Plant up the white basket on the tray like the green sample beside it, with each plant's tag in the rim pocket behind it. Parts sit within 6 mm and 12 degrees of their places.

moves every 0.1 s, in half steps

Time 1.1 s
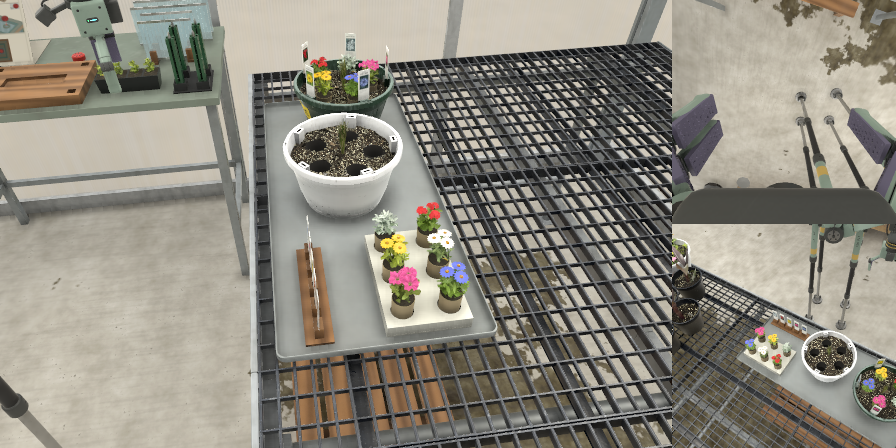C543 R392611474500600500538500408120e312584449

hold
B504500501
B515501504
B530502507
B544503511
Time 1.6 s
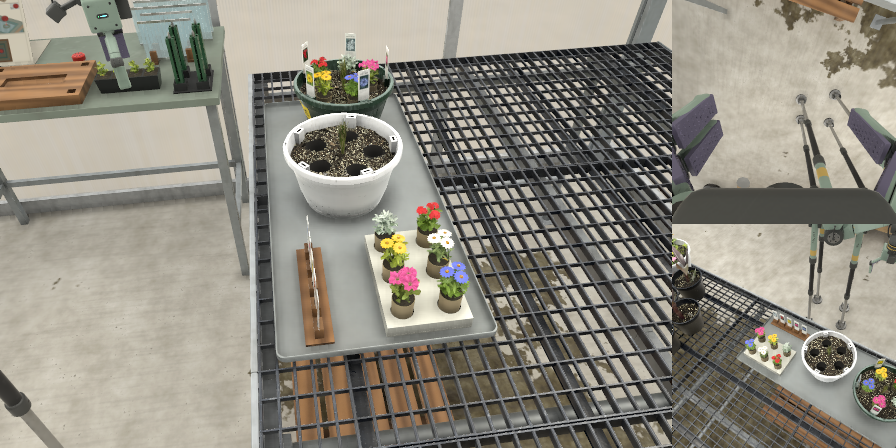C543 R398611478500600500540500408120e316584452

B554504513
B560504515
B562504515
B560504515
B553504513
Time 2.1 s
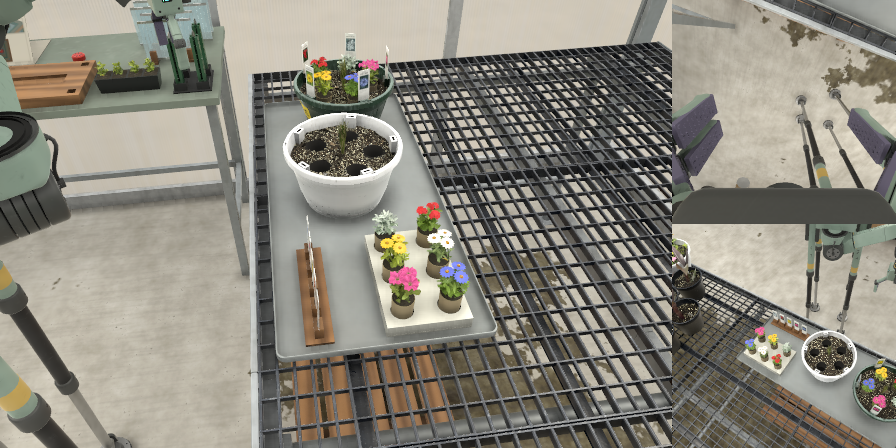C543 R419612498500600500544500410120e338584467

B544503511
B531502508
B516501505
hold
hold
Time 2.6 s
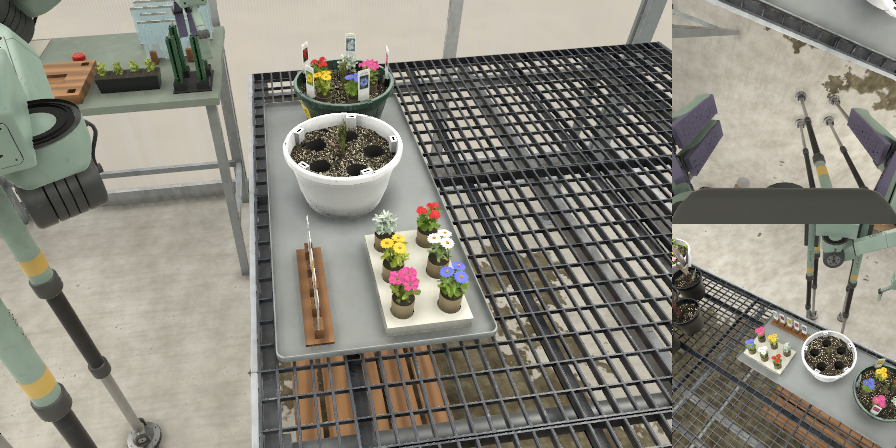C543 R426611505500600500546500411120e348584474

hold
hold
hold
hold
R514504490500498500460
R532510475500496500460
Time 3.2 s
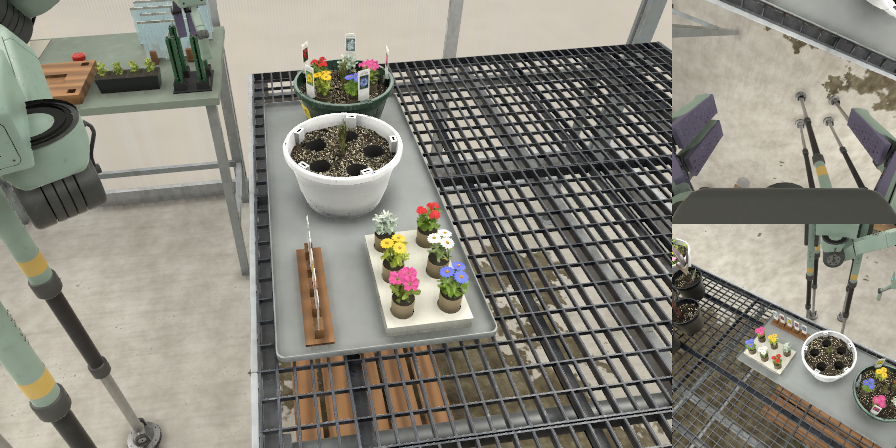C543 R426611505500600500547500412120e348584474

R557516454500492500460
R578522437500488500460
R591526427500484500460
R597526424500482500462e568496529
R597526423500480500500
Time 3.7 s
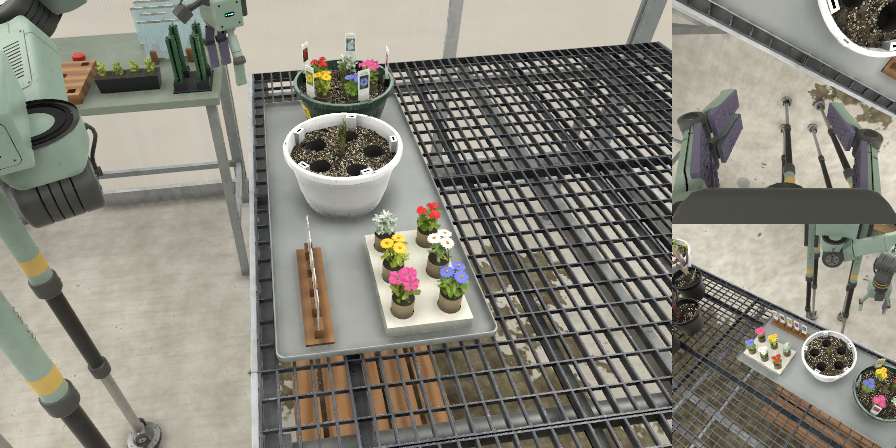C543 R446617489499600500557501418083e361582479

R600528421499478497500
R597528423499478497500
R598528421499476497500e597500519
R600528421500476500500e604504517
R599528423501476498500e612520518
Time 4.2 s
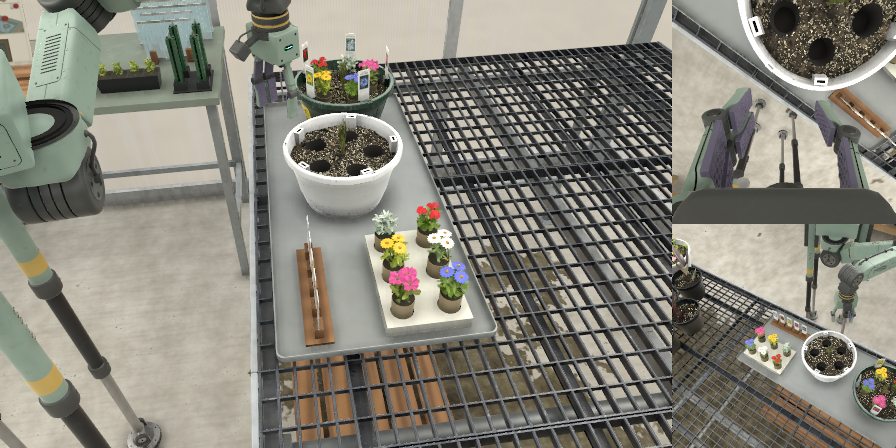C543 R472625468499600500572500431063e385580484

R597528423501476498500e613516508
R597528423499476497500e611512496
R597526424499476497500e614522491
R597526424499478497500
R599528423501478498500
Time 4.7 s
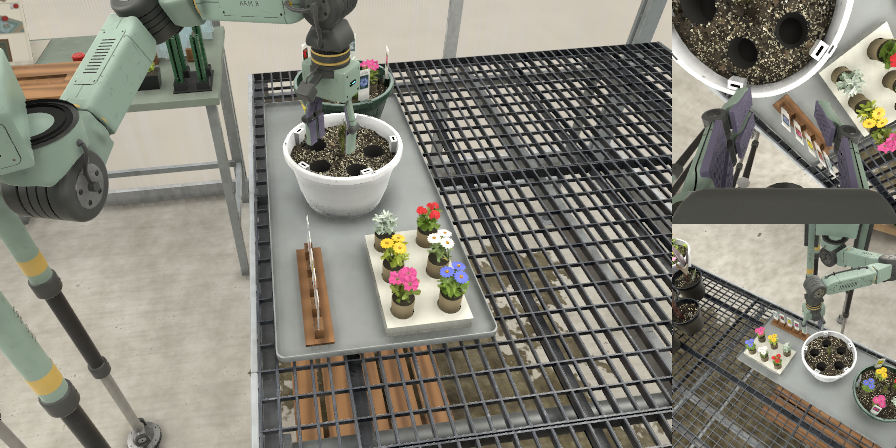C543 R498632447500600500585500448063e416585483

R596528426501480498500
R588524430501484498500
R574520442499486497500e574502459
R550514462501490498500
R530508478501494498500
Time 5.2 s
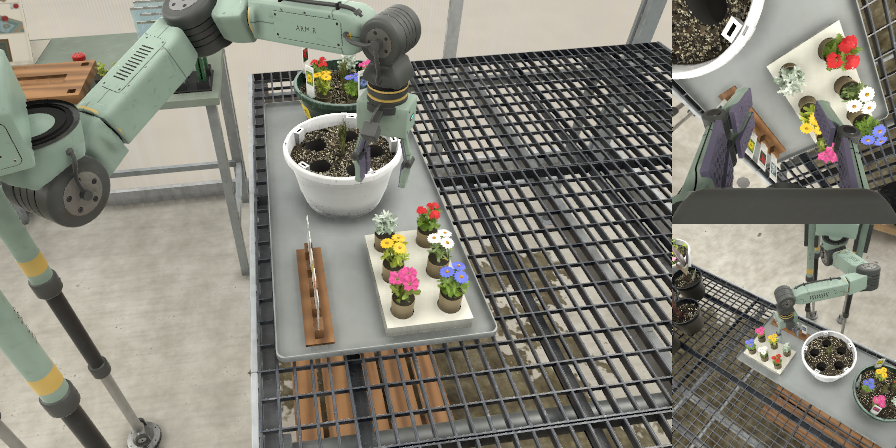C543 R518638431499600500592501461063e439586473

R516504490
hold
hold
hold
hold
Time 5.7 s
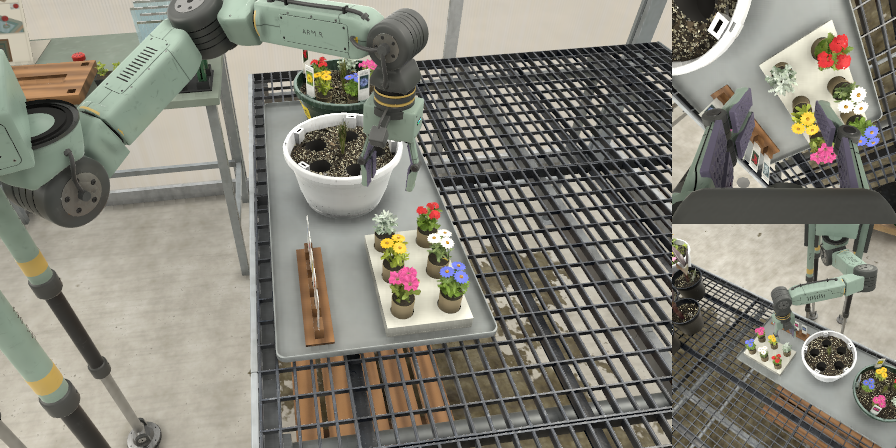C543 R520638430500600500592500462063e440586472

R500514500
R500530500
R497548501
R497560503e496520511
R497566501
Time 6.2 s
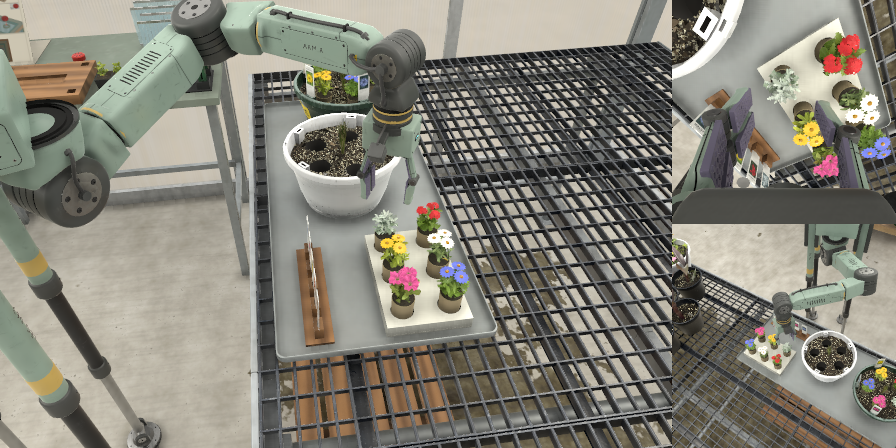C543 R520646430500600500592500462063e440590474

R497566501
R498564499
R500556500
R498540499
R500526500
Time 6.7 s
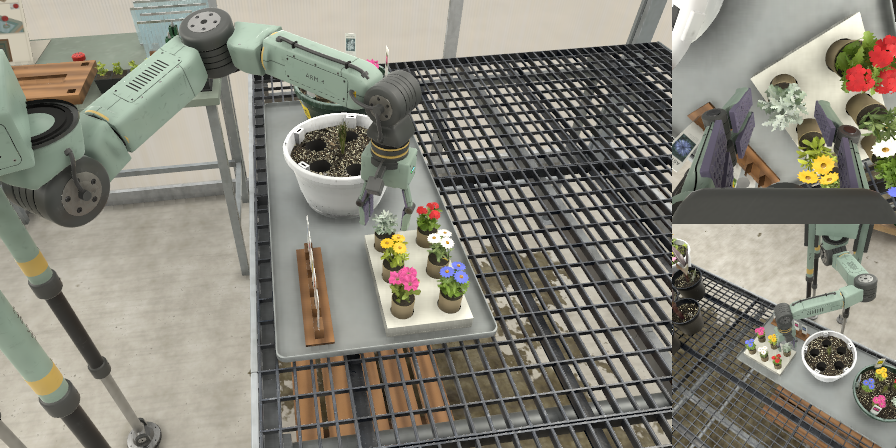C543 R519663430500600500592500462063e441598476

R500512500
hold
hold
R500500500500500500485
hold
hold
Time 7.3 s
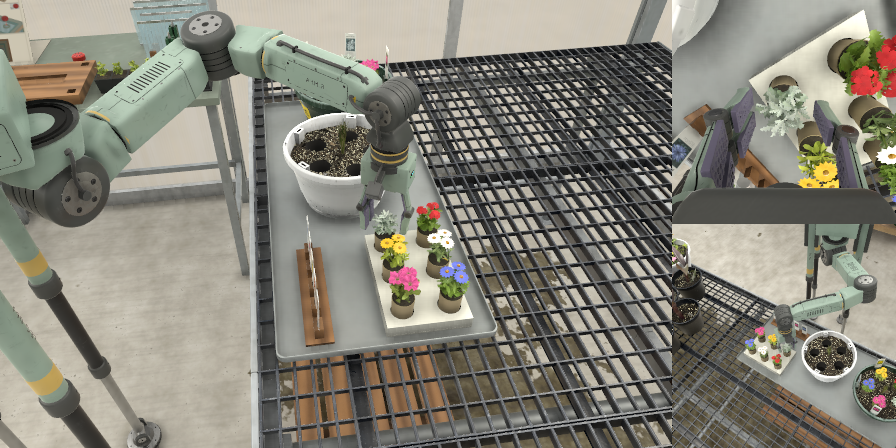C543 R519664430500600500592500462061e441599476

hold
hold
hold
R500500500500500500496
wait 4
R499484502e499488497
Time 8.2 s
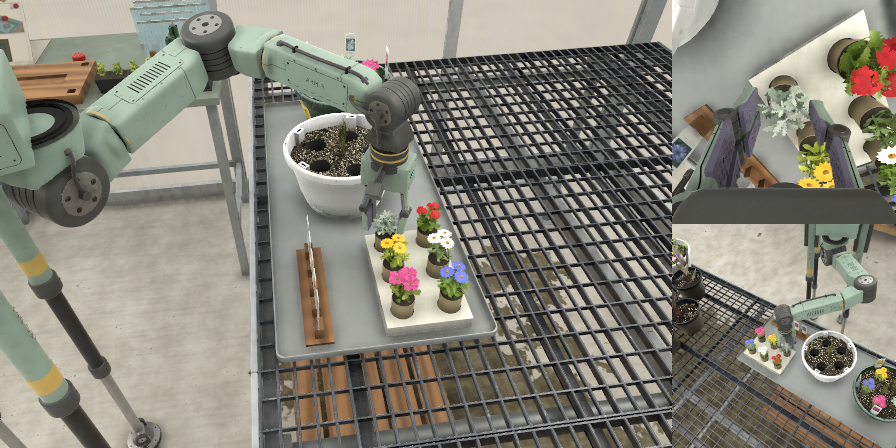C543 R519664430500600500592500462051e441598476

R499462502e495476496
R499430504e492464493
R497406508e488456492
R495388522e481452494
R492382537e477450494
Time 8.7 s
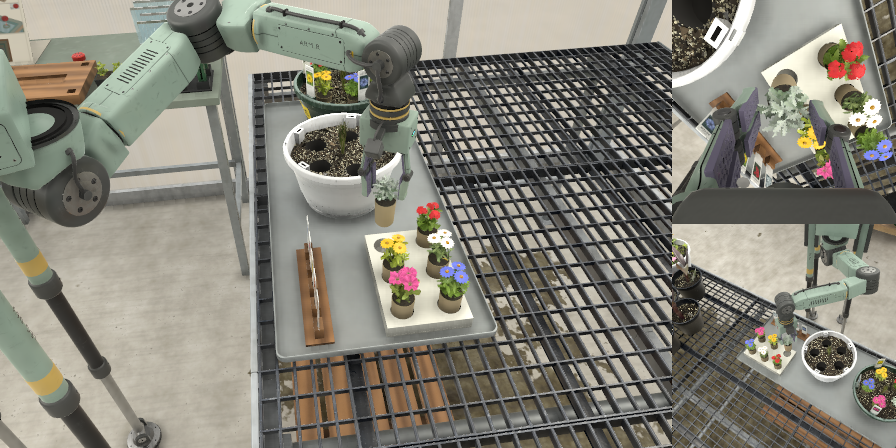C543 R518642433500600500592500462051e438589474

R486384556e466454499
R478396573e463462505
R476410587e460470508
R474420599e460474508
R471430608e460480508
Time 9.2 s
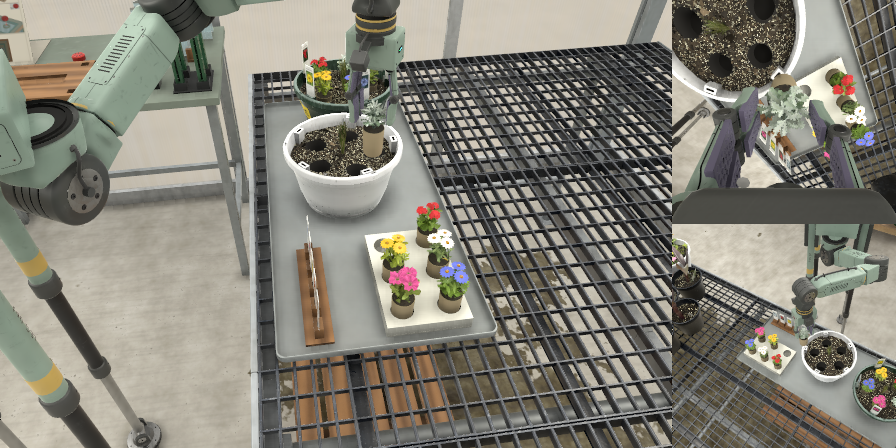C543 R513617455500600500592499461051e429580476

R469442614e463486509
R470458616e467494510
R469472620e470500513
R469500614e473510517
R473528603e474520521
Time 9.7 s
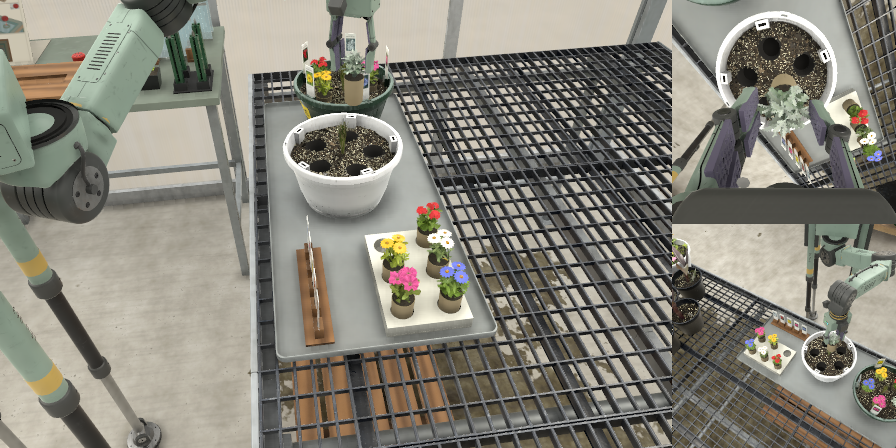C543 R505609482500600499592499461051e420579479

R481556576e475530523
R487568553e478534522
R493560529
R496540513
R499518504
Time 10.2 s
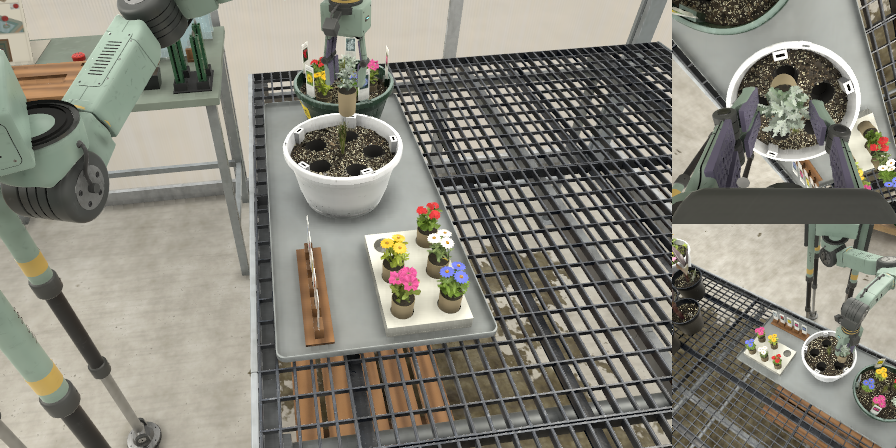C543 R502624495500600500592500462051e415586484

R499506502
hold
hold
R502514494
R505530491
R504554493
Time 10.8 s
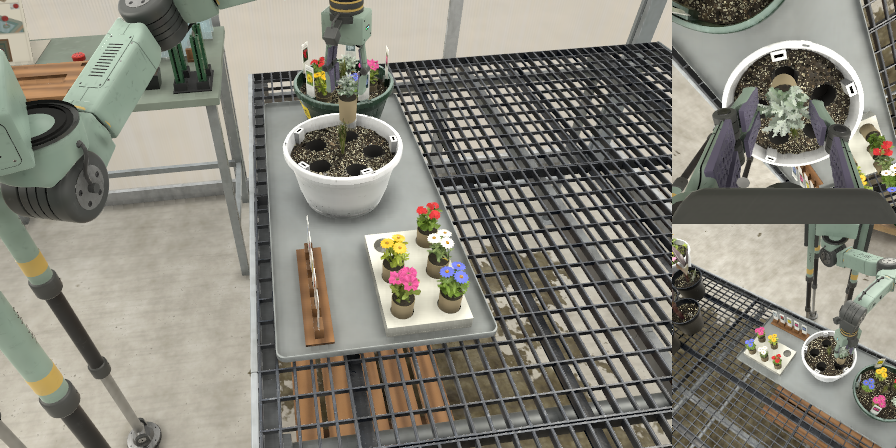C543 R502628494500600500592500462051e415588485

R501566496e492526512
R501562498e488524511
R501548498e493520508
R500544500
R499542502
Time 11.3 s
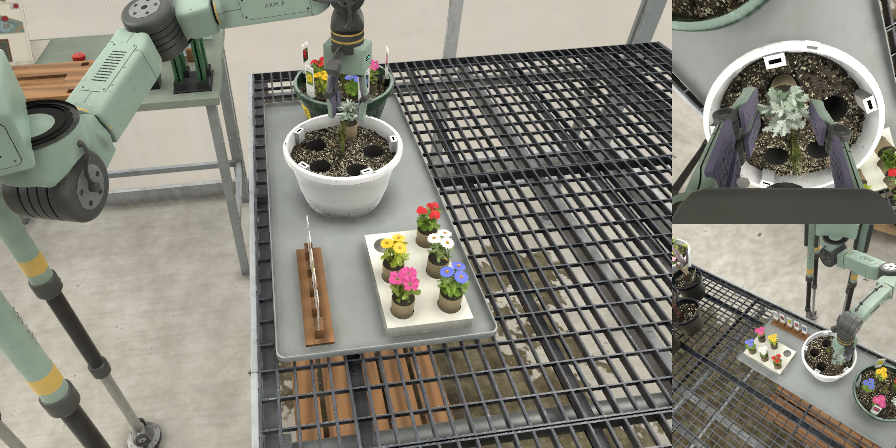C543 R502643494500600500592500462051e413595487

R500534500
R498526499
R498514499
R500506500
hold
hold
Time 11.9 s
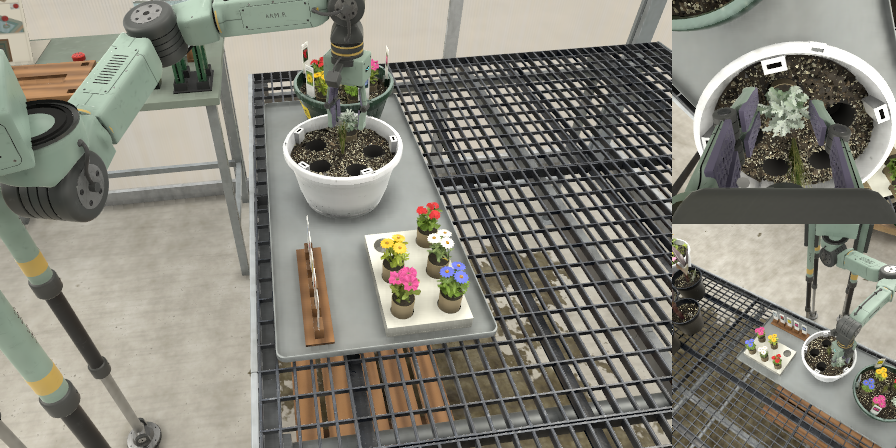C543 R502648494500600500592500462051e412598488

R500500500500500500510
hold
hold
hold
R500496500
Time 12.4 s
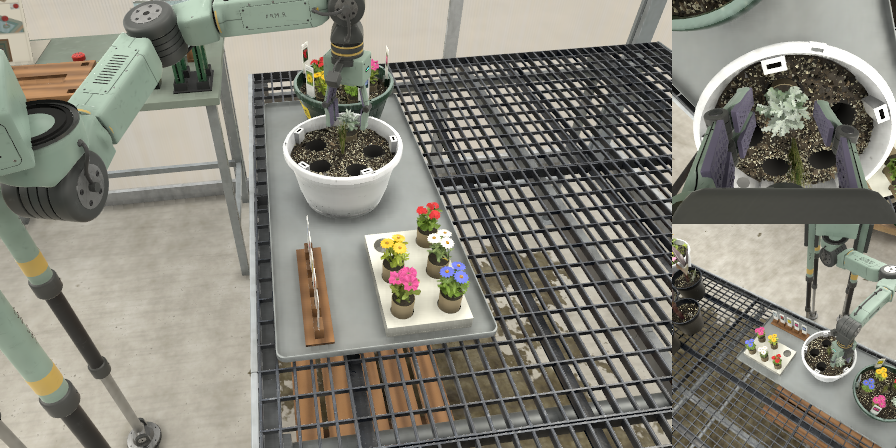C543 R502648494500600500592500462061e412598488

R500482500
R500462500
R501428498e506460487
R504402495e515446480
R510394482500502500500e523448476
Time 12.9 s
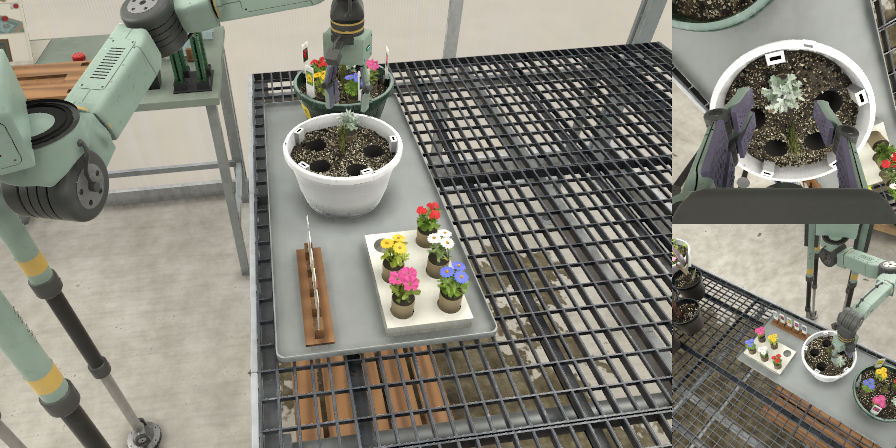C543 R503634493500600500592500462061e414590486

R519414466500506500500e533458475
R535442446500508500500
R547470427500510500500
R555504411500510500500
R562524402500510500500e559504475
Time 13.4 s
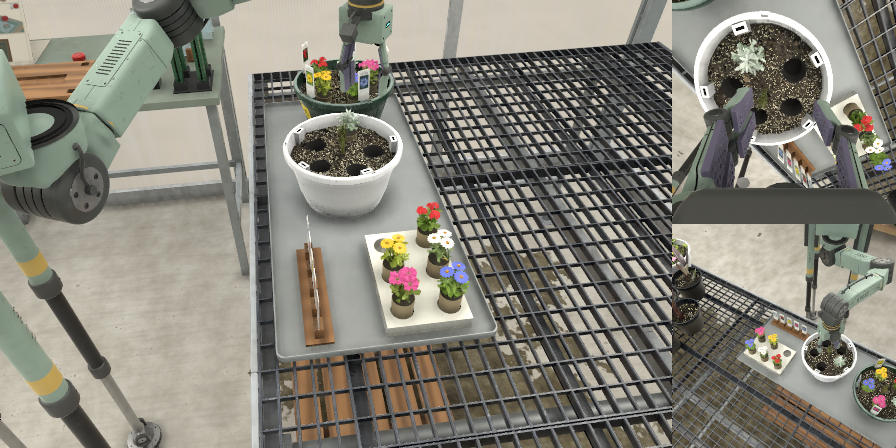C543 R512621478501600500589500455061e425585480

R563538399500512500500e561508474
R563544399500512500500e564514473
R561550398500512500500e567520469
R560552402500512500500e566522465
R560554402498512499500e565526462
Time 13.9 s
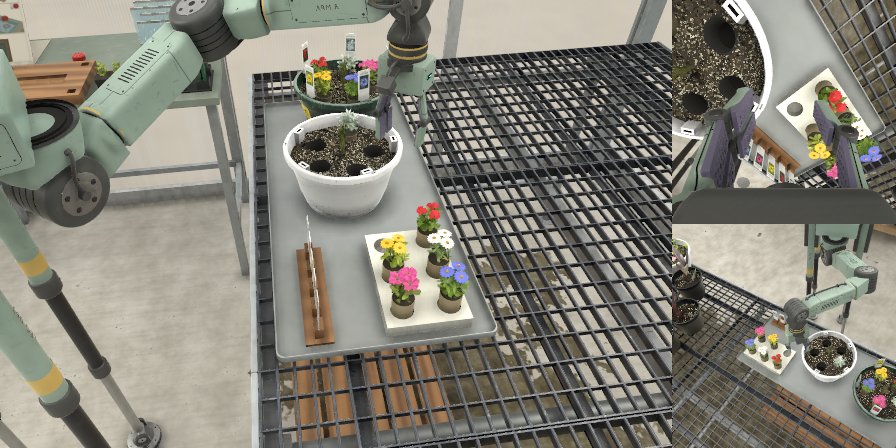C543 R527631454500600500585500447061e442589472

R558556407499510497500e563528462
R549560421501508498500e554530465
R536560442501506498500e540530475
R522548465498506499500e523524487
R512532483
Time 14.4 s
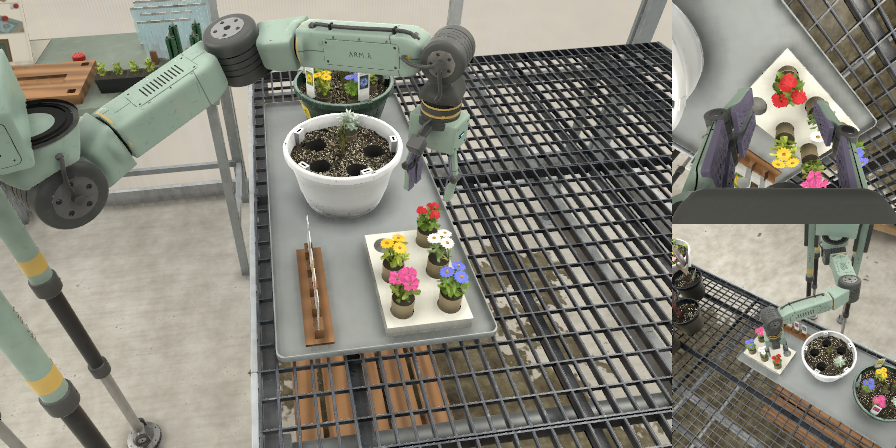C543 R539647433500600500580500440061e455596464

R504514493
hold
R500500500
hold
R499504502
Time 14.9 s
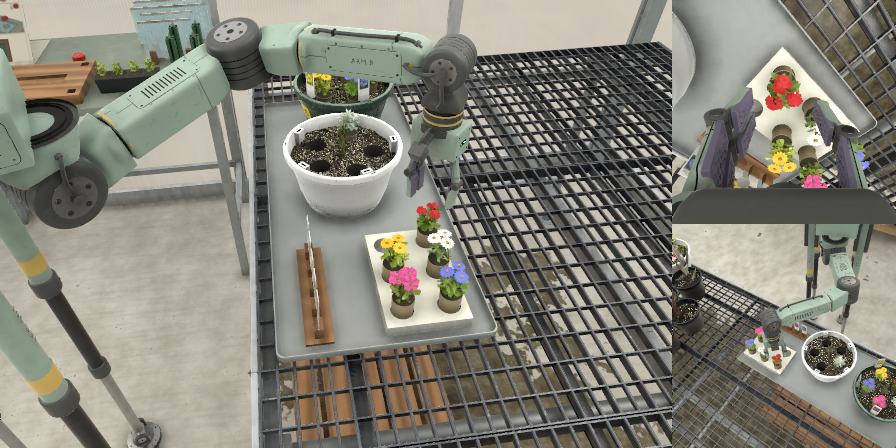C543 R540649432500600500580500439061e455597464

R499518502
R499536502
R499554502
R499562502
R500554500e501520504
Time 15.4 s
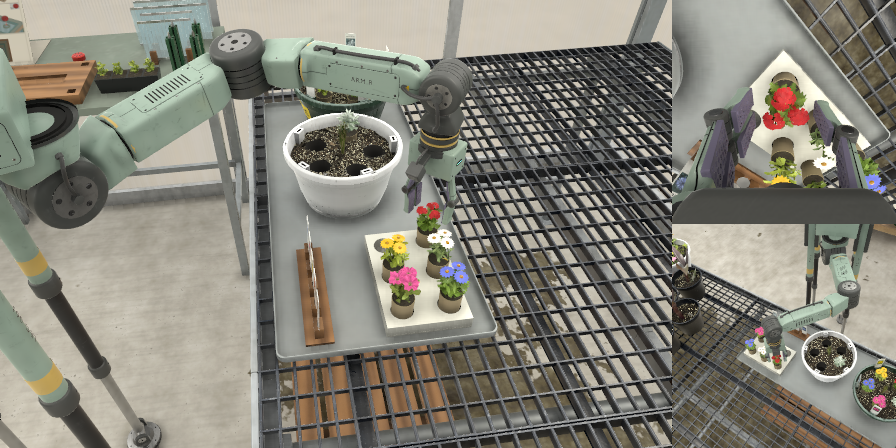C543 R540661433500600499580500439061e455602465

R500538500
R500516500
hold
hold
R500498500500500500483
hold
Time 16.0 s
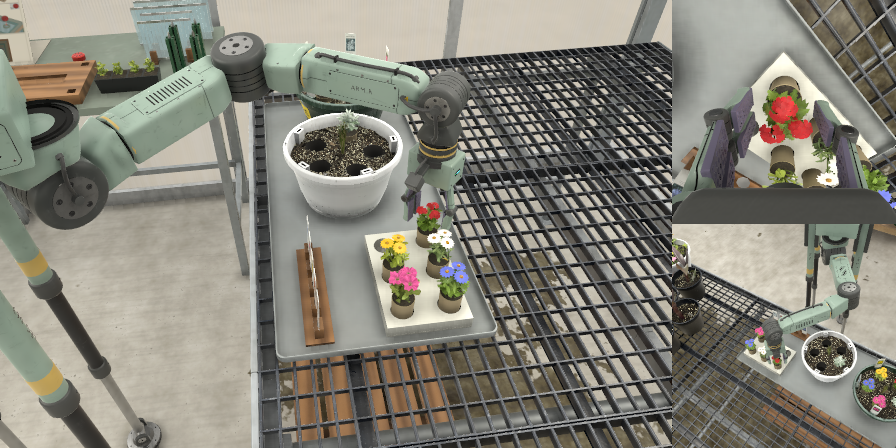C543 R540664433500600500580500439061e455604466

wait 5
R500500500500500500497
hold
hold
hold
hold
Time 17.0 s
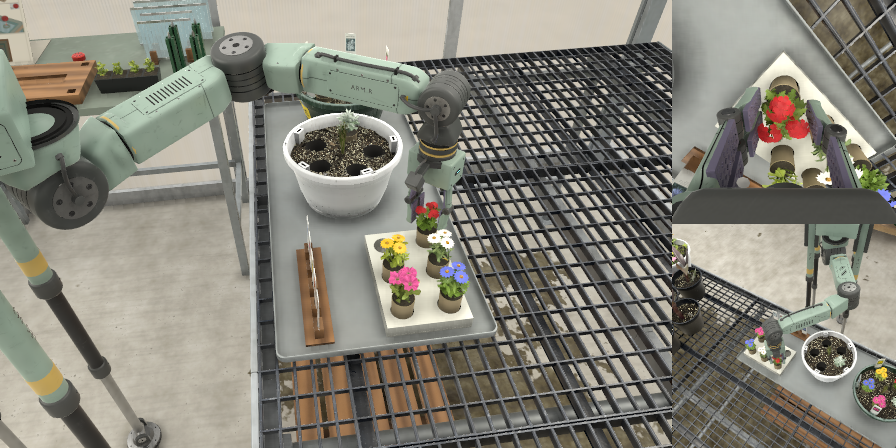C543 R540664433500600499580500439045e455604466

R500486500
R500466500
R497434503
R491410508e491454495
R479394520e478444503
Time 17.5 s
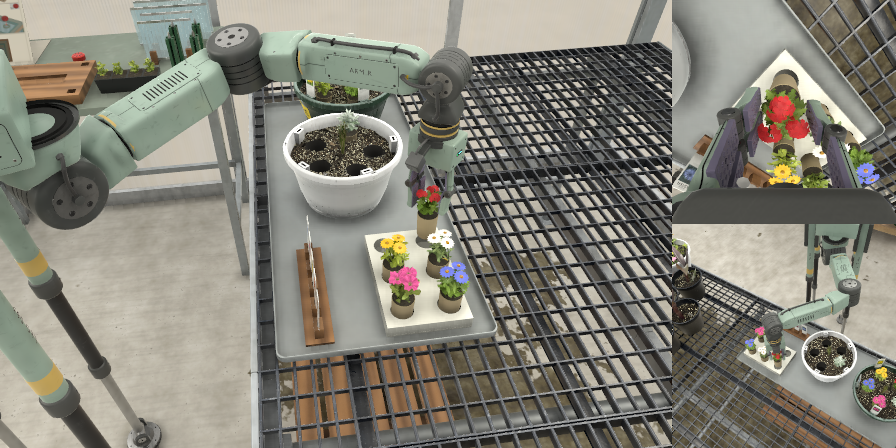C543 R539652434500600499580500439045e454598465

R463390534e464444513
R448400550e449452525
R436408561e439456532
R429418567e432462534
R426424572e425466534
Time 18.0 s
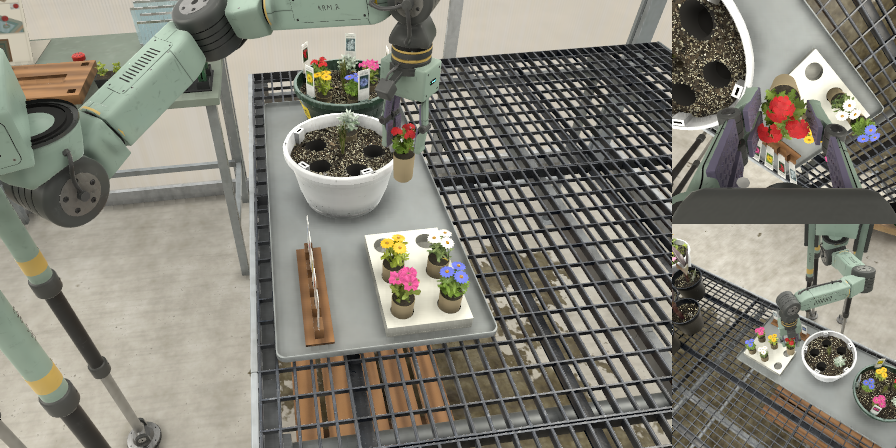C543 R527628445501600500580499439045e440586472

R420430577e424470532
R417438578e420474531
R414446581e419482530
R414460581e419490528
R410476588e413498528
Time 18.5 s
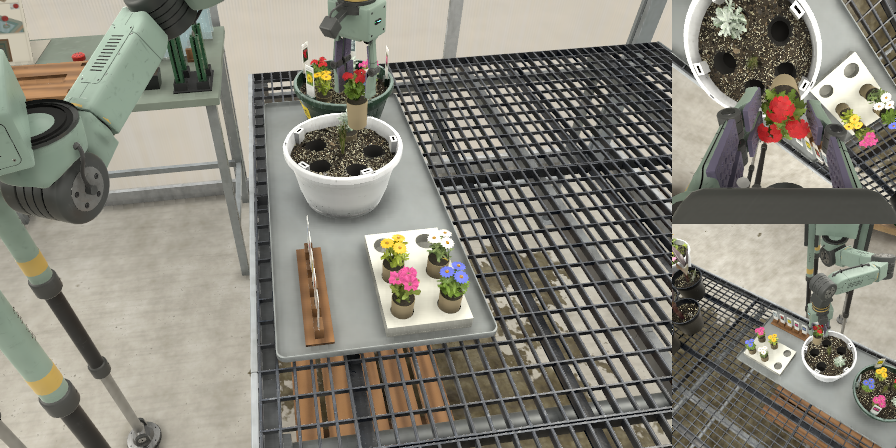C543 R504611467501600499580499439045e419580480

R410494588e413506528
R422518576e422520527
R438534562e434524522
R460538539
R479528520
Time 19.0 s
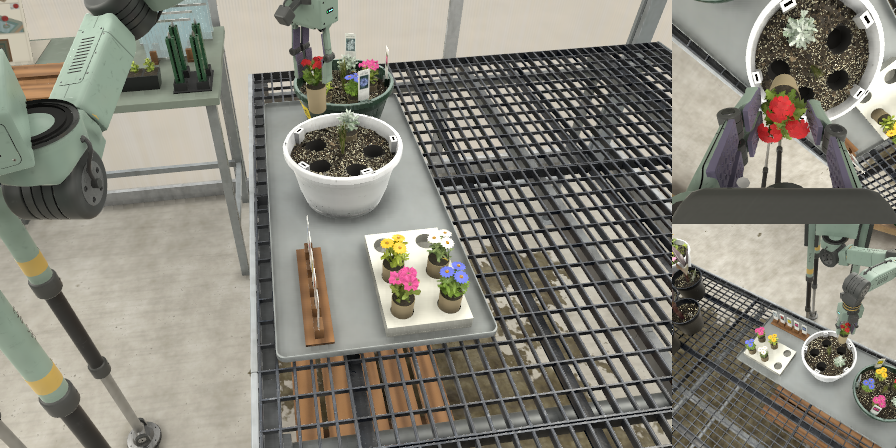C543 R486615485501600499580499439045e400584486

R492514506
hold
R500500500
hold
R502502501
R502514501
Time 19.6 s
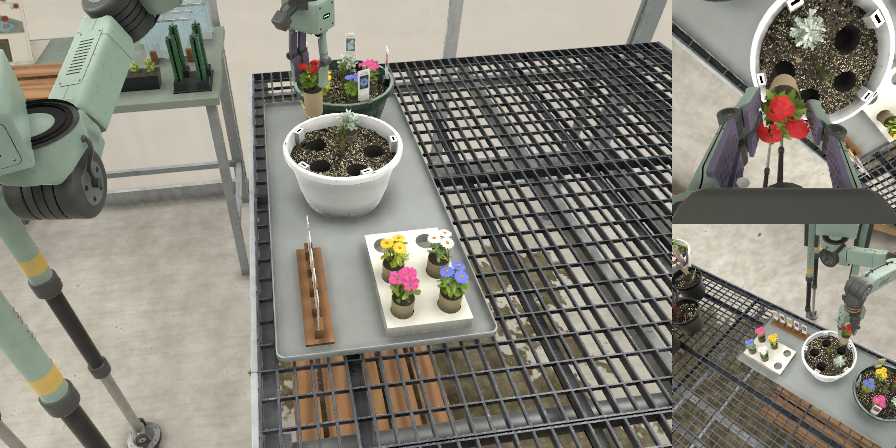C543 R485617486500600500580500439045e399585487

R502530501
R500554500
R500574500e487532513
R500576500
R500568500
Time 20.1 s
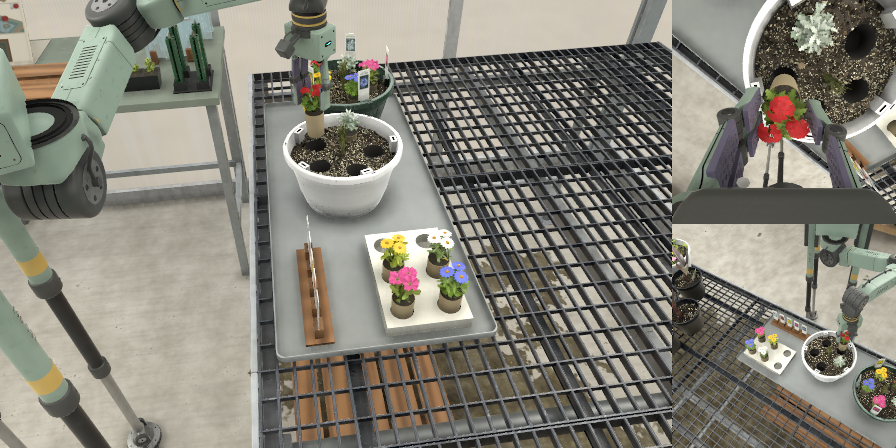C543 R485632486500600500580500439045e397592489

R500556500
R500546500
R500538500
R500536500e497514503
R500532500e495510503
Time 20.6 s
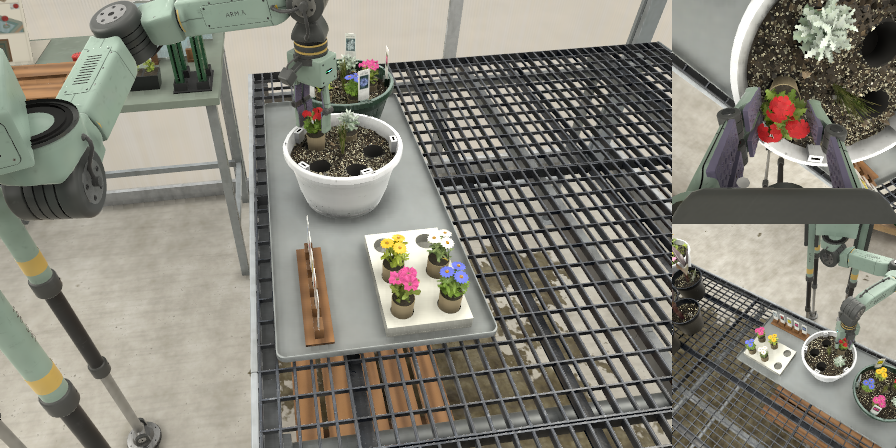C543 R485644486500600499580500439045e396599491

R500524500
R500514500
hold
R500500500
hold
R500500500500500500511
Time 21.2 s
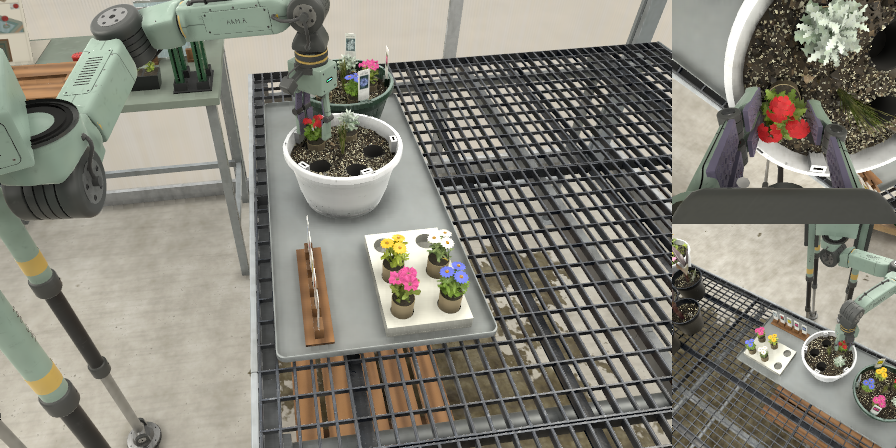C543 R485648486500600500580500439045e396600491

hold
hold
hold
R500498500
R500484500
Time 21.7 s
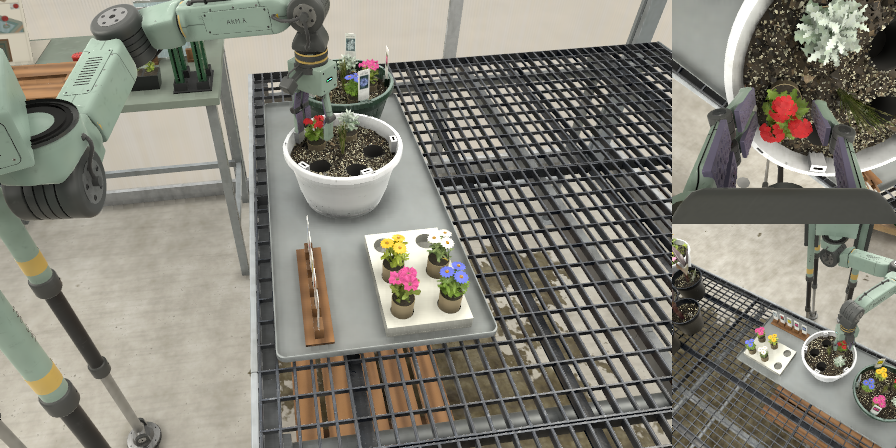C543 R485647486500600500580500439057e396600491

R500462500500500500506
R501430498
R502402494e511448485
R508398482500504500500e519442481
R515410467502506501500
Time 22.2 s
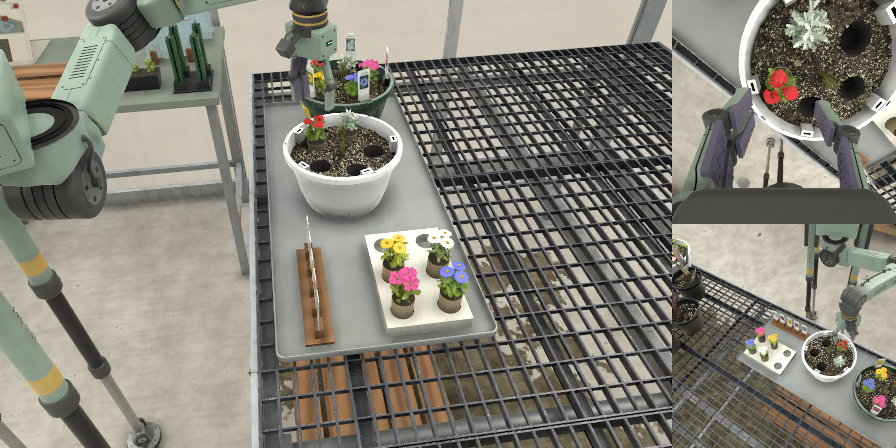C543 R486626483500600500579499438063e398591489

R528438446500506500500
R536470428500506500500
R545500408500510500500e553486486
R551520397500510500500e560492484
R555532392500510500500e569500483
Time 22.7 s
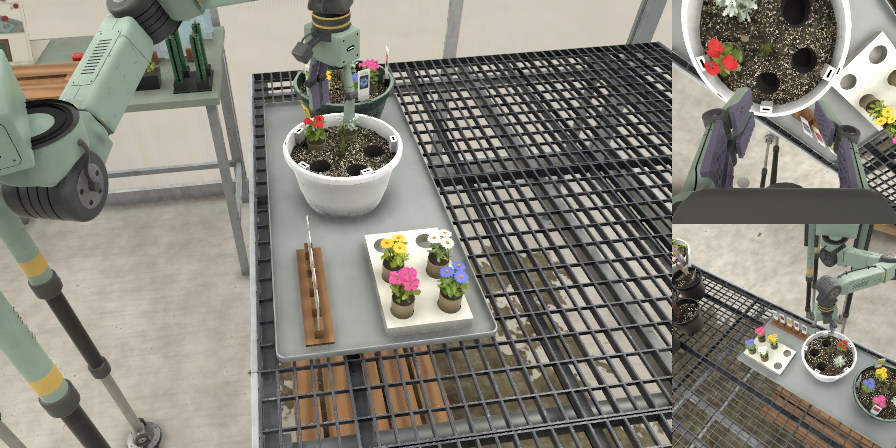C543 R497623461500600500574500432063e411585485

R552536393500510500500e571506481
R551538397498510499500e572508480
R552542395498510499500e576510474
R552544395498510499500e578510469
R550544399501510498500e577512464
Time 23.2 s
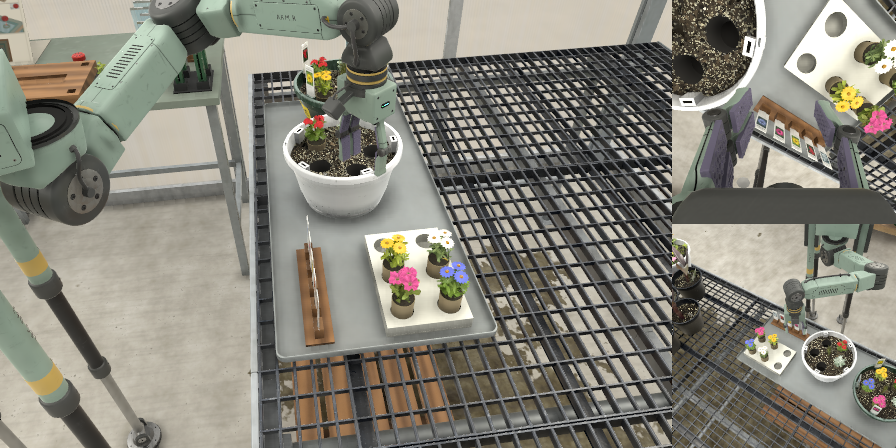C543 R510634434499600500567500426063e431587478

R551546397501510498500e579516459
R550546401498508499500e576518455
R542550417498508499500e563522462
R531550437499506497500e547524471
R519544460499504497500e528522484
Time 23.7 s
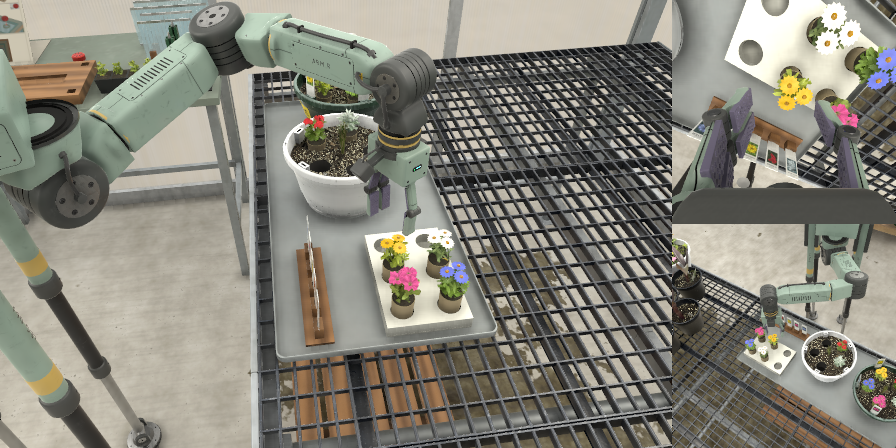C543 R521647412500600500562500422063e449592468

R511530478
R504514493500502500500
R501504498
hold
hold
R500518500
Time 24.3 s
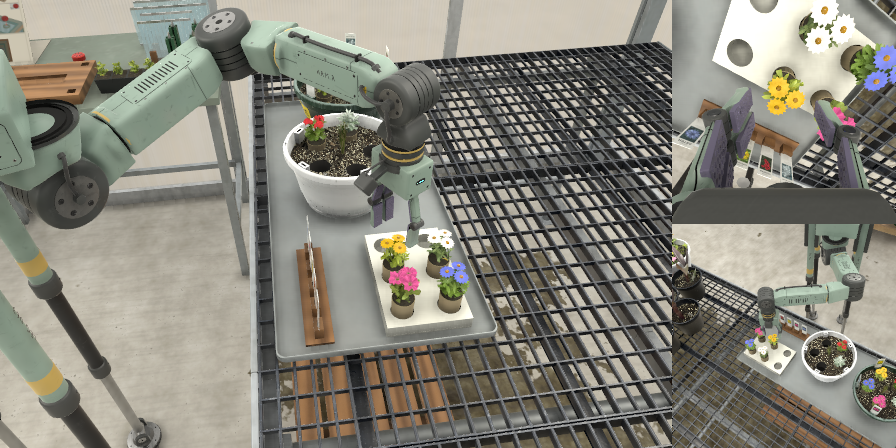C543 R522649410500600500561500421063e451594466

R498538499
R497556501
R499560502e502524507
R500552500
R500536500
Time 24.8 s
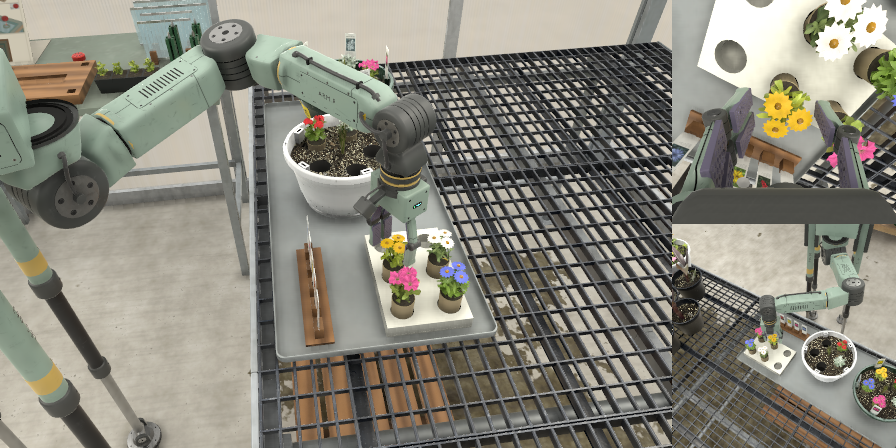C543 R522662410500600500561500421063e452600468

R500516500
hold
hold
R500500500500500500485
R500500500
hold
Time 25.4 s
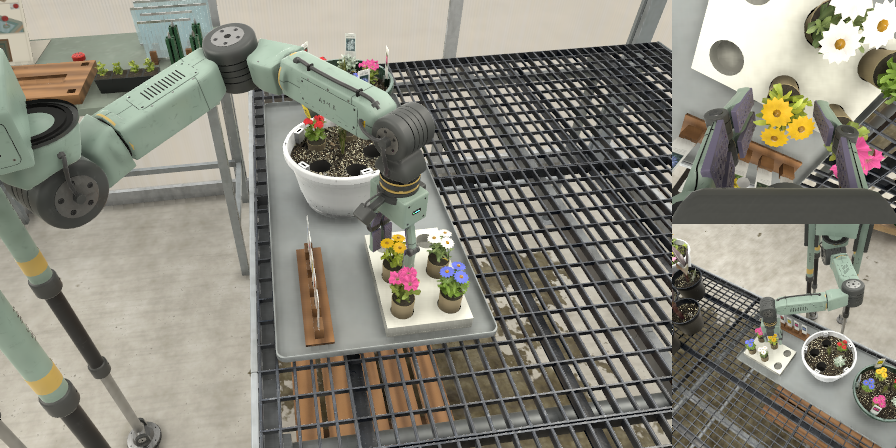C543 R522664410500600500561500421060e452601468

hold
hold
hold
R500500500500500500497
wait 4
R500486500
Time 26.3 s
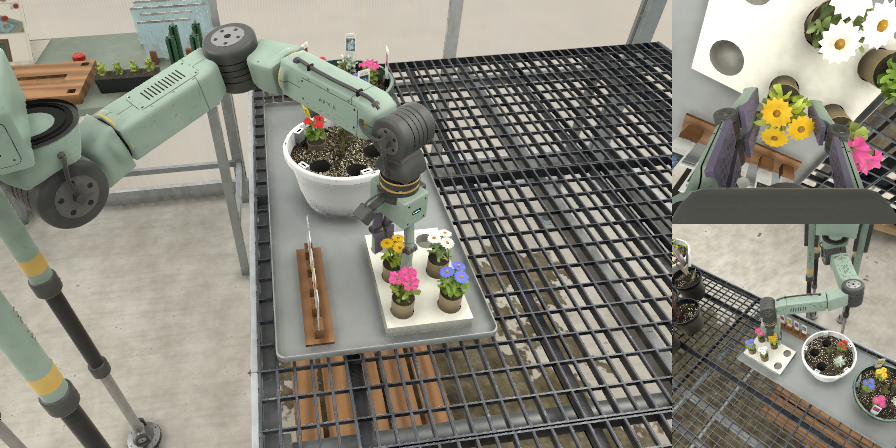C543 R522664410500600500561500421050e452601468

R499468502
R498440506
R494418511e485460499
R483402526e470450507
R470402545e454450518
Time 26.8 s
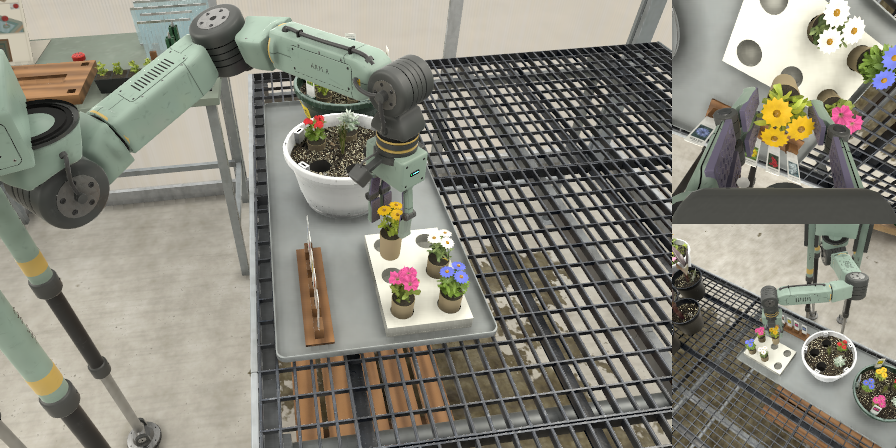C543 R519645414500600500561500421050e449593468

R459416567
R452430581
R445440589
R442448593e420484539
R441454596e419486534
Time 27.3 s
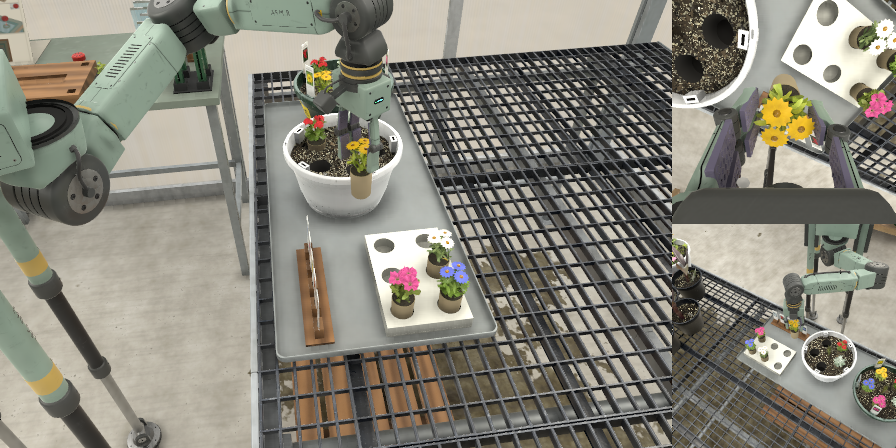C543 R506628436501600500561499421050e430586478

R440456598e418490532
R440460598e422496527
R442464599e423498523
R448474586e436502517
R455480572e448502512
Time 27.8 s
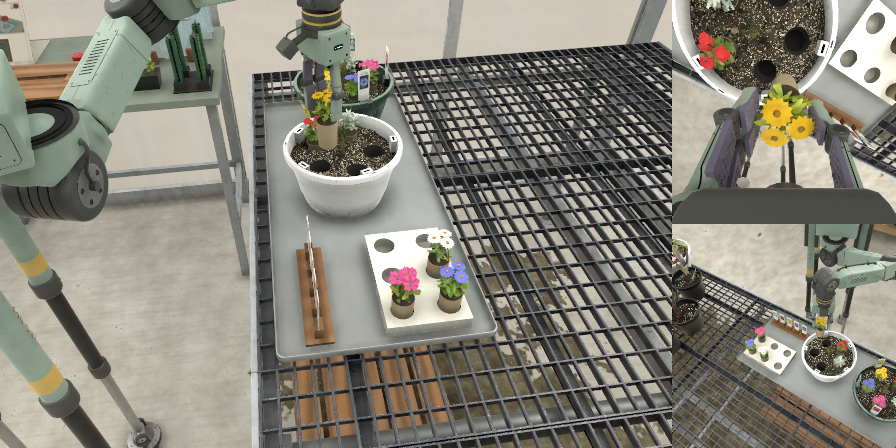C543 R491619460501600500561499421050e410585485

R469488549
R481494532
R493498515
hold
hold
R500500500
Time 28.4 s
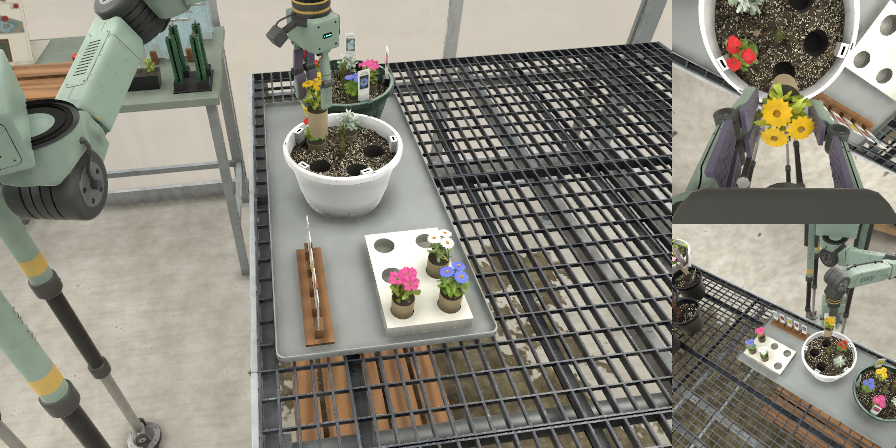C543 R488617466500600500561500421050e404586486

R500502500
R500514500
R500530500
R500556500
R500574500e489532513
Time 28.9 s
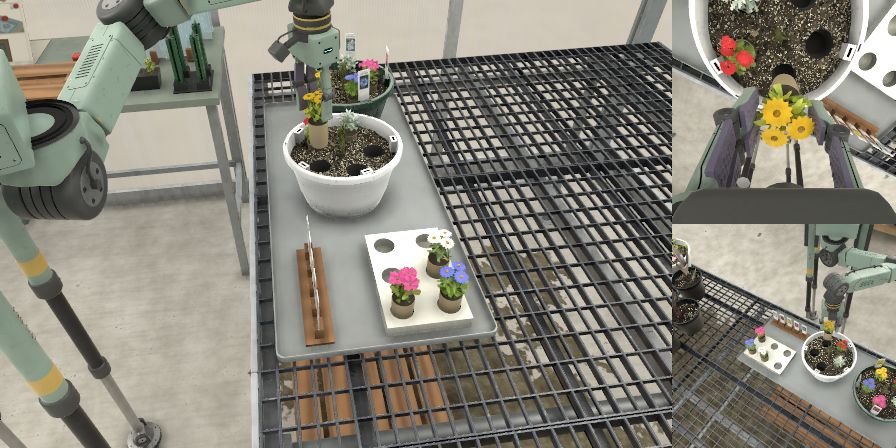C543 R487626466500600500561500421050e404589488

R500576500e490532511
R498566499e492530510
R500554500e495528509
R500544500e496522507
R500542500e496520505
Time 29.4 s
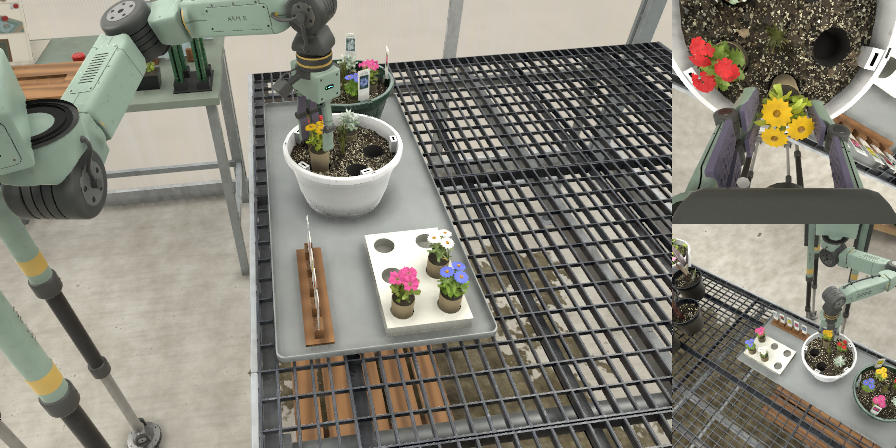C543 R487641466500600500561500421050e402597490

R498538499
R500532500
R500524500
R500514500
hold
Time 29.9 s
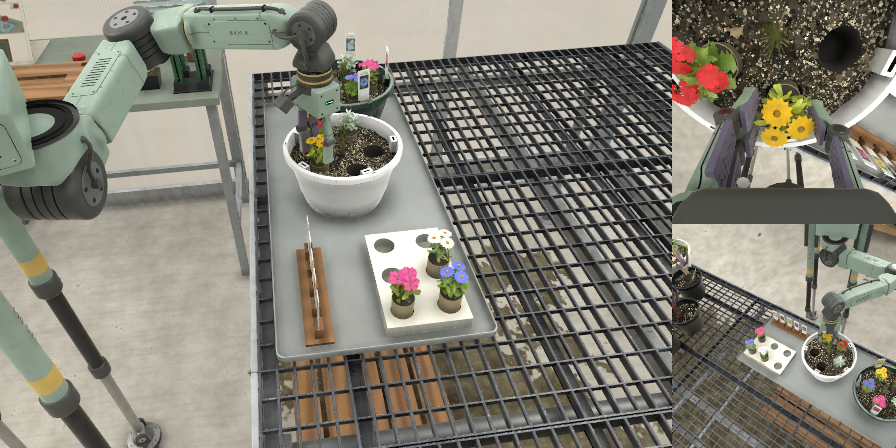C543 R487648466500600500561500421050e401601491

hold
R500500500500500500511
hold
hold
hold
R500496500
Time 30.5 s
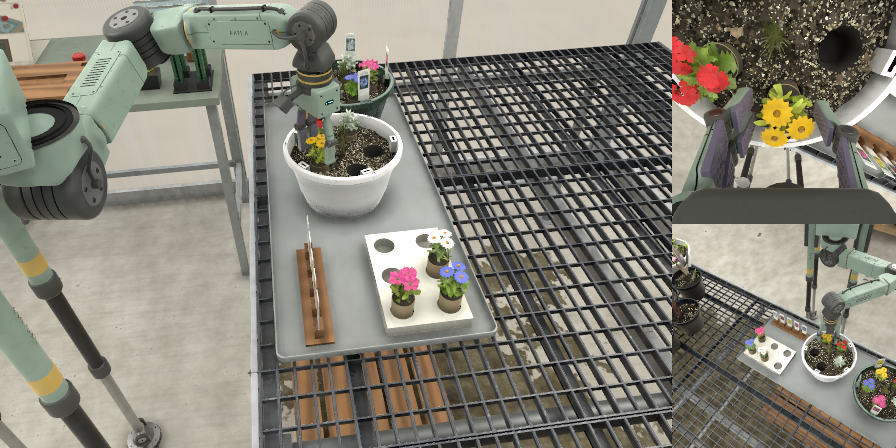C543 R487648466500600500561500421061e401601491

R500482500
R500464500
R501432498e505464491
R502408494e509450486
R507408485e516452484
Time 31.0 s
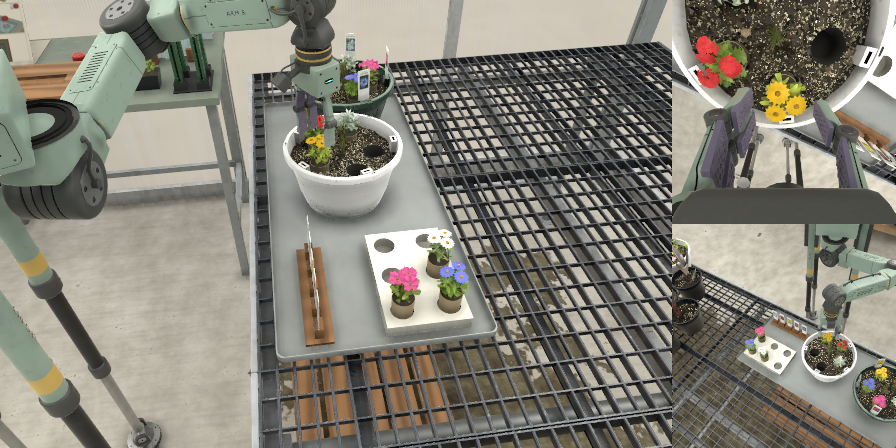C543 R488637466500600500561500421061e402594489

R513430475e527462483
R526462454e537472485
R535492432e549482485
R545516409e563490481
R549528396e573496478
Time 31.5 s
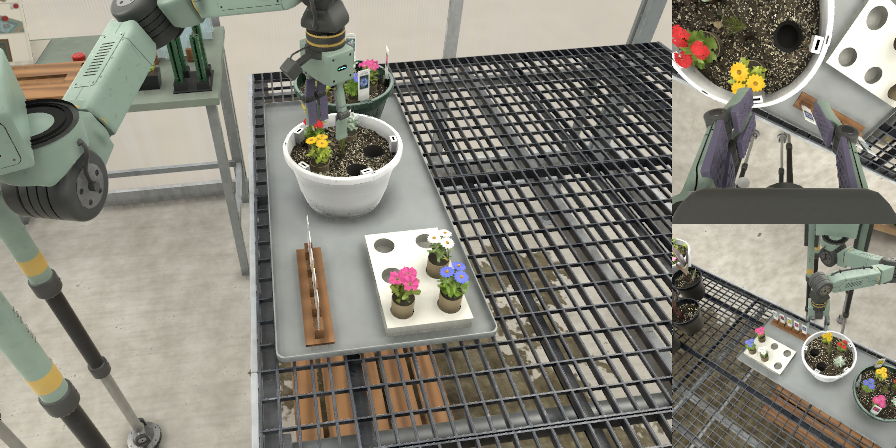C543 R493626454500600500561500421061e413587485

R552530393e581498472
R552530393e582498468
R552530395e582500462
R553532391e585502454
R552532393e584504450
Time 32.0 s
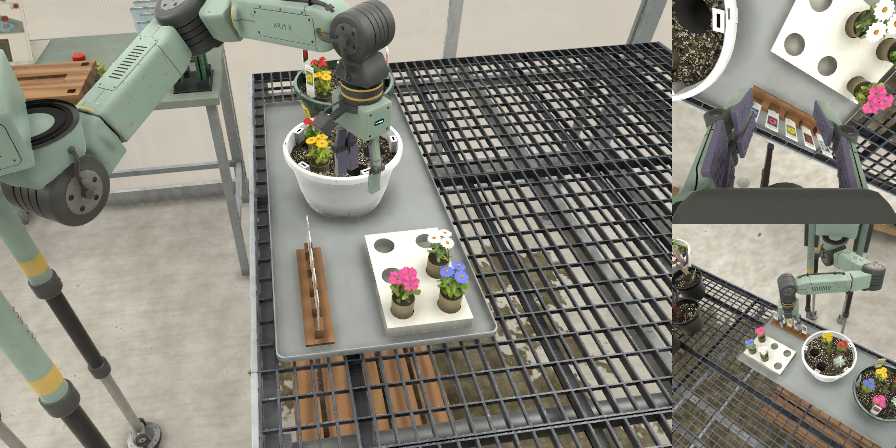C543 R508635423499600500561501421061e436587475

R554530394e581506445
R552532395e579510440
R550534399e573514438
R543540413e562516445
R535542432
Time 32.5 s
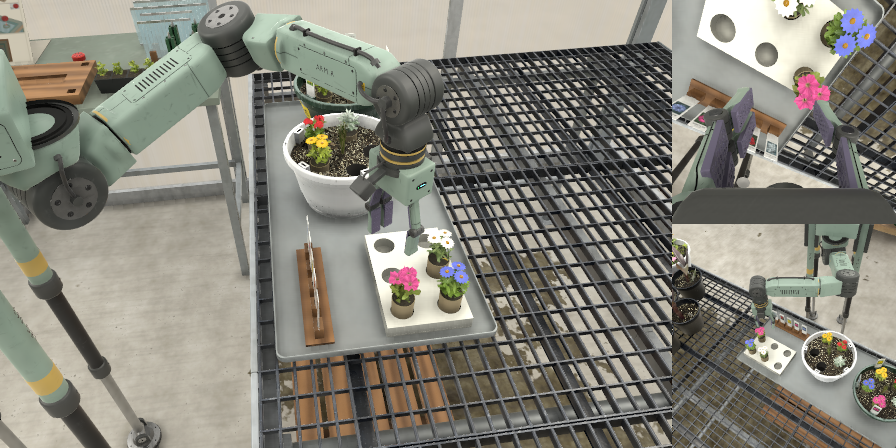C543 R520642399499600500561501421061e456589459

R523536457
R512526477
R505514491
hold
R500500500
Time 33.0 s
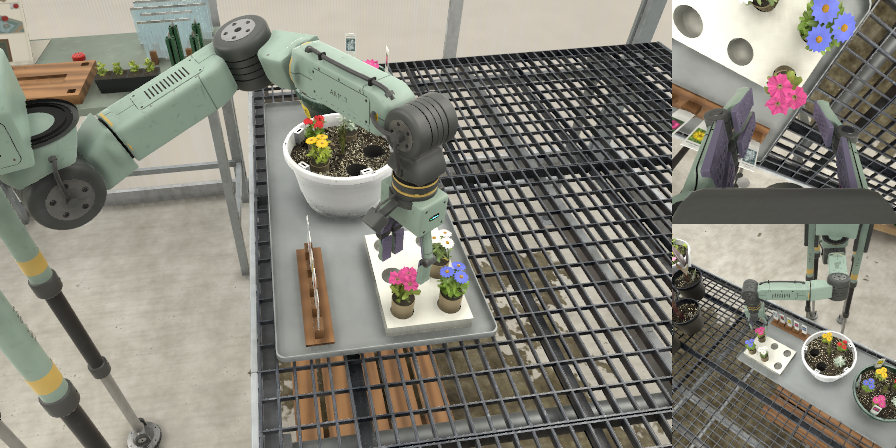C543 R524649390500600500561500421061e461593455

hold
R501504503
R501518503
R502536501
R502554501e503522505
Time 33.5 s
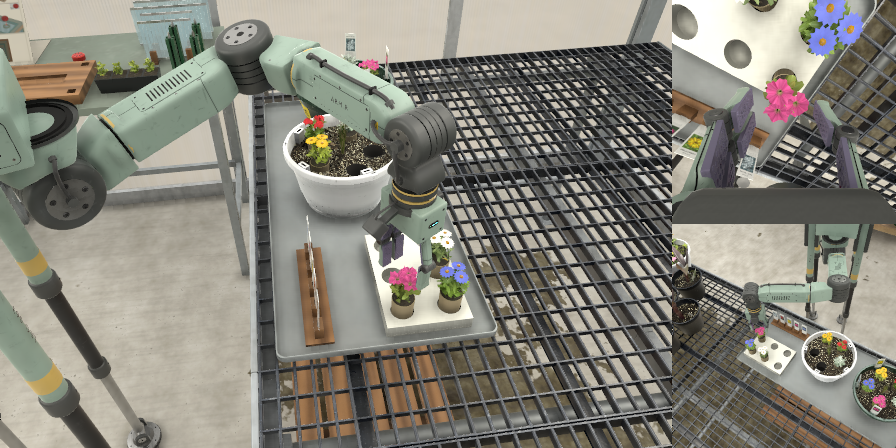C543 R525654390500600500561500421061e462595455

R500562500e502524507
R500550500e503522505
R500534500e503516503
R500516500
R500506500
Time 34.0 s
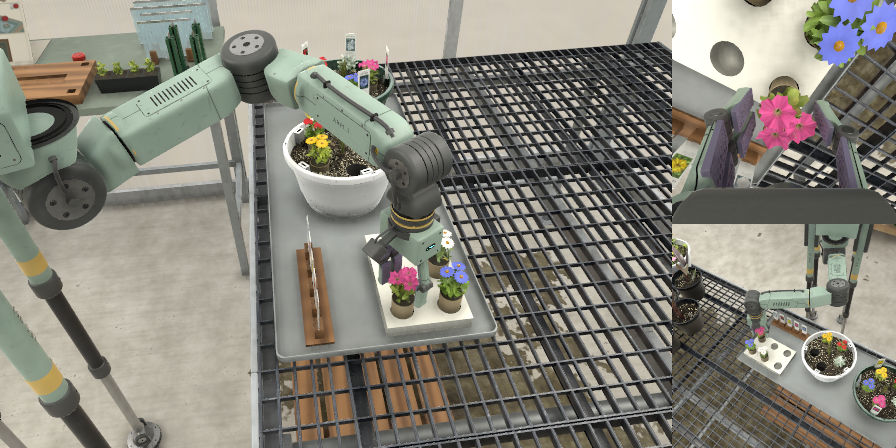C543 R525664390500600500561500421061e462599456

hold
R500500500500500500488
hold
hold
hold
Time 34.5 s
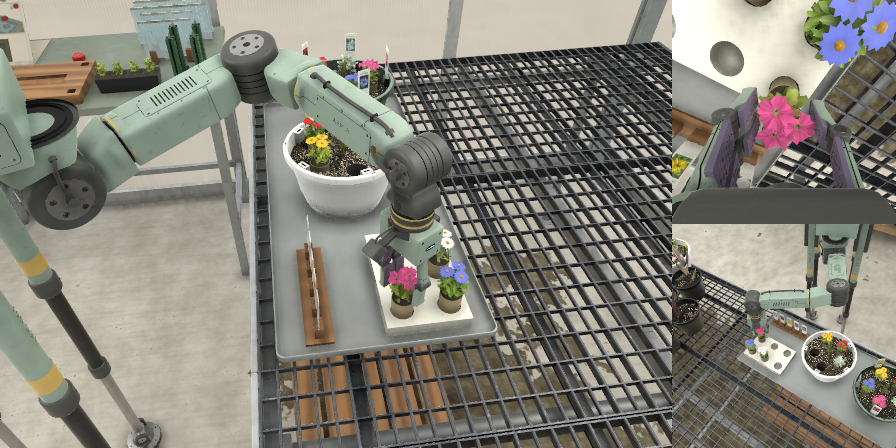C543 R525664390500600500561500421051e462599456

hold
hold
R500500500500500500496
hold
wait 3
R500484500
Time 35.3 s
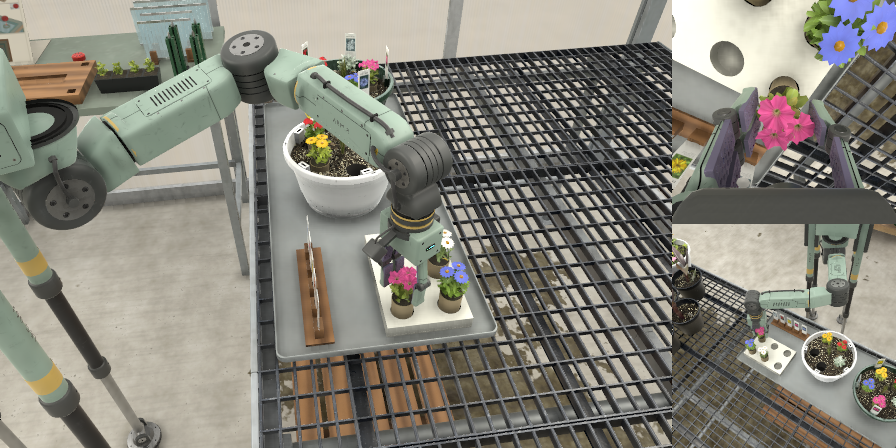C543 R525664390500600500561500421051e462599456

R499464502
R499436508
R498420518e484462503
R495426547e470462520
R491442577e458472537
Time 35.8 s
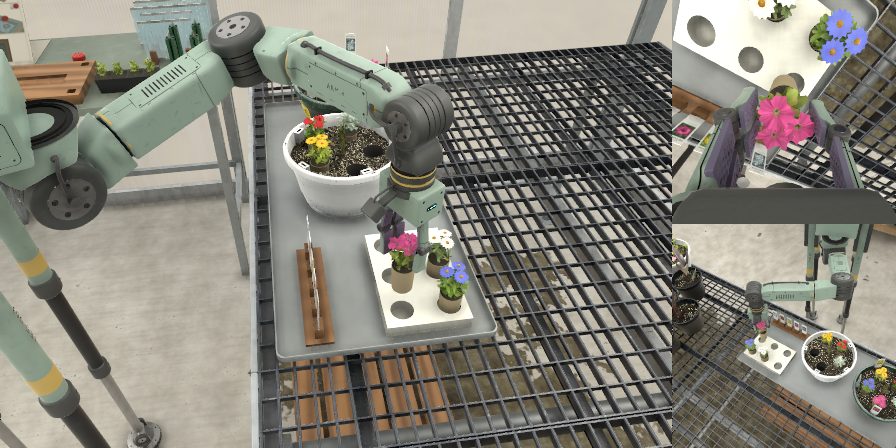C543 R524649395500600500561500421051e459592458

R490450602e448482548
R490452615e441484550
R489446623e440484548
R488444620e445484539
R488446620e447484533
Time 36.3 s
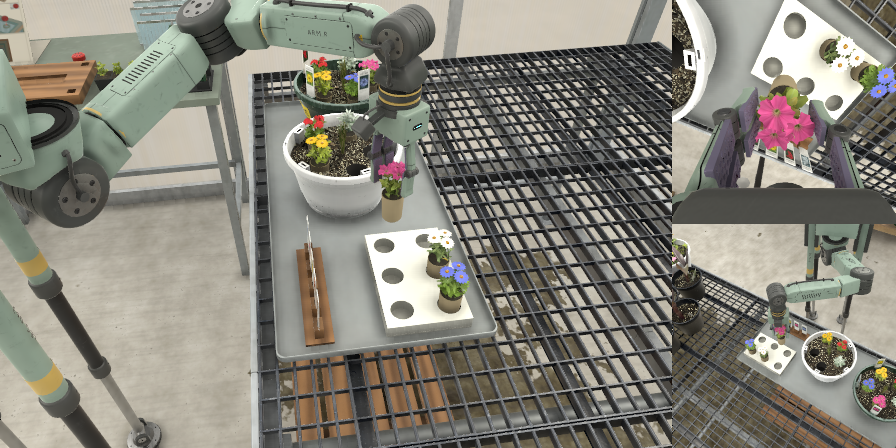C543 R521635425500600499561499421051e444588470

R488448620e451486528
R488452620e456488524
R488456620e462490519
R488458627e465492516
R488462627e473494512
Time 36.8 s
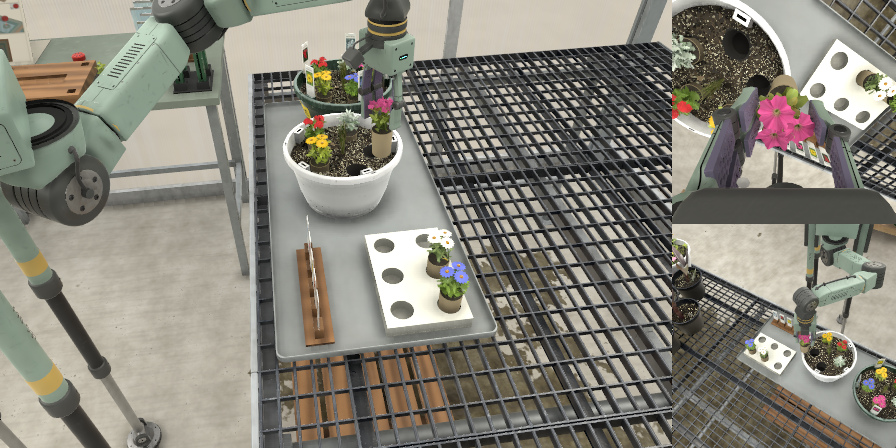C543 R518622460500600499561499421051e433585476

R490470615e480496508
R490478600e488496504
R493486571
R496492543
R500498519
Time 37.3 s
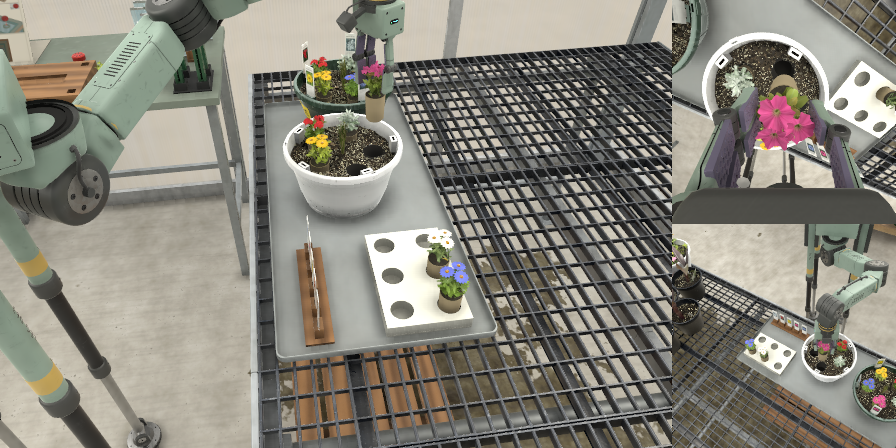C543 R516617480500600500561500421051e430585477

hold
hold
hold
hold
hold
R500514500
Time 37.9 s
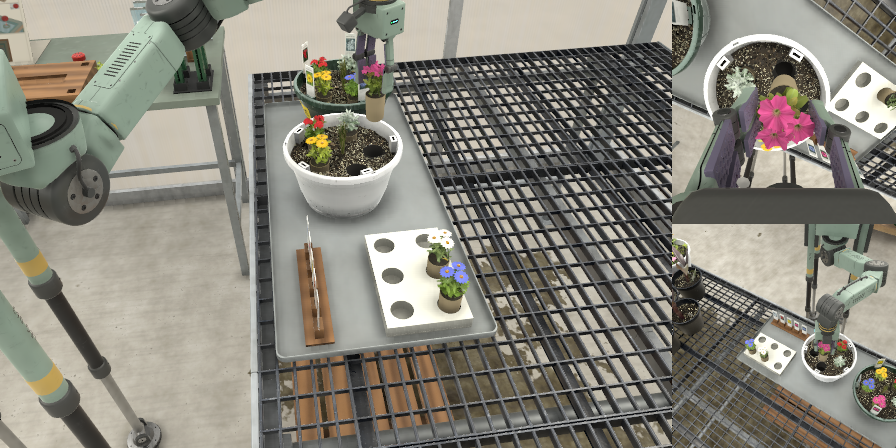C543 R516617480500600500561500421051e430585477

R498530499
R498556499
R500572500e486530518
R501578498e488532517
R500566500e493530515
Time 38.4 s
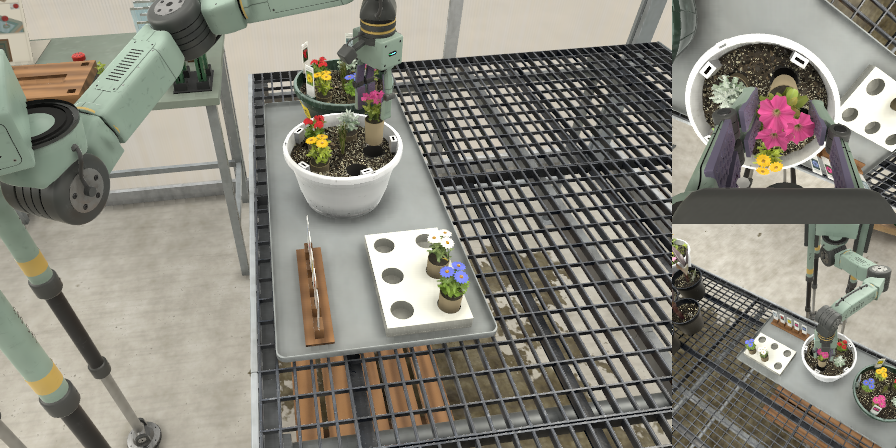C543 R516634480500600500561500421051e428591481

R500556500e494528513
R500544500e495520509
R498540499e496518507
R500538500e496520507
R500532500e498516506
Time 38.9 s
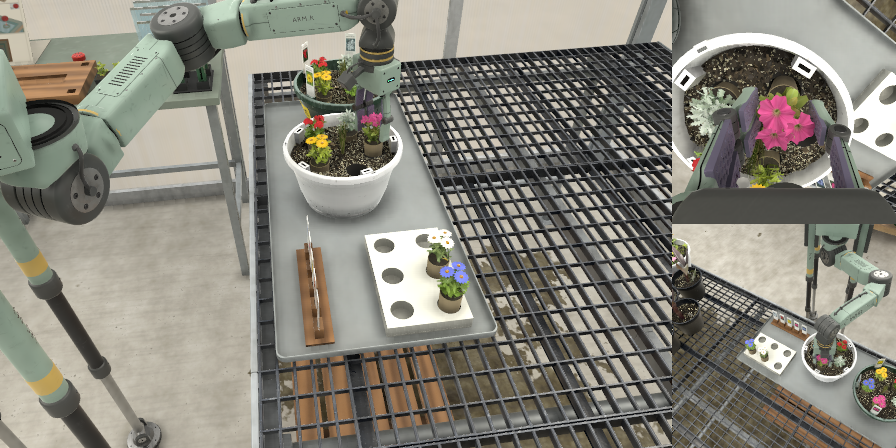C543 R516645480500600500561500421051e426597484

R500524500e499510504
R500514500
hold
hold
hold
R500500500500500500511
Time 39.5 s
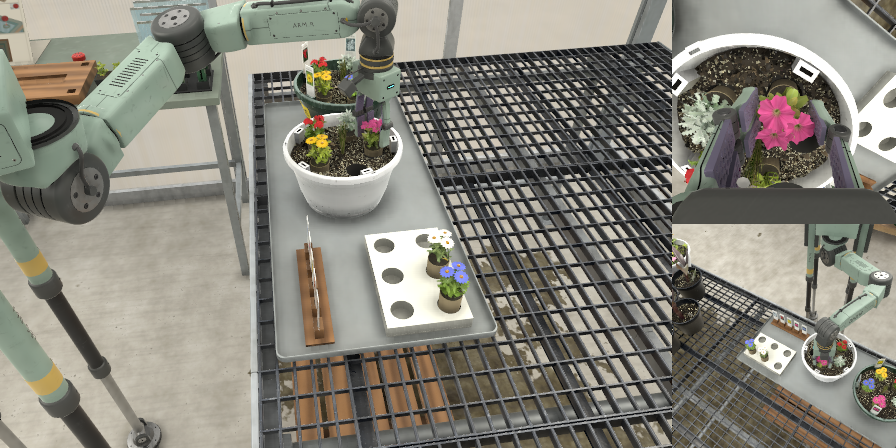C543 R516648480500600500561500421051e426599484

hold
hold
hold
R500490500
R500472500
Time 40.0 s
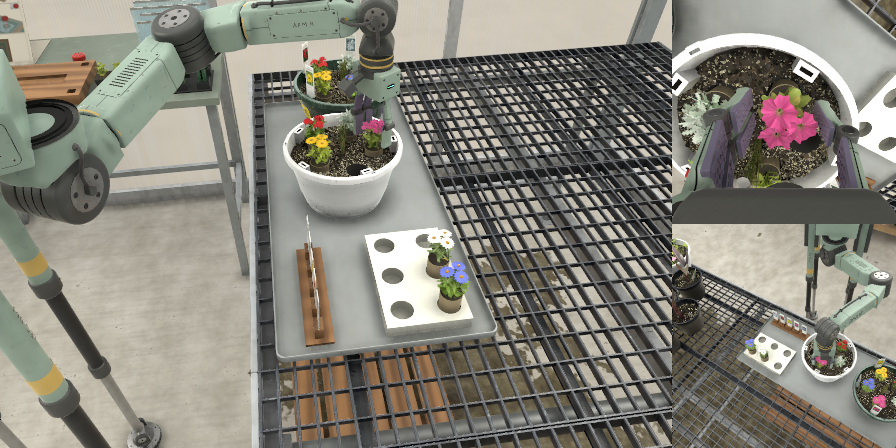C543 R516648480500600500561500421062e426599484

R501442498
R501410496e506456483
R504402489500498500500e514450477
R508414475500494500500e519456475
R516448451500492500500e526472477
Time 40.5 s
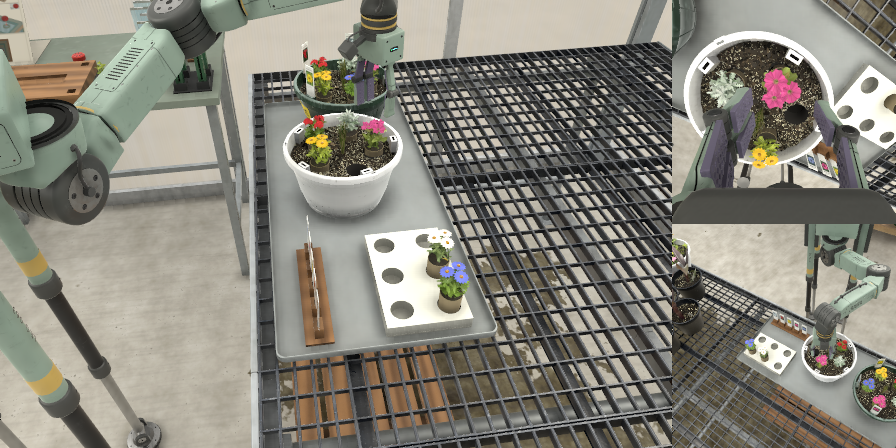C543 R516629478500600500562500422062e429589480

R526484427500490500500e530486478
R534510402500488500500e539494477
R538526390500488500500e546502475
R540530385500488500500e552506471
R541532381500486500500e556506464
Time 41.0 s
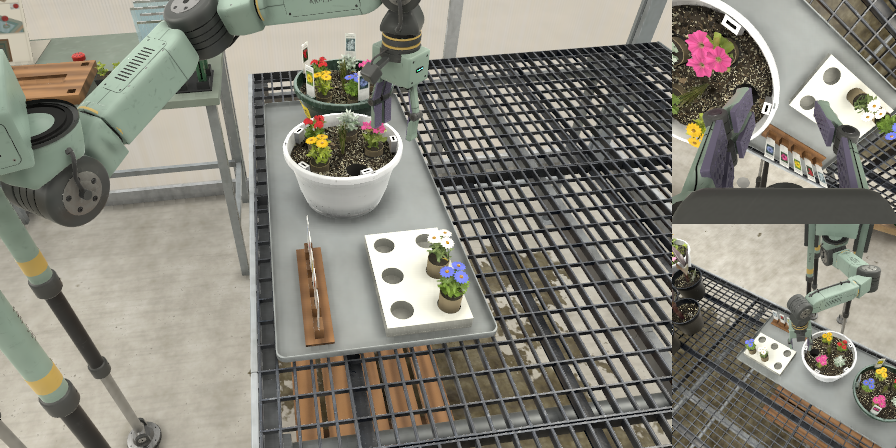C543 R525629452500600500570500429062e439588473

R541530383498486499500e557506460
R540530378498486499500e560504452
R541530383500486500500
R542530379500486500500
R541532381498488499500e563514437
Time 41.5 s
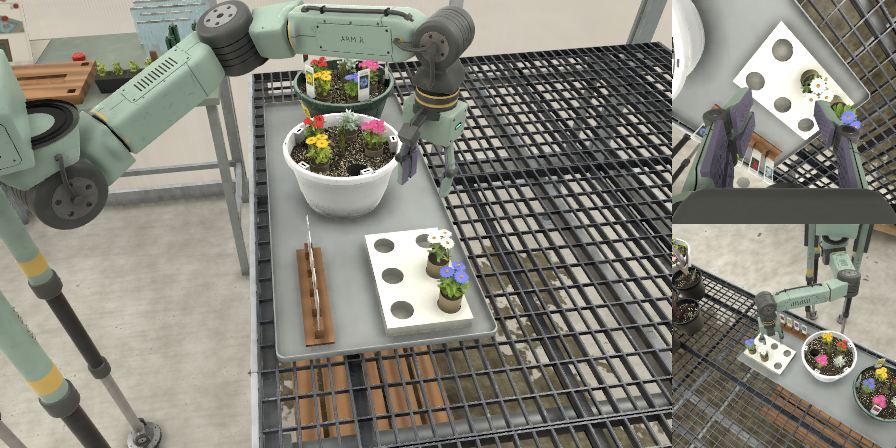C543 R536637421499600500579501439062e456590460

R541532383499490497500e558510433
R536536390499490497500e554514433
R531542407501490498500e545520441
R524542434500492500500e531522456
R514532463
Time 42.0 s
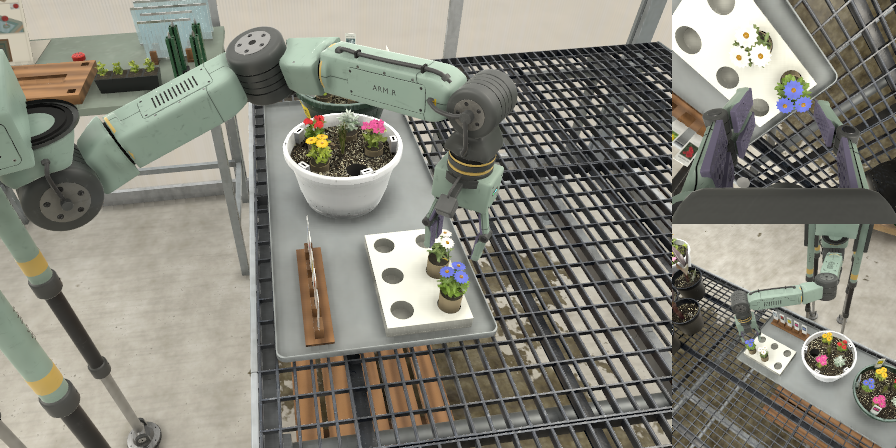C543 R544647396499600501584501446062e469594444

R506520481499498497500
hold
R500502500
hold
R500500500
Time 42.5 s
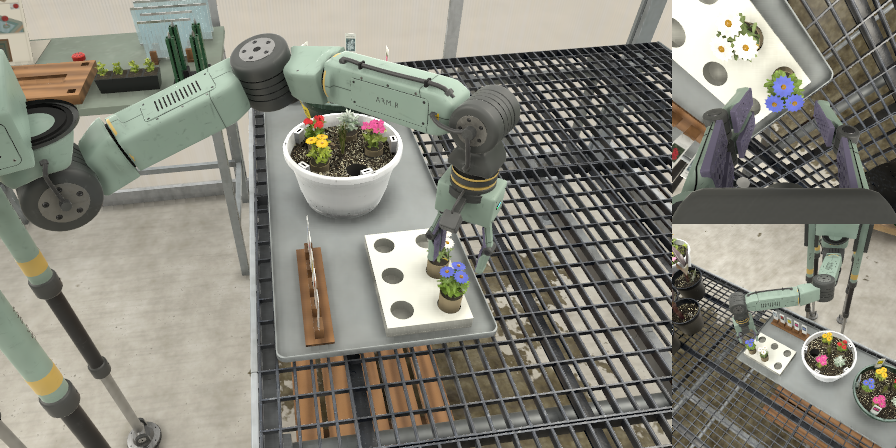C543 R545649393501600500585500447062e470595443

R500508500
R500526500
R502548501
R502562501
R500560500e504526506
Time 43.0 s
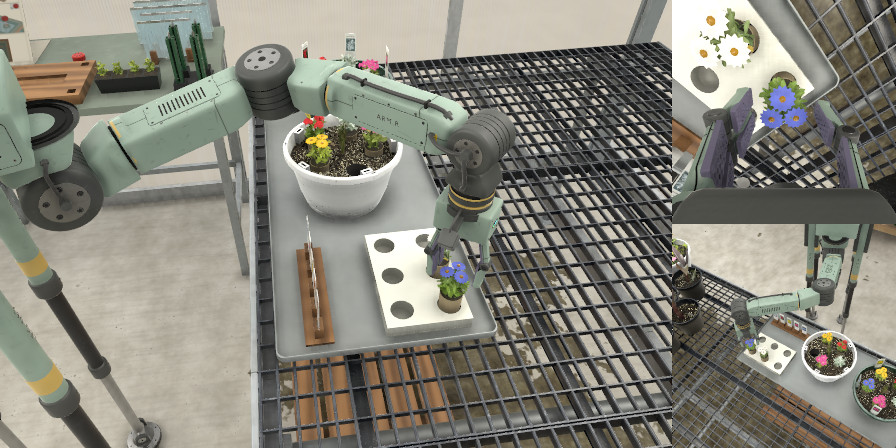C543 R546658393500600500585500447062e470600444

R498544499e500516506
R500526500e501508503
R500510500
hold
hold
R500500500500500500485
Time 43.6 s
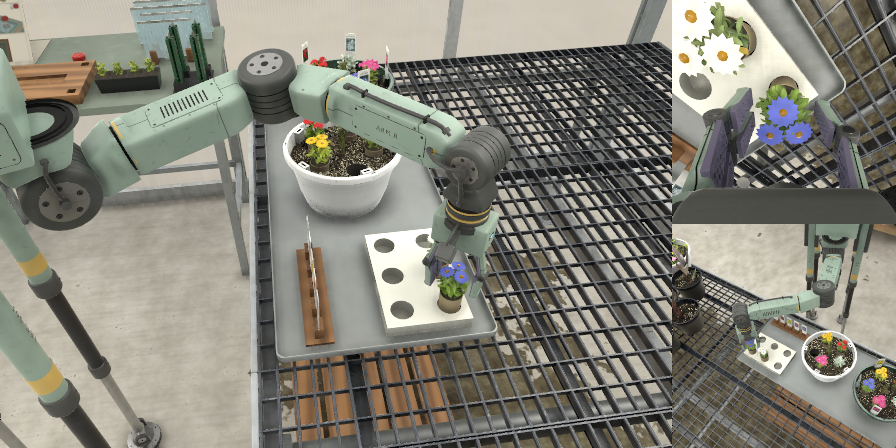C543 R545664393501600500585500447062e470602444

R500500500
hold
hold
hold
hold
hold
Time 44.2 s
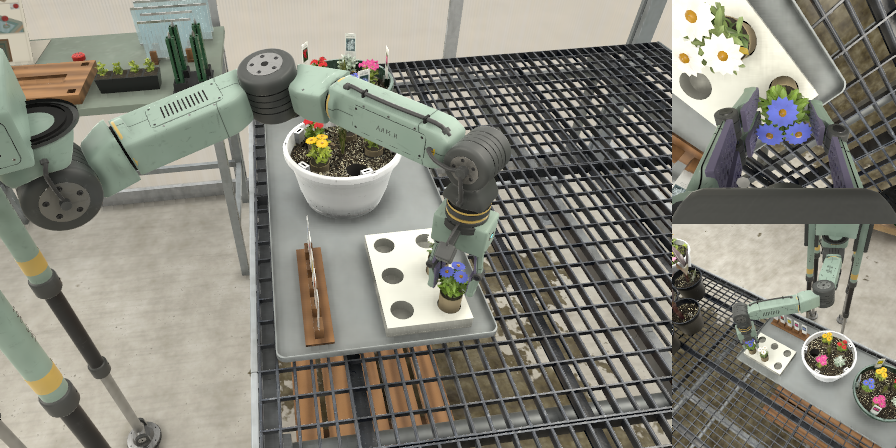C543 R545664393501600500585500447048e471602444

hold
R500484500
R500464500
R499430502
R496404505e492454491
R491386516e484444497
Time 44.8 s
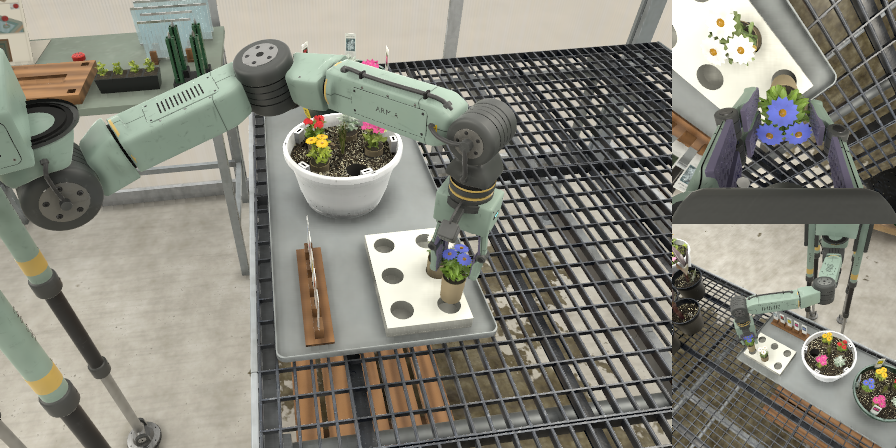C543 R545651394501600500585499447048e470597444

R484382529e478442503
R472390552e467446523
R460410571e456456543
R448430593e441464563
R443450603499500502500e435474569
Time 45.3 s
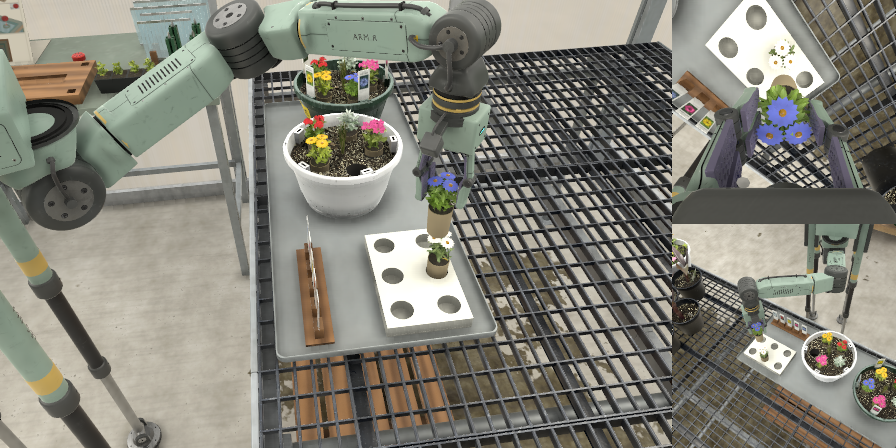C543 R537625408501600500585499447048e459584452

R438464610e427482573
R438472612e426490570
R438474612e424492563
R437474614e422492558
R438476612e424496551
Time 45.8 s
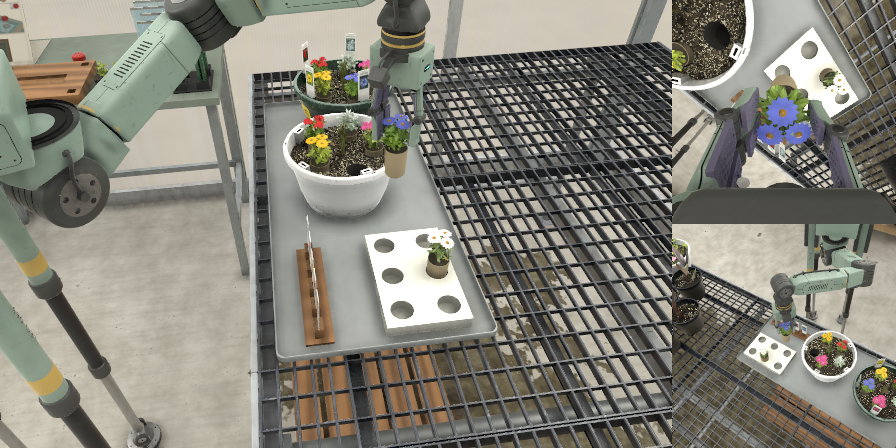C543 R521617437501600500585499447048e439580469

R438480612e424498546
R443494601e432504539
R452504587
R469514557
R483516532
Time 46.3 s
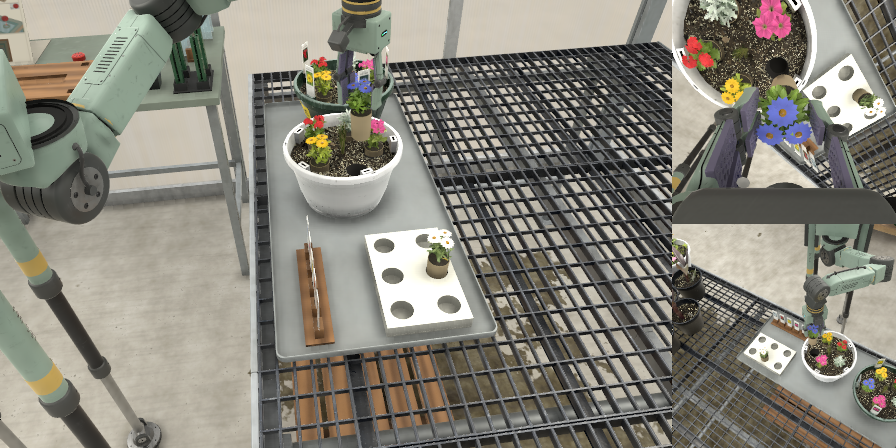C543 R508615460501600500585499447048e423582479

R491512514
hold
R500500500
hold
hold
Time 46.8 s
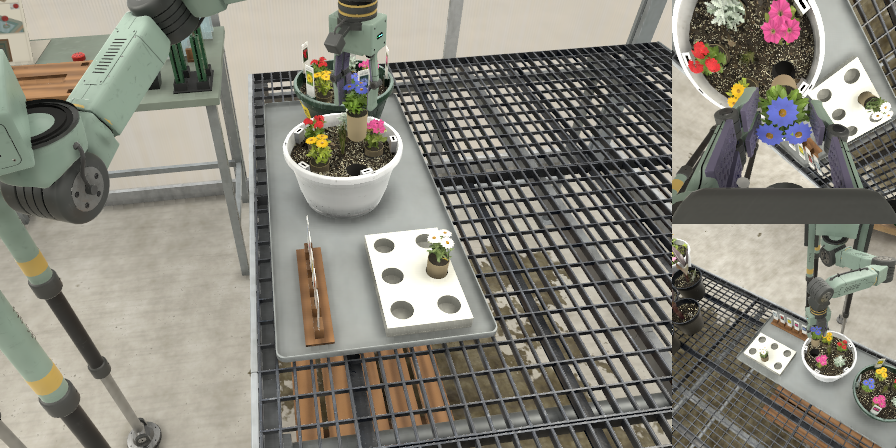C543 R506617463500600500585500447048e422583480

hold
R500514500
R500532500
R500556500e494522513
R500572500e491526514
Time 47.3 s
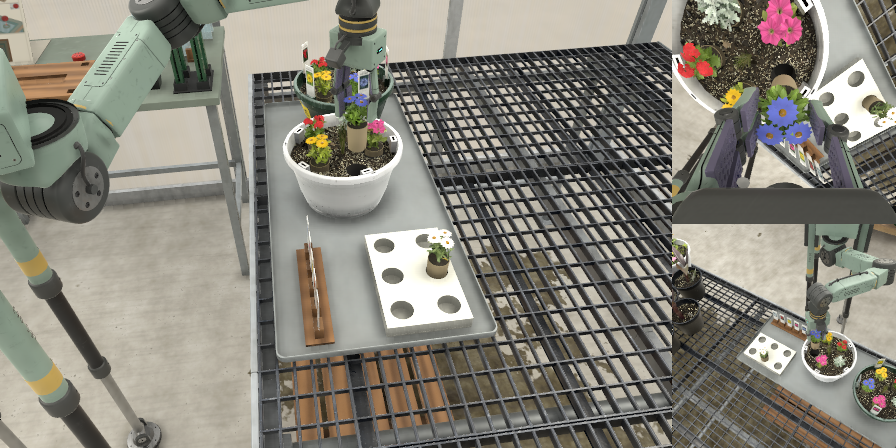C543 R507624463500600500585500447048e421586482

R500576500
R500570500
R500554500
R500544500
R500540500
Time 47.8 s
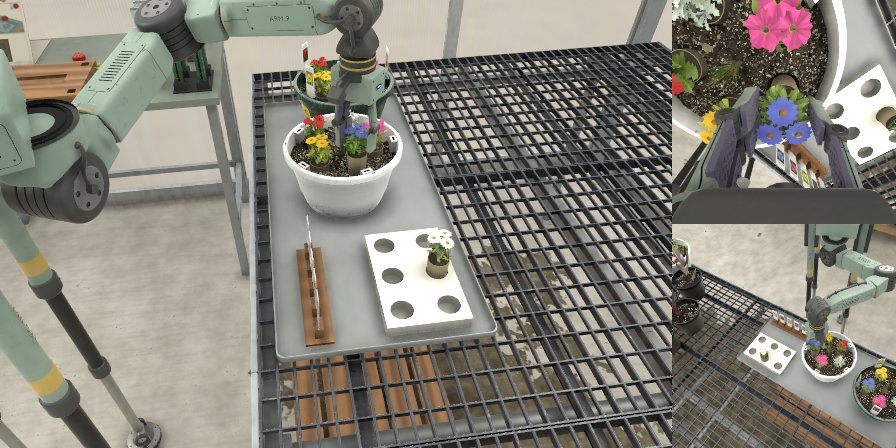C543 R507641463500600500585500447048e420594485

R500538500
R500534500e497508503
R500526500e497506503
R500512500
R500504500
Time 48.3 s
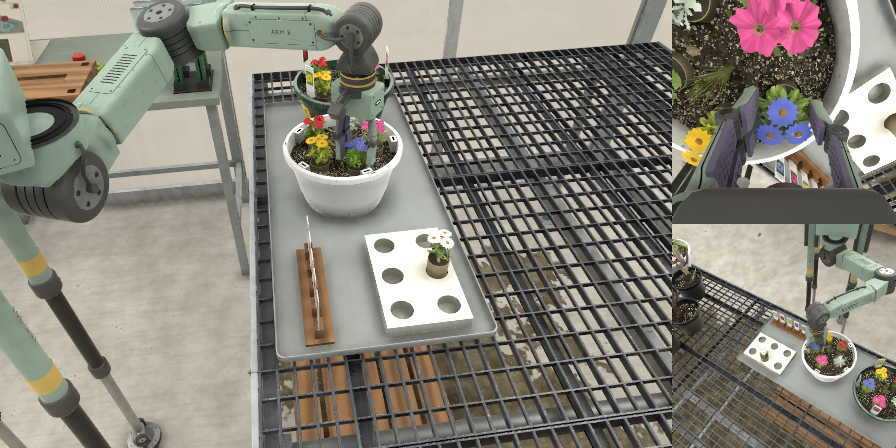C543 R507648463500600500585500447048e420597486

hold
hold
R500500500500500500511
hold
hold
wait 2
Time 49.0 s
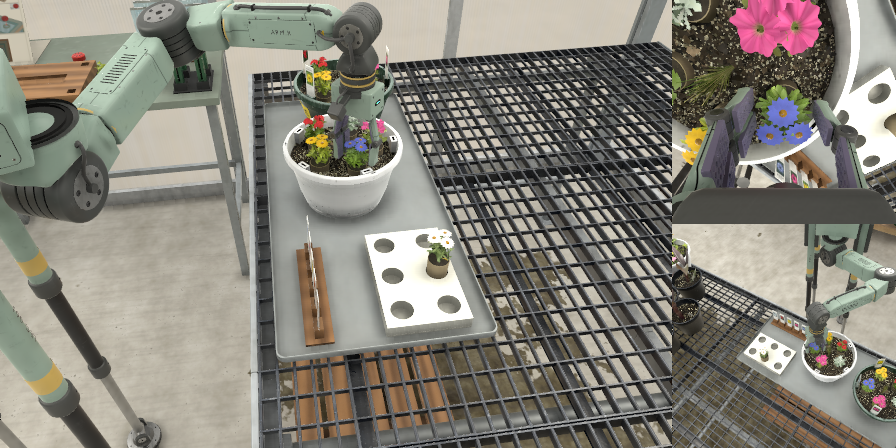C543 R507648463500600500585500447060e420597486

hold
R500492500
R500476500
R500450500500500500461
R499422497500498500500
R496414492500492500500e501454484
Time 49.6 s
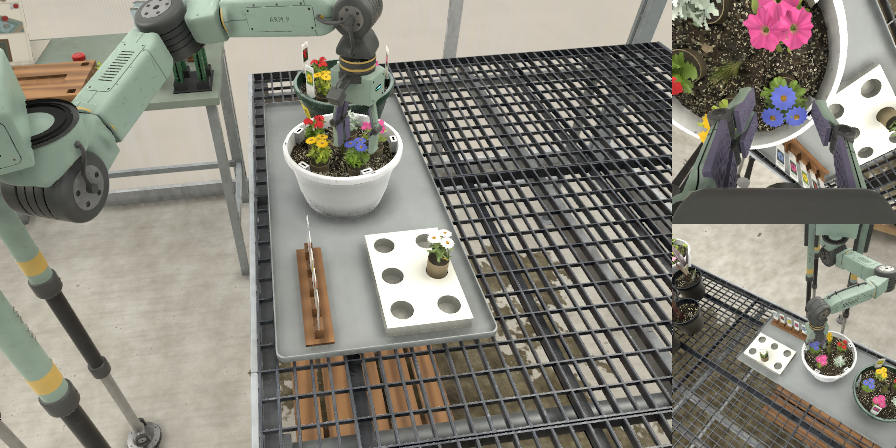C543 R506638463500600500585500447054e420593485

R492420485500486500500e499452483
R485446470500478500500e494462487
R473478447500472500500e487474494
R463508427500468500500e482482498
R455526412500466500500e484486499
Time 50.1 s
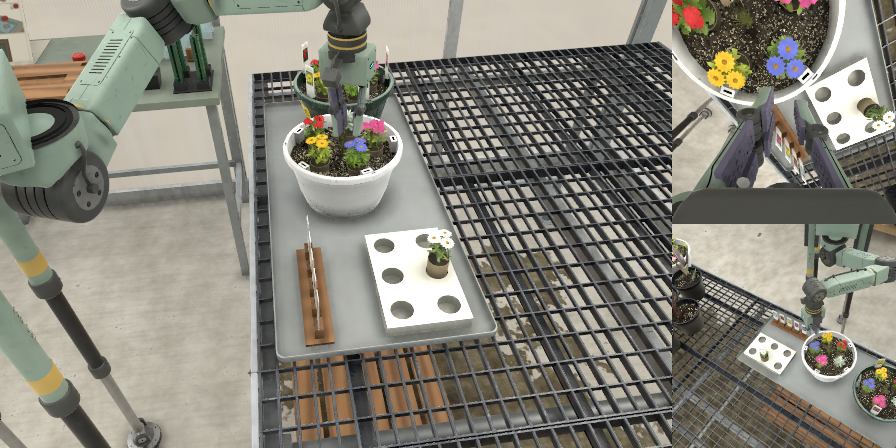C543 R501627452501600500594499466021e417584482

R452542404499464502500e489498503
R450552401497464501500e501522509
R451558406497464501500e508522507
R452562408498466499500e514518502
R459562419500468500500e524530504
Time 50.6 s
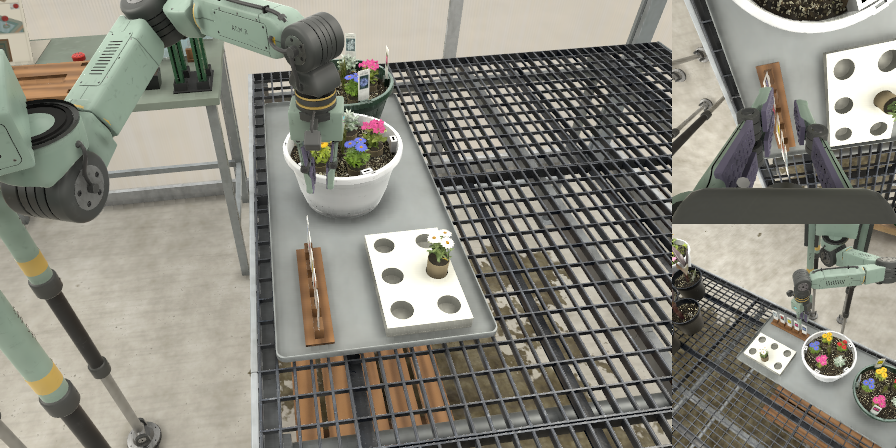C543 R488640427501600501600499497021e417586483

R467562434497472501500e528538505
R478554457497480501500
R487538475498488499500
R494522487498494499500
R497508495
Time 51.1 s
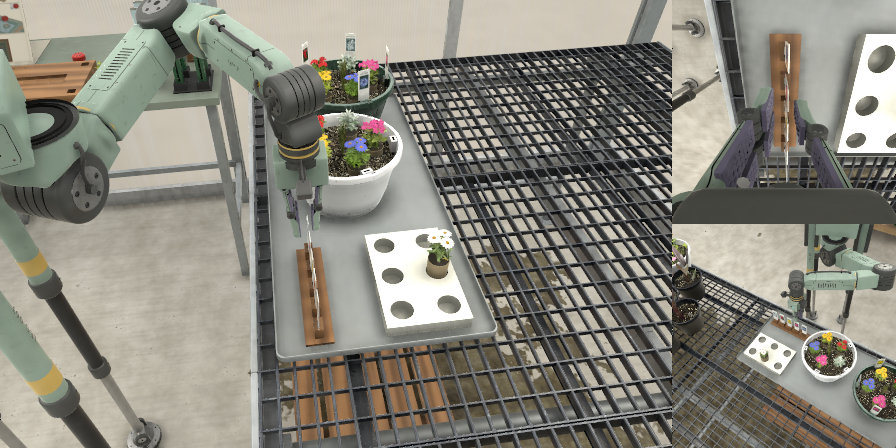C543 R483652417500600500599500513021e422592484

hold
R500498500500500500500
hold
R502506501
R504518499
R506530500
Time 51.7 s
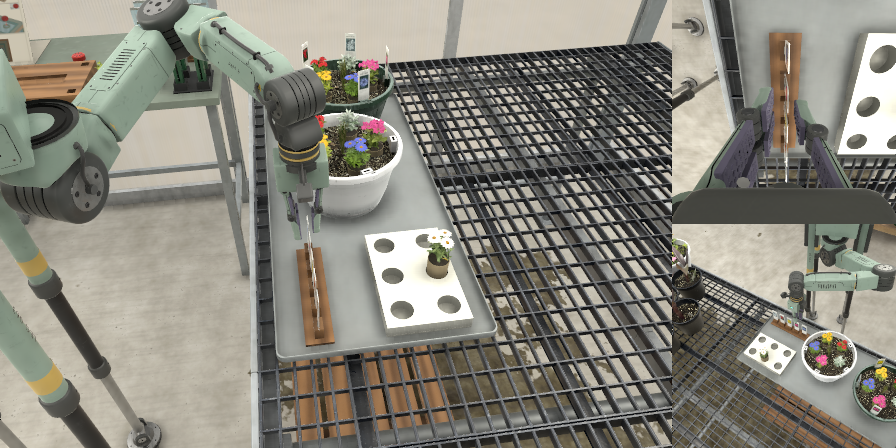C543 R483653417500600500599500514021e422592484

R504540501
R502538501
R500530500
R500518500
hold
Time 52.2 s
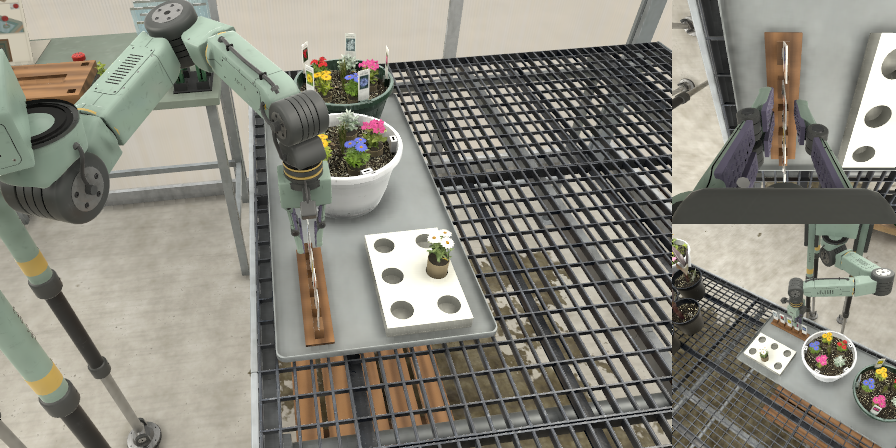C543 R484662417500600500599500514021e424596485

hold
R500500500500500500480
hold
hold
hold
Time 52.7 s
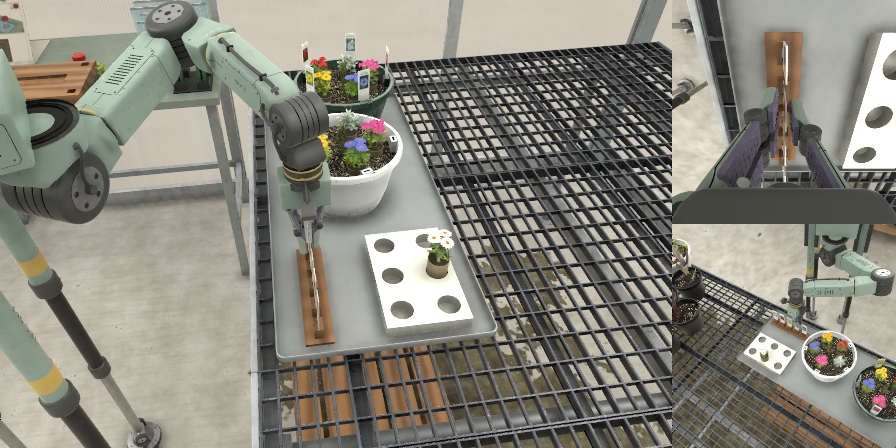C543 R484663417500600500599500514007e424597485

hold
hold
hold
hold
hold
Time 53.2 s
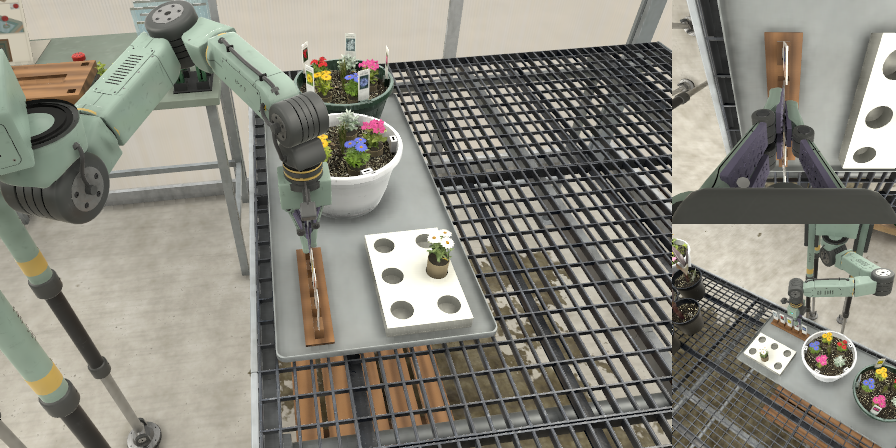C543 R484663417500600500599500514000e424597485

hold
R500484500
R501462503
R503430505e490464492
R506406508e487454489
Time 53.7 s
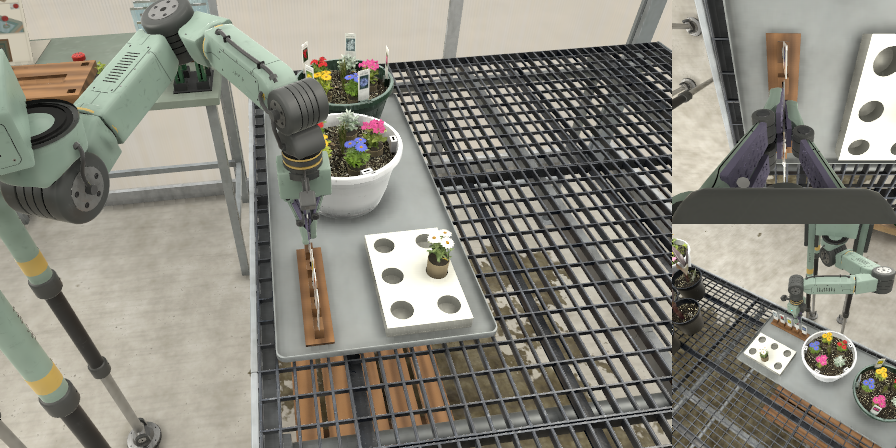C543 R484657417500600500599500514000e423593484

R514390521e487454487
R525392538e489464490
R539400559e492472491
R548416573e499480491
R555428583e505484491
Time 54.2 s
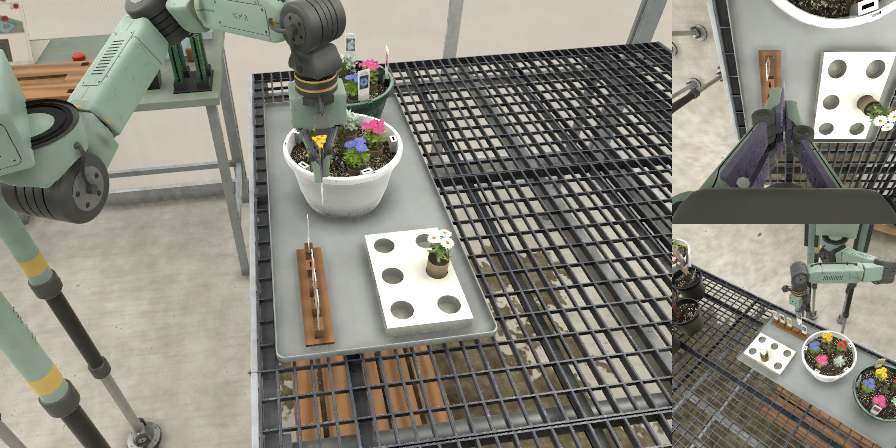C543 R492628429500600499599500514000e420584482

R558434591e512486489
R562446594e521490488
R566454600e528492484
R567466602e535496482
R567476602e540498480
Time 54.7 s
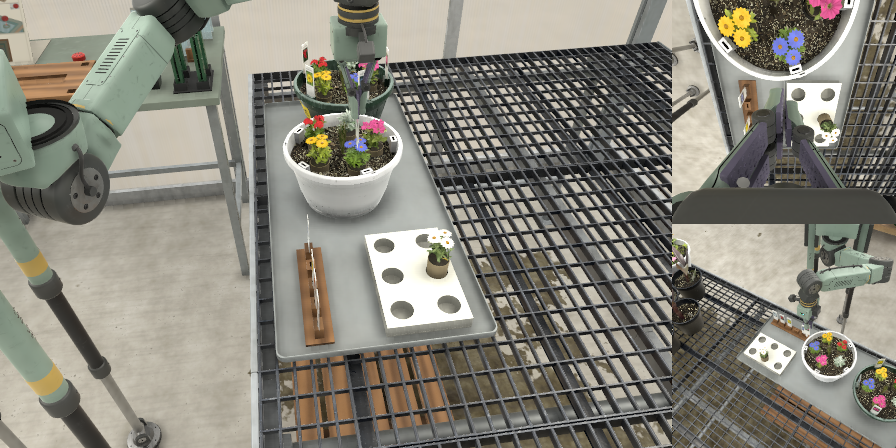C543 R508614453500600499599501513000e426582478

R569486605e547502478
R567498604e554508476
R560514593e552514477
R551526576e545516479
R536530552
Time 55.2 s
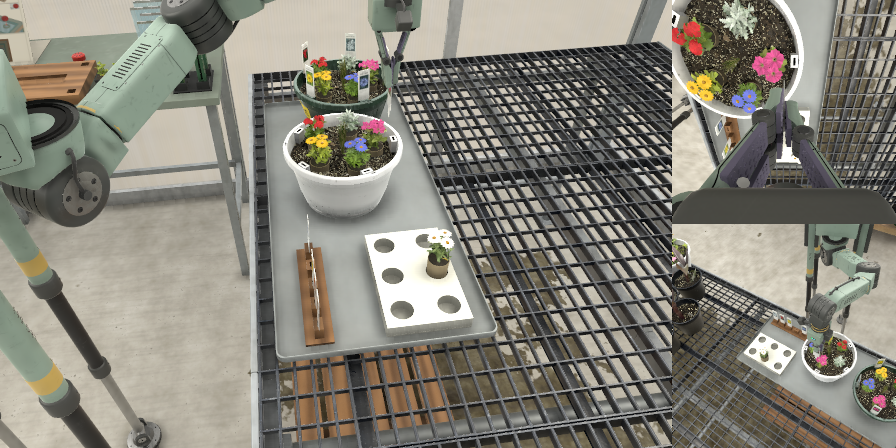C543 R522614476500600498599500514000e439584472

R520526530
R508516513
R503506503
R502502501502500501500
hold
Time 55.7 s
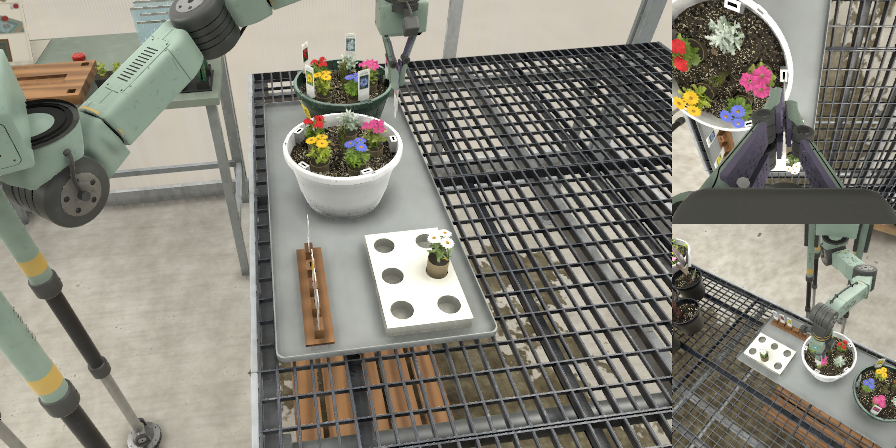C543 R526618481500600500599500514000e441586471

R500502500
R500514500
R500530500
R499546502
R498554499
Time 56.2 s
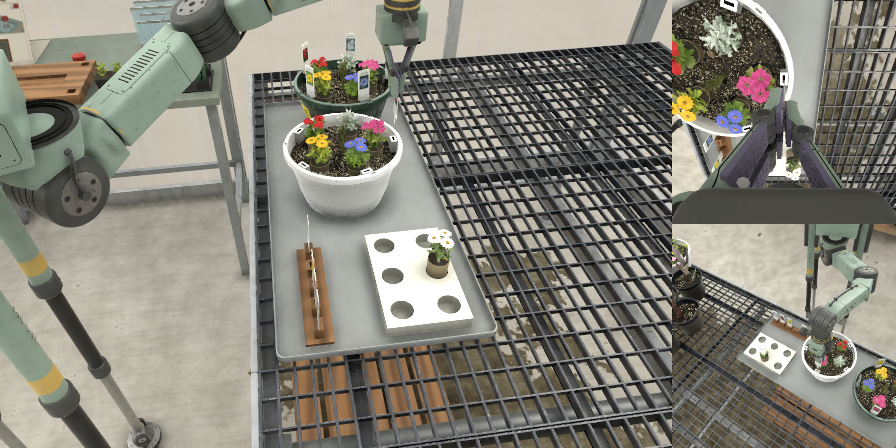C543 R526623481500600500599500514000e440589473

R500546500
R500530500
R500518500
R500512500
R500508500
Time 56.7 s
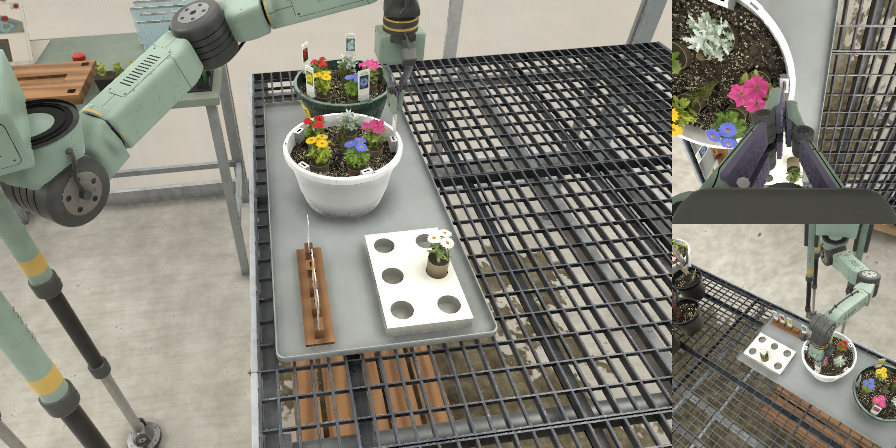C543 R526631481500600500599500514000e439593476

hold
hold
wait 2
R500508500e496496501
R500516500
R500520500
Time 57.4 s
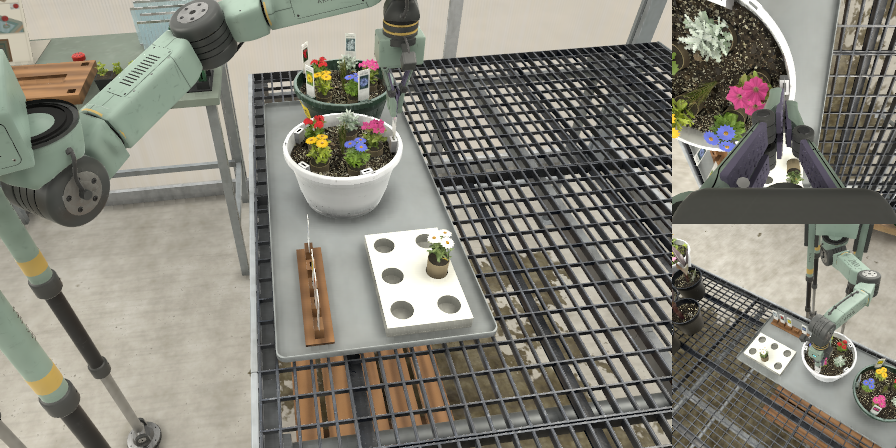C543 R526633481500600500599500514000e438593476

R500518500
R500510500
hold
R500500500
hold
R500500500500500500514
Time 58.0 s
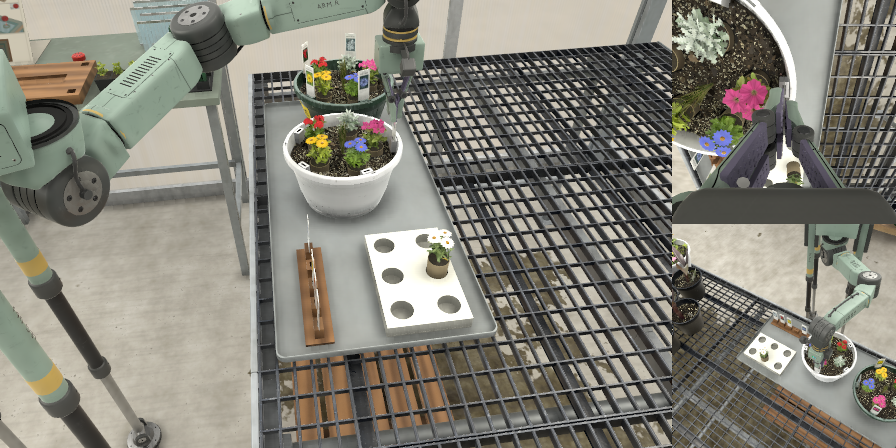C543 R526636481500600500599500514000e438595477

hold
hold
hold
R500498500
R500484500
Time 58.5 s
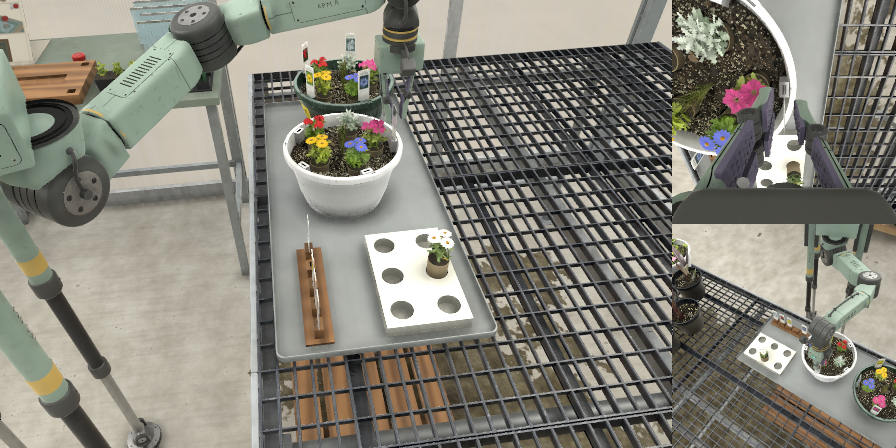C543 R526635481500600500599500514020e438595477

R499464497
R497440491
R493426483
R489436465e494464487
R480464445e481476500
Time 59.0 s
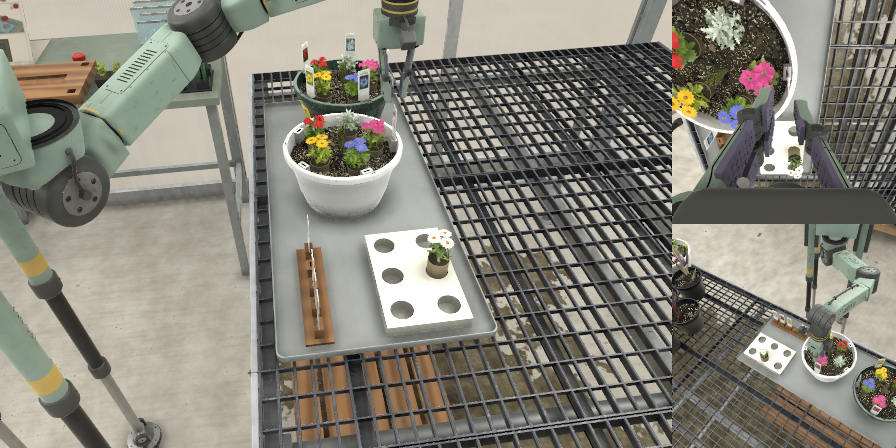C543 R525621477500600500599500514020e438588474

R471502423e472492514
R465530408e465506522
R462548397e472514522
R461552395e479516518
R460554392e487516513
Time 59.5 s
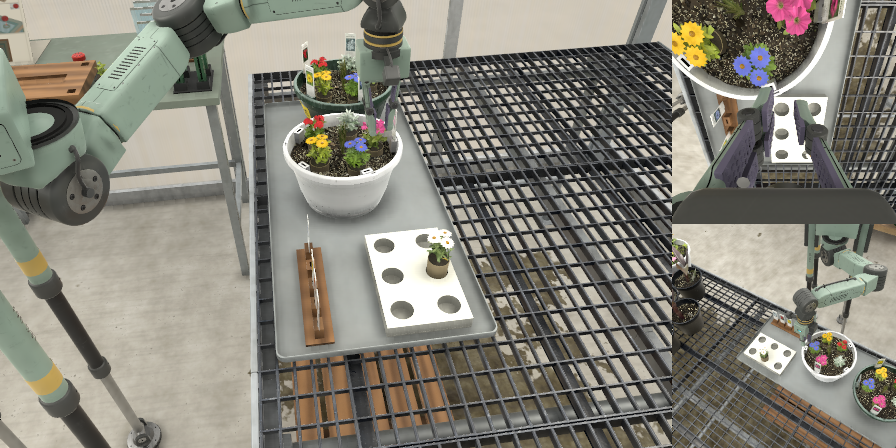C543 R516628453500600501599499514020e431588478

R459550394e496514507
R458546391e501510503
R458540391e509504497
R459538389
R458538385
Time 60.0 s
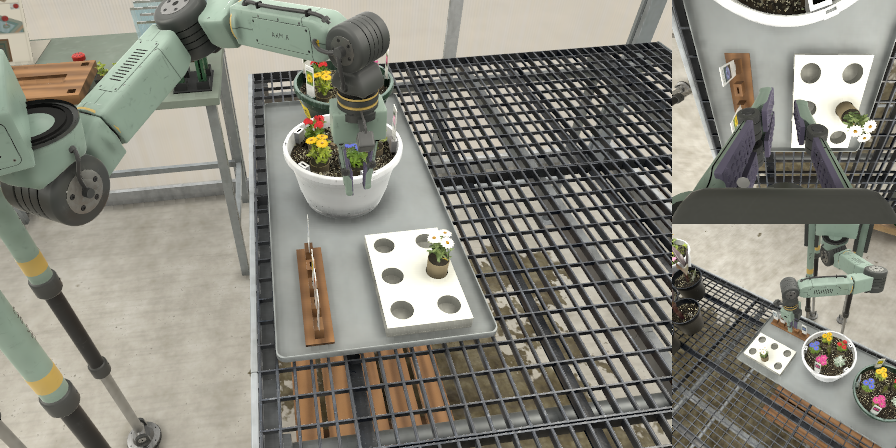C543 R505639425500600501599500514020e433590478

R459536388
R459534388e537496476
R459534388e542492470
R460532392
R464528404
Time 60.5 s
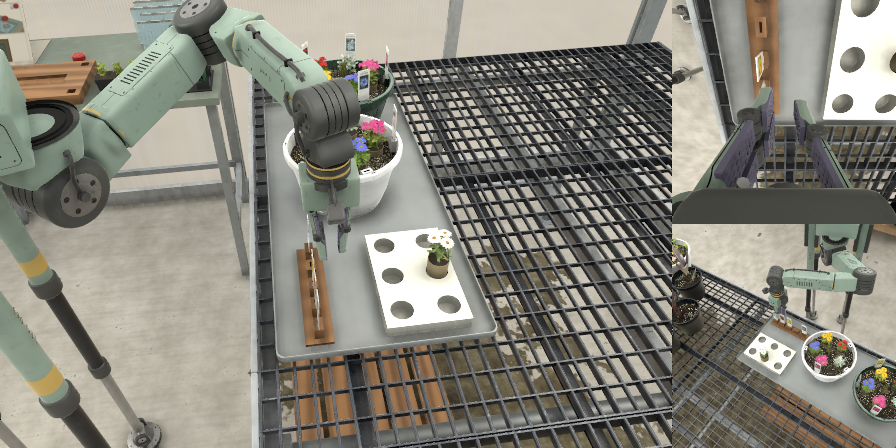C543 R495648399500600501599500514020e443589471

R470524419
R477518442
R486510466498500499500
hold
R499500496
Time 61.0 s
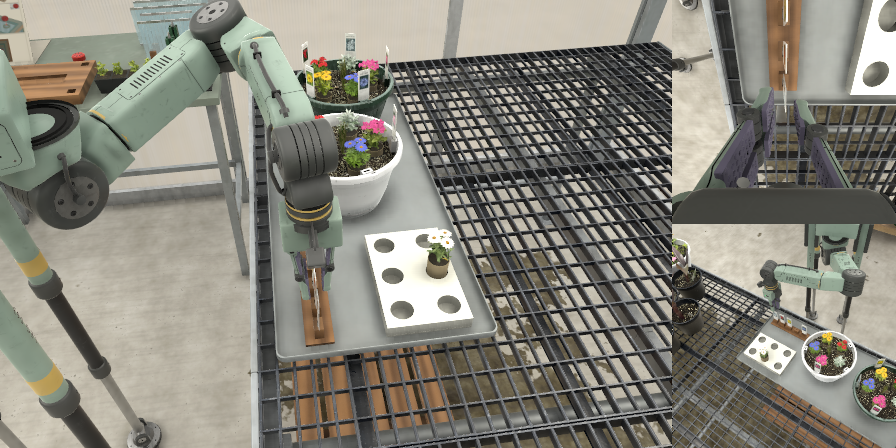C543 R488653383500600501599500514020e451589465

hold
hold
R500512500
R500526500
R501538498
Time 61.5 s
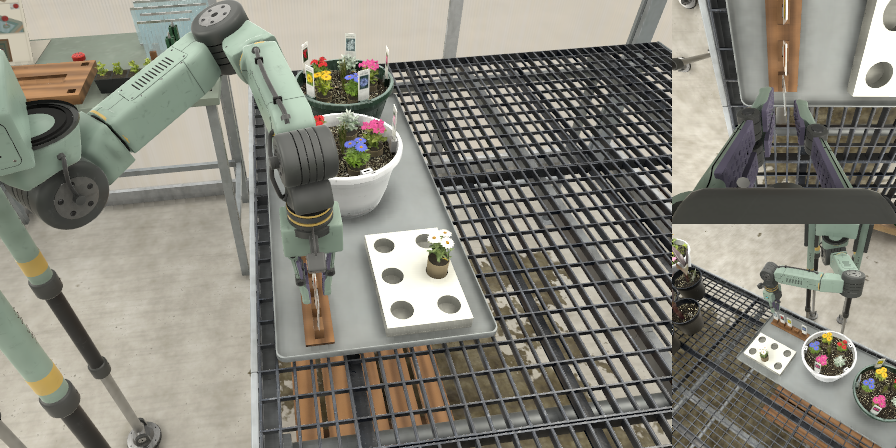C543 R489656382500600500599500514020e451590465

R501542498e506512500
R500536500
R500524500
R500510500
hold
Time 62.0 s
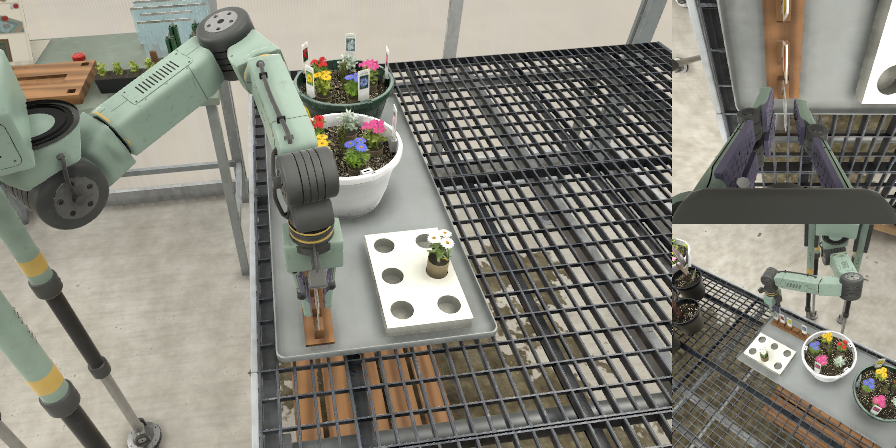C543 R489663382500600500599500514020e452593465

hold
R500500500500500500480
hold
hold
hold
hold
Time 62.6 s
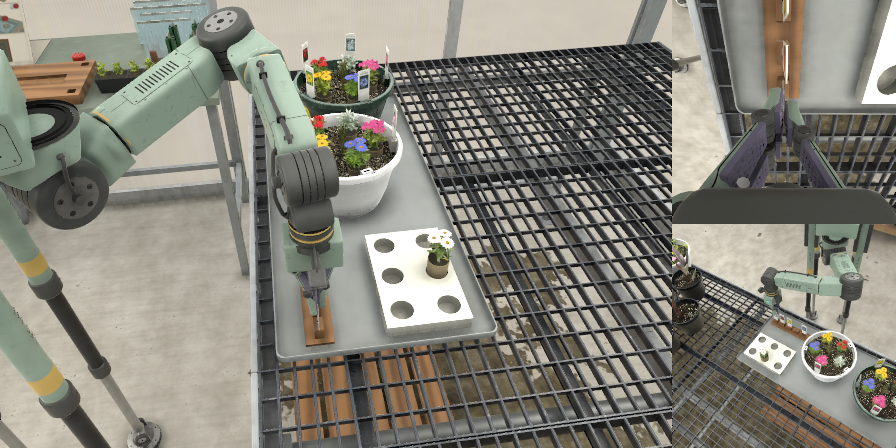C543 R489663382500600500599500514001e452593465

hold
hold
hold
hold
hold
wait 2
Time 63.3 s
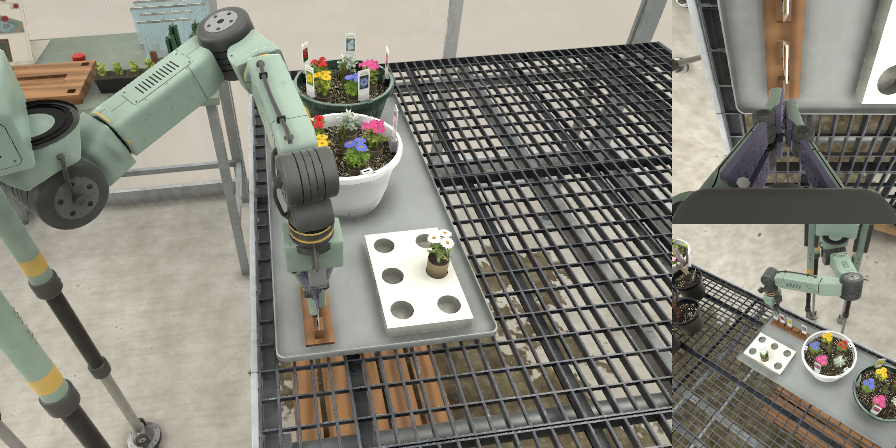C543 R489663382500600500599500514000e452593465

R500484500
R499460502
R500426506500498500500
R503400511500494500500
R503390528500486500500e464450507
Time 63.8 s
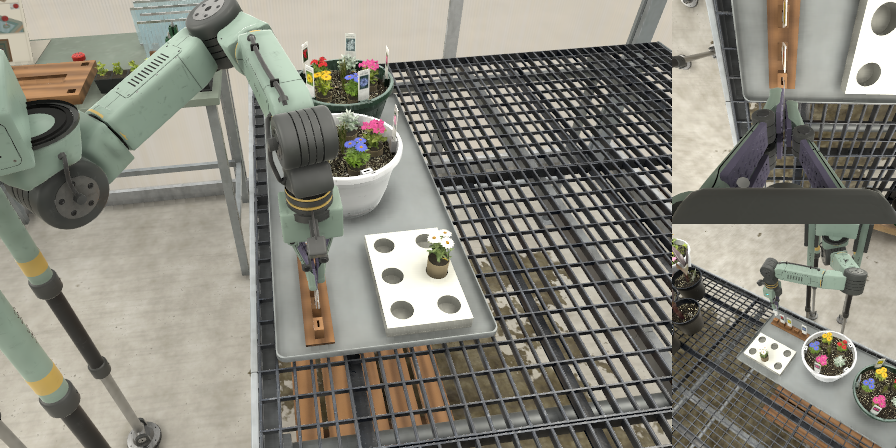C543 R489646384501600500599499517000e449588465

R506390551500480500500e451450515
R510408579499476502500
R513430601501472503500
R515450614501468503500
R516458623502464501500
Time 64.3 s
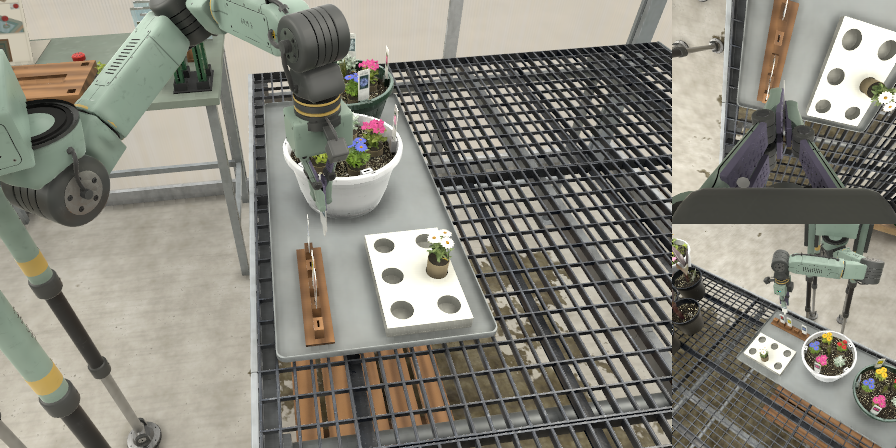C543 R492626408500600500591500540000e434580473

R516464630502462501500
R516466625502462501500e439492524
R517464628502460501500e443490519
R515464627503460499500e451488513
R516464625503460499500e461490508
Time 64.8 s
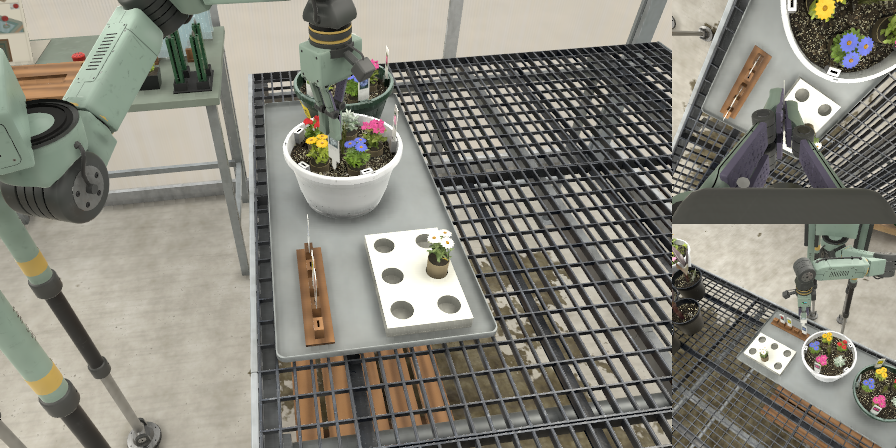C543 R496616441500600500572500569000e419579479

R517466628502460501500e472490503
R517468626500460500500e483490501
R517470626502462501500
R517478628503462499500
R518488630503464499500
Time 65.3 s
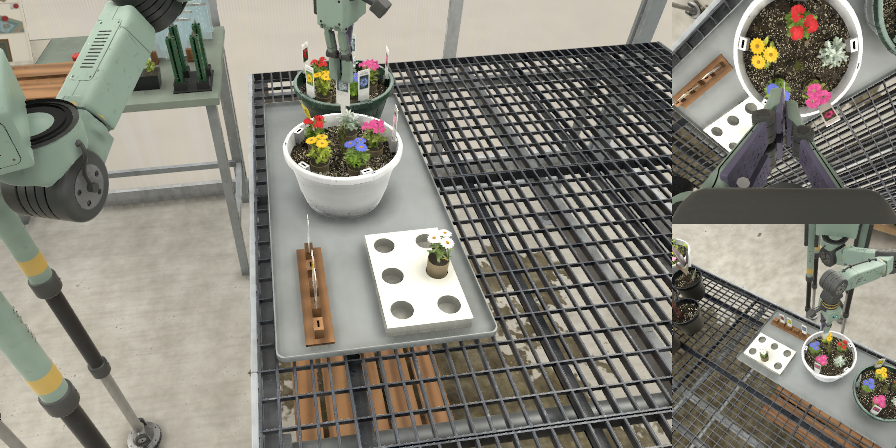C543 R500609470500600499547501588000e415577480

R518502630503466499500
R517514626502470501500e525510495
R516532611502474501500e526516498
R514542587504478499500e520522504
R509542556503486499500e510522508
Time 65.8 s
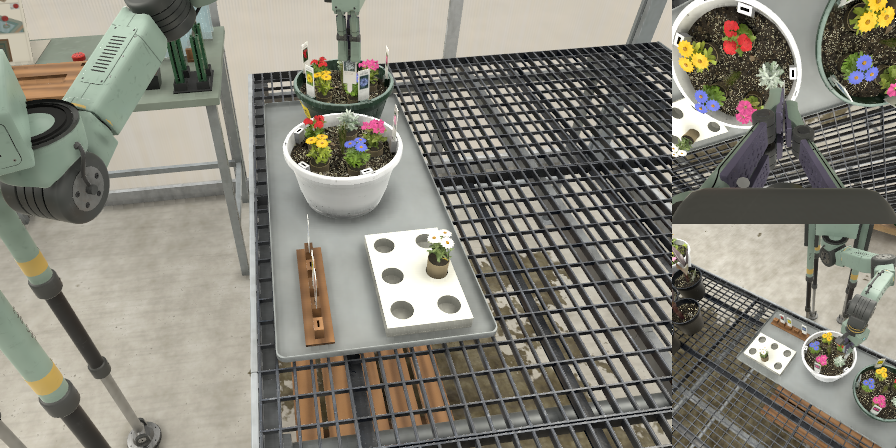C543 R504615502500600500520501598000e421582480

R505532529503492499500
R505518510
hold
R503502499500500500500
hold
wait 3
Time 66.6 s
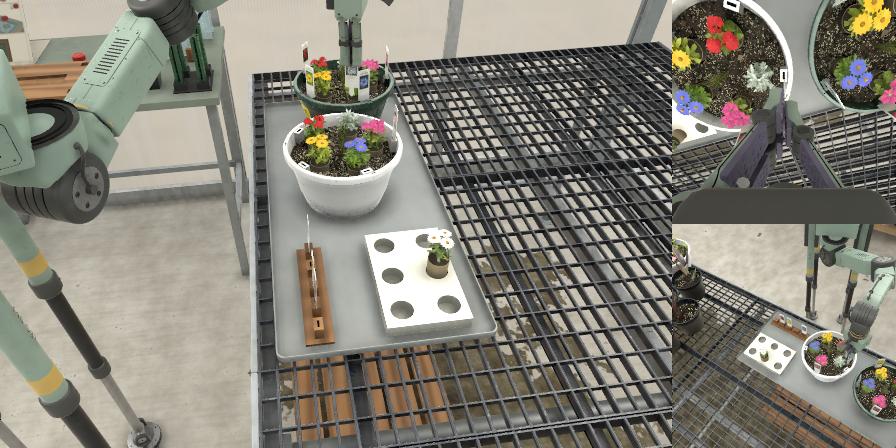C543 R504618504500600500518500598000e421584481

R498500499
hold
hold
hold
R500514500
R500530500
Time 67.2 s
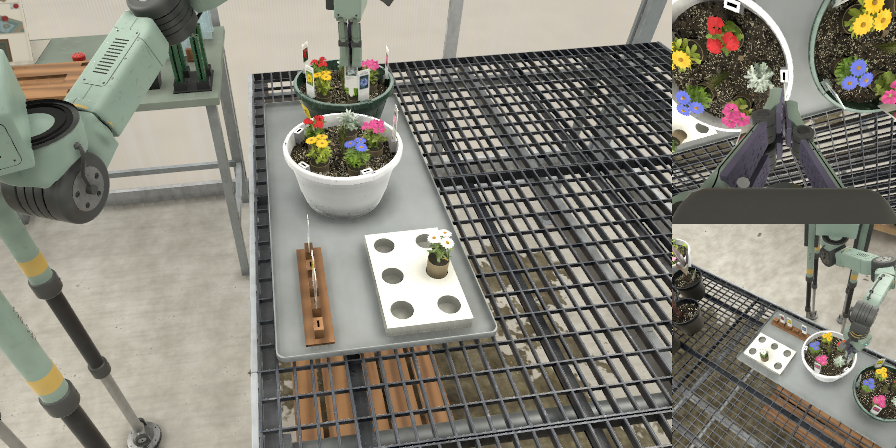C543 R504619504500600500518500598000e421584481

R500548500
R500552500
R500544500
R500530500
R500518500e495502503
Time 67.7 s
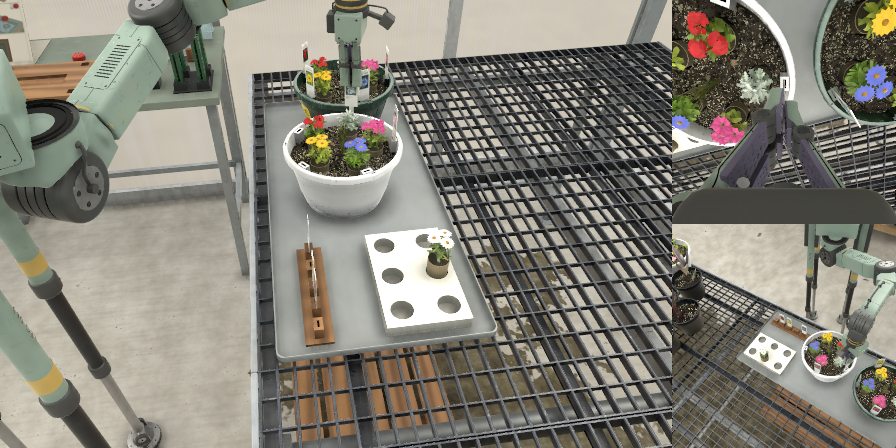C543 R504630504500600500518500598000e418590484

R500512500
R500506500
hold
hold
hold
R500508500
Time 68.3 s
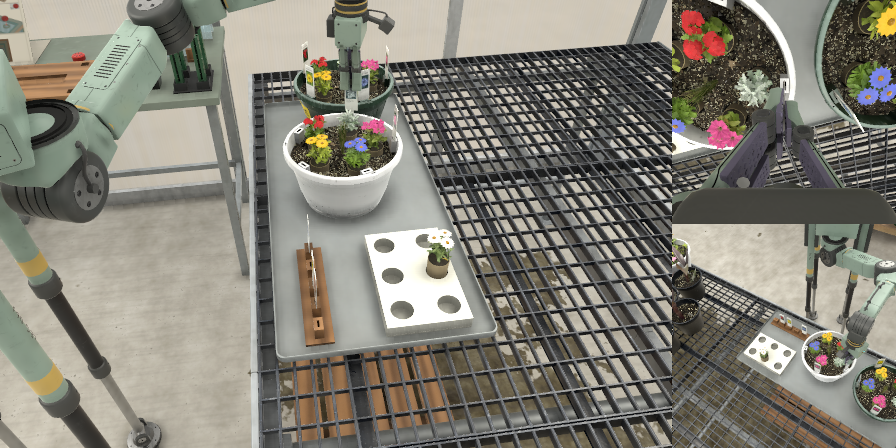C543 R504631504500600500518500598000e418590484

R500516500
R500520500
R500518500
R500512500
hold
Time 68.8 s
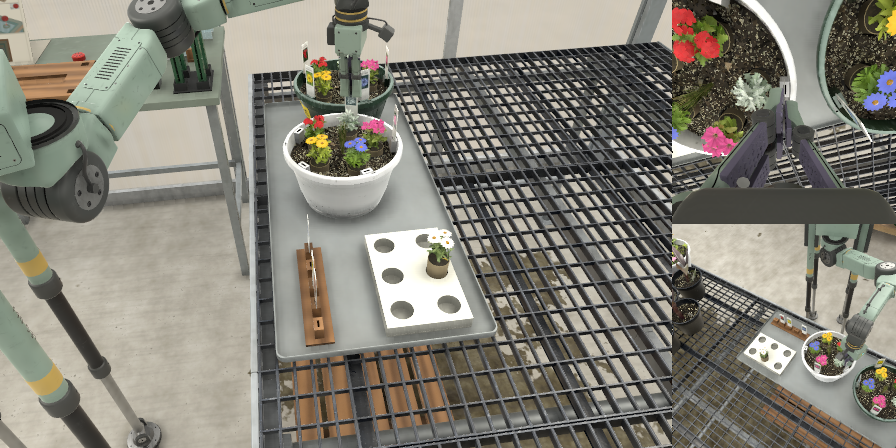C543 R504636504500600500518500598000e417592485

hold
R500500500500500500514
hold
hold
hold
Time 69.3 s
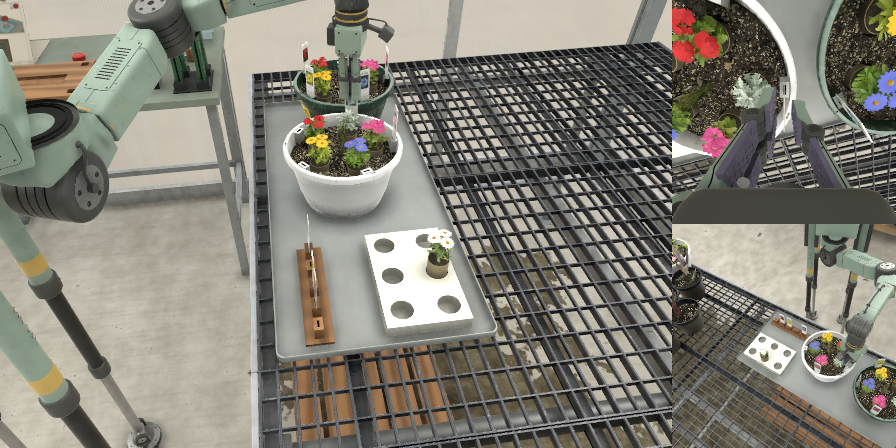C543 R504636504500600500518500598016e417592485

R500496500
R500482500
R501462498
R499436489500504500500
R497422478500508500500e506458481
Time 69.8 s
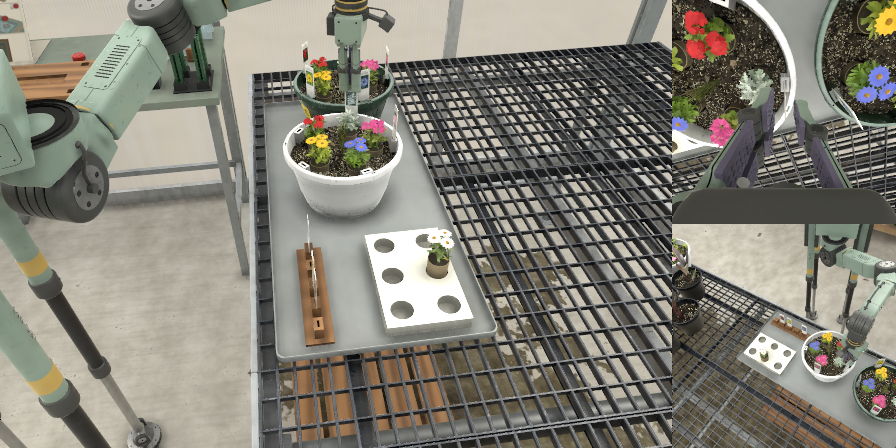C543 R504628503500600500519500598020e418589484

R494432456500514500500
R488460433500522500500
R486496409500528500500
R483522391500532500500e472500510
R482540382499536502500e478506510
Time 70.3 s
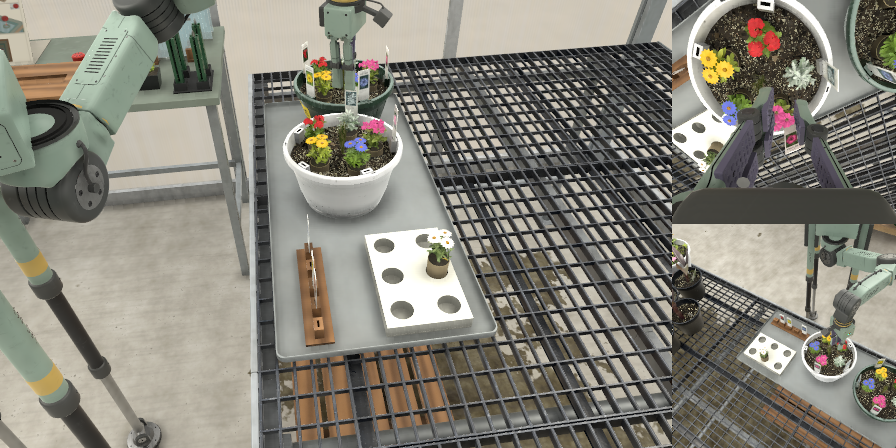C543 R502620487501600501536499593020e414583483

R482544382499538502500
R481546380497542501500
R483546381497544501500
R483544381497544501500e514516502
R481542378498544499500e523514499
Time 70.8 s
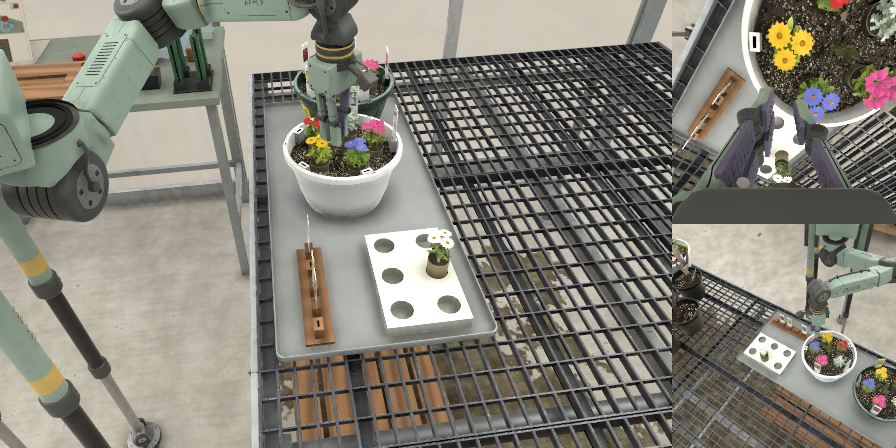C543 R496632453500600501570499571020e413587485

R481542378498544499500e533516496
R483542381497544501500e542516493
R481542378497542501500e553514486
R482542376497540501500e561514482
R483542381498538499500e565512475
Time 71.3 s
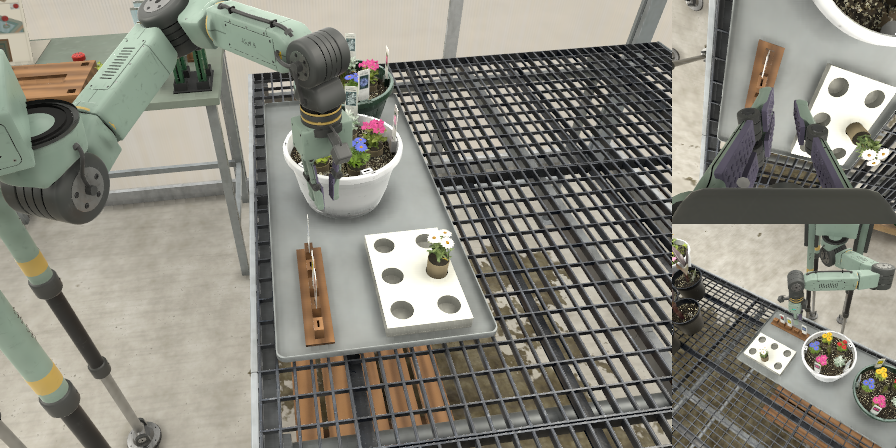C543 R492642424500600501590499543020e425590482

R483540385498534499500
R483536393498530499500
R485530411497524501500
R491522438499516502500
R495514463500510500500
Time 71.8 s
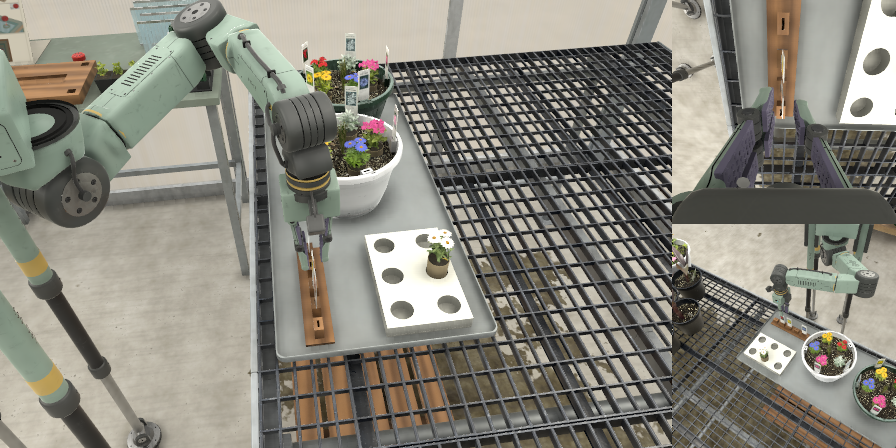C543 R487651397500600500599500516020e442593474

R497506482
R497502495498502499500
R500500500
hold
hold
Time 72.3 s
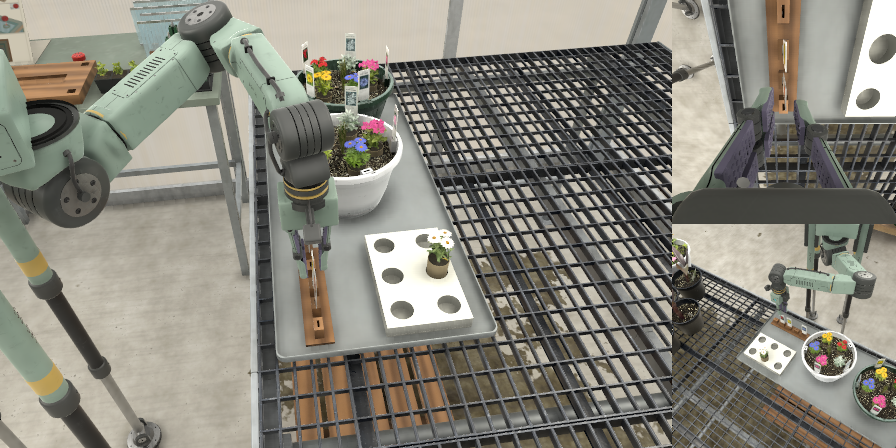C543 R487653394500600500599500513020e443593473

hold
R500510500
R500524500
R500538500
R500542500
R500536500e501508504
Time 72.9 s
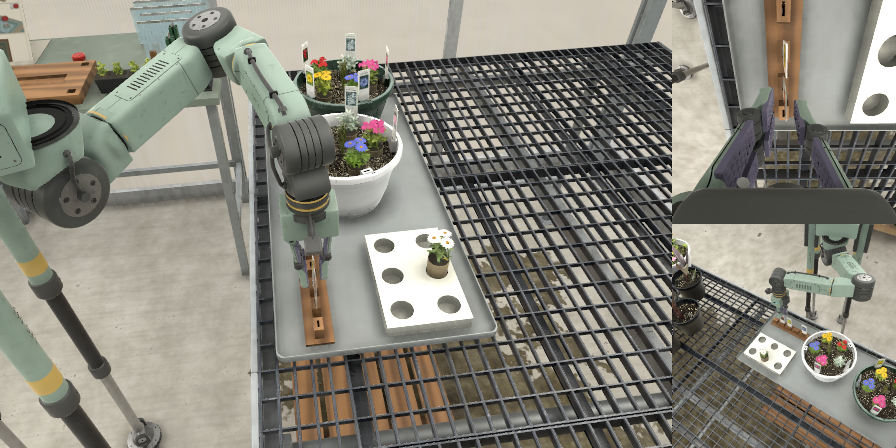C543 R487658394500600500599500513020e444596473

R500522500e502504501
R500510500
hold
hold
R500500500500500500480
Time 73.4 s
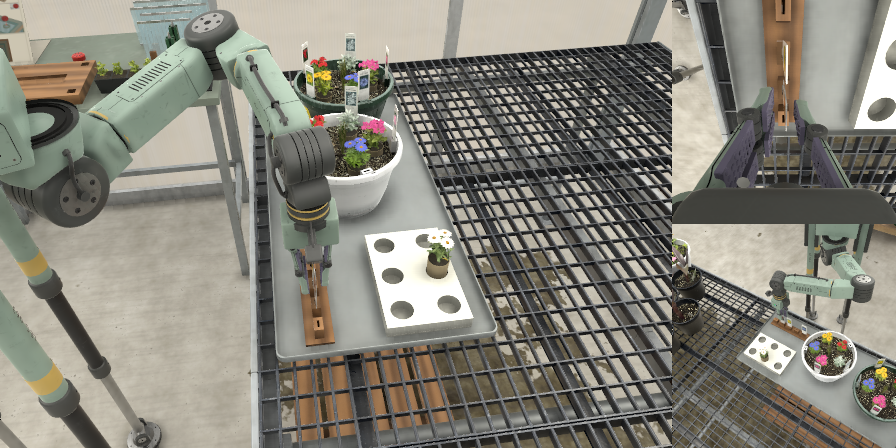C543 R487662394500600500599500513020e444597473

hold
hold
hold
hold
hold
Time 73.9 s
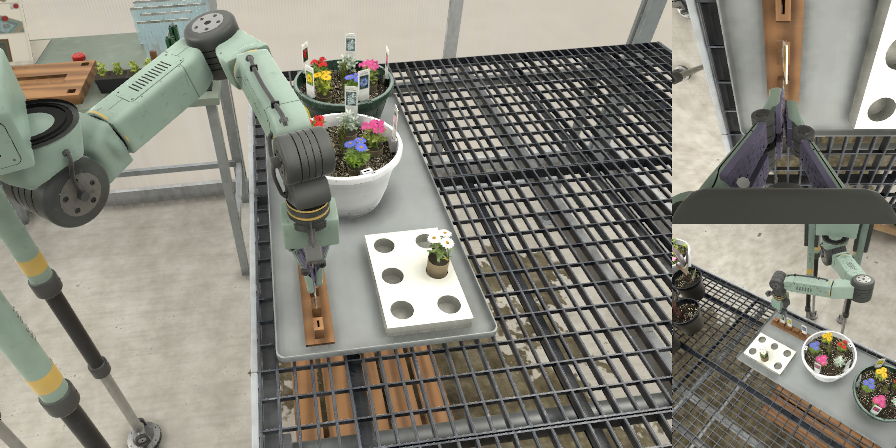C543 R487663394500600500599500513001e444597473

hold
hold
hold
hold
R500482500
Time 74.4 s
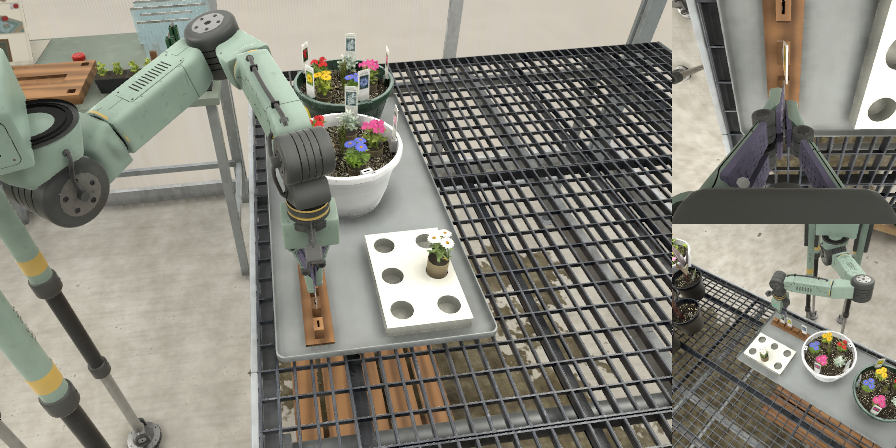C543 R487662394500600500599500513000e444597473

R499462502
R499440502500504500500
R499430504500510500500
R499426508500522500500
R498430512499534502500e487480500
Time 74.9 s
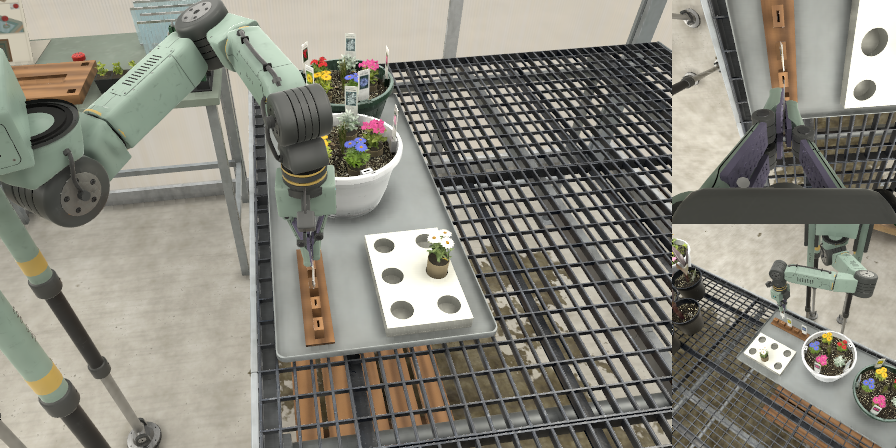C543 R487646395501600500600499502000e442592473

R498432518501544503500
R498434525502550501500
R496444537500554500500
R495452547500560500500e477510520
R494462557500564500500e461496521
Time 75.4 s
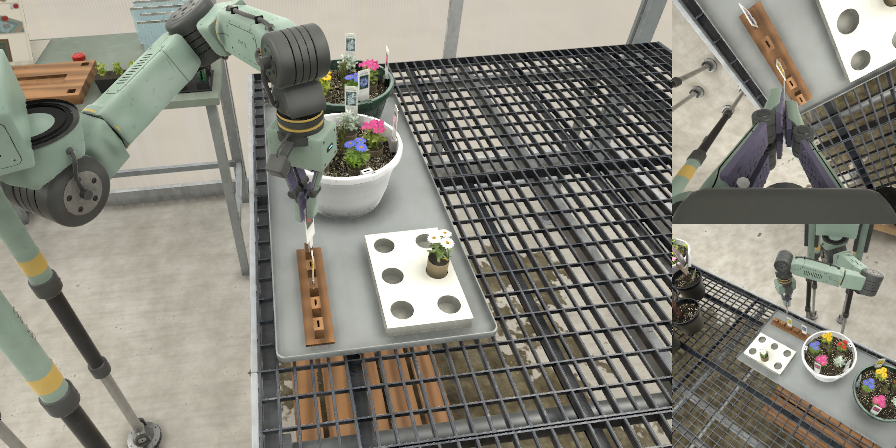C543 R486631404500600499589499455000e437592476

R493468561502568501500e455492523
R491472565502572501500e448490523
R493476567502576501500e447486520
R493478567500578500500e449492519
R493478565500580500500e450492517
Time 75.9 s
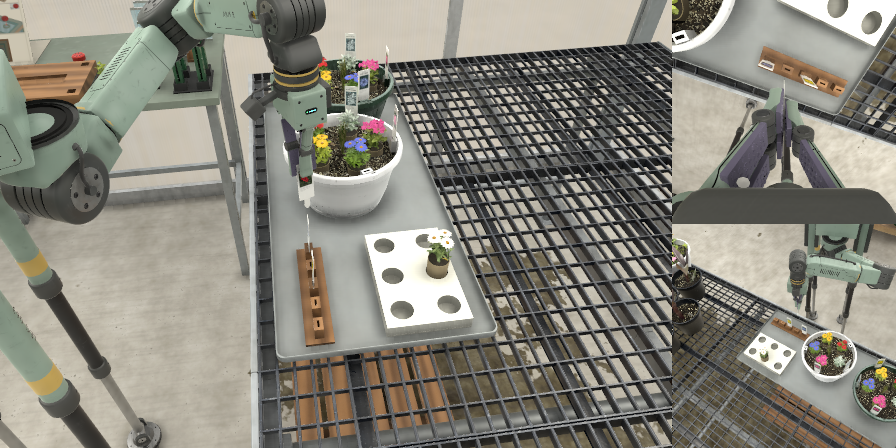C543 R484624419500600499548499412000e424590482

R493478565502582501500e453492514
R493478565502584501500e453486510
R491478566502586501500e451486509
R491480566500584500500e453488508
R493480567500586500500e461496508
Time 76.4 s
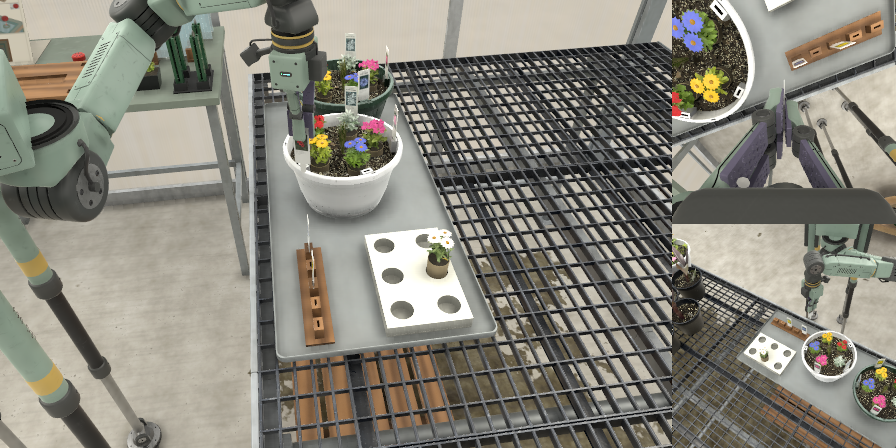C543 R482618439500600499468499405000e411587485

R493480567502584501500e463492505
R493482567502584501500e458482501
R492482569502582501500e461490502
R492484569501582498500e466492501
R493488567500578500500e475504505
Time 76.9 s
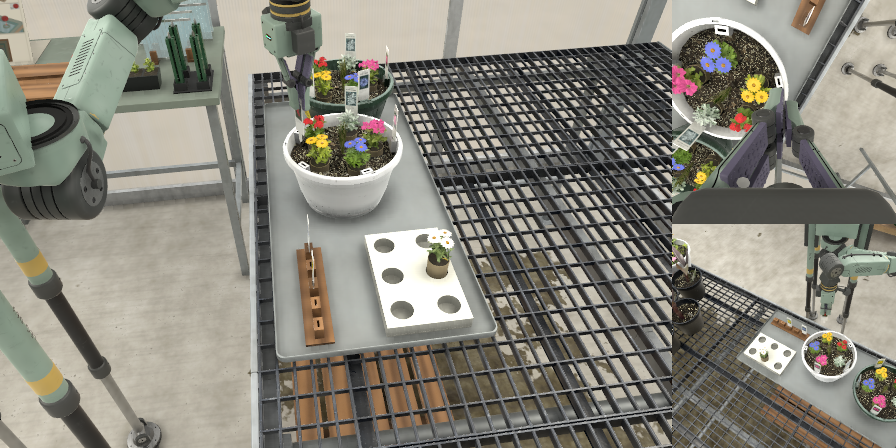C543 R480613457500600499412500452000e401585486

R492490569500574500500e474498502
R492492569500570500500e472488497
R491492571503568499500e472488497
R492496569503564499500e482504503
R492500569502560501500e483500501
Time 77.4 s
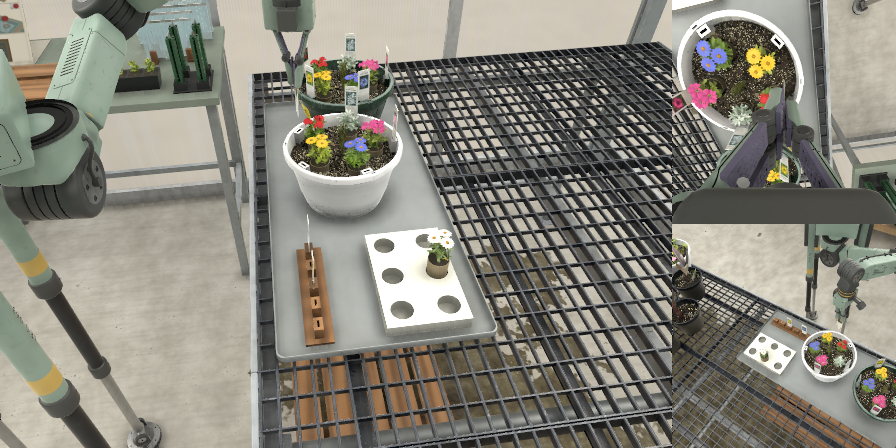C543 R477612475500600500401500511000e395585487

R492506569500554500500e485502501
R491514565500546500500e484506503
R492524563500542500500e483502501
R495528547502530501500e485502501
R498524527503518499500e491508503
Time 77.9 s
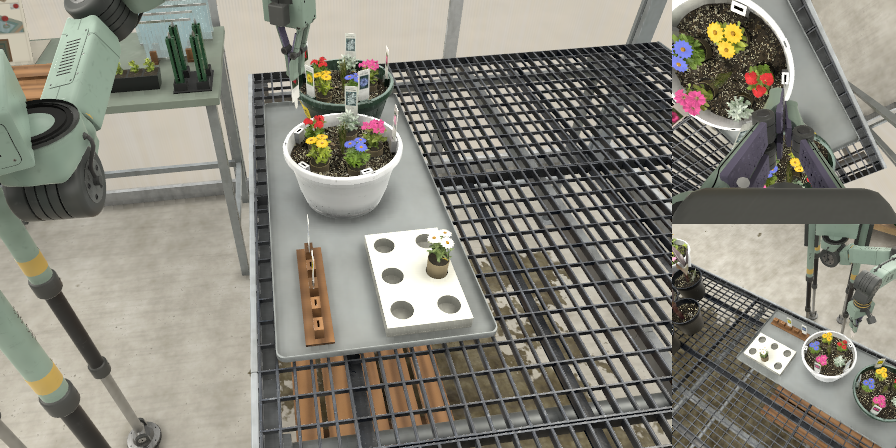C543 R476616489499600499410500544000e391585487

R498514512
R499504504500504500500
hold
R501500498500500500500
hold
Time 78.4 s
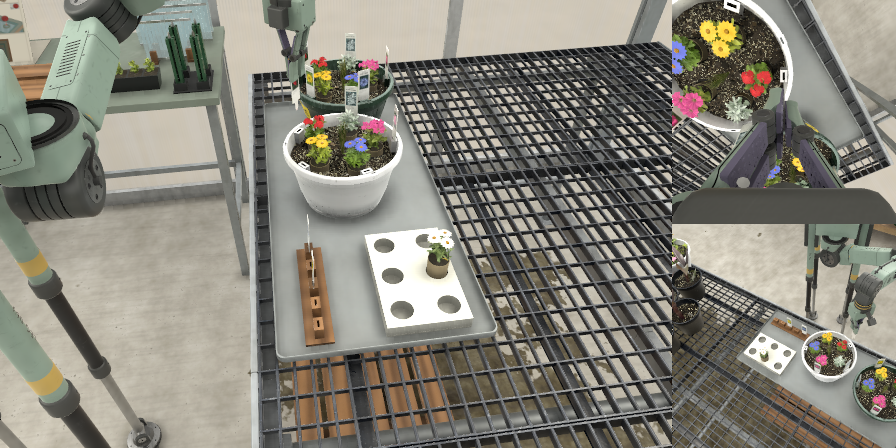C543 R476618490500600500412500548000e390586487

hold
R502514501
R502530501
R501546498
R501552498e491522508
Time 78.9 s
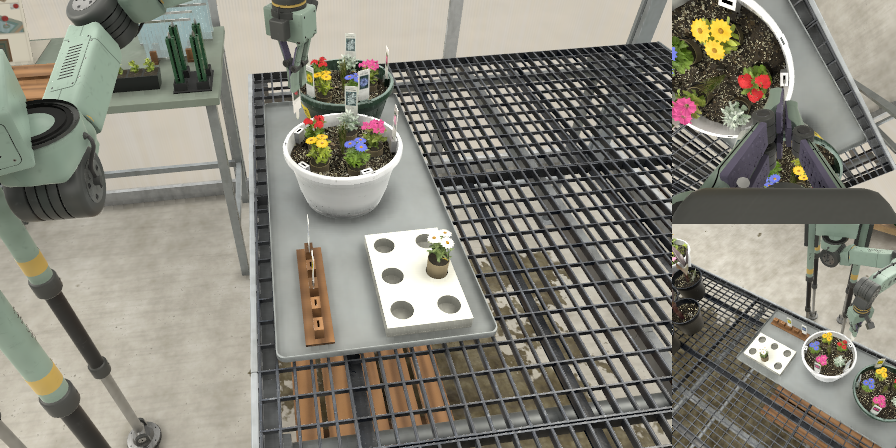C543 R476625490500600500412500548000e390590489

R500544500
R500530500
R500520500
R500514500
hold
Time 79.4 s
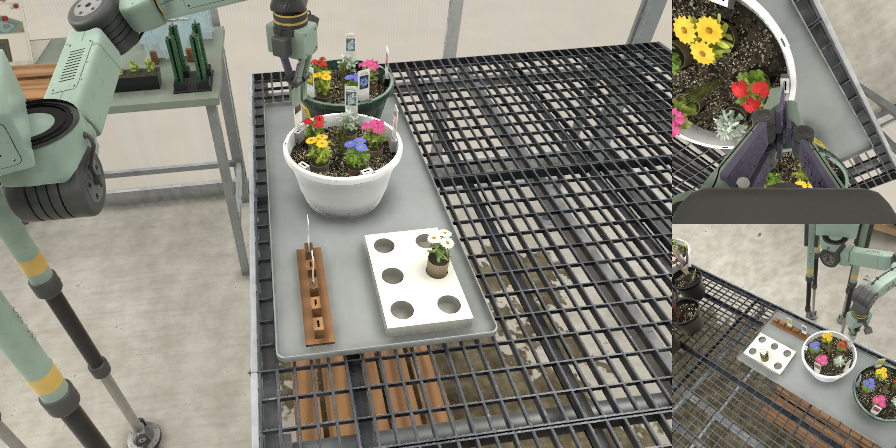C543 R476631490500600500412500548000e389593490

hold
hold
hold
R499508502
R499518502
R500522500
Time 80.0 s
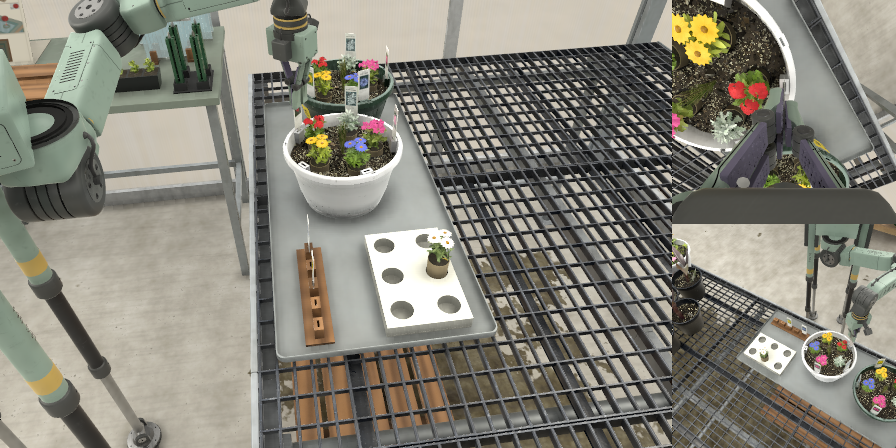C543 R476634491500600500412500547000e388595490

R501518498
R500510500
R500504500
hold
hold
R500500500500500500514
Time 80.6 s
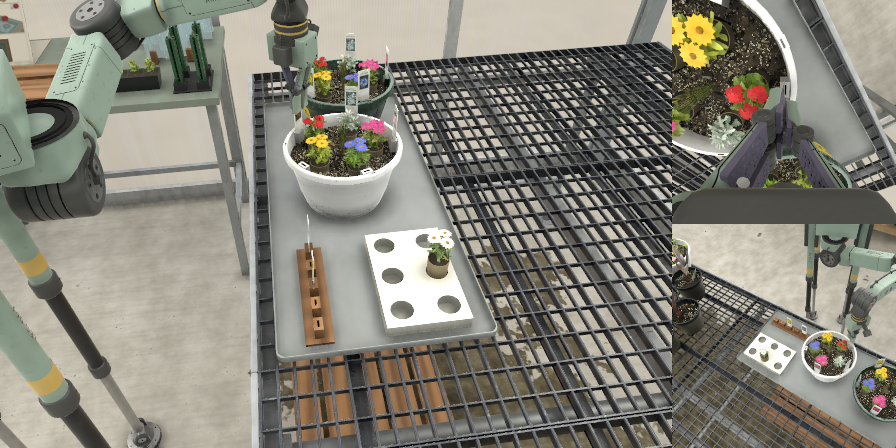C543 R476636490500600500412500547000e388596490

hold
hold
hold
hold
hold
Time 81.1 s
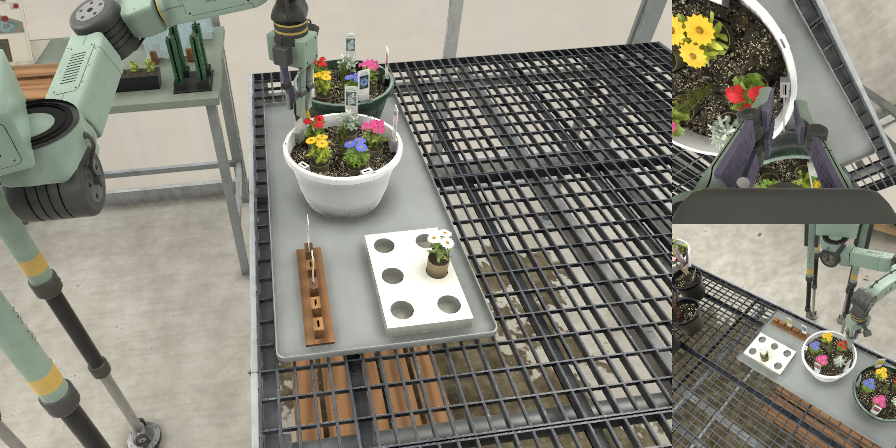C543 R476636490500600500412500547020e388596490

R500496500
R500480500e501486496
R501460498e504474493
R501436490500498500500e508462488
R501424477500494500500e513456485
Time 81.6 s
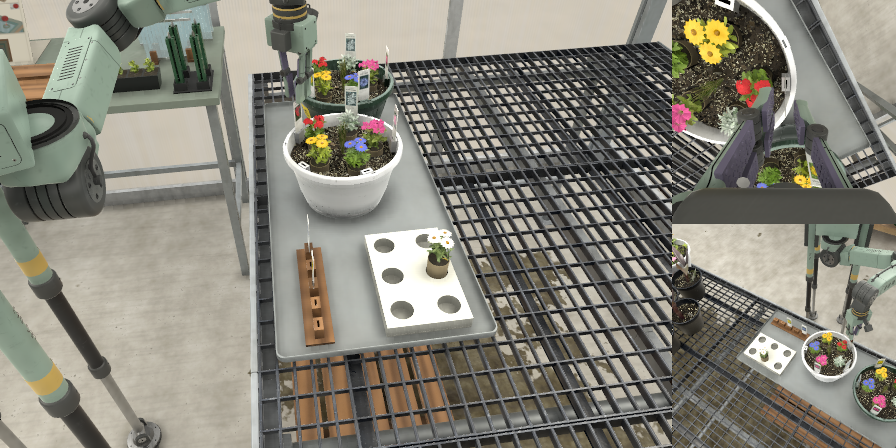C543 R476626489500600500411500546020e389591489

R505440453500490500500e513462487
R508472431500484500500e512472489
R512510407500480500500e513484494
R514534389500478500500e518490496
R514550382500476500500e524492497
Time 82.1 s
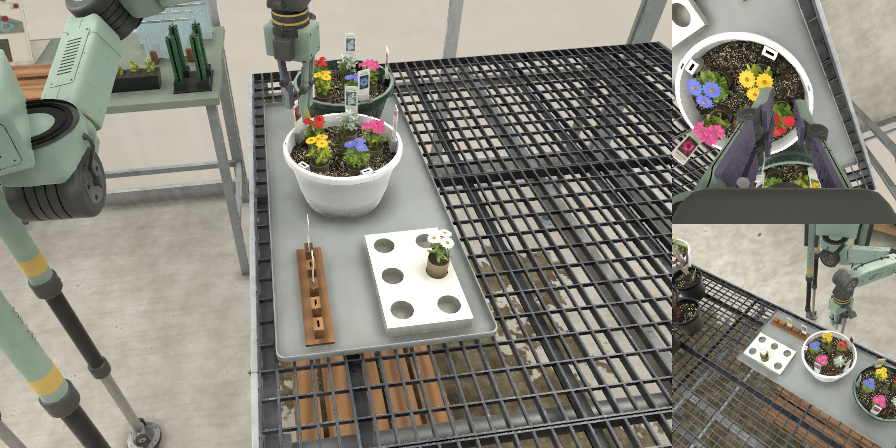C543 R479624467500600501405500532020e392584487

R514558380498474499500e531492495
R514558380498472499500e542502499
R514556382498472499500e560522503
R514556380498472499500
R514554382497474501500e581528497
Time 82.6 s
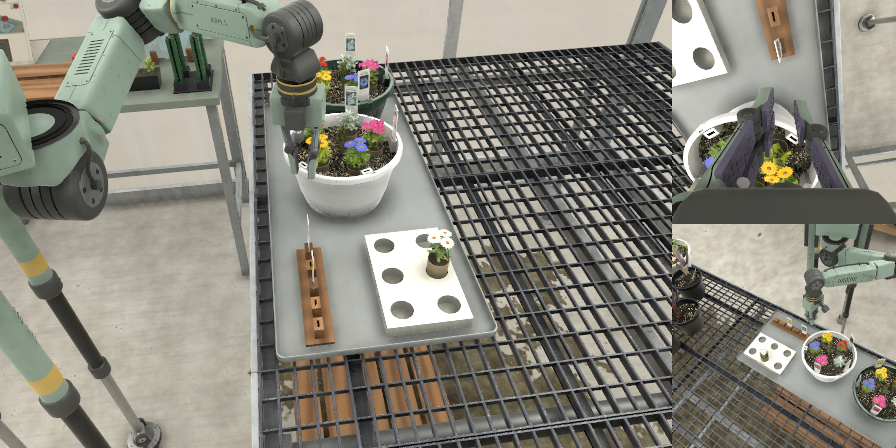C543 R482639436500600501400500508020e405586486

R514552380498474499500e588522489
R514552380498476499500e589510479
R513546397498480499500e584514475
R509540408498482499500e582528476
R508528437498488499500e556524483
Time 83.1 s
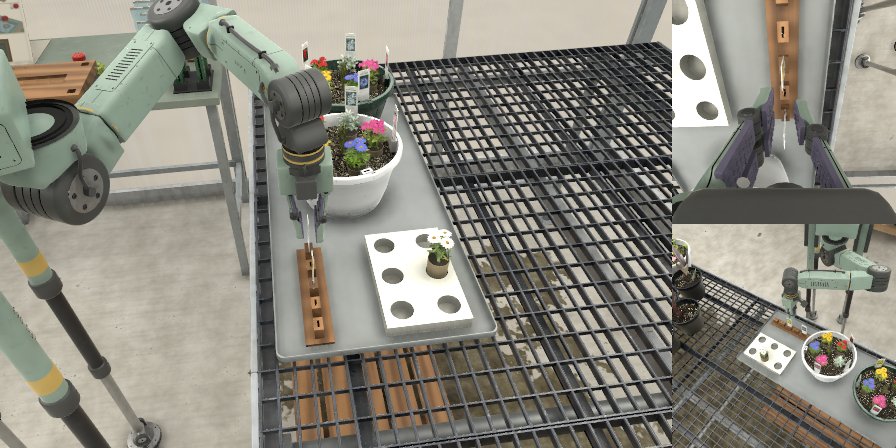C543 R485651409499600500401499489020e428591481

R505516460498492499500
R504506482
hold
hold
hold
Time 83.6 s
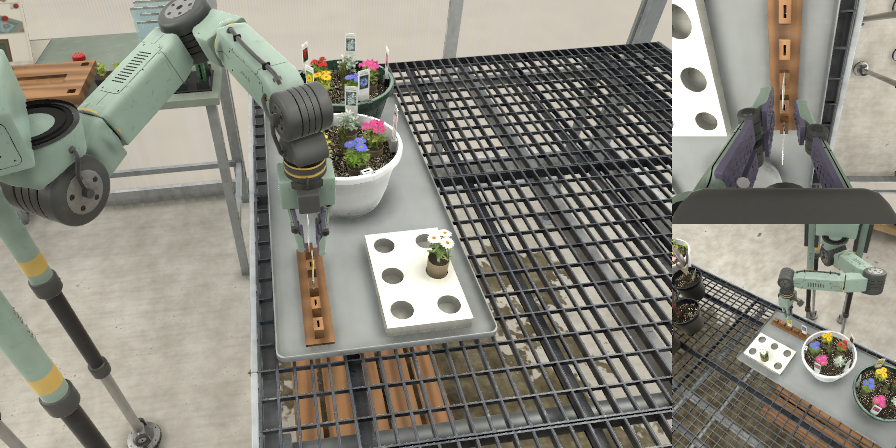C543 R486653405500600500401500486020e433592479

hold
R500510500
R499524497
R499538497
R500542500
R500536500
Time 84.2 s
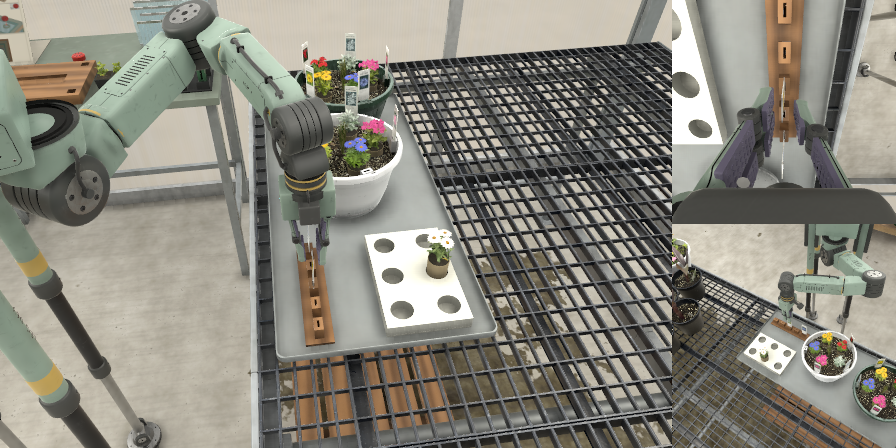C543 R486659405499600500401499487020e434595479

R500522500
R500510500
hold
R500500500
R500500500500502500480
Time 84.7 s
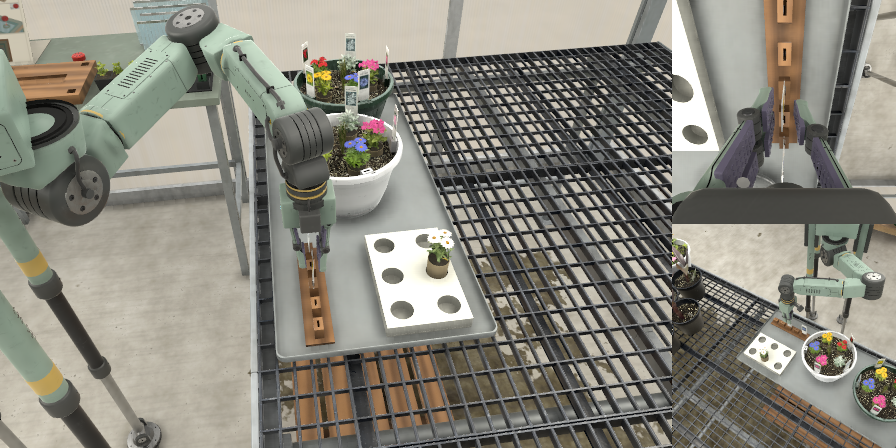C543 R486662405500600500401500487020e434597480

hold
hold
hold
hold
hold
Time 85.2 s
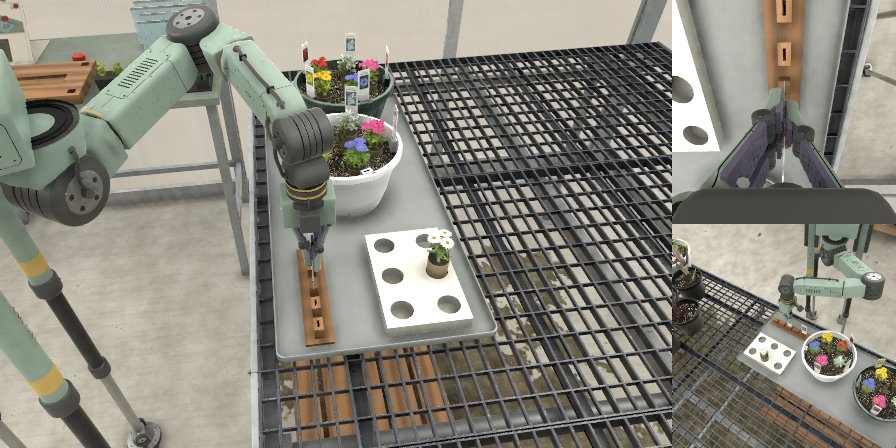C543 R486662405500600500401500487001e434597480

hold
hold
hold
hold
R500484500e497484497
R500466500
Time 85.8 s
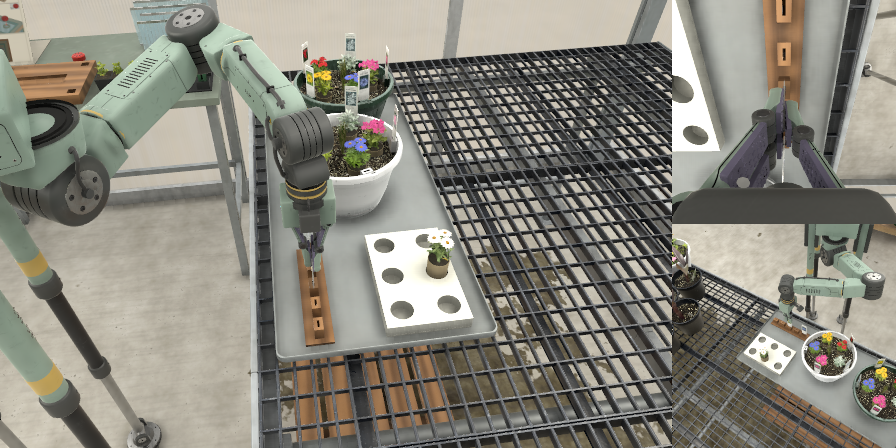C543 R486662405500600500401499487000e434596480

R499450504500496500500
R498444506500492500500
R499448508500482500500
R499456510500470500500
R499464515500458500500
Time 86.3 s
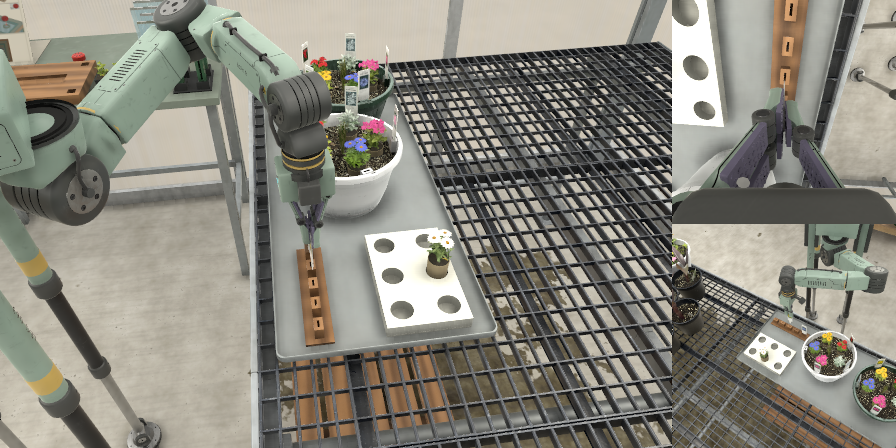C543 R485650406500600500402500478000e431590479

R498466518500452500500e489496503
R497468522500446500500e485498506
R498470525499440502500e475484505
R497472528499436502500e475488506
R496474530500432500500e480502508
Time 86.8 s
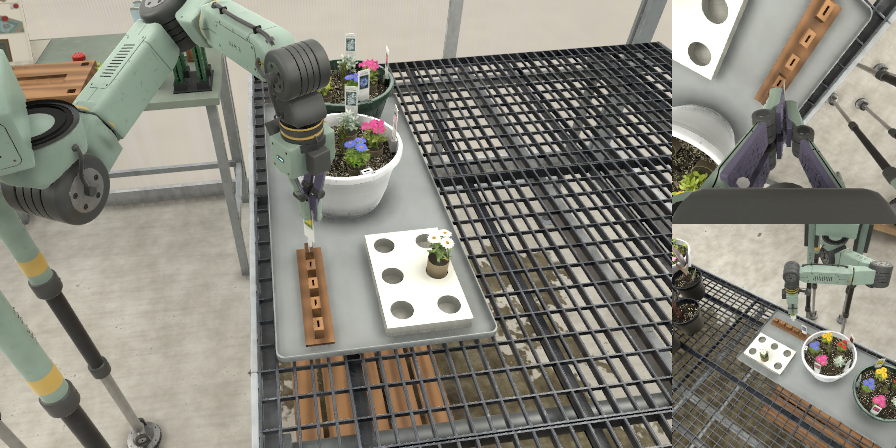C543 R485640413500600499428499431000e425587481

R498478533502430501500e474492508
R498480533502426501500e465474503
R496480532500422500500e471488505
R495480534500418500500e474498508
R497482535500418500500
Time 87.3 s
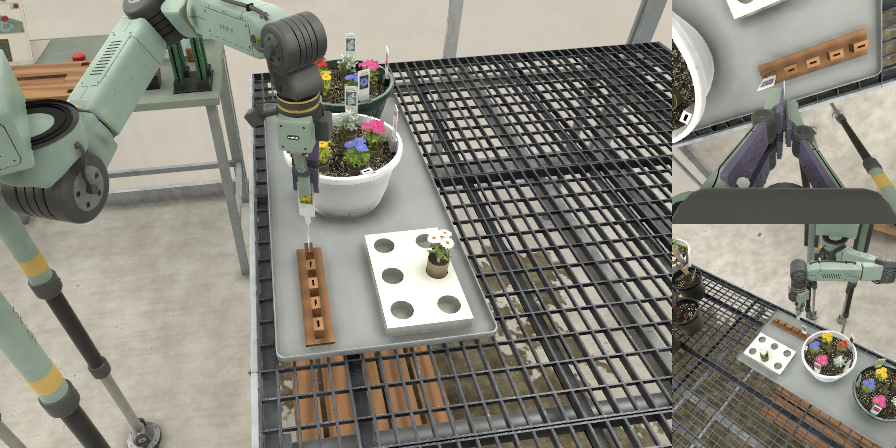C543 R484634421500600500488500401000e418585483

R497482535500418500500e475496506
R497482535500416500500e473494506
R496482537500416500500e470486501
R497482535500414500500e476494503
R495482534500414500500e474492502
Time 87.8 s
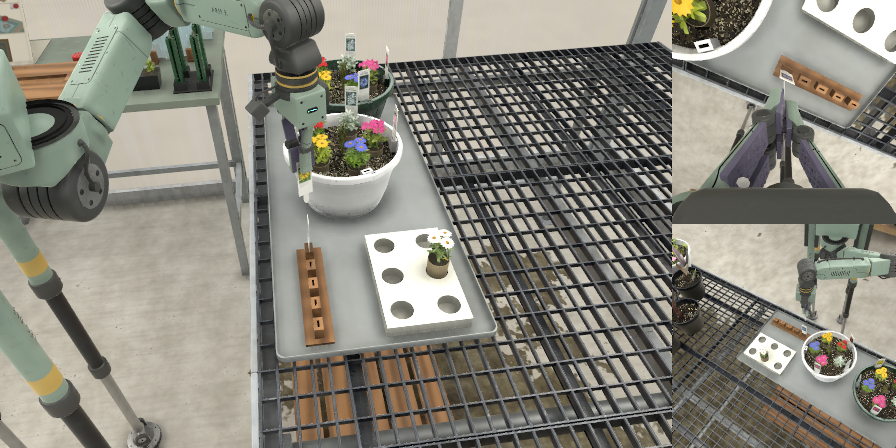C543 R483630431500600500560499420000e411583484

R497482535500416500500e475488500
R496482537502418501500e478496503
R495482534502420501500
R496482537500420500500e479494501
R497482535500424500500e482500503
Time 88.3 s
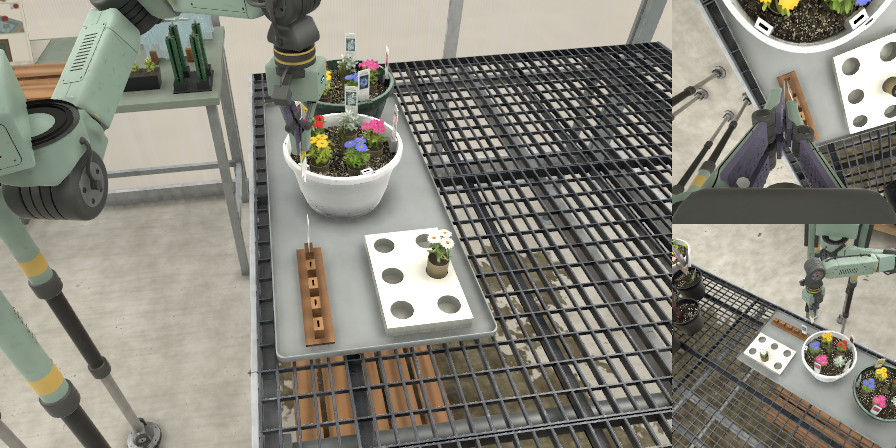C543 R482625440500600500598500482000e404580484

R497484535500428500500
R496482537500432500500
R495482534500436500500e482498503
R494484536500440500500e485506506
R496486537500448500500
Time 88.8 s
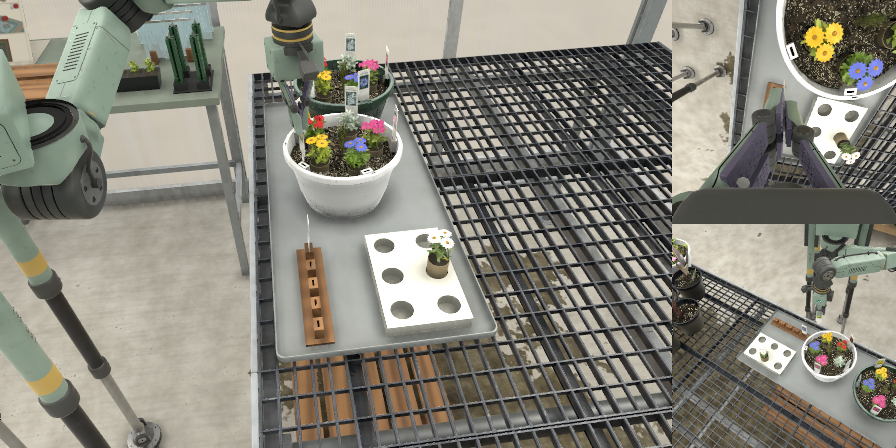C543 R481621448500600500593500537000e400580484

R496486539502454501500
R496488537502460501500
R498492533500470500500
R497496528500482500500
R497498516500492500500
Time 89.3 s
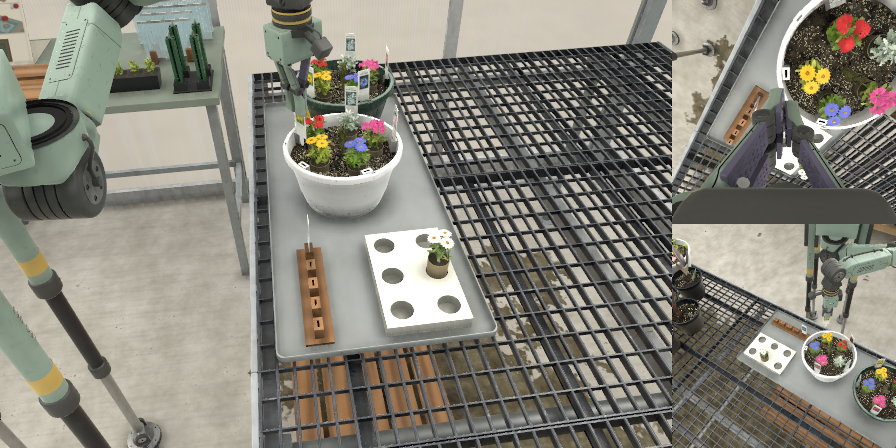C543 R480618458500600500573500568000e395577483

hold
R500500500
hold
R500502500
R500514500
R502530501
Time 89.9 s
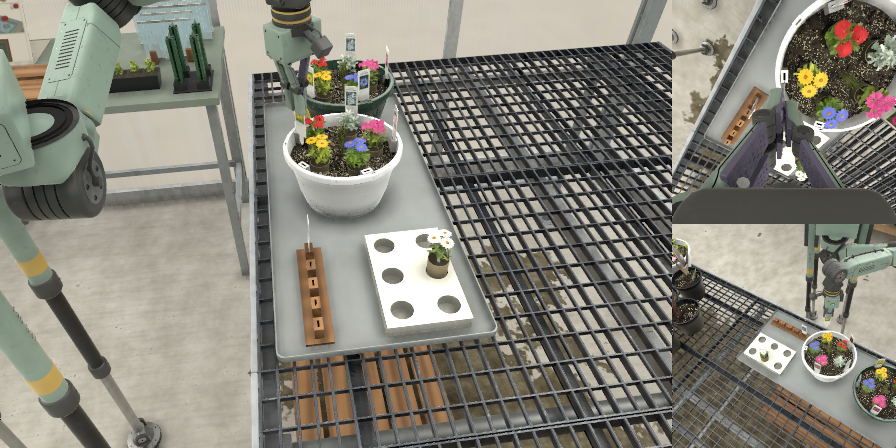C543 R480619459500600500573500569000e395578483

R502546501
R500552500e495518509
R500544500
R500528500
R500518500
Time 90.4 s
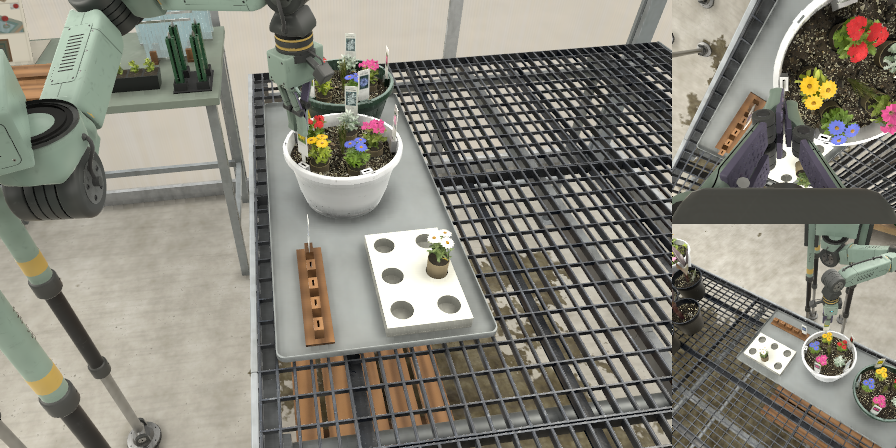C543 R480629459500600500573500569000e395582485

R500514500
hold
hold
hold
R500508500
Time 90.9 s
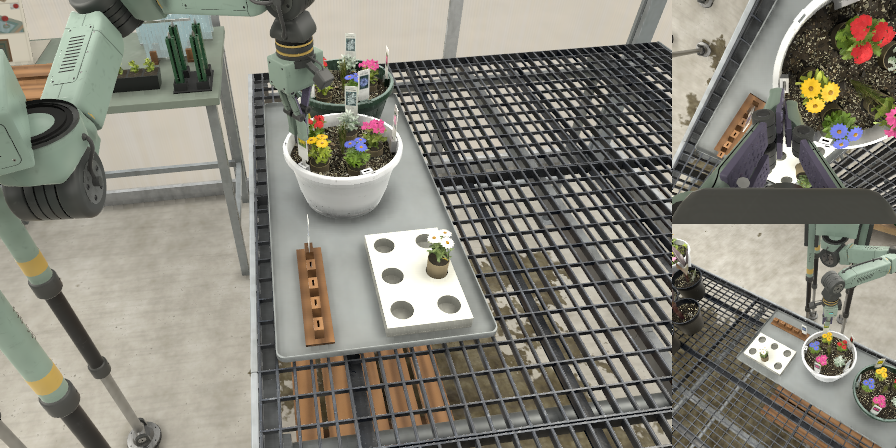C543 R480631459500600500573500569000e394583486

R500516500
R498520499
R498518499
R500512500
hold
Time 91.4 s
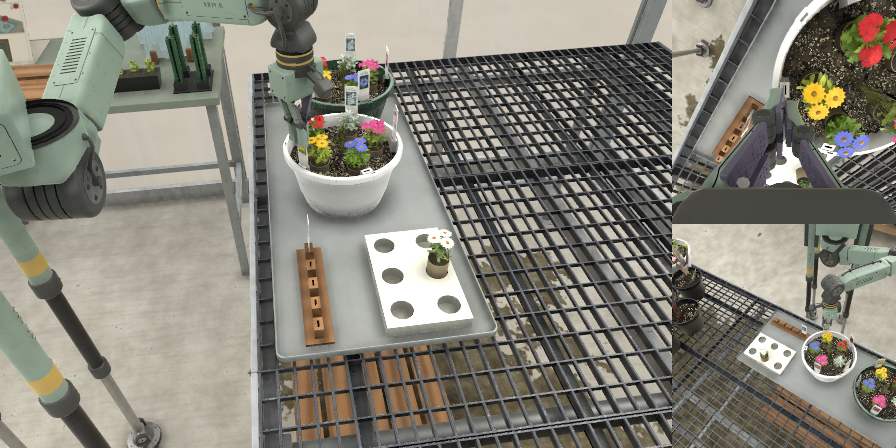C543 R480635459500600500573500569000e394585487

R500500500
hold
hold
hold
R500500500500500500514
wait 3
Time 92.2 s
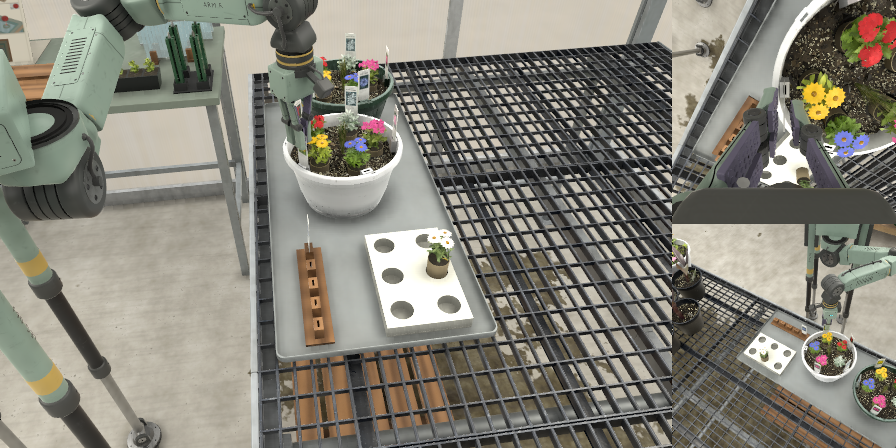C543 R480635459500600500573500569016e394585487

hold
hold
R500490500
R500474500
R501456496
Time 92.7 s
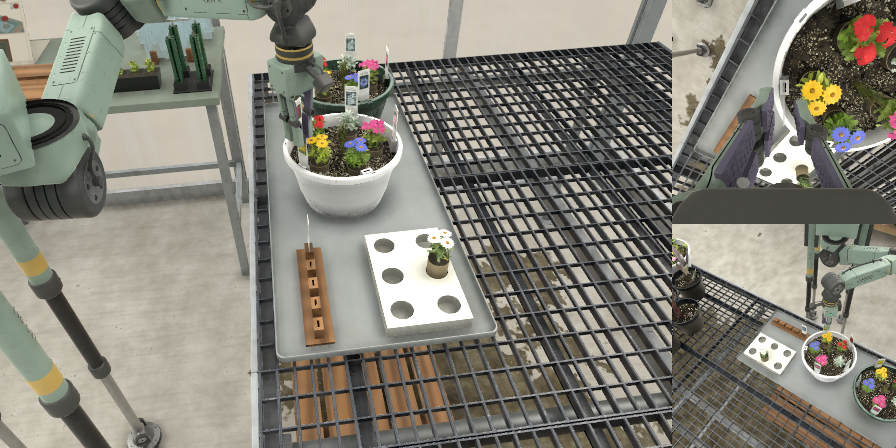C543 R480632459500600500573500569020e394584486

R501444492500502500500e504472487
R502454482500512500500e508476488
R502484469500524500500
R505526453500532500500
R507562441500540500500
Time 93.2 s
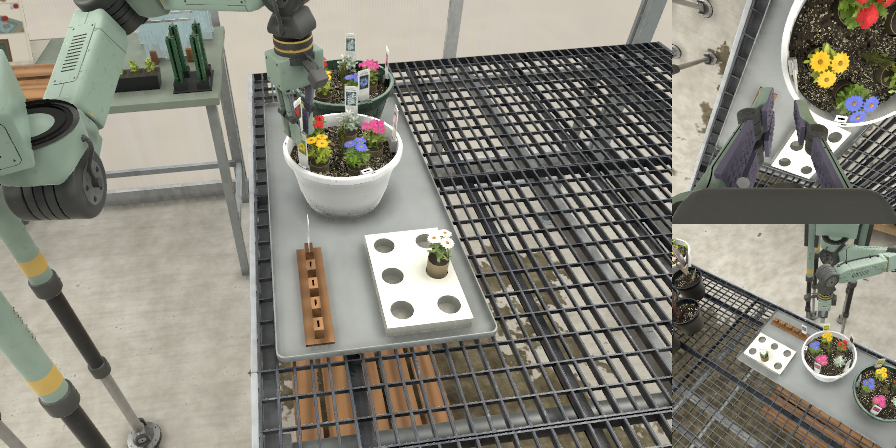C543 R480628451500600500584500554020e397581485

R508582431500544500500
R508590418500546500500
R507582420500542500500e551532504
R505568428498538499500e548528501
R504552442498530499500e540520499
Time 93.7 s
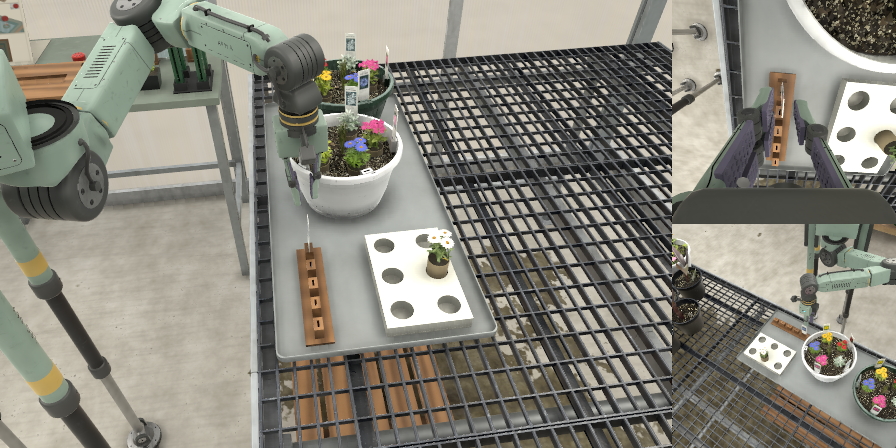C543 R482649431500600500598500519020e410590487

R504532463498518499500
R500518481500510500500
R501506492
hold
hold
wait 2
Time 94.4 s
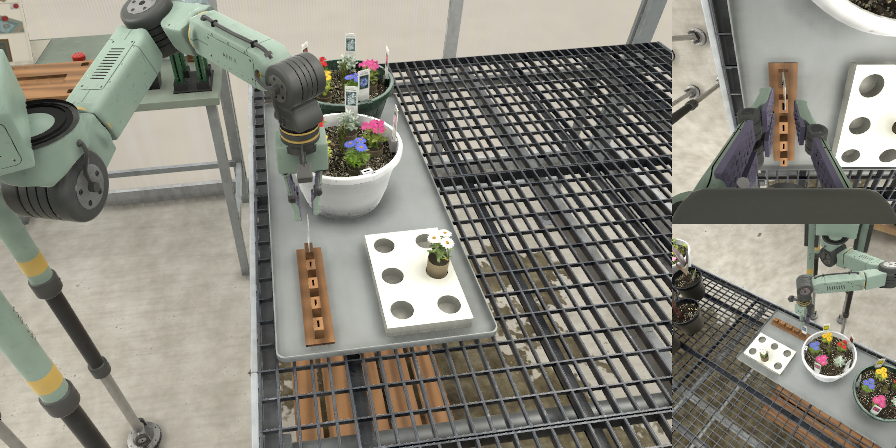C543 R483652428500600500599500513020e414592486

R499512502
R499524504
R499538504
R499542502
R498536499
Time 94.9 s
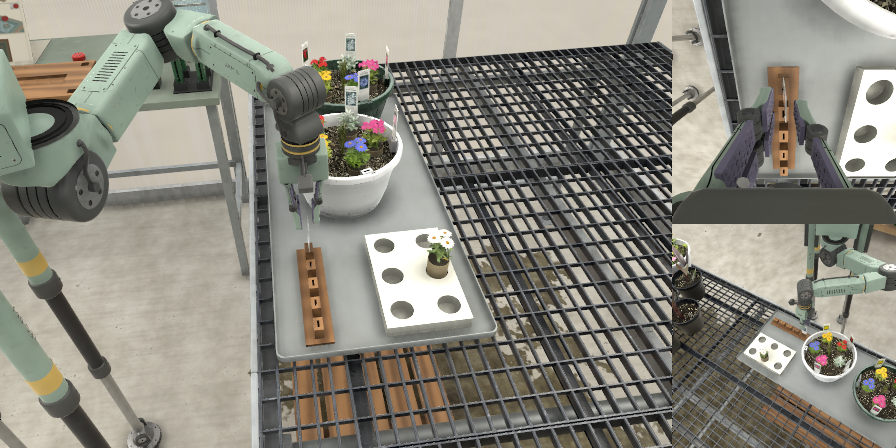C543 R482658428500600500599500513020e414596488

R500524500
hold
hold
R500500500
R500500500500498500480
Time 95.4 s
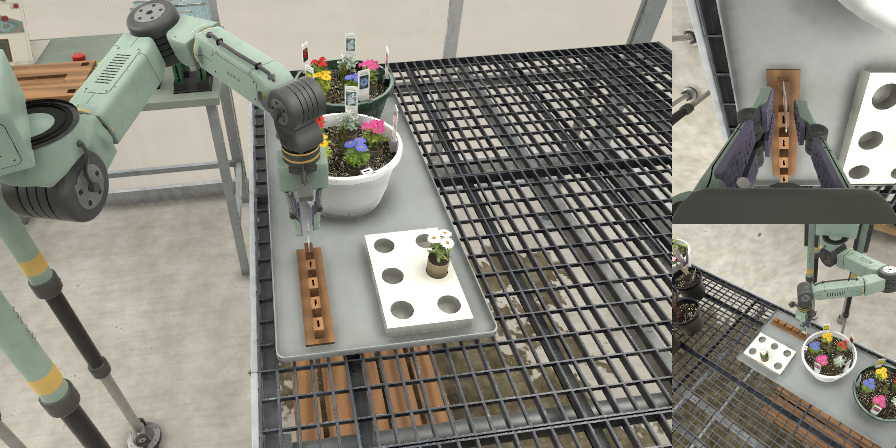C543 R482663428500600500599500513020e414597488

hold
R500500500500500500500
hold
hold
hold
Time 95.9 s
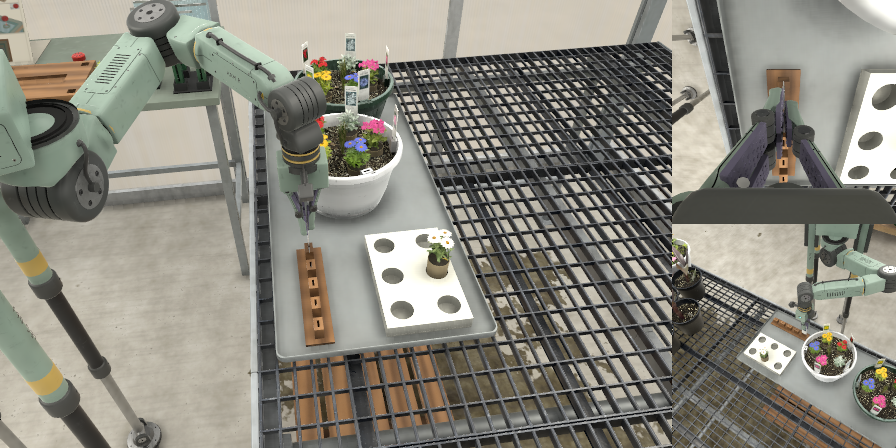C543 R482663428500600500599500513001e414597488

hold
hold
hold
hold
R500482500
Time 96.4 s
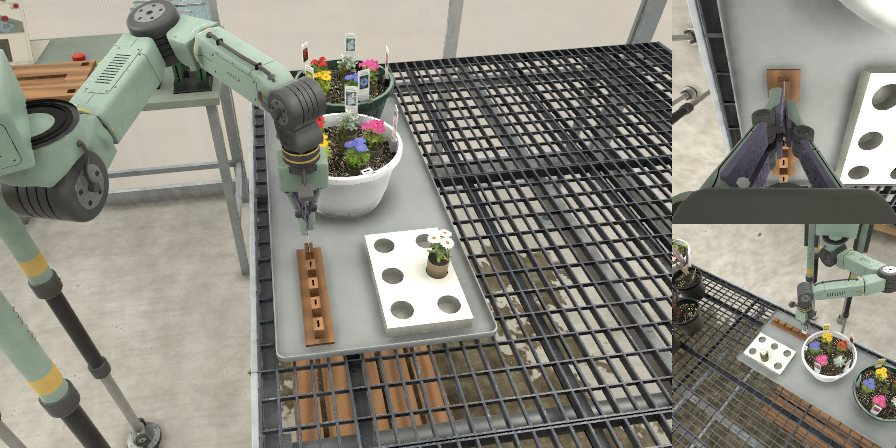C543 R482663428500600500599500513000e414597488

R502460501500502500500
R507430504500508500500e494466492
R511410510500518500500
R524402523500538500500
R537404533500558500500
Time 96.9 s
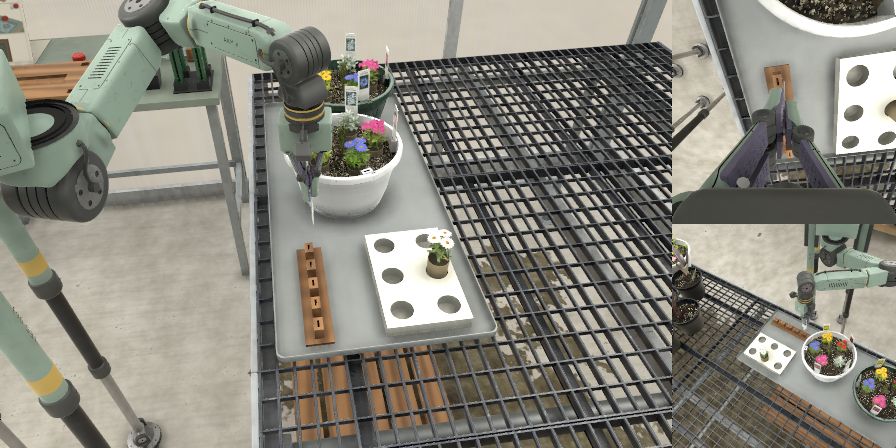C543 R486642431501600500600499494000e414591486

R551414544499576502500
R559422551502584501500e540502488
R565430557502588501500e543498485
R565438557502586501500e535474478
R567446560500580500500e535472476
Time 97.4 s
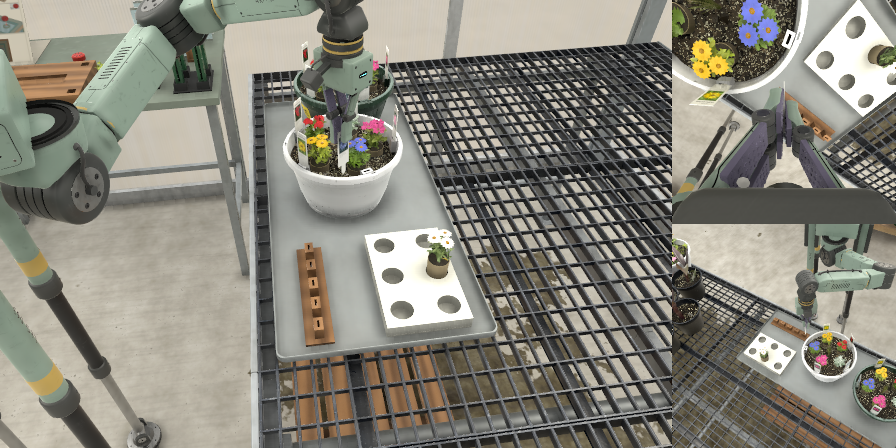C543 R500624444499600499574500433000e423589483

R563458557501568498500e539486479
R552476547503548499500
R534492530503528499500
R516498514503514499500
R505500504
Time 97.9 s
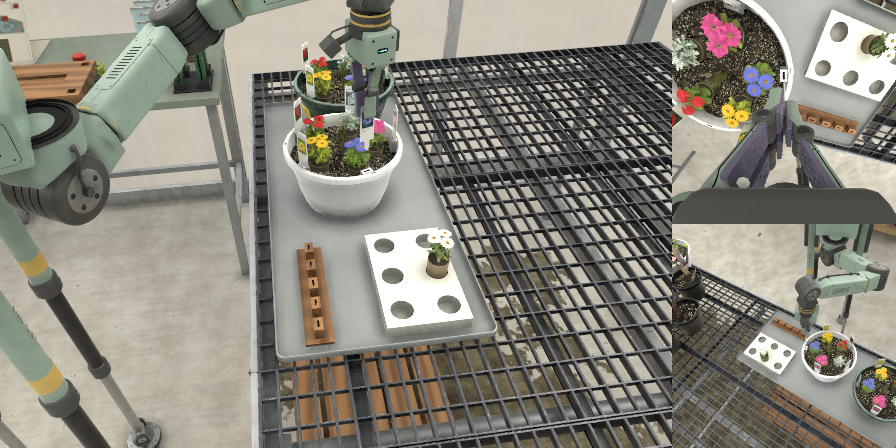C543 R511618453500600500543500410000e430588479

hold
hold
R501516503
R501532503
R502548501
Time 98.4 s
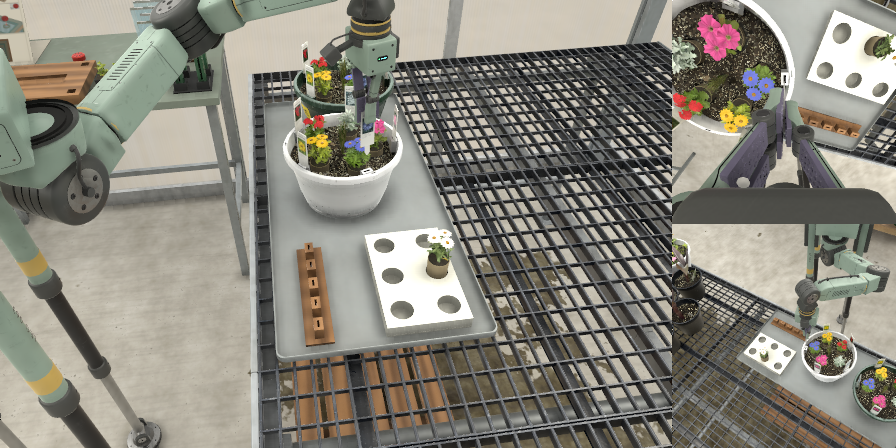C543 R511621454500600500543500410000e430590480

R500552500
R500544500e495520509
R500530500e492508506
R500518500e493498502
R500512500e491492501
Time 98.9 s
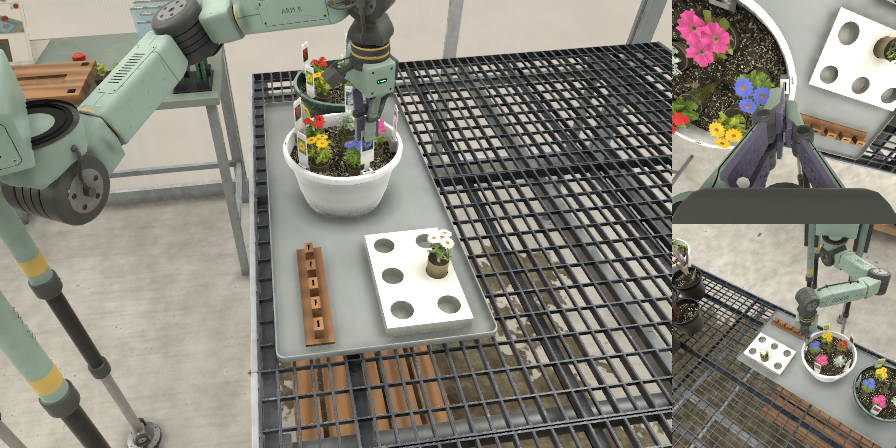C543 R511631454500600500543500410000e429594482

R500508500
hold
hold
hold
R500508500
R500516500
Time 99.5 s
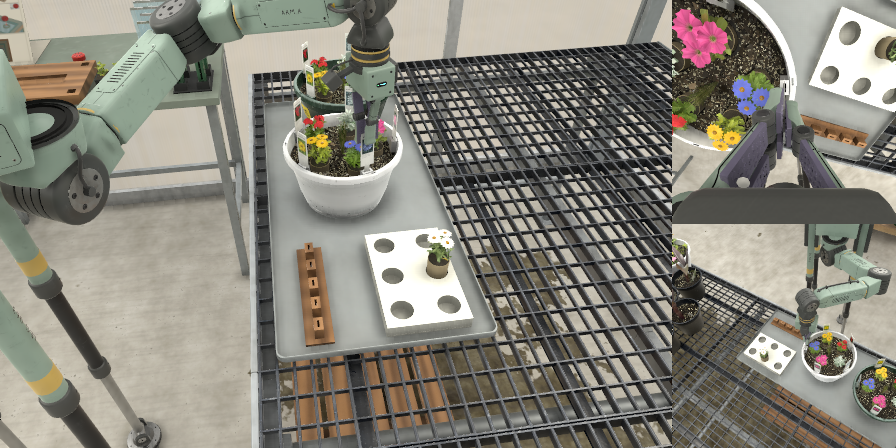C543 R511633454500600500543500410000e428593482

R500520500
R500516500
R501510498
hold
hold
hold
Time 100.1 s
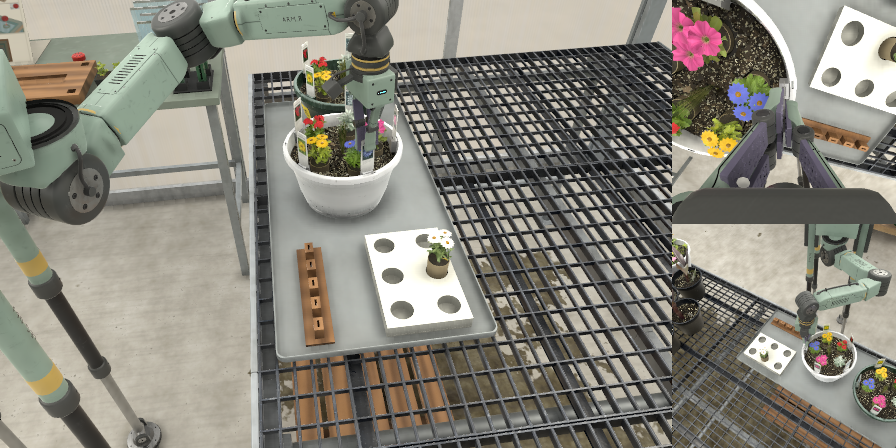C543 R511636454500600500543500410000e428595482

R500500500500500500514
hold
hold
hold
hold
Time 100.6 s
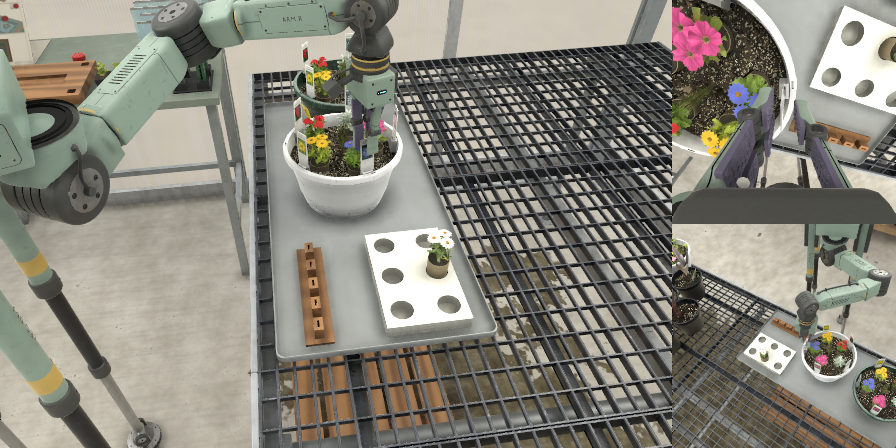C543 R511636454500600500543500410020e428595482

hold
R500490500
R500472500
R496444501500500500540e499472491
R490420499500500500540e496456486
R473414498500500500540e482454490
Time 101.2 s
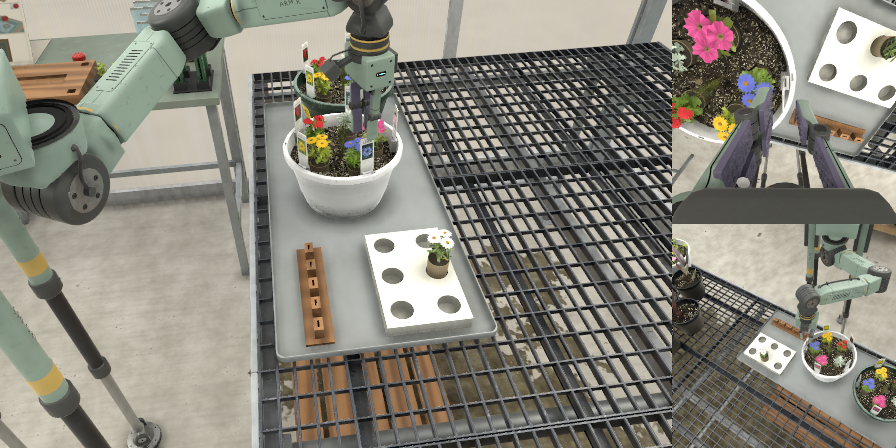C543 R510625454500600500543500410027e428590481

R448428491500500500540
R425448490500500500540
R413462488500500500540
R425476490499500502540e441488514
R446486493499500502540
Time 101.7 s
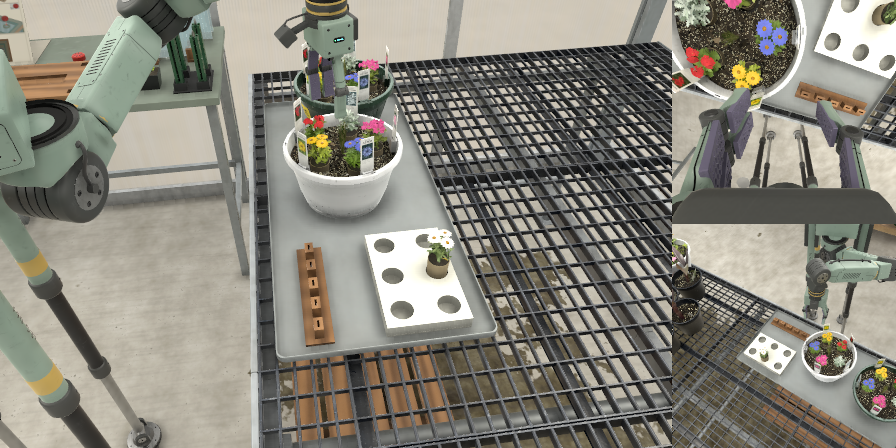C543 R493612451501600500543500410071e415584483

R472492497499500502540
R488498498499500502540
R496500499499500502532
R500502500
hold
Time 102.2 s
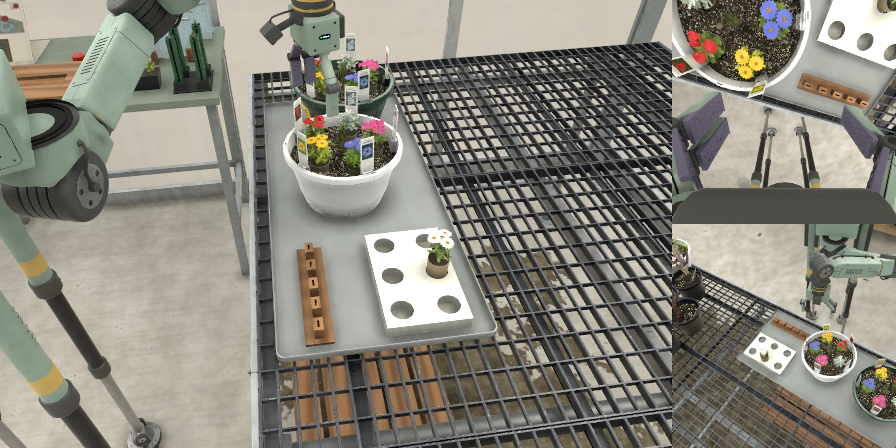C543 R489611450500600500543500410114e412583484

hold
hold
hold
hold
hold
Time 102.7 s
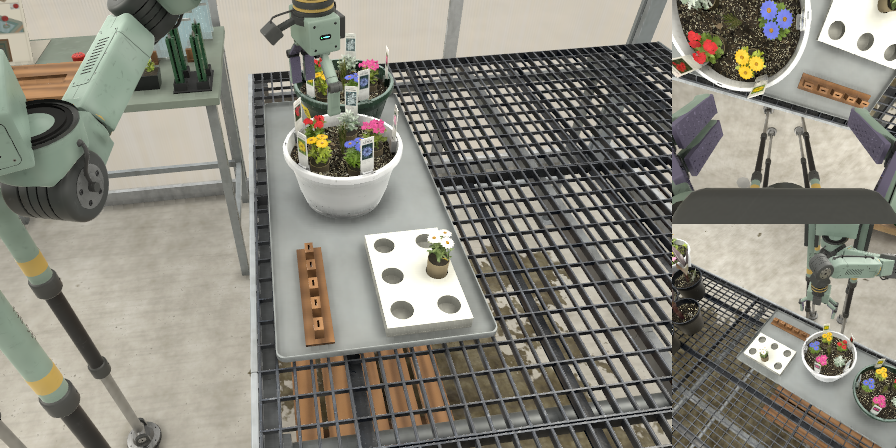C543 R489611451500600500543500410120e412583484

hold
hold
hold
hold
hold
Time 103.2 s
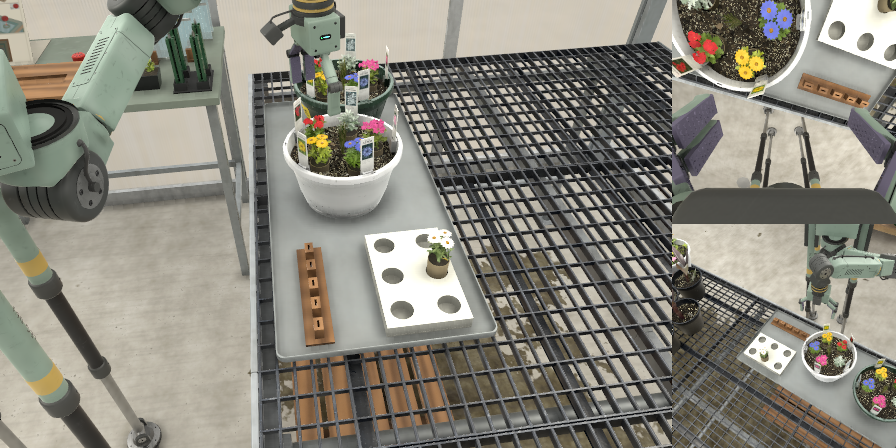C543 R489611451500600500543500410120e412583484

done
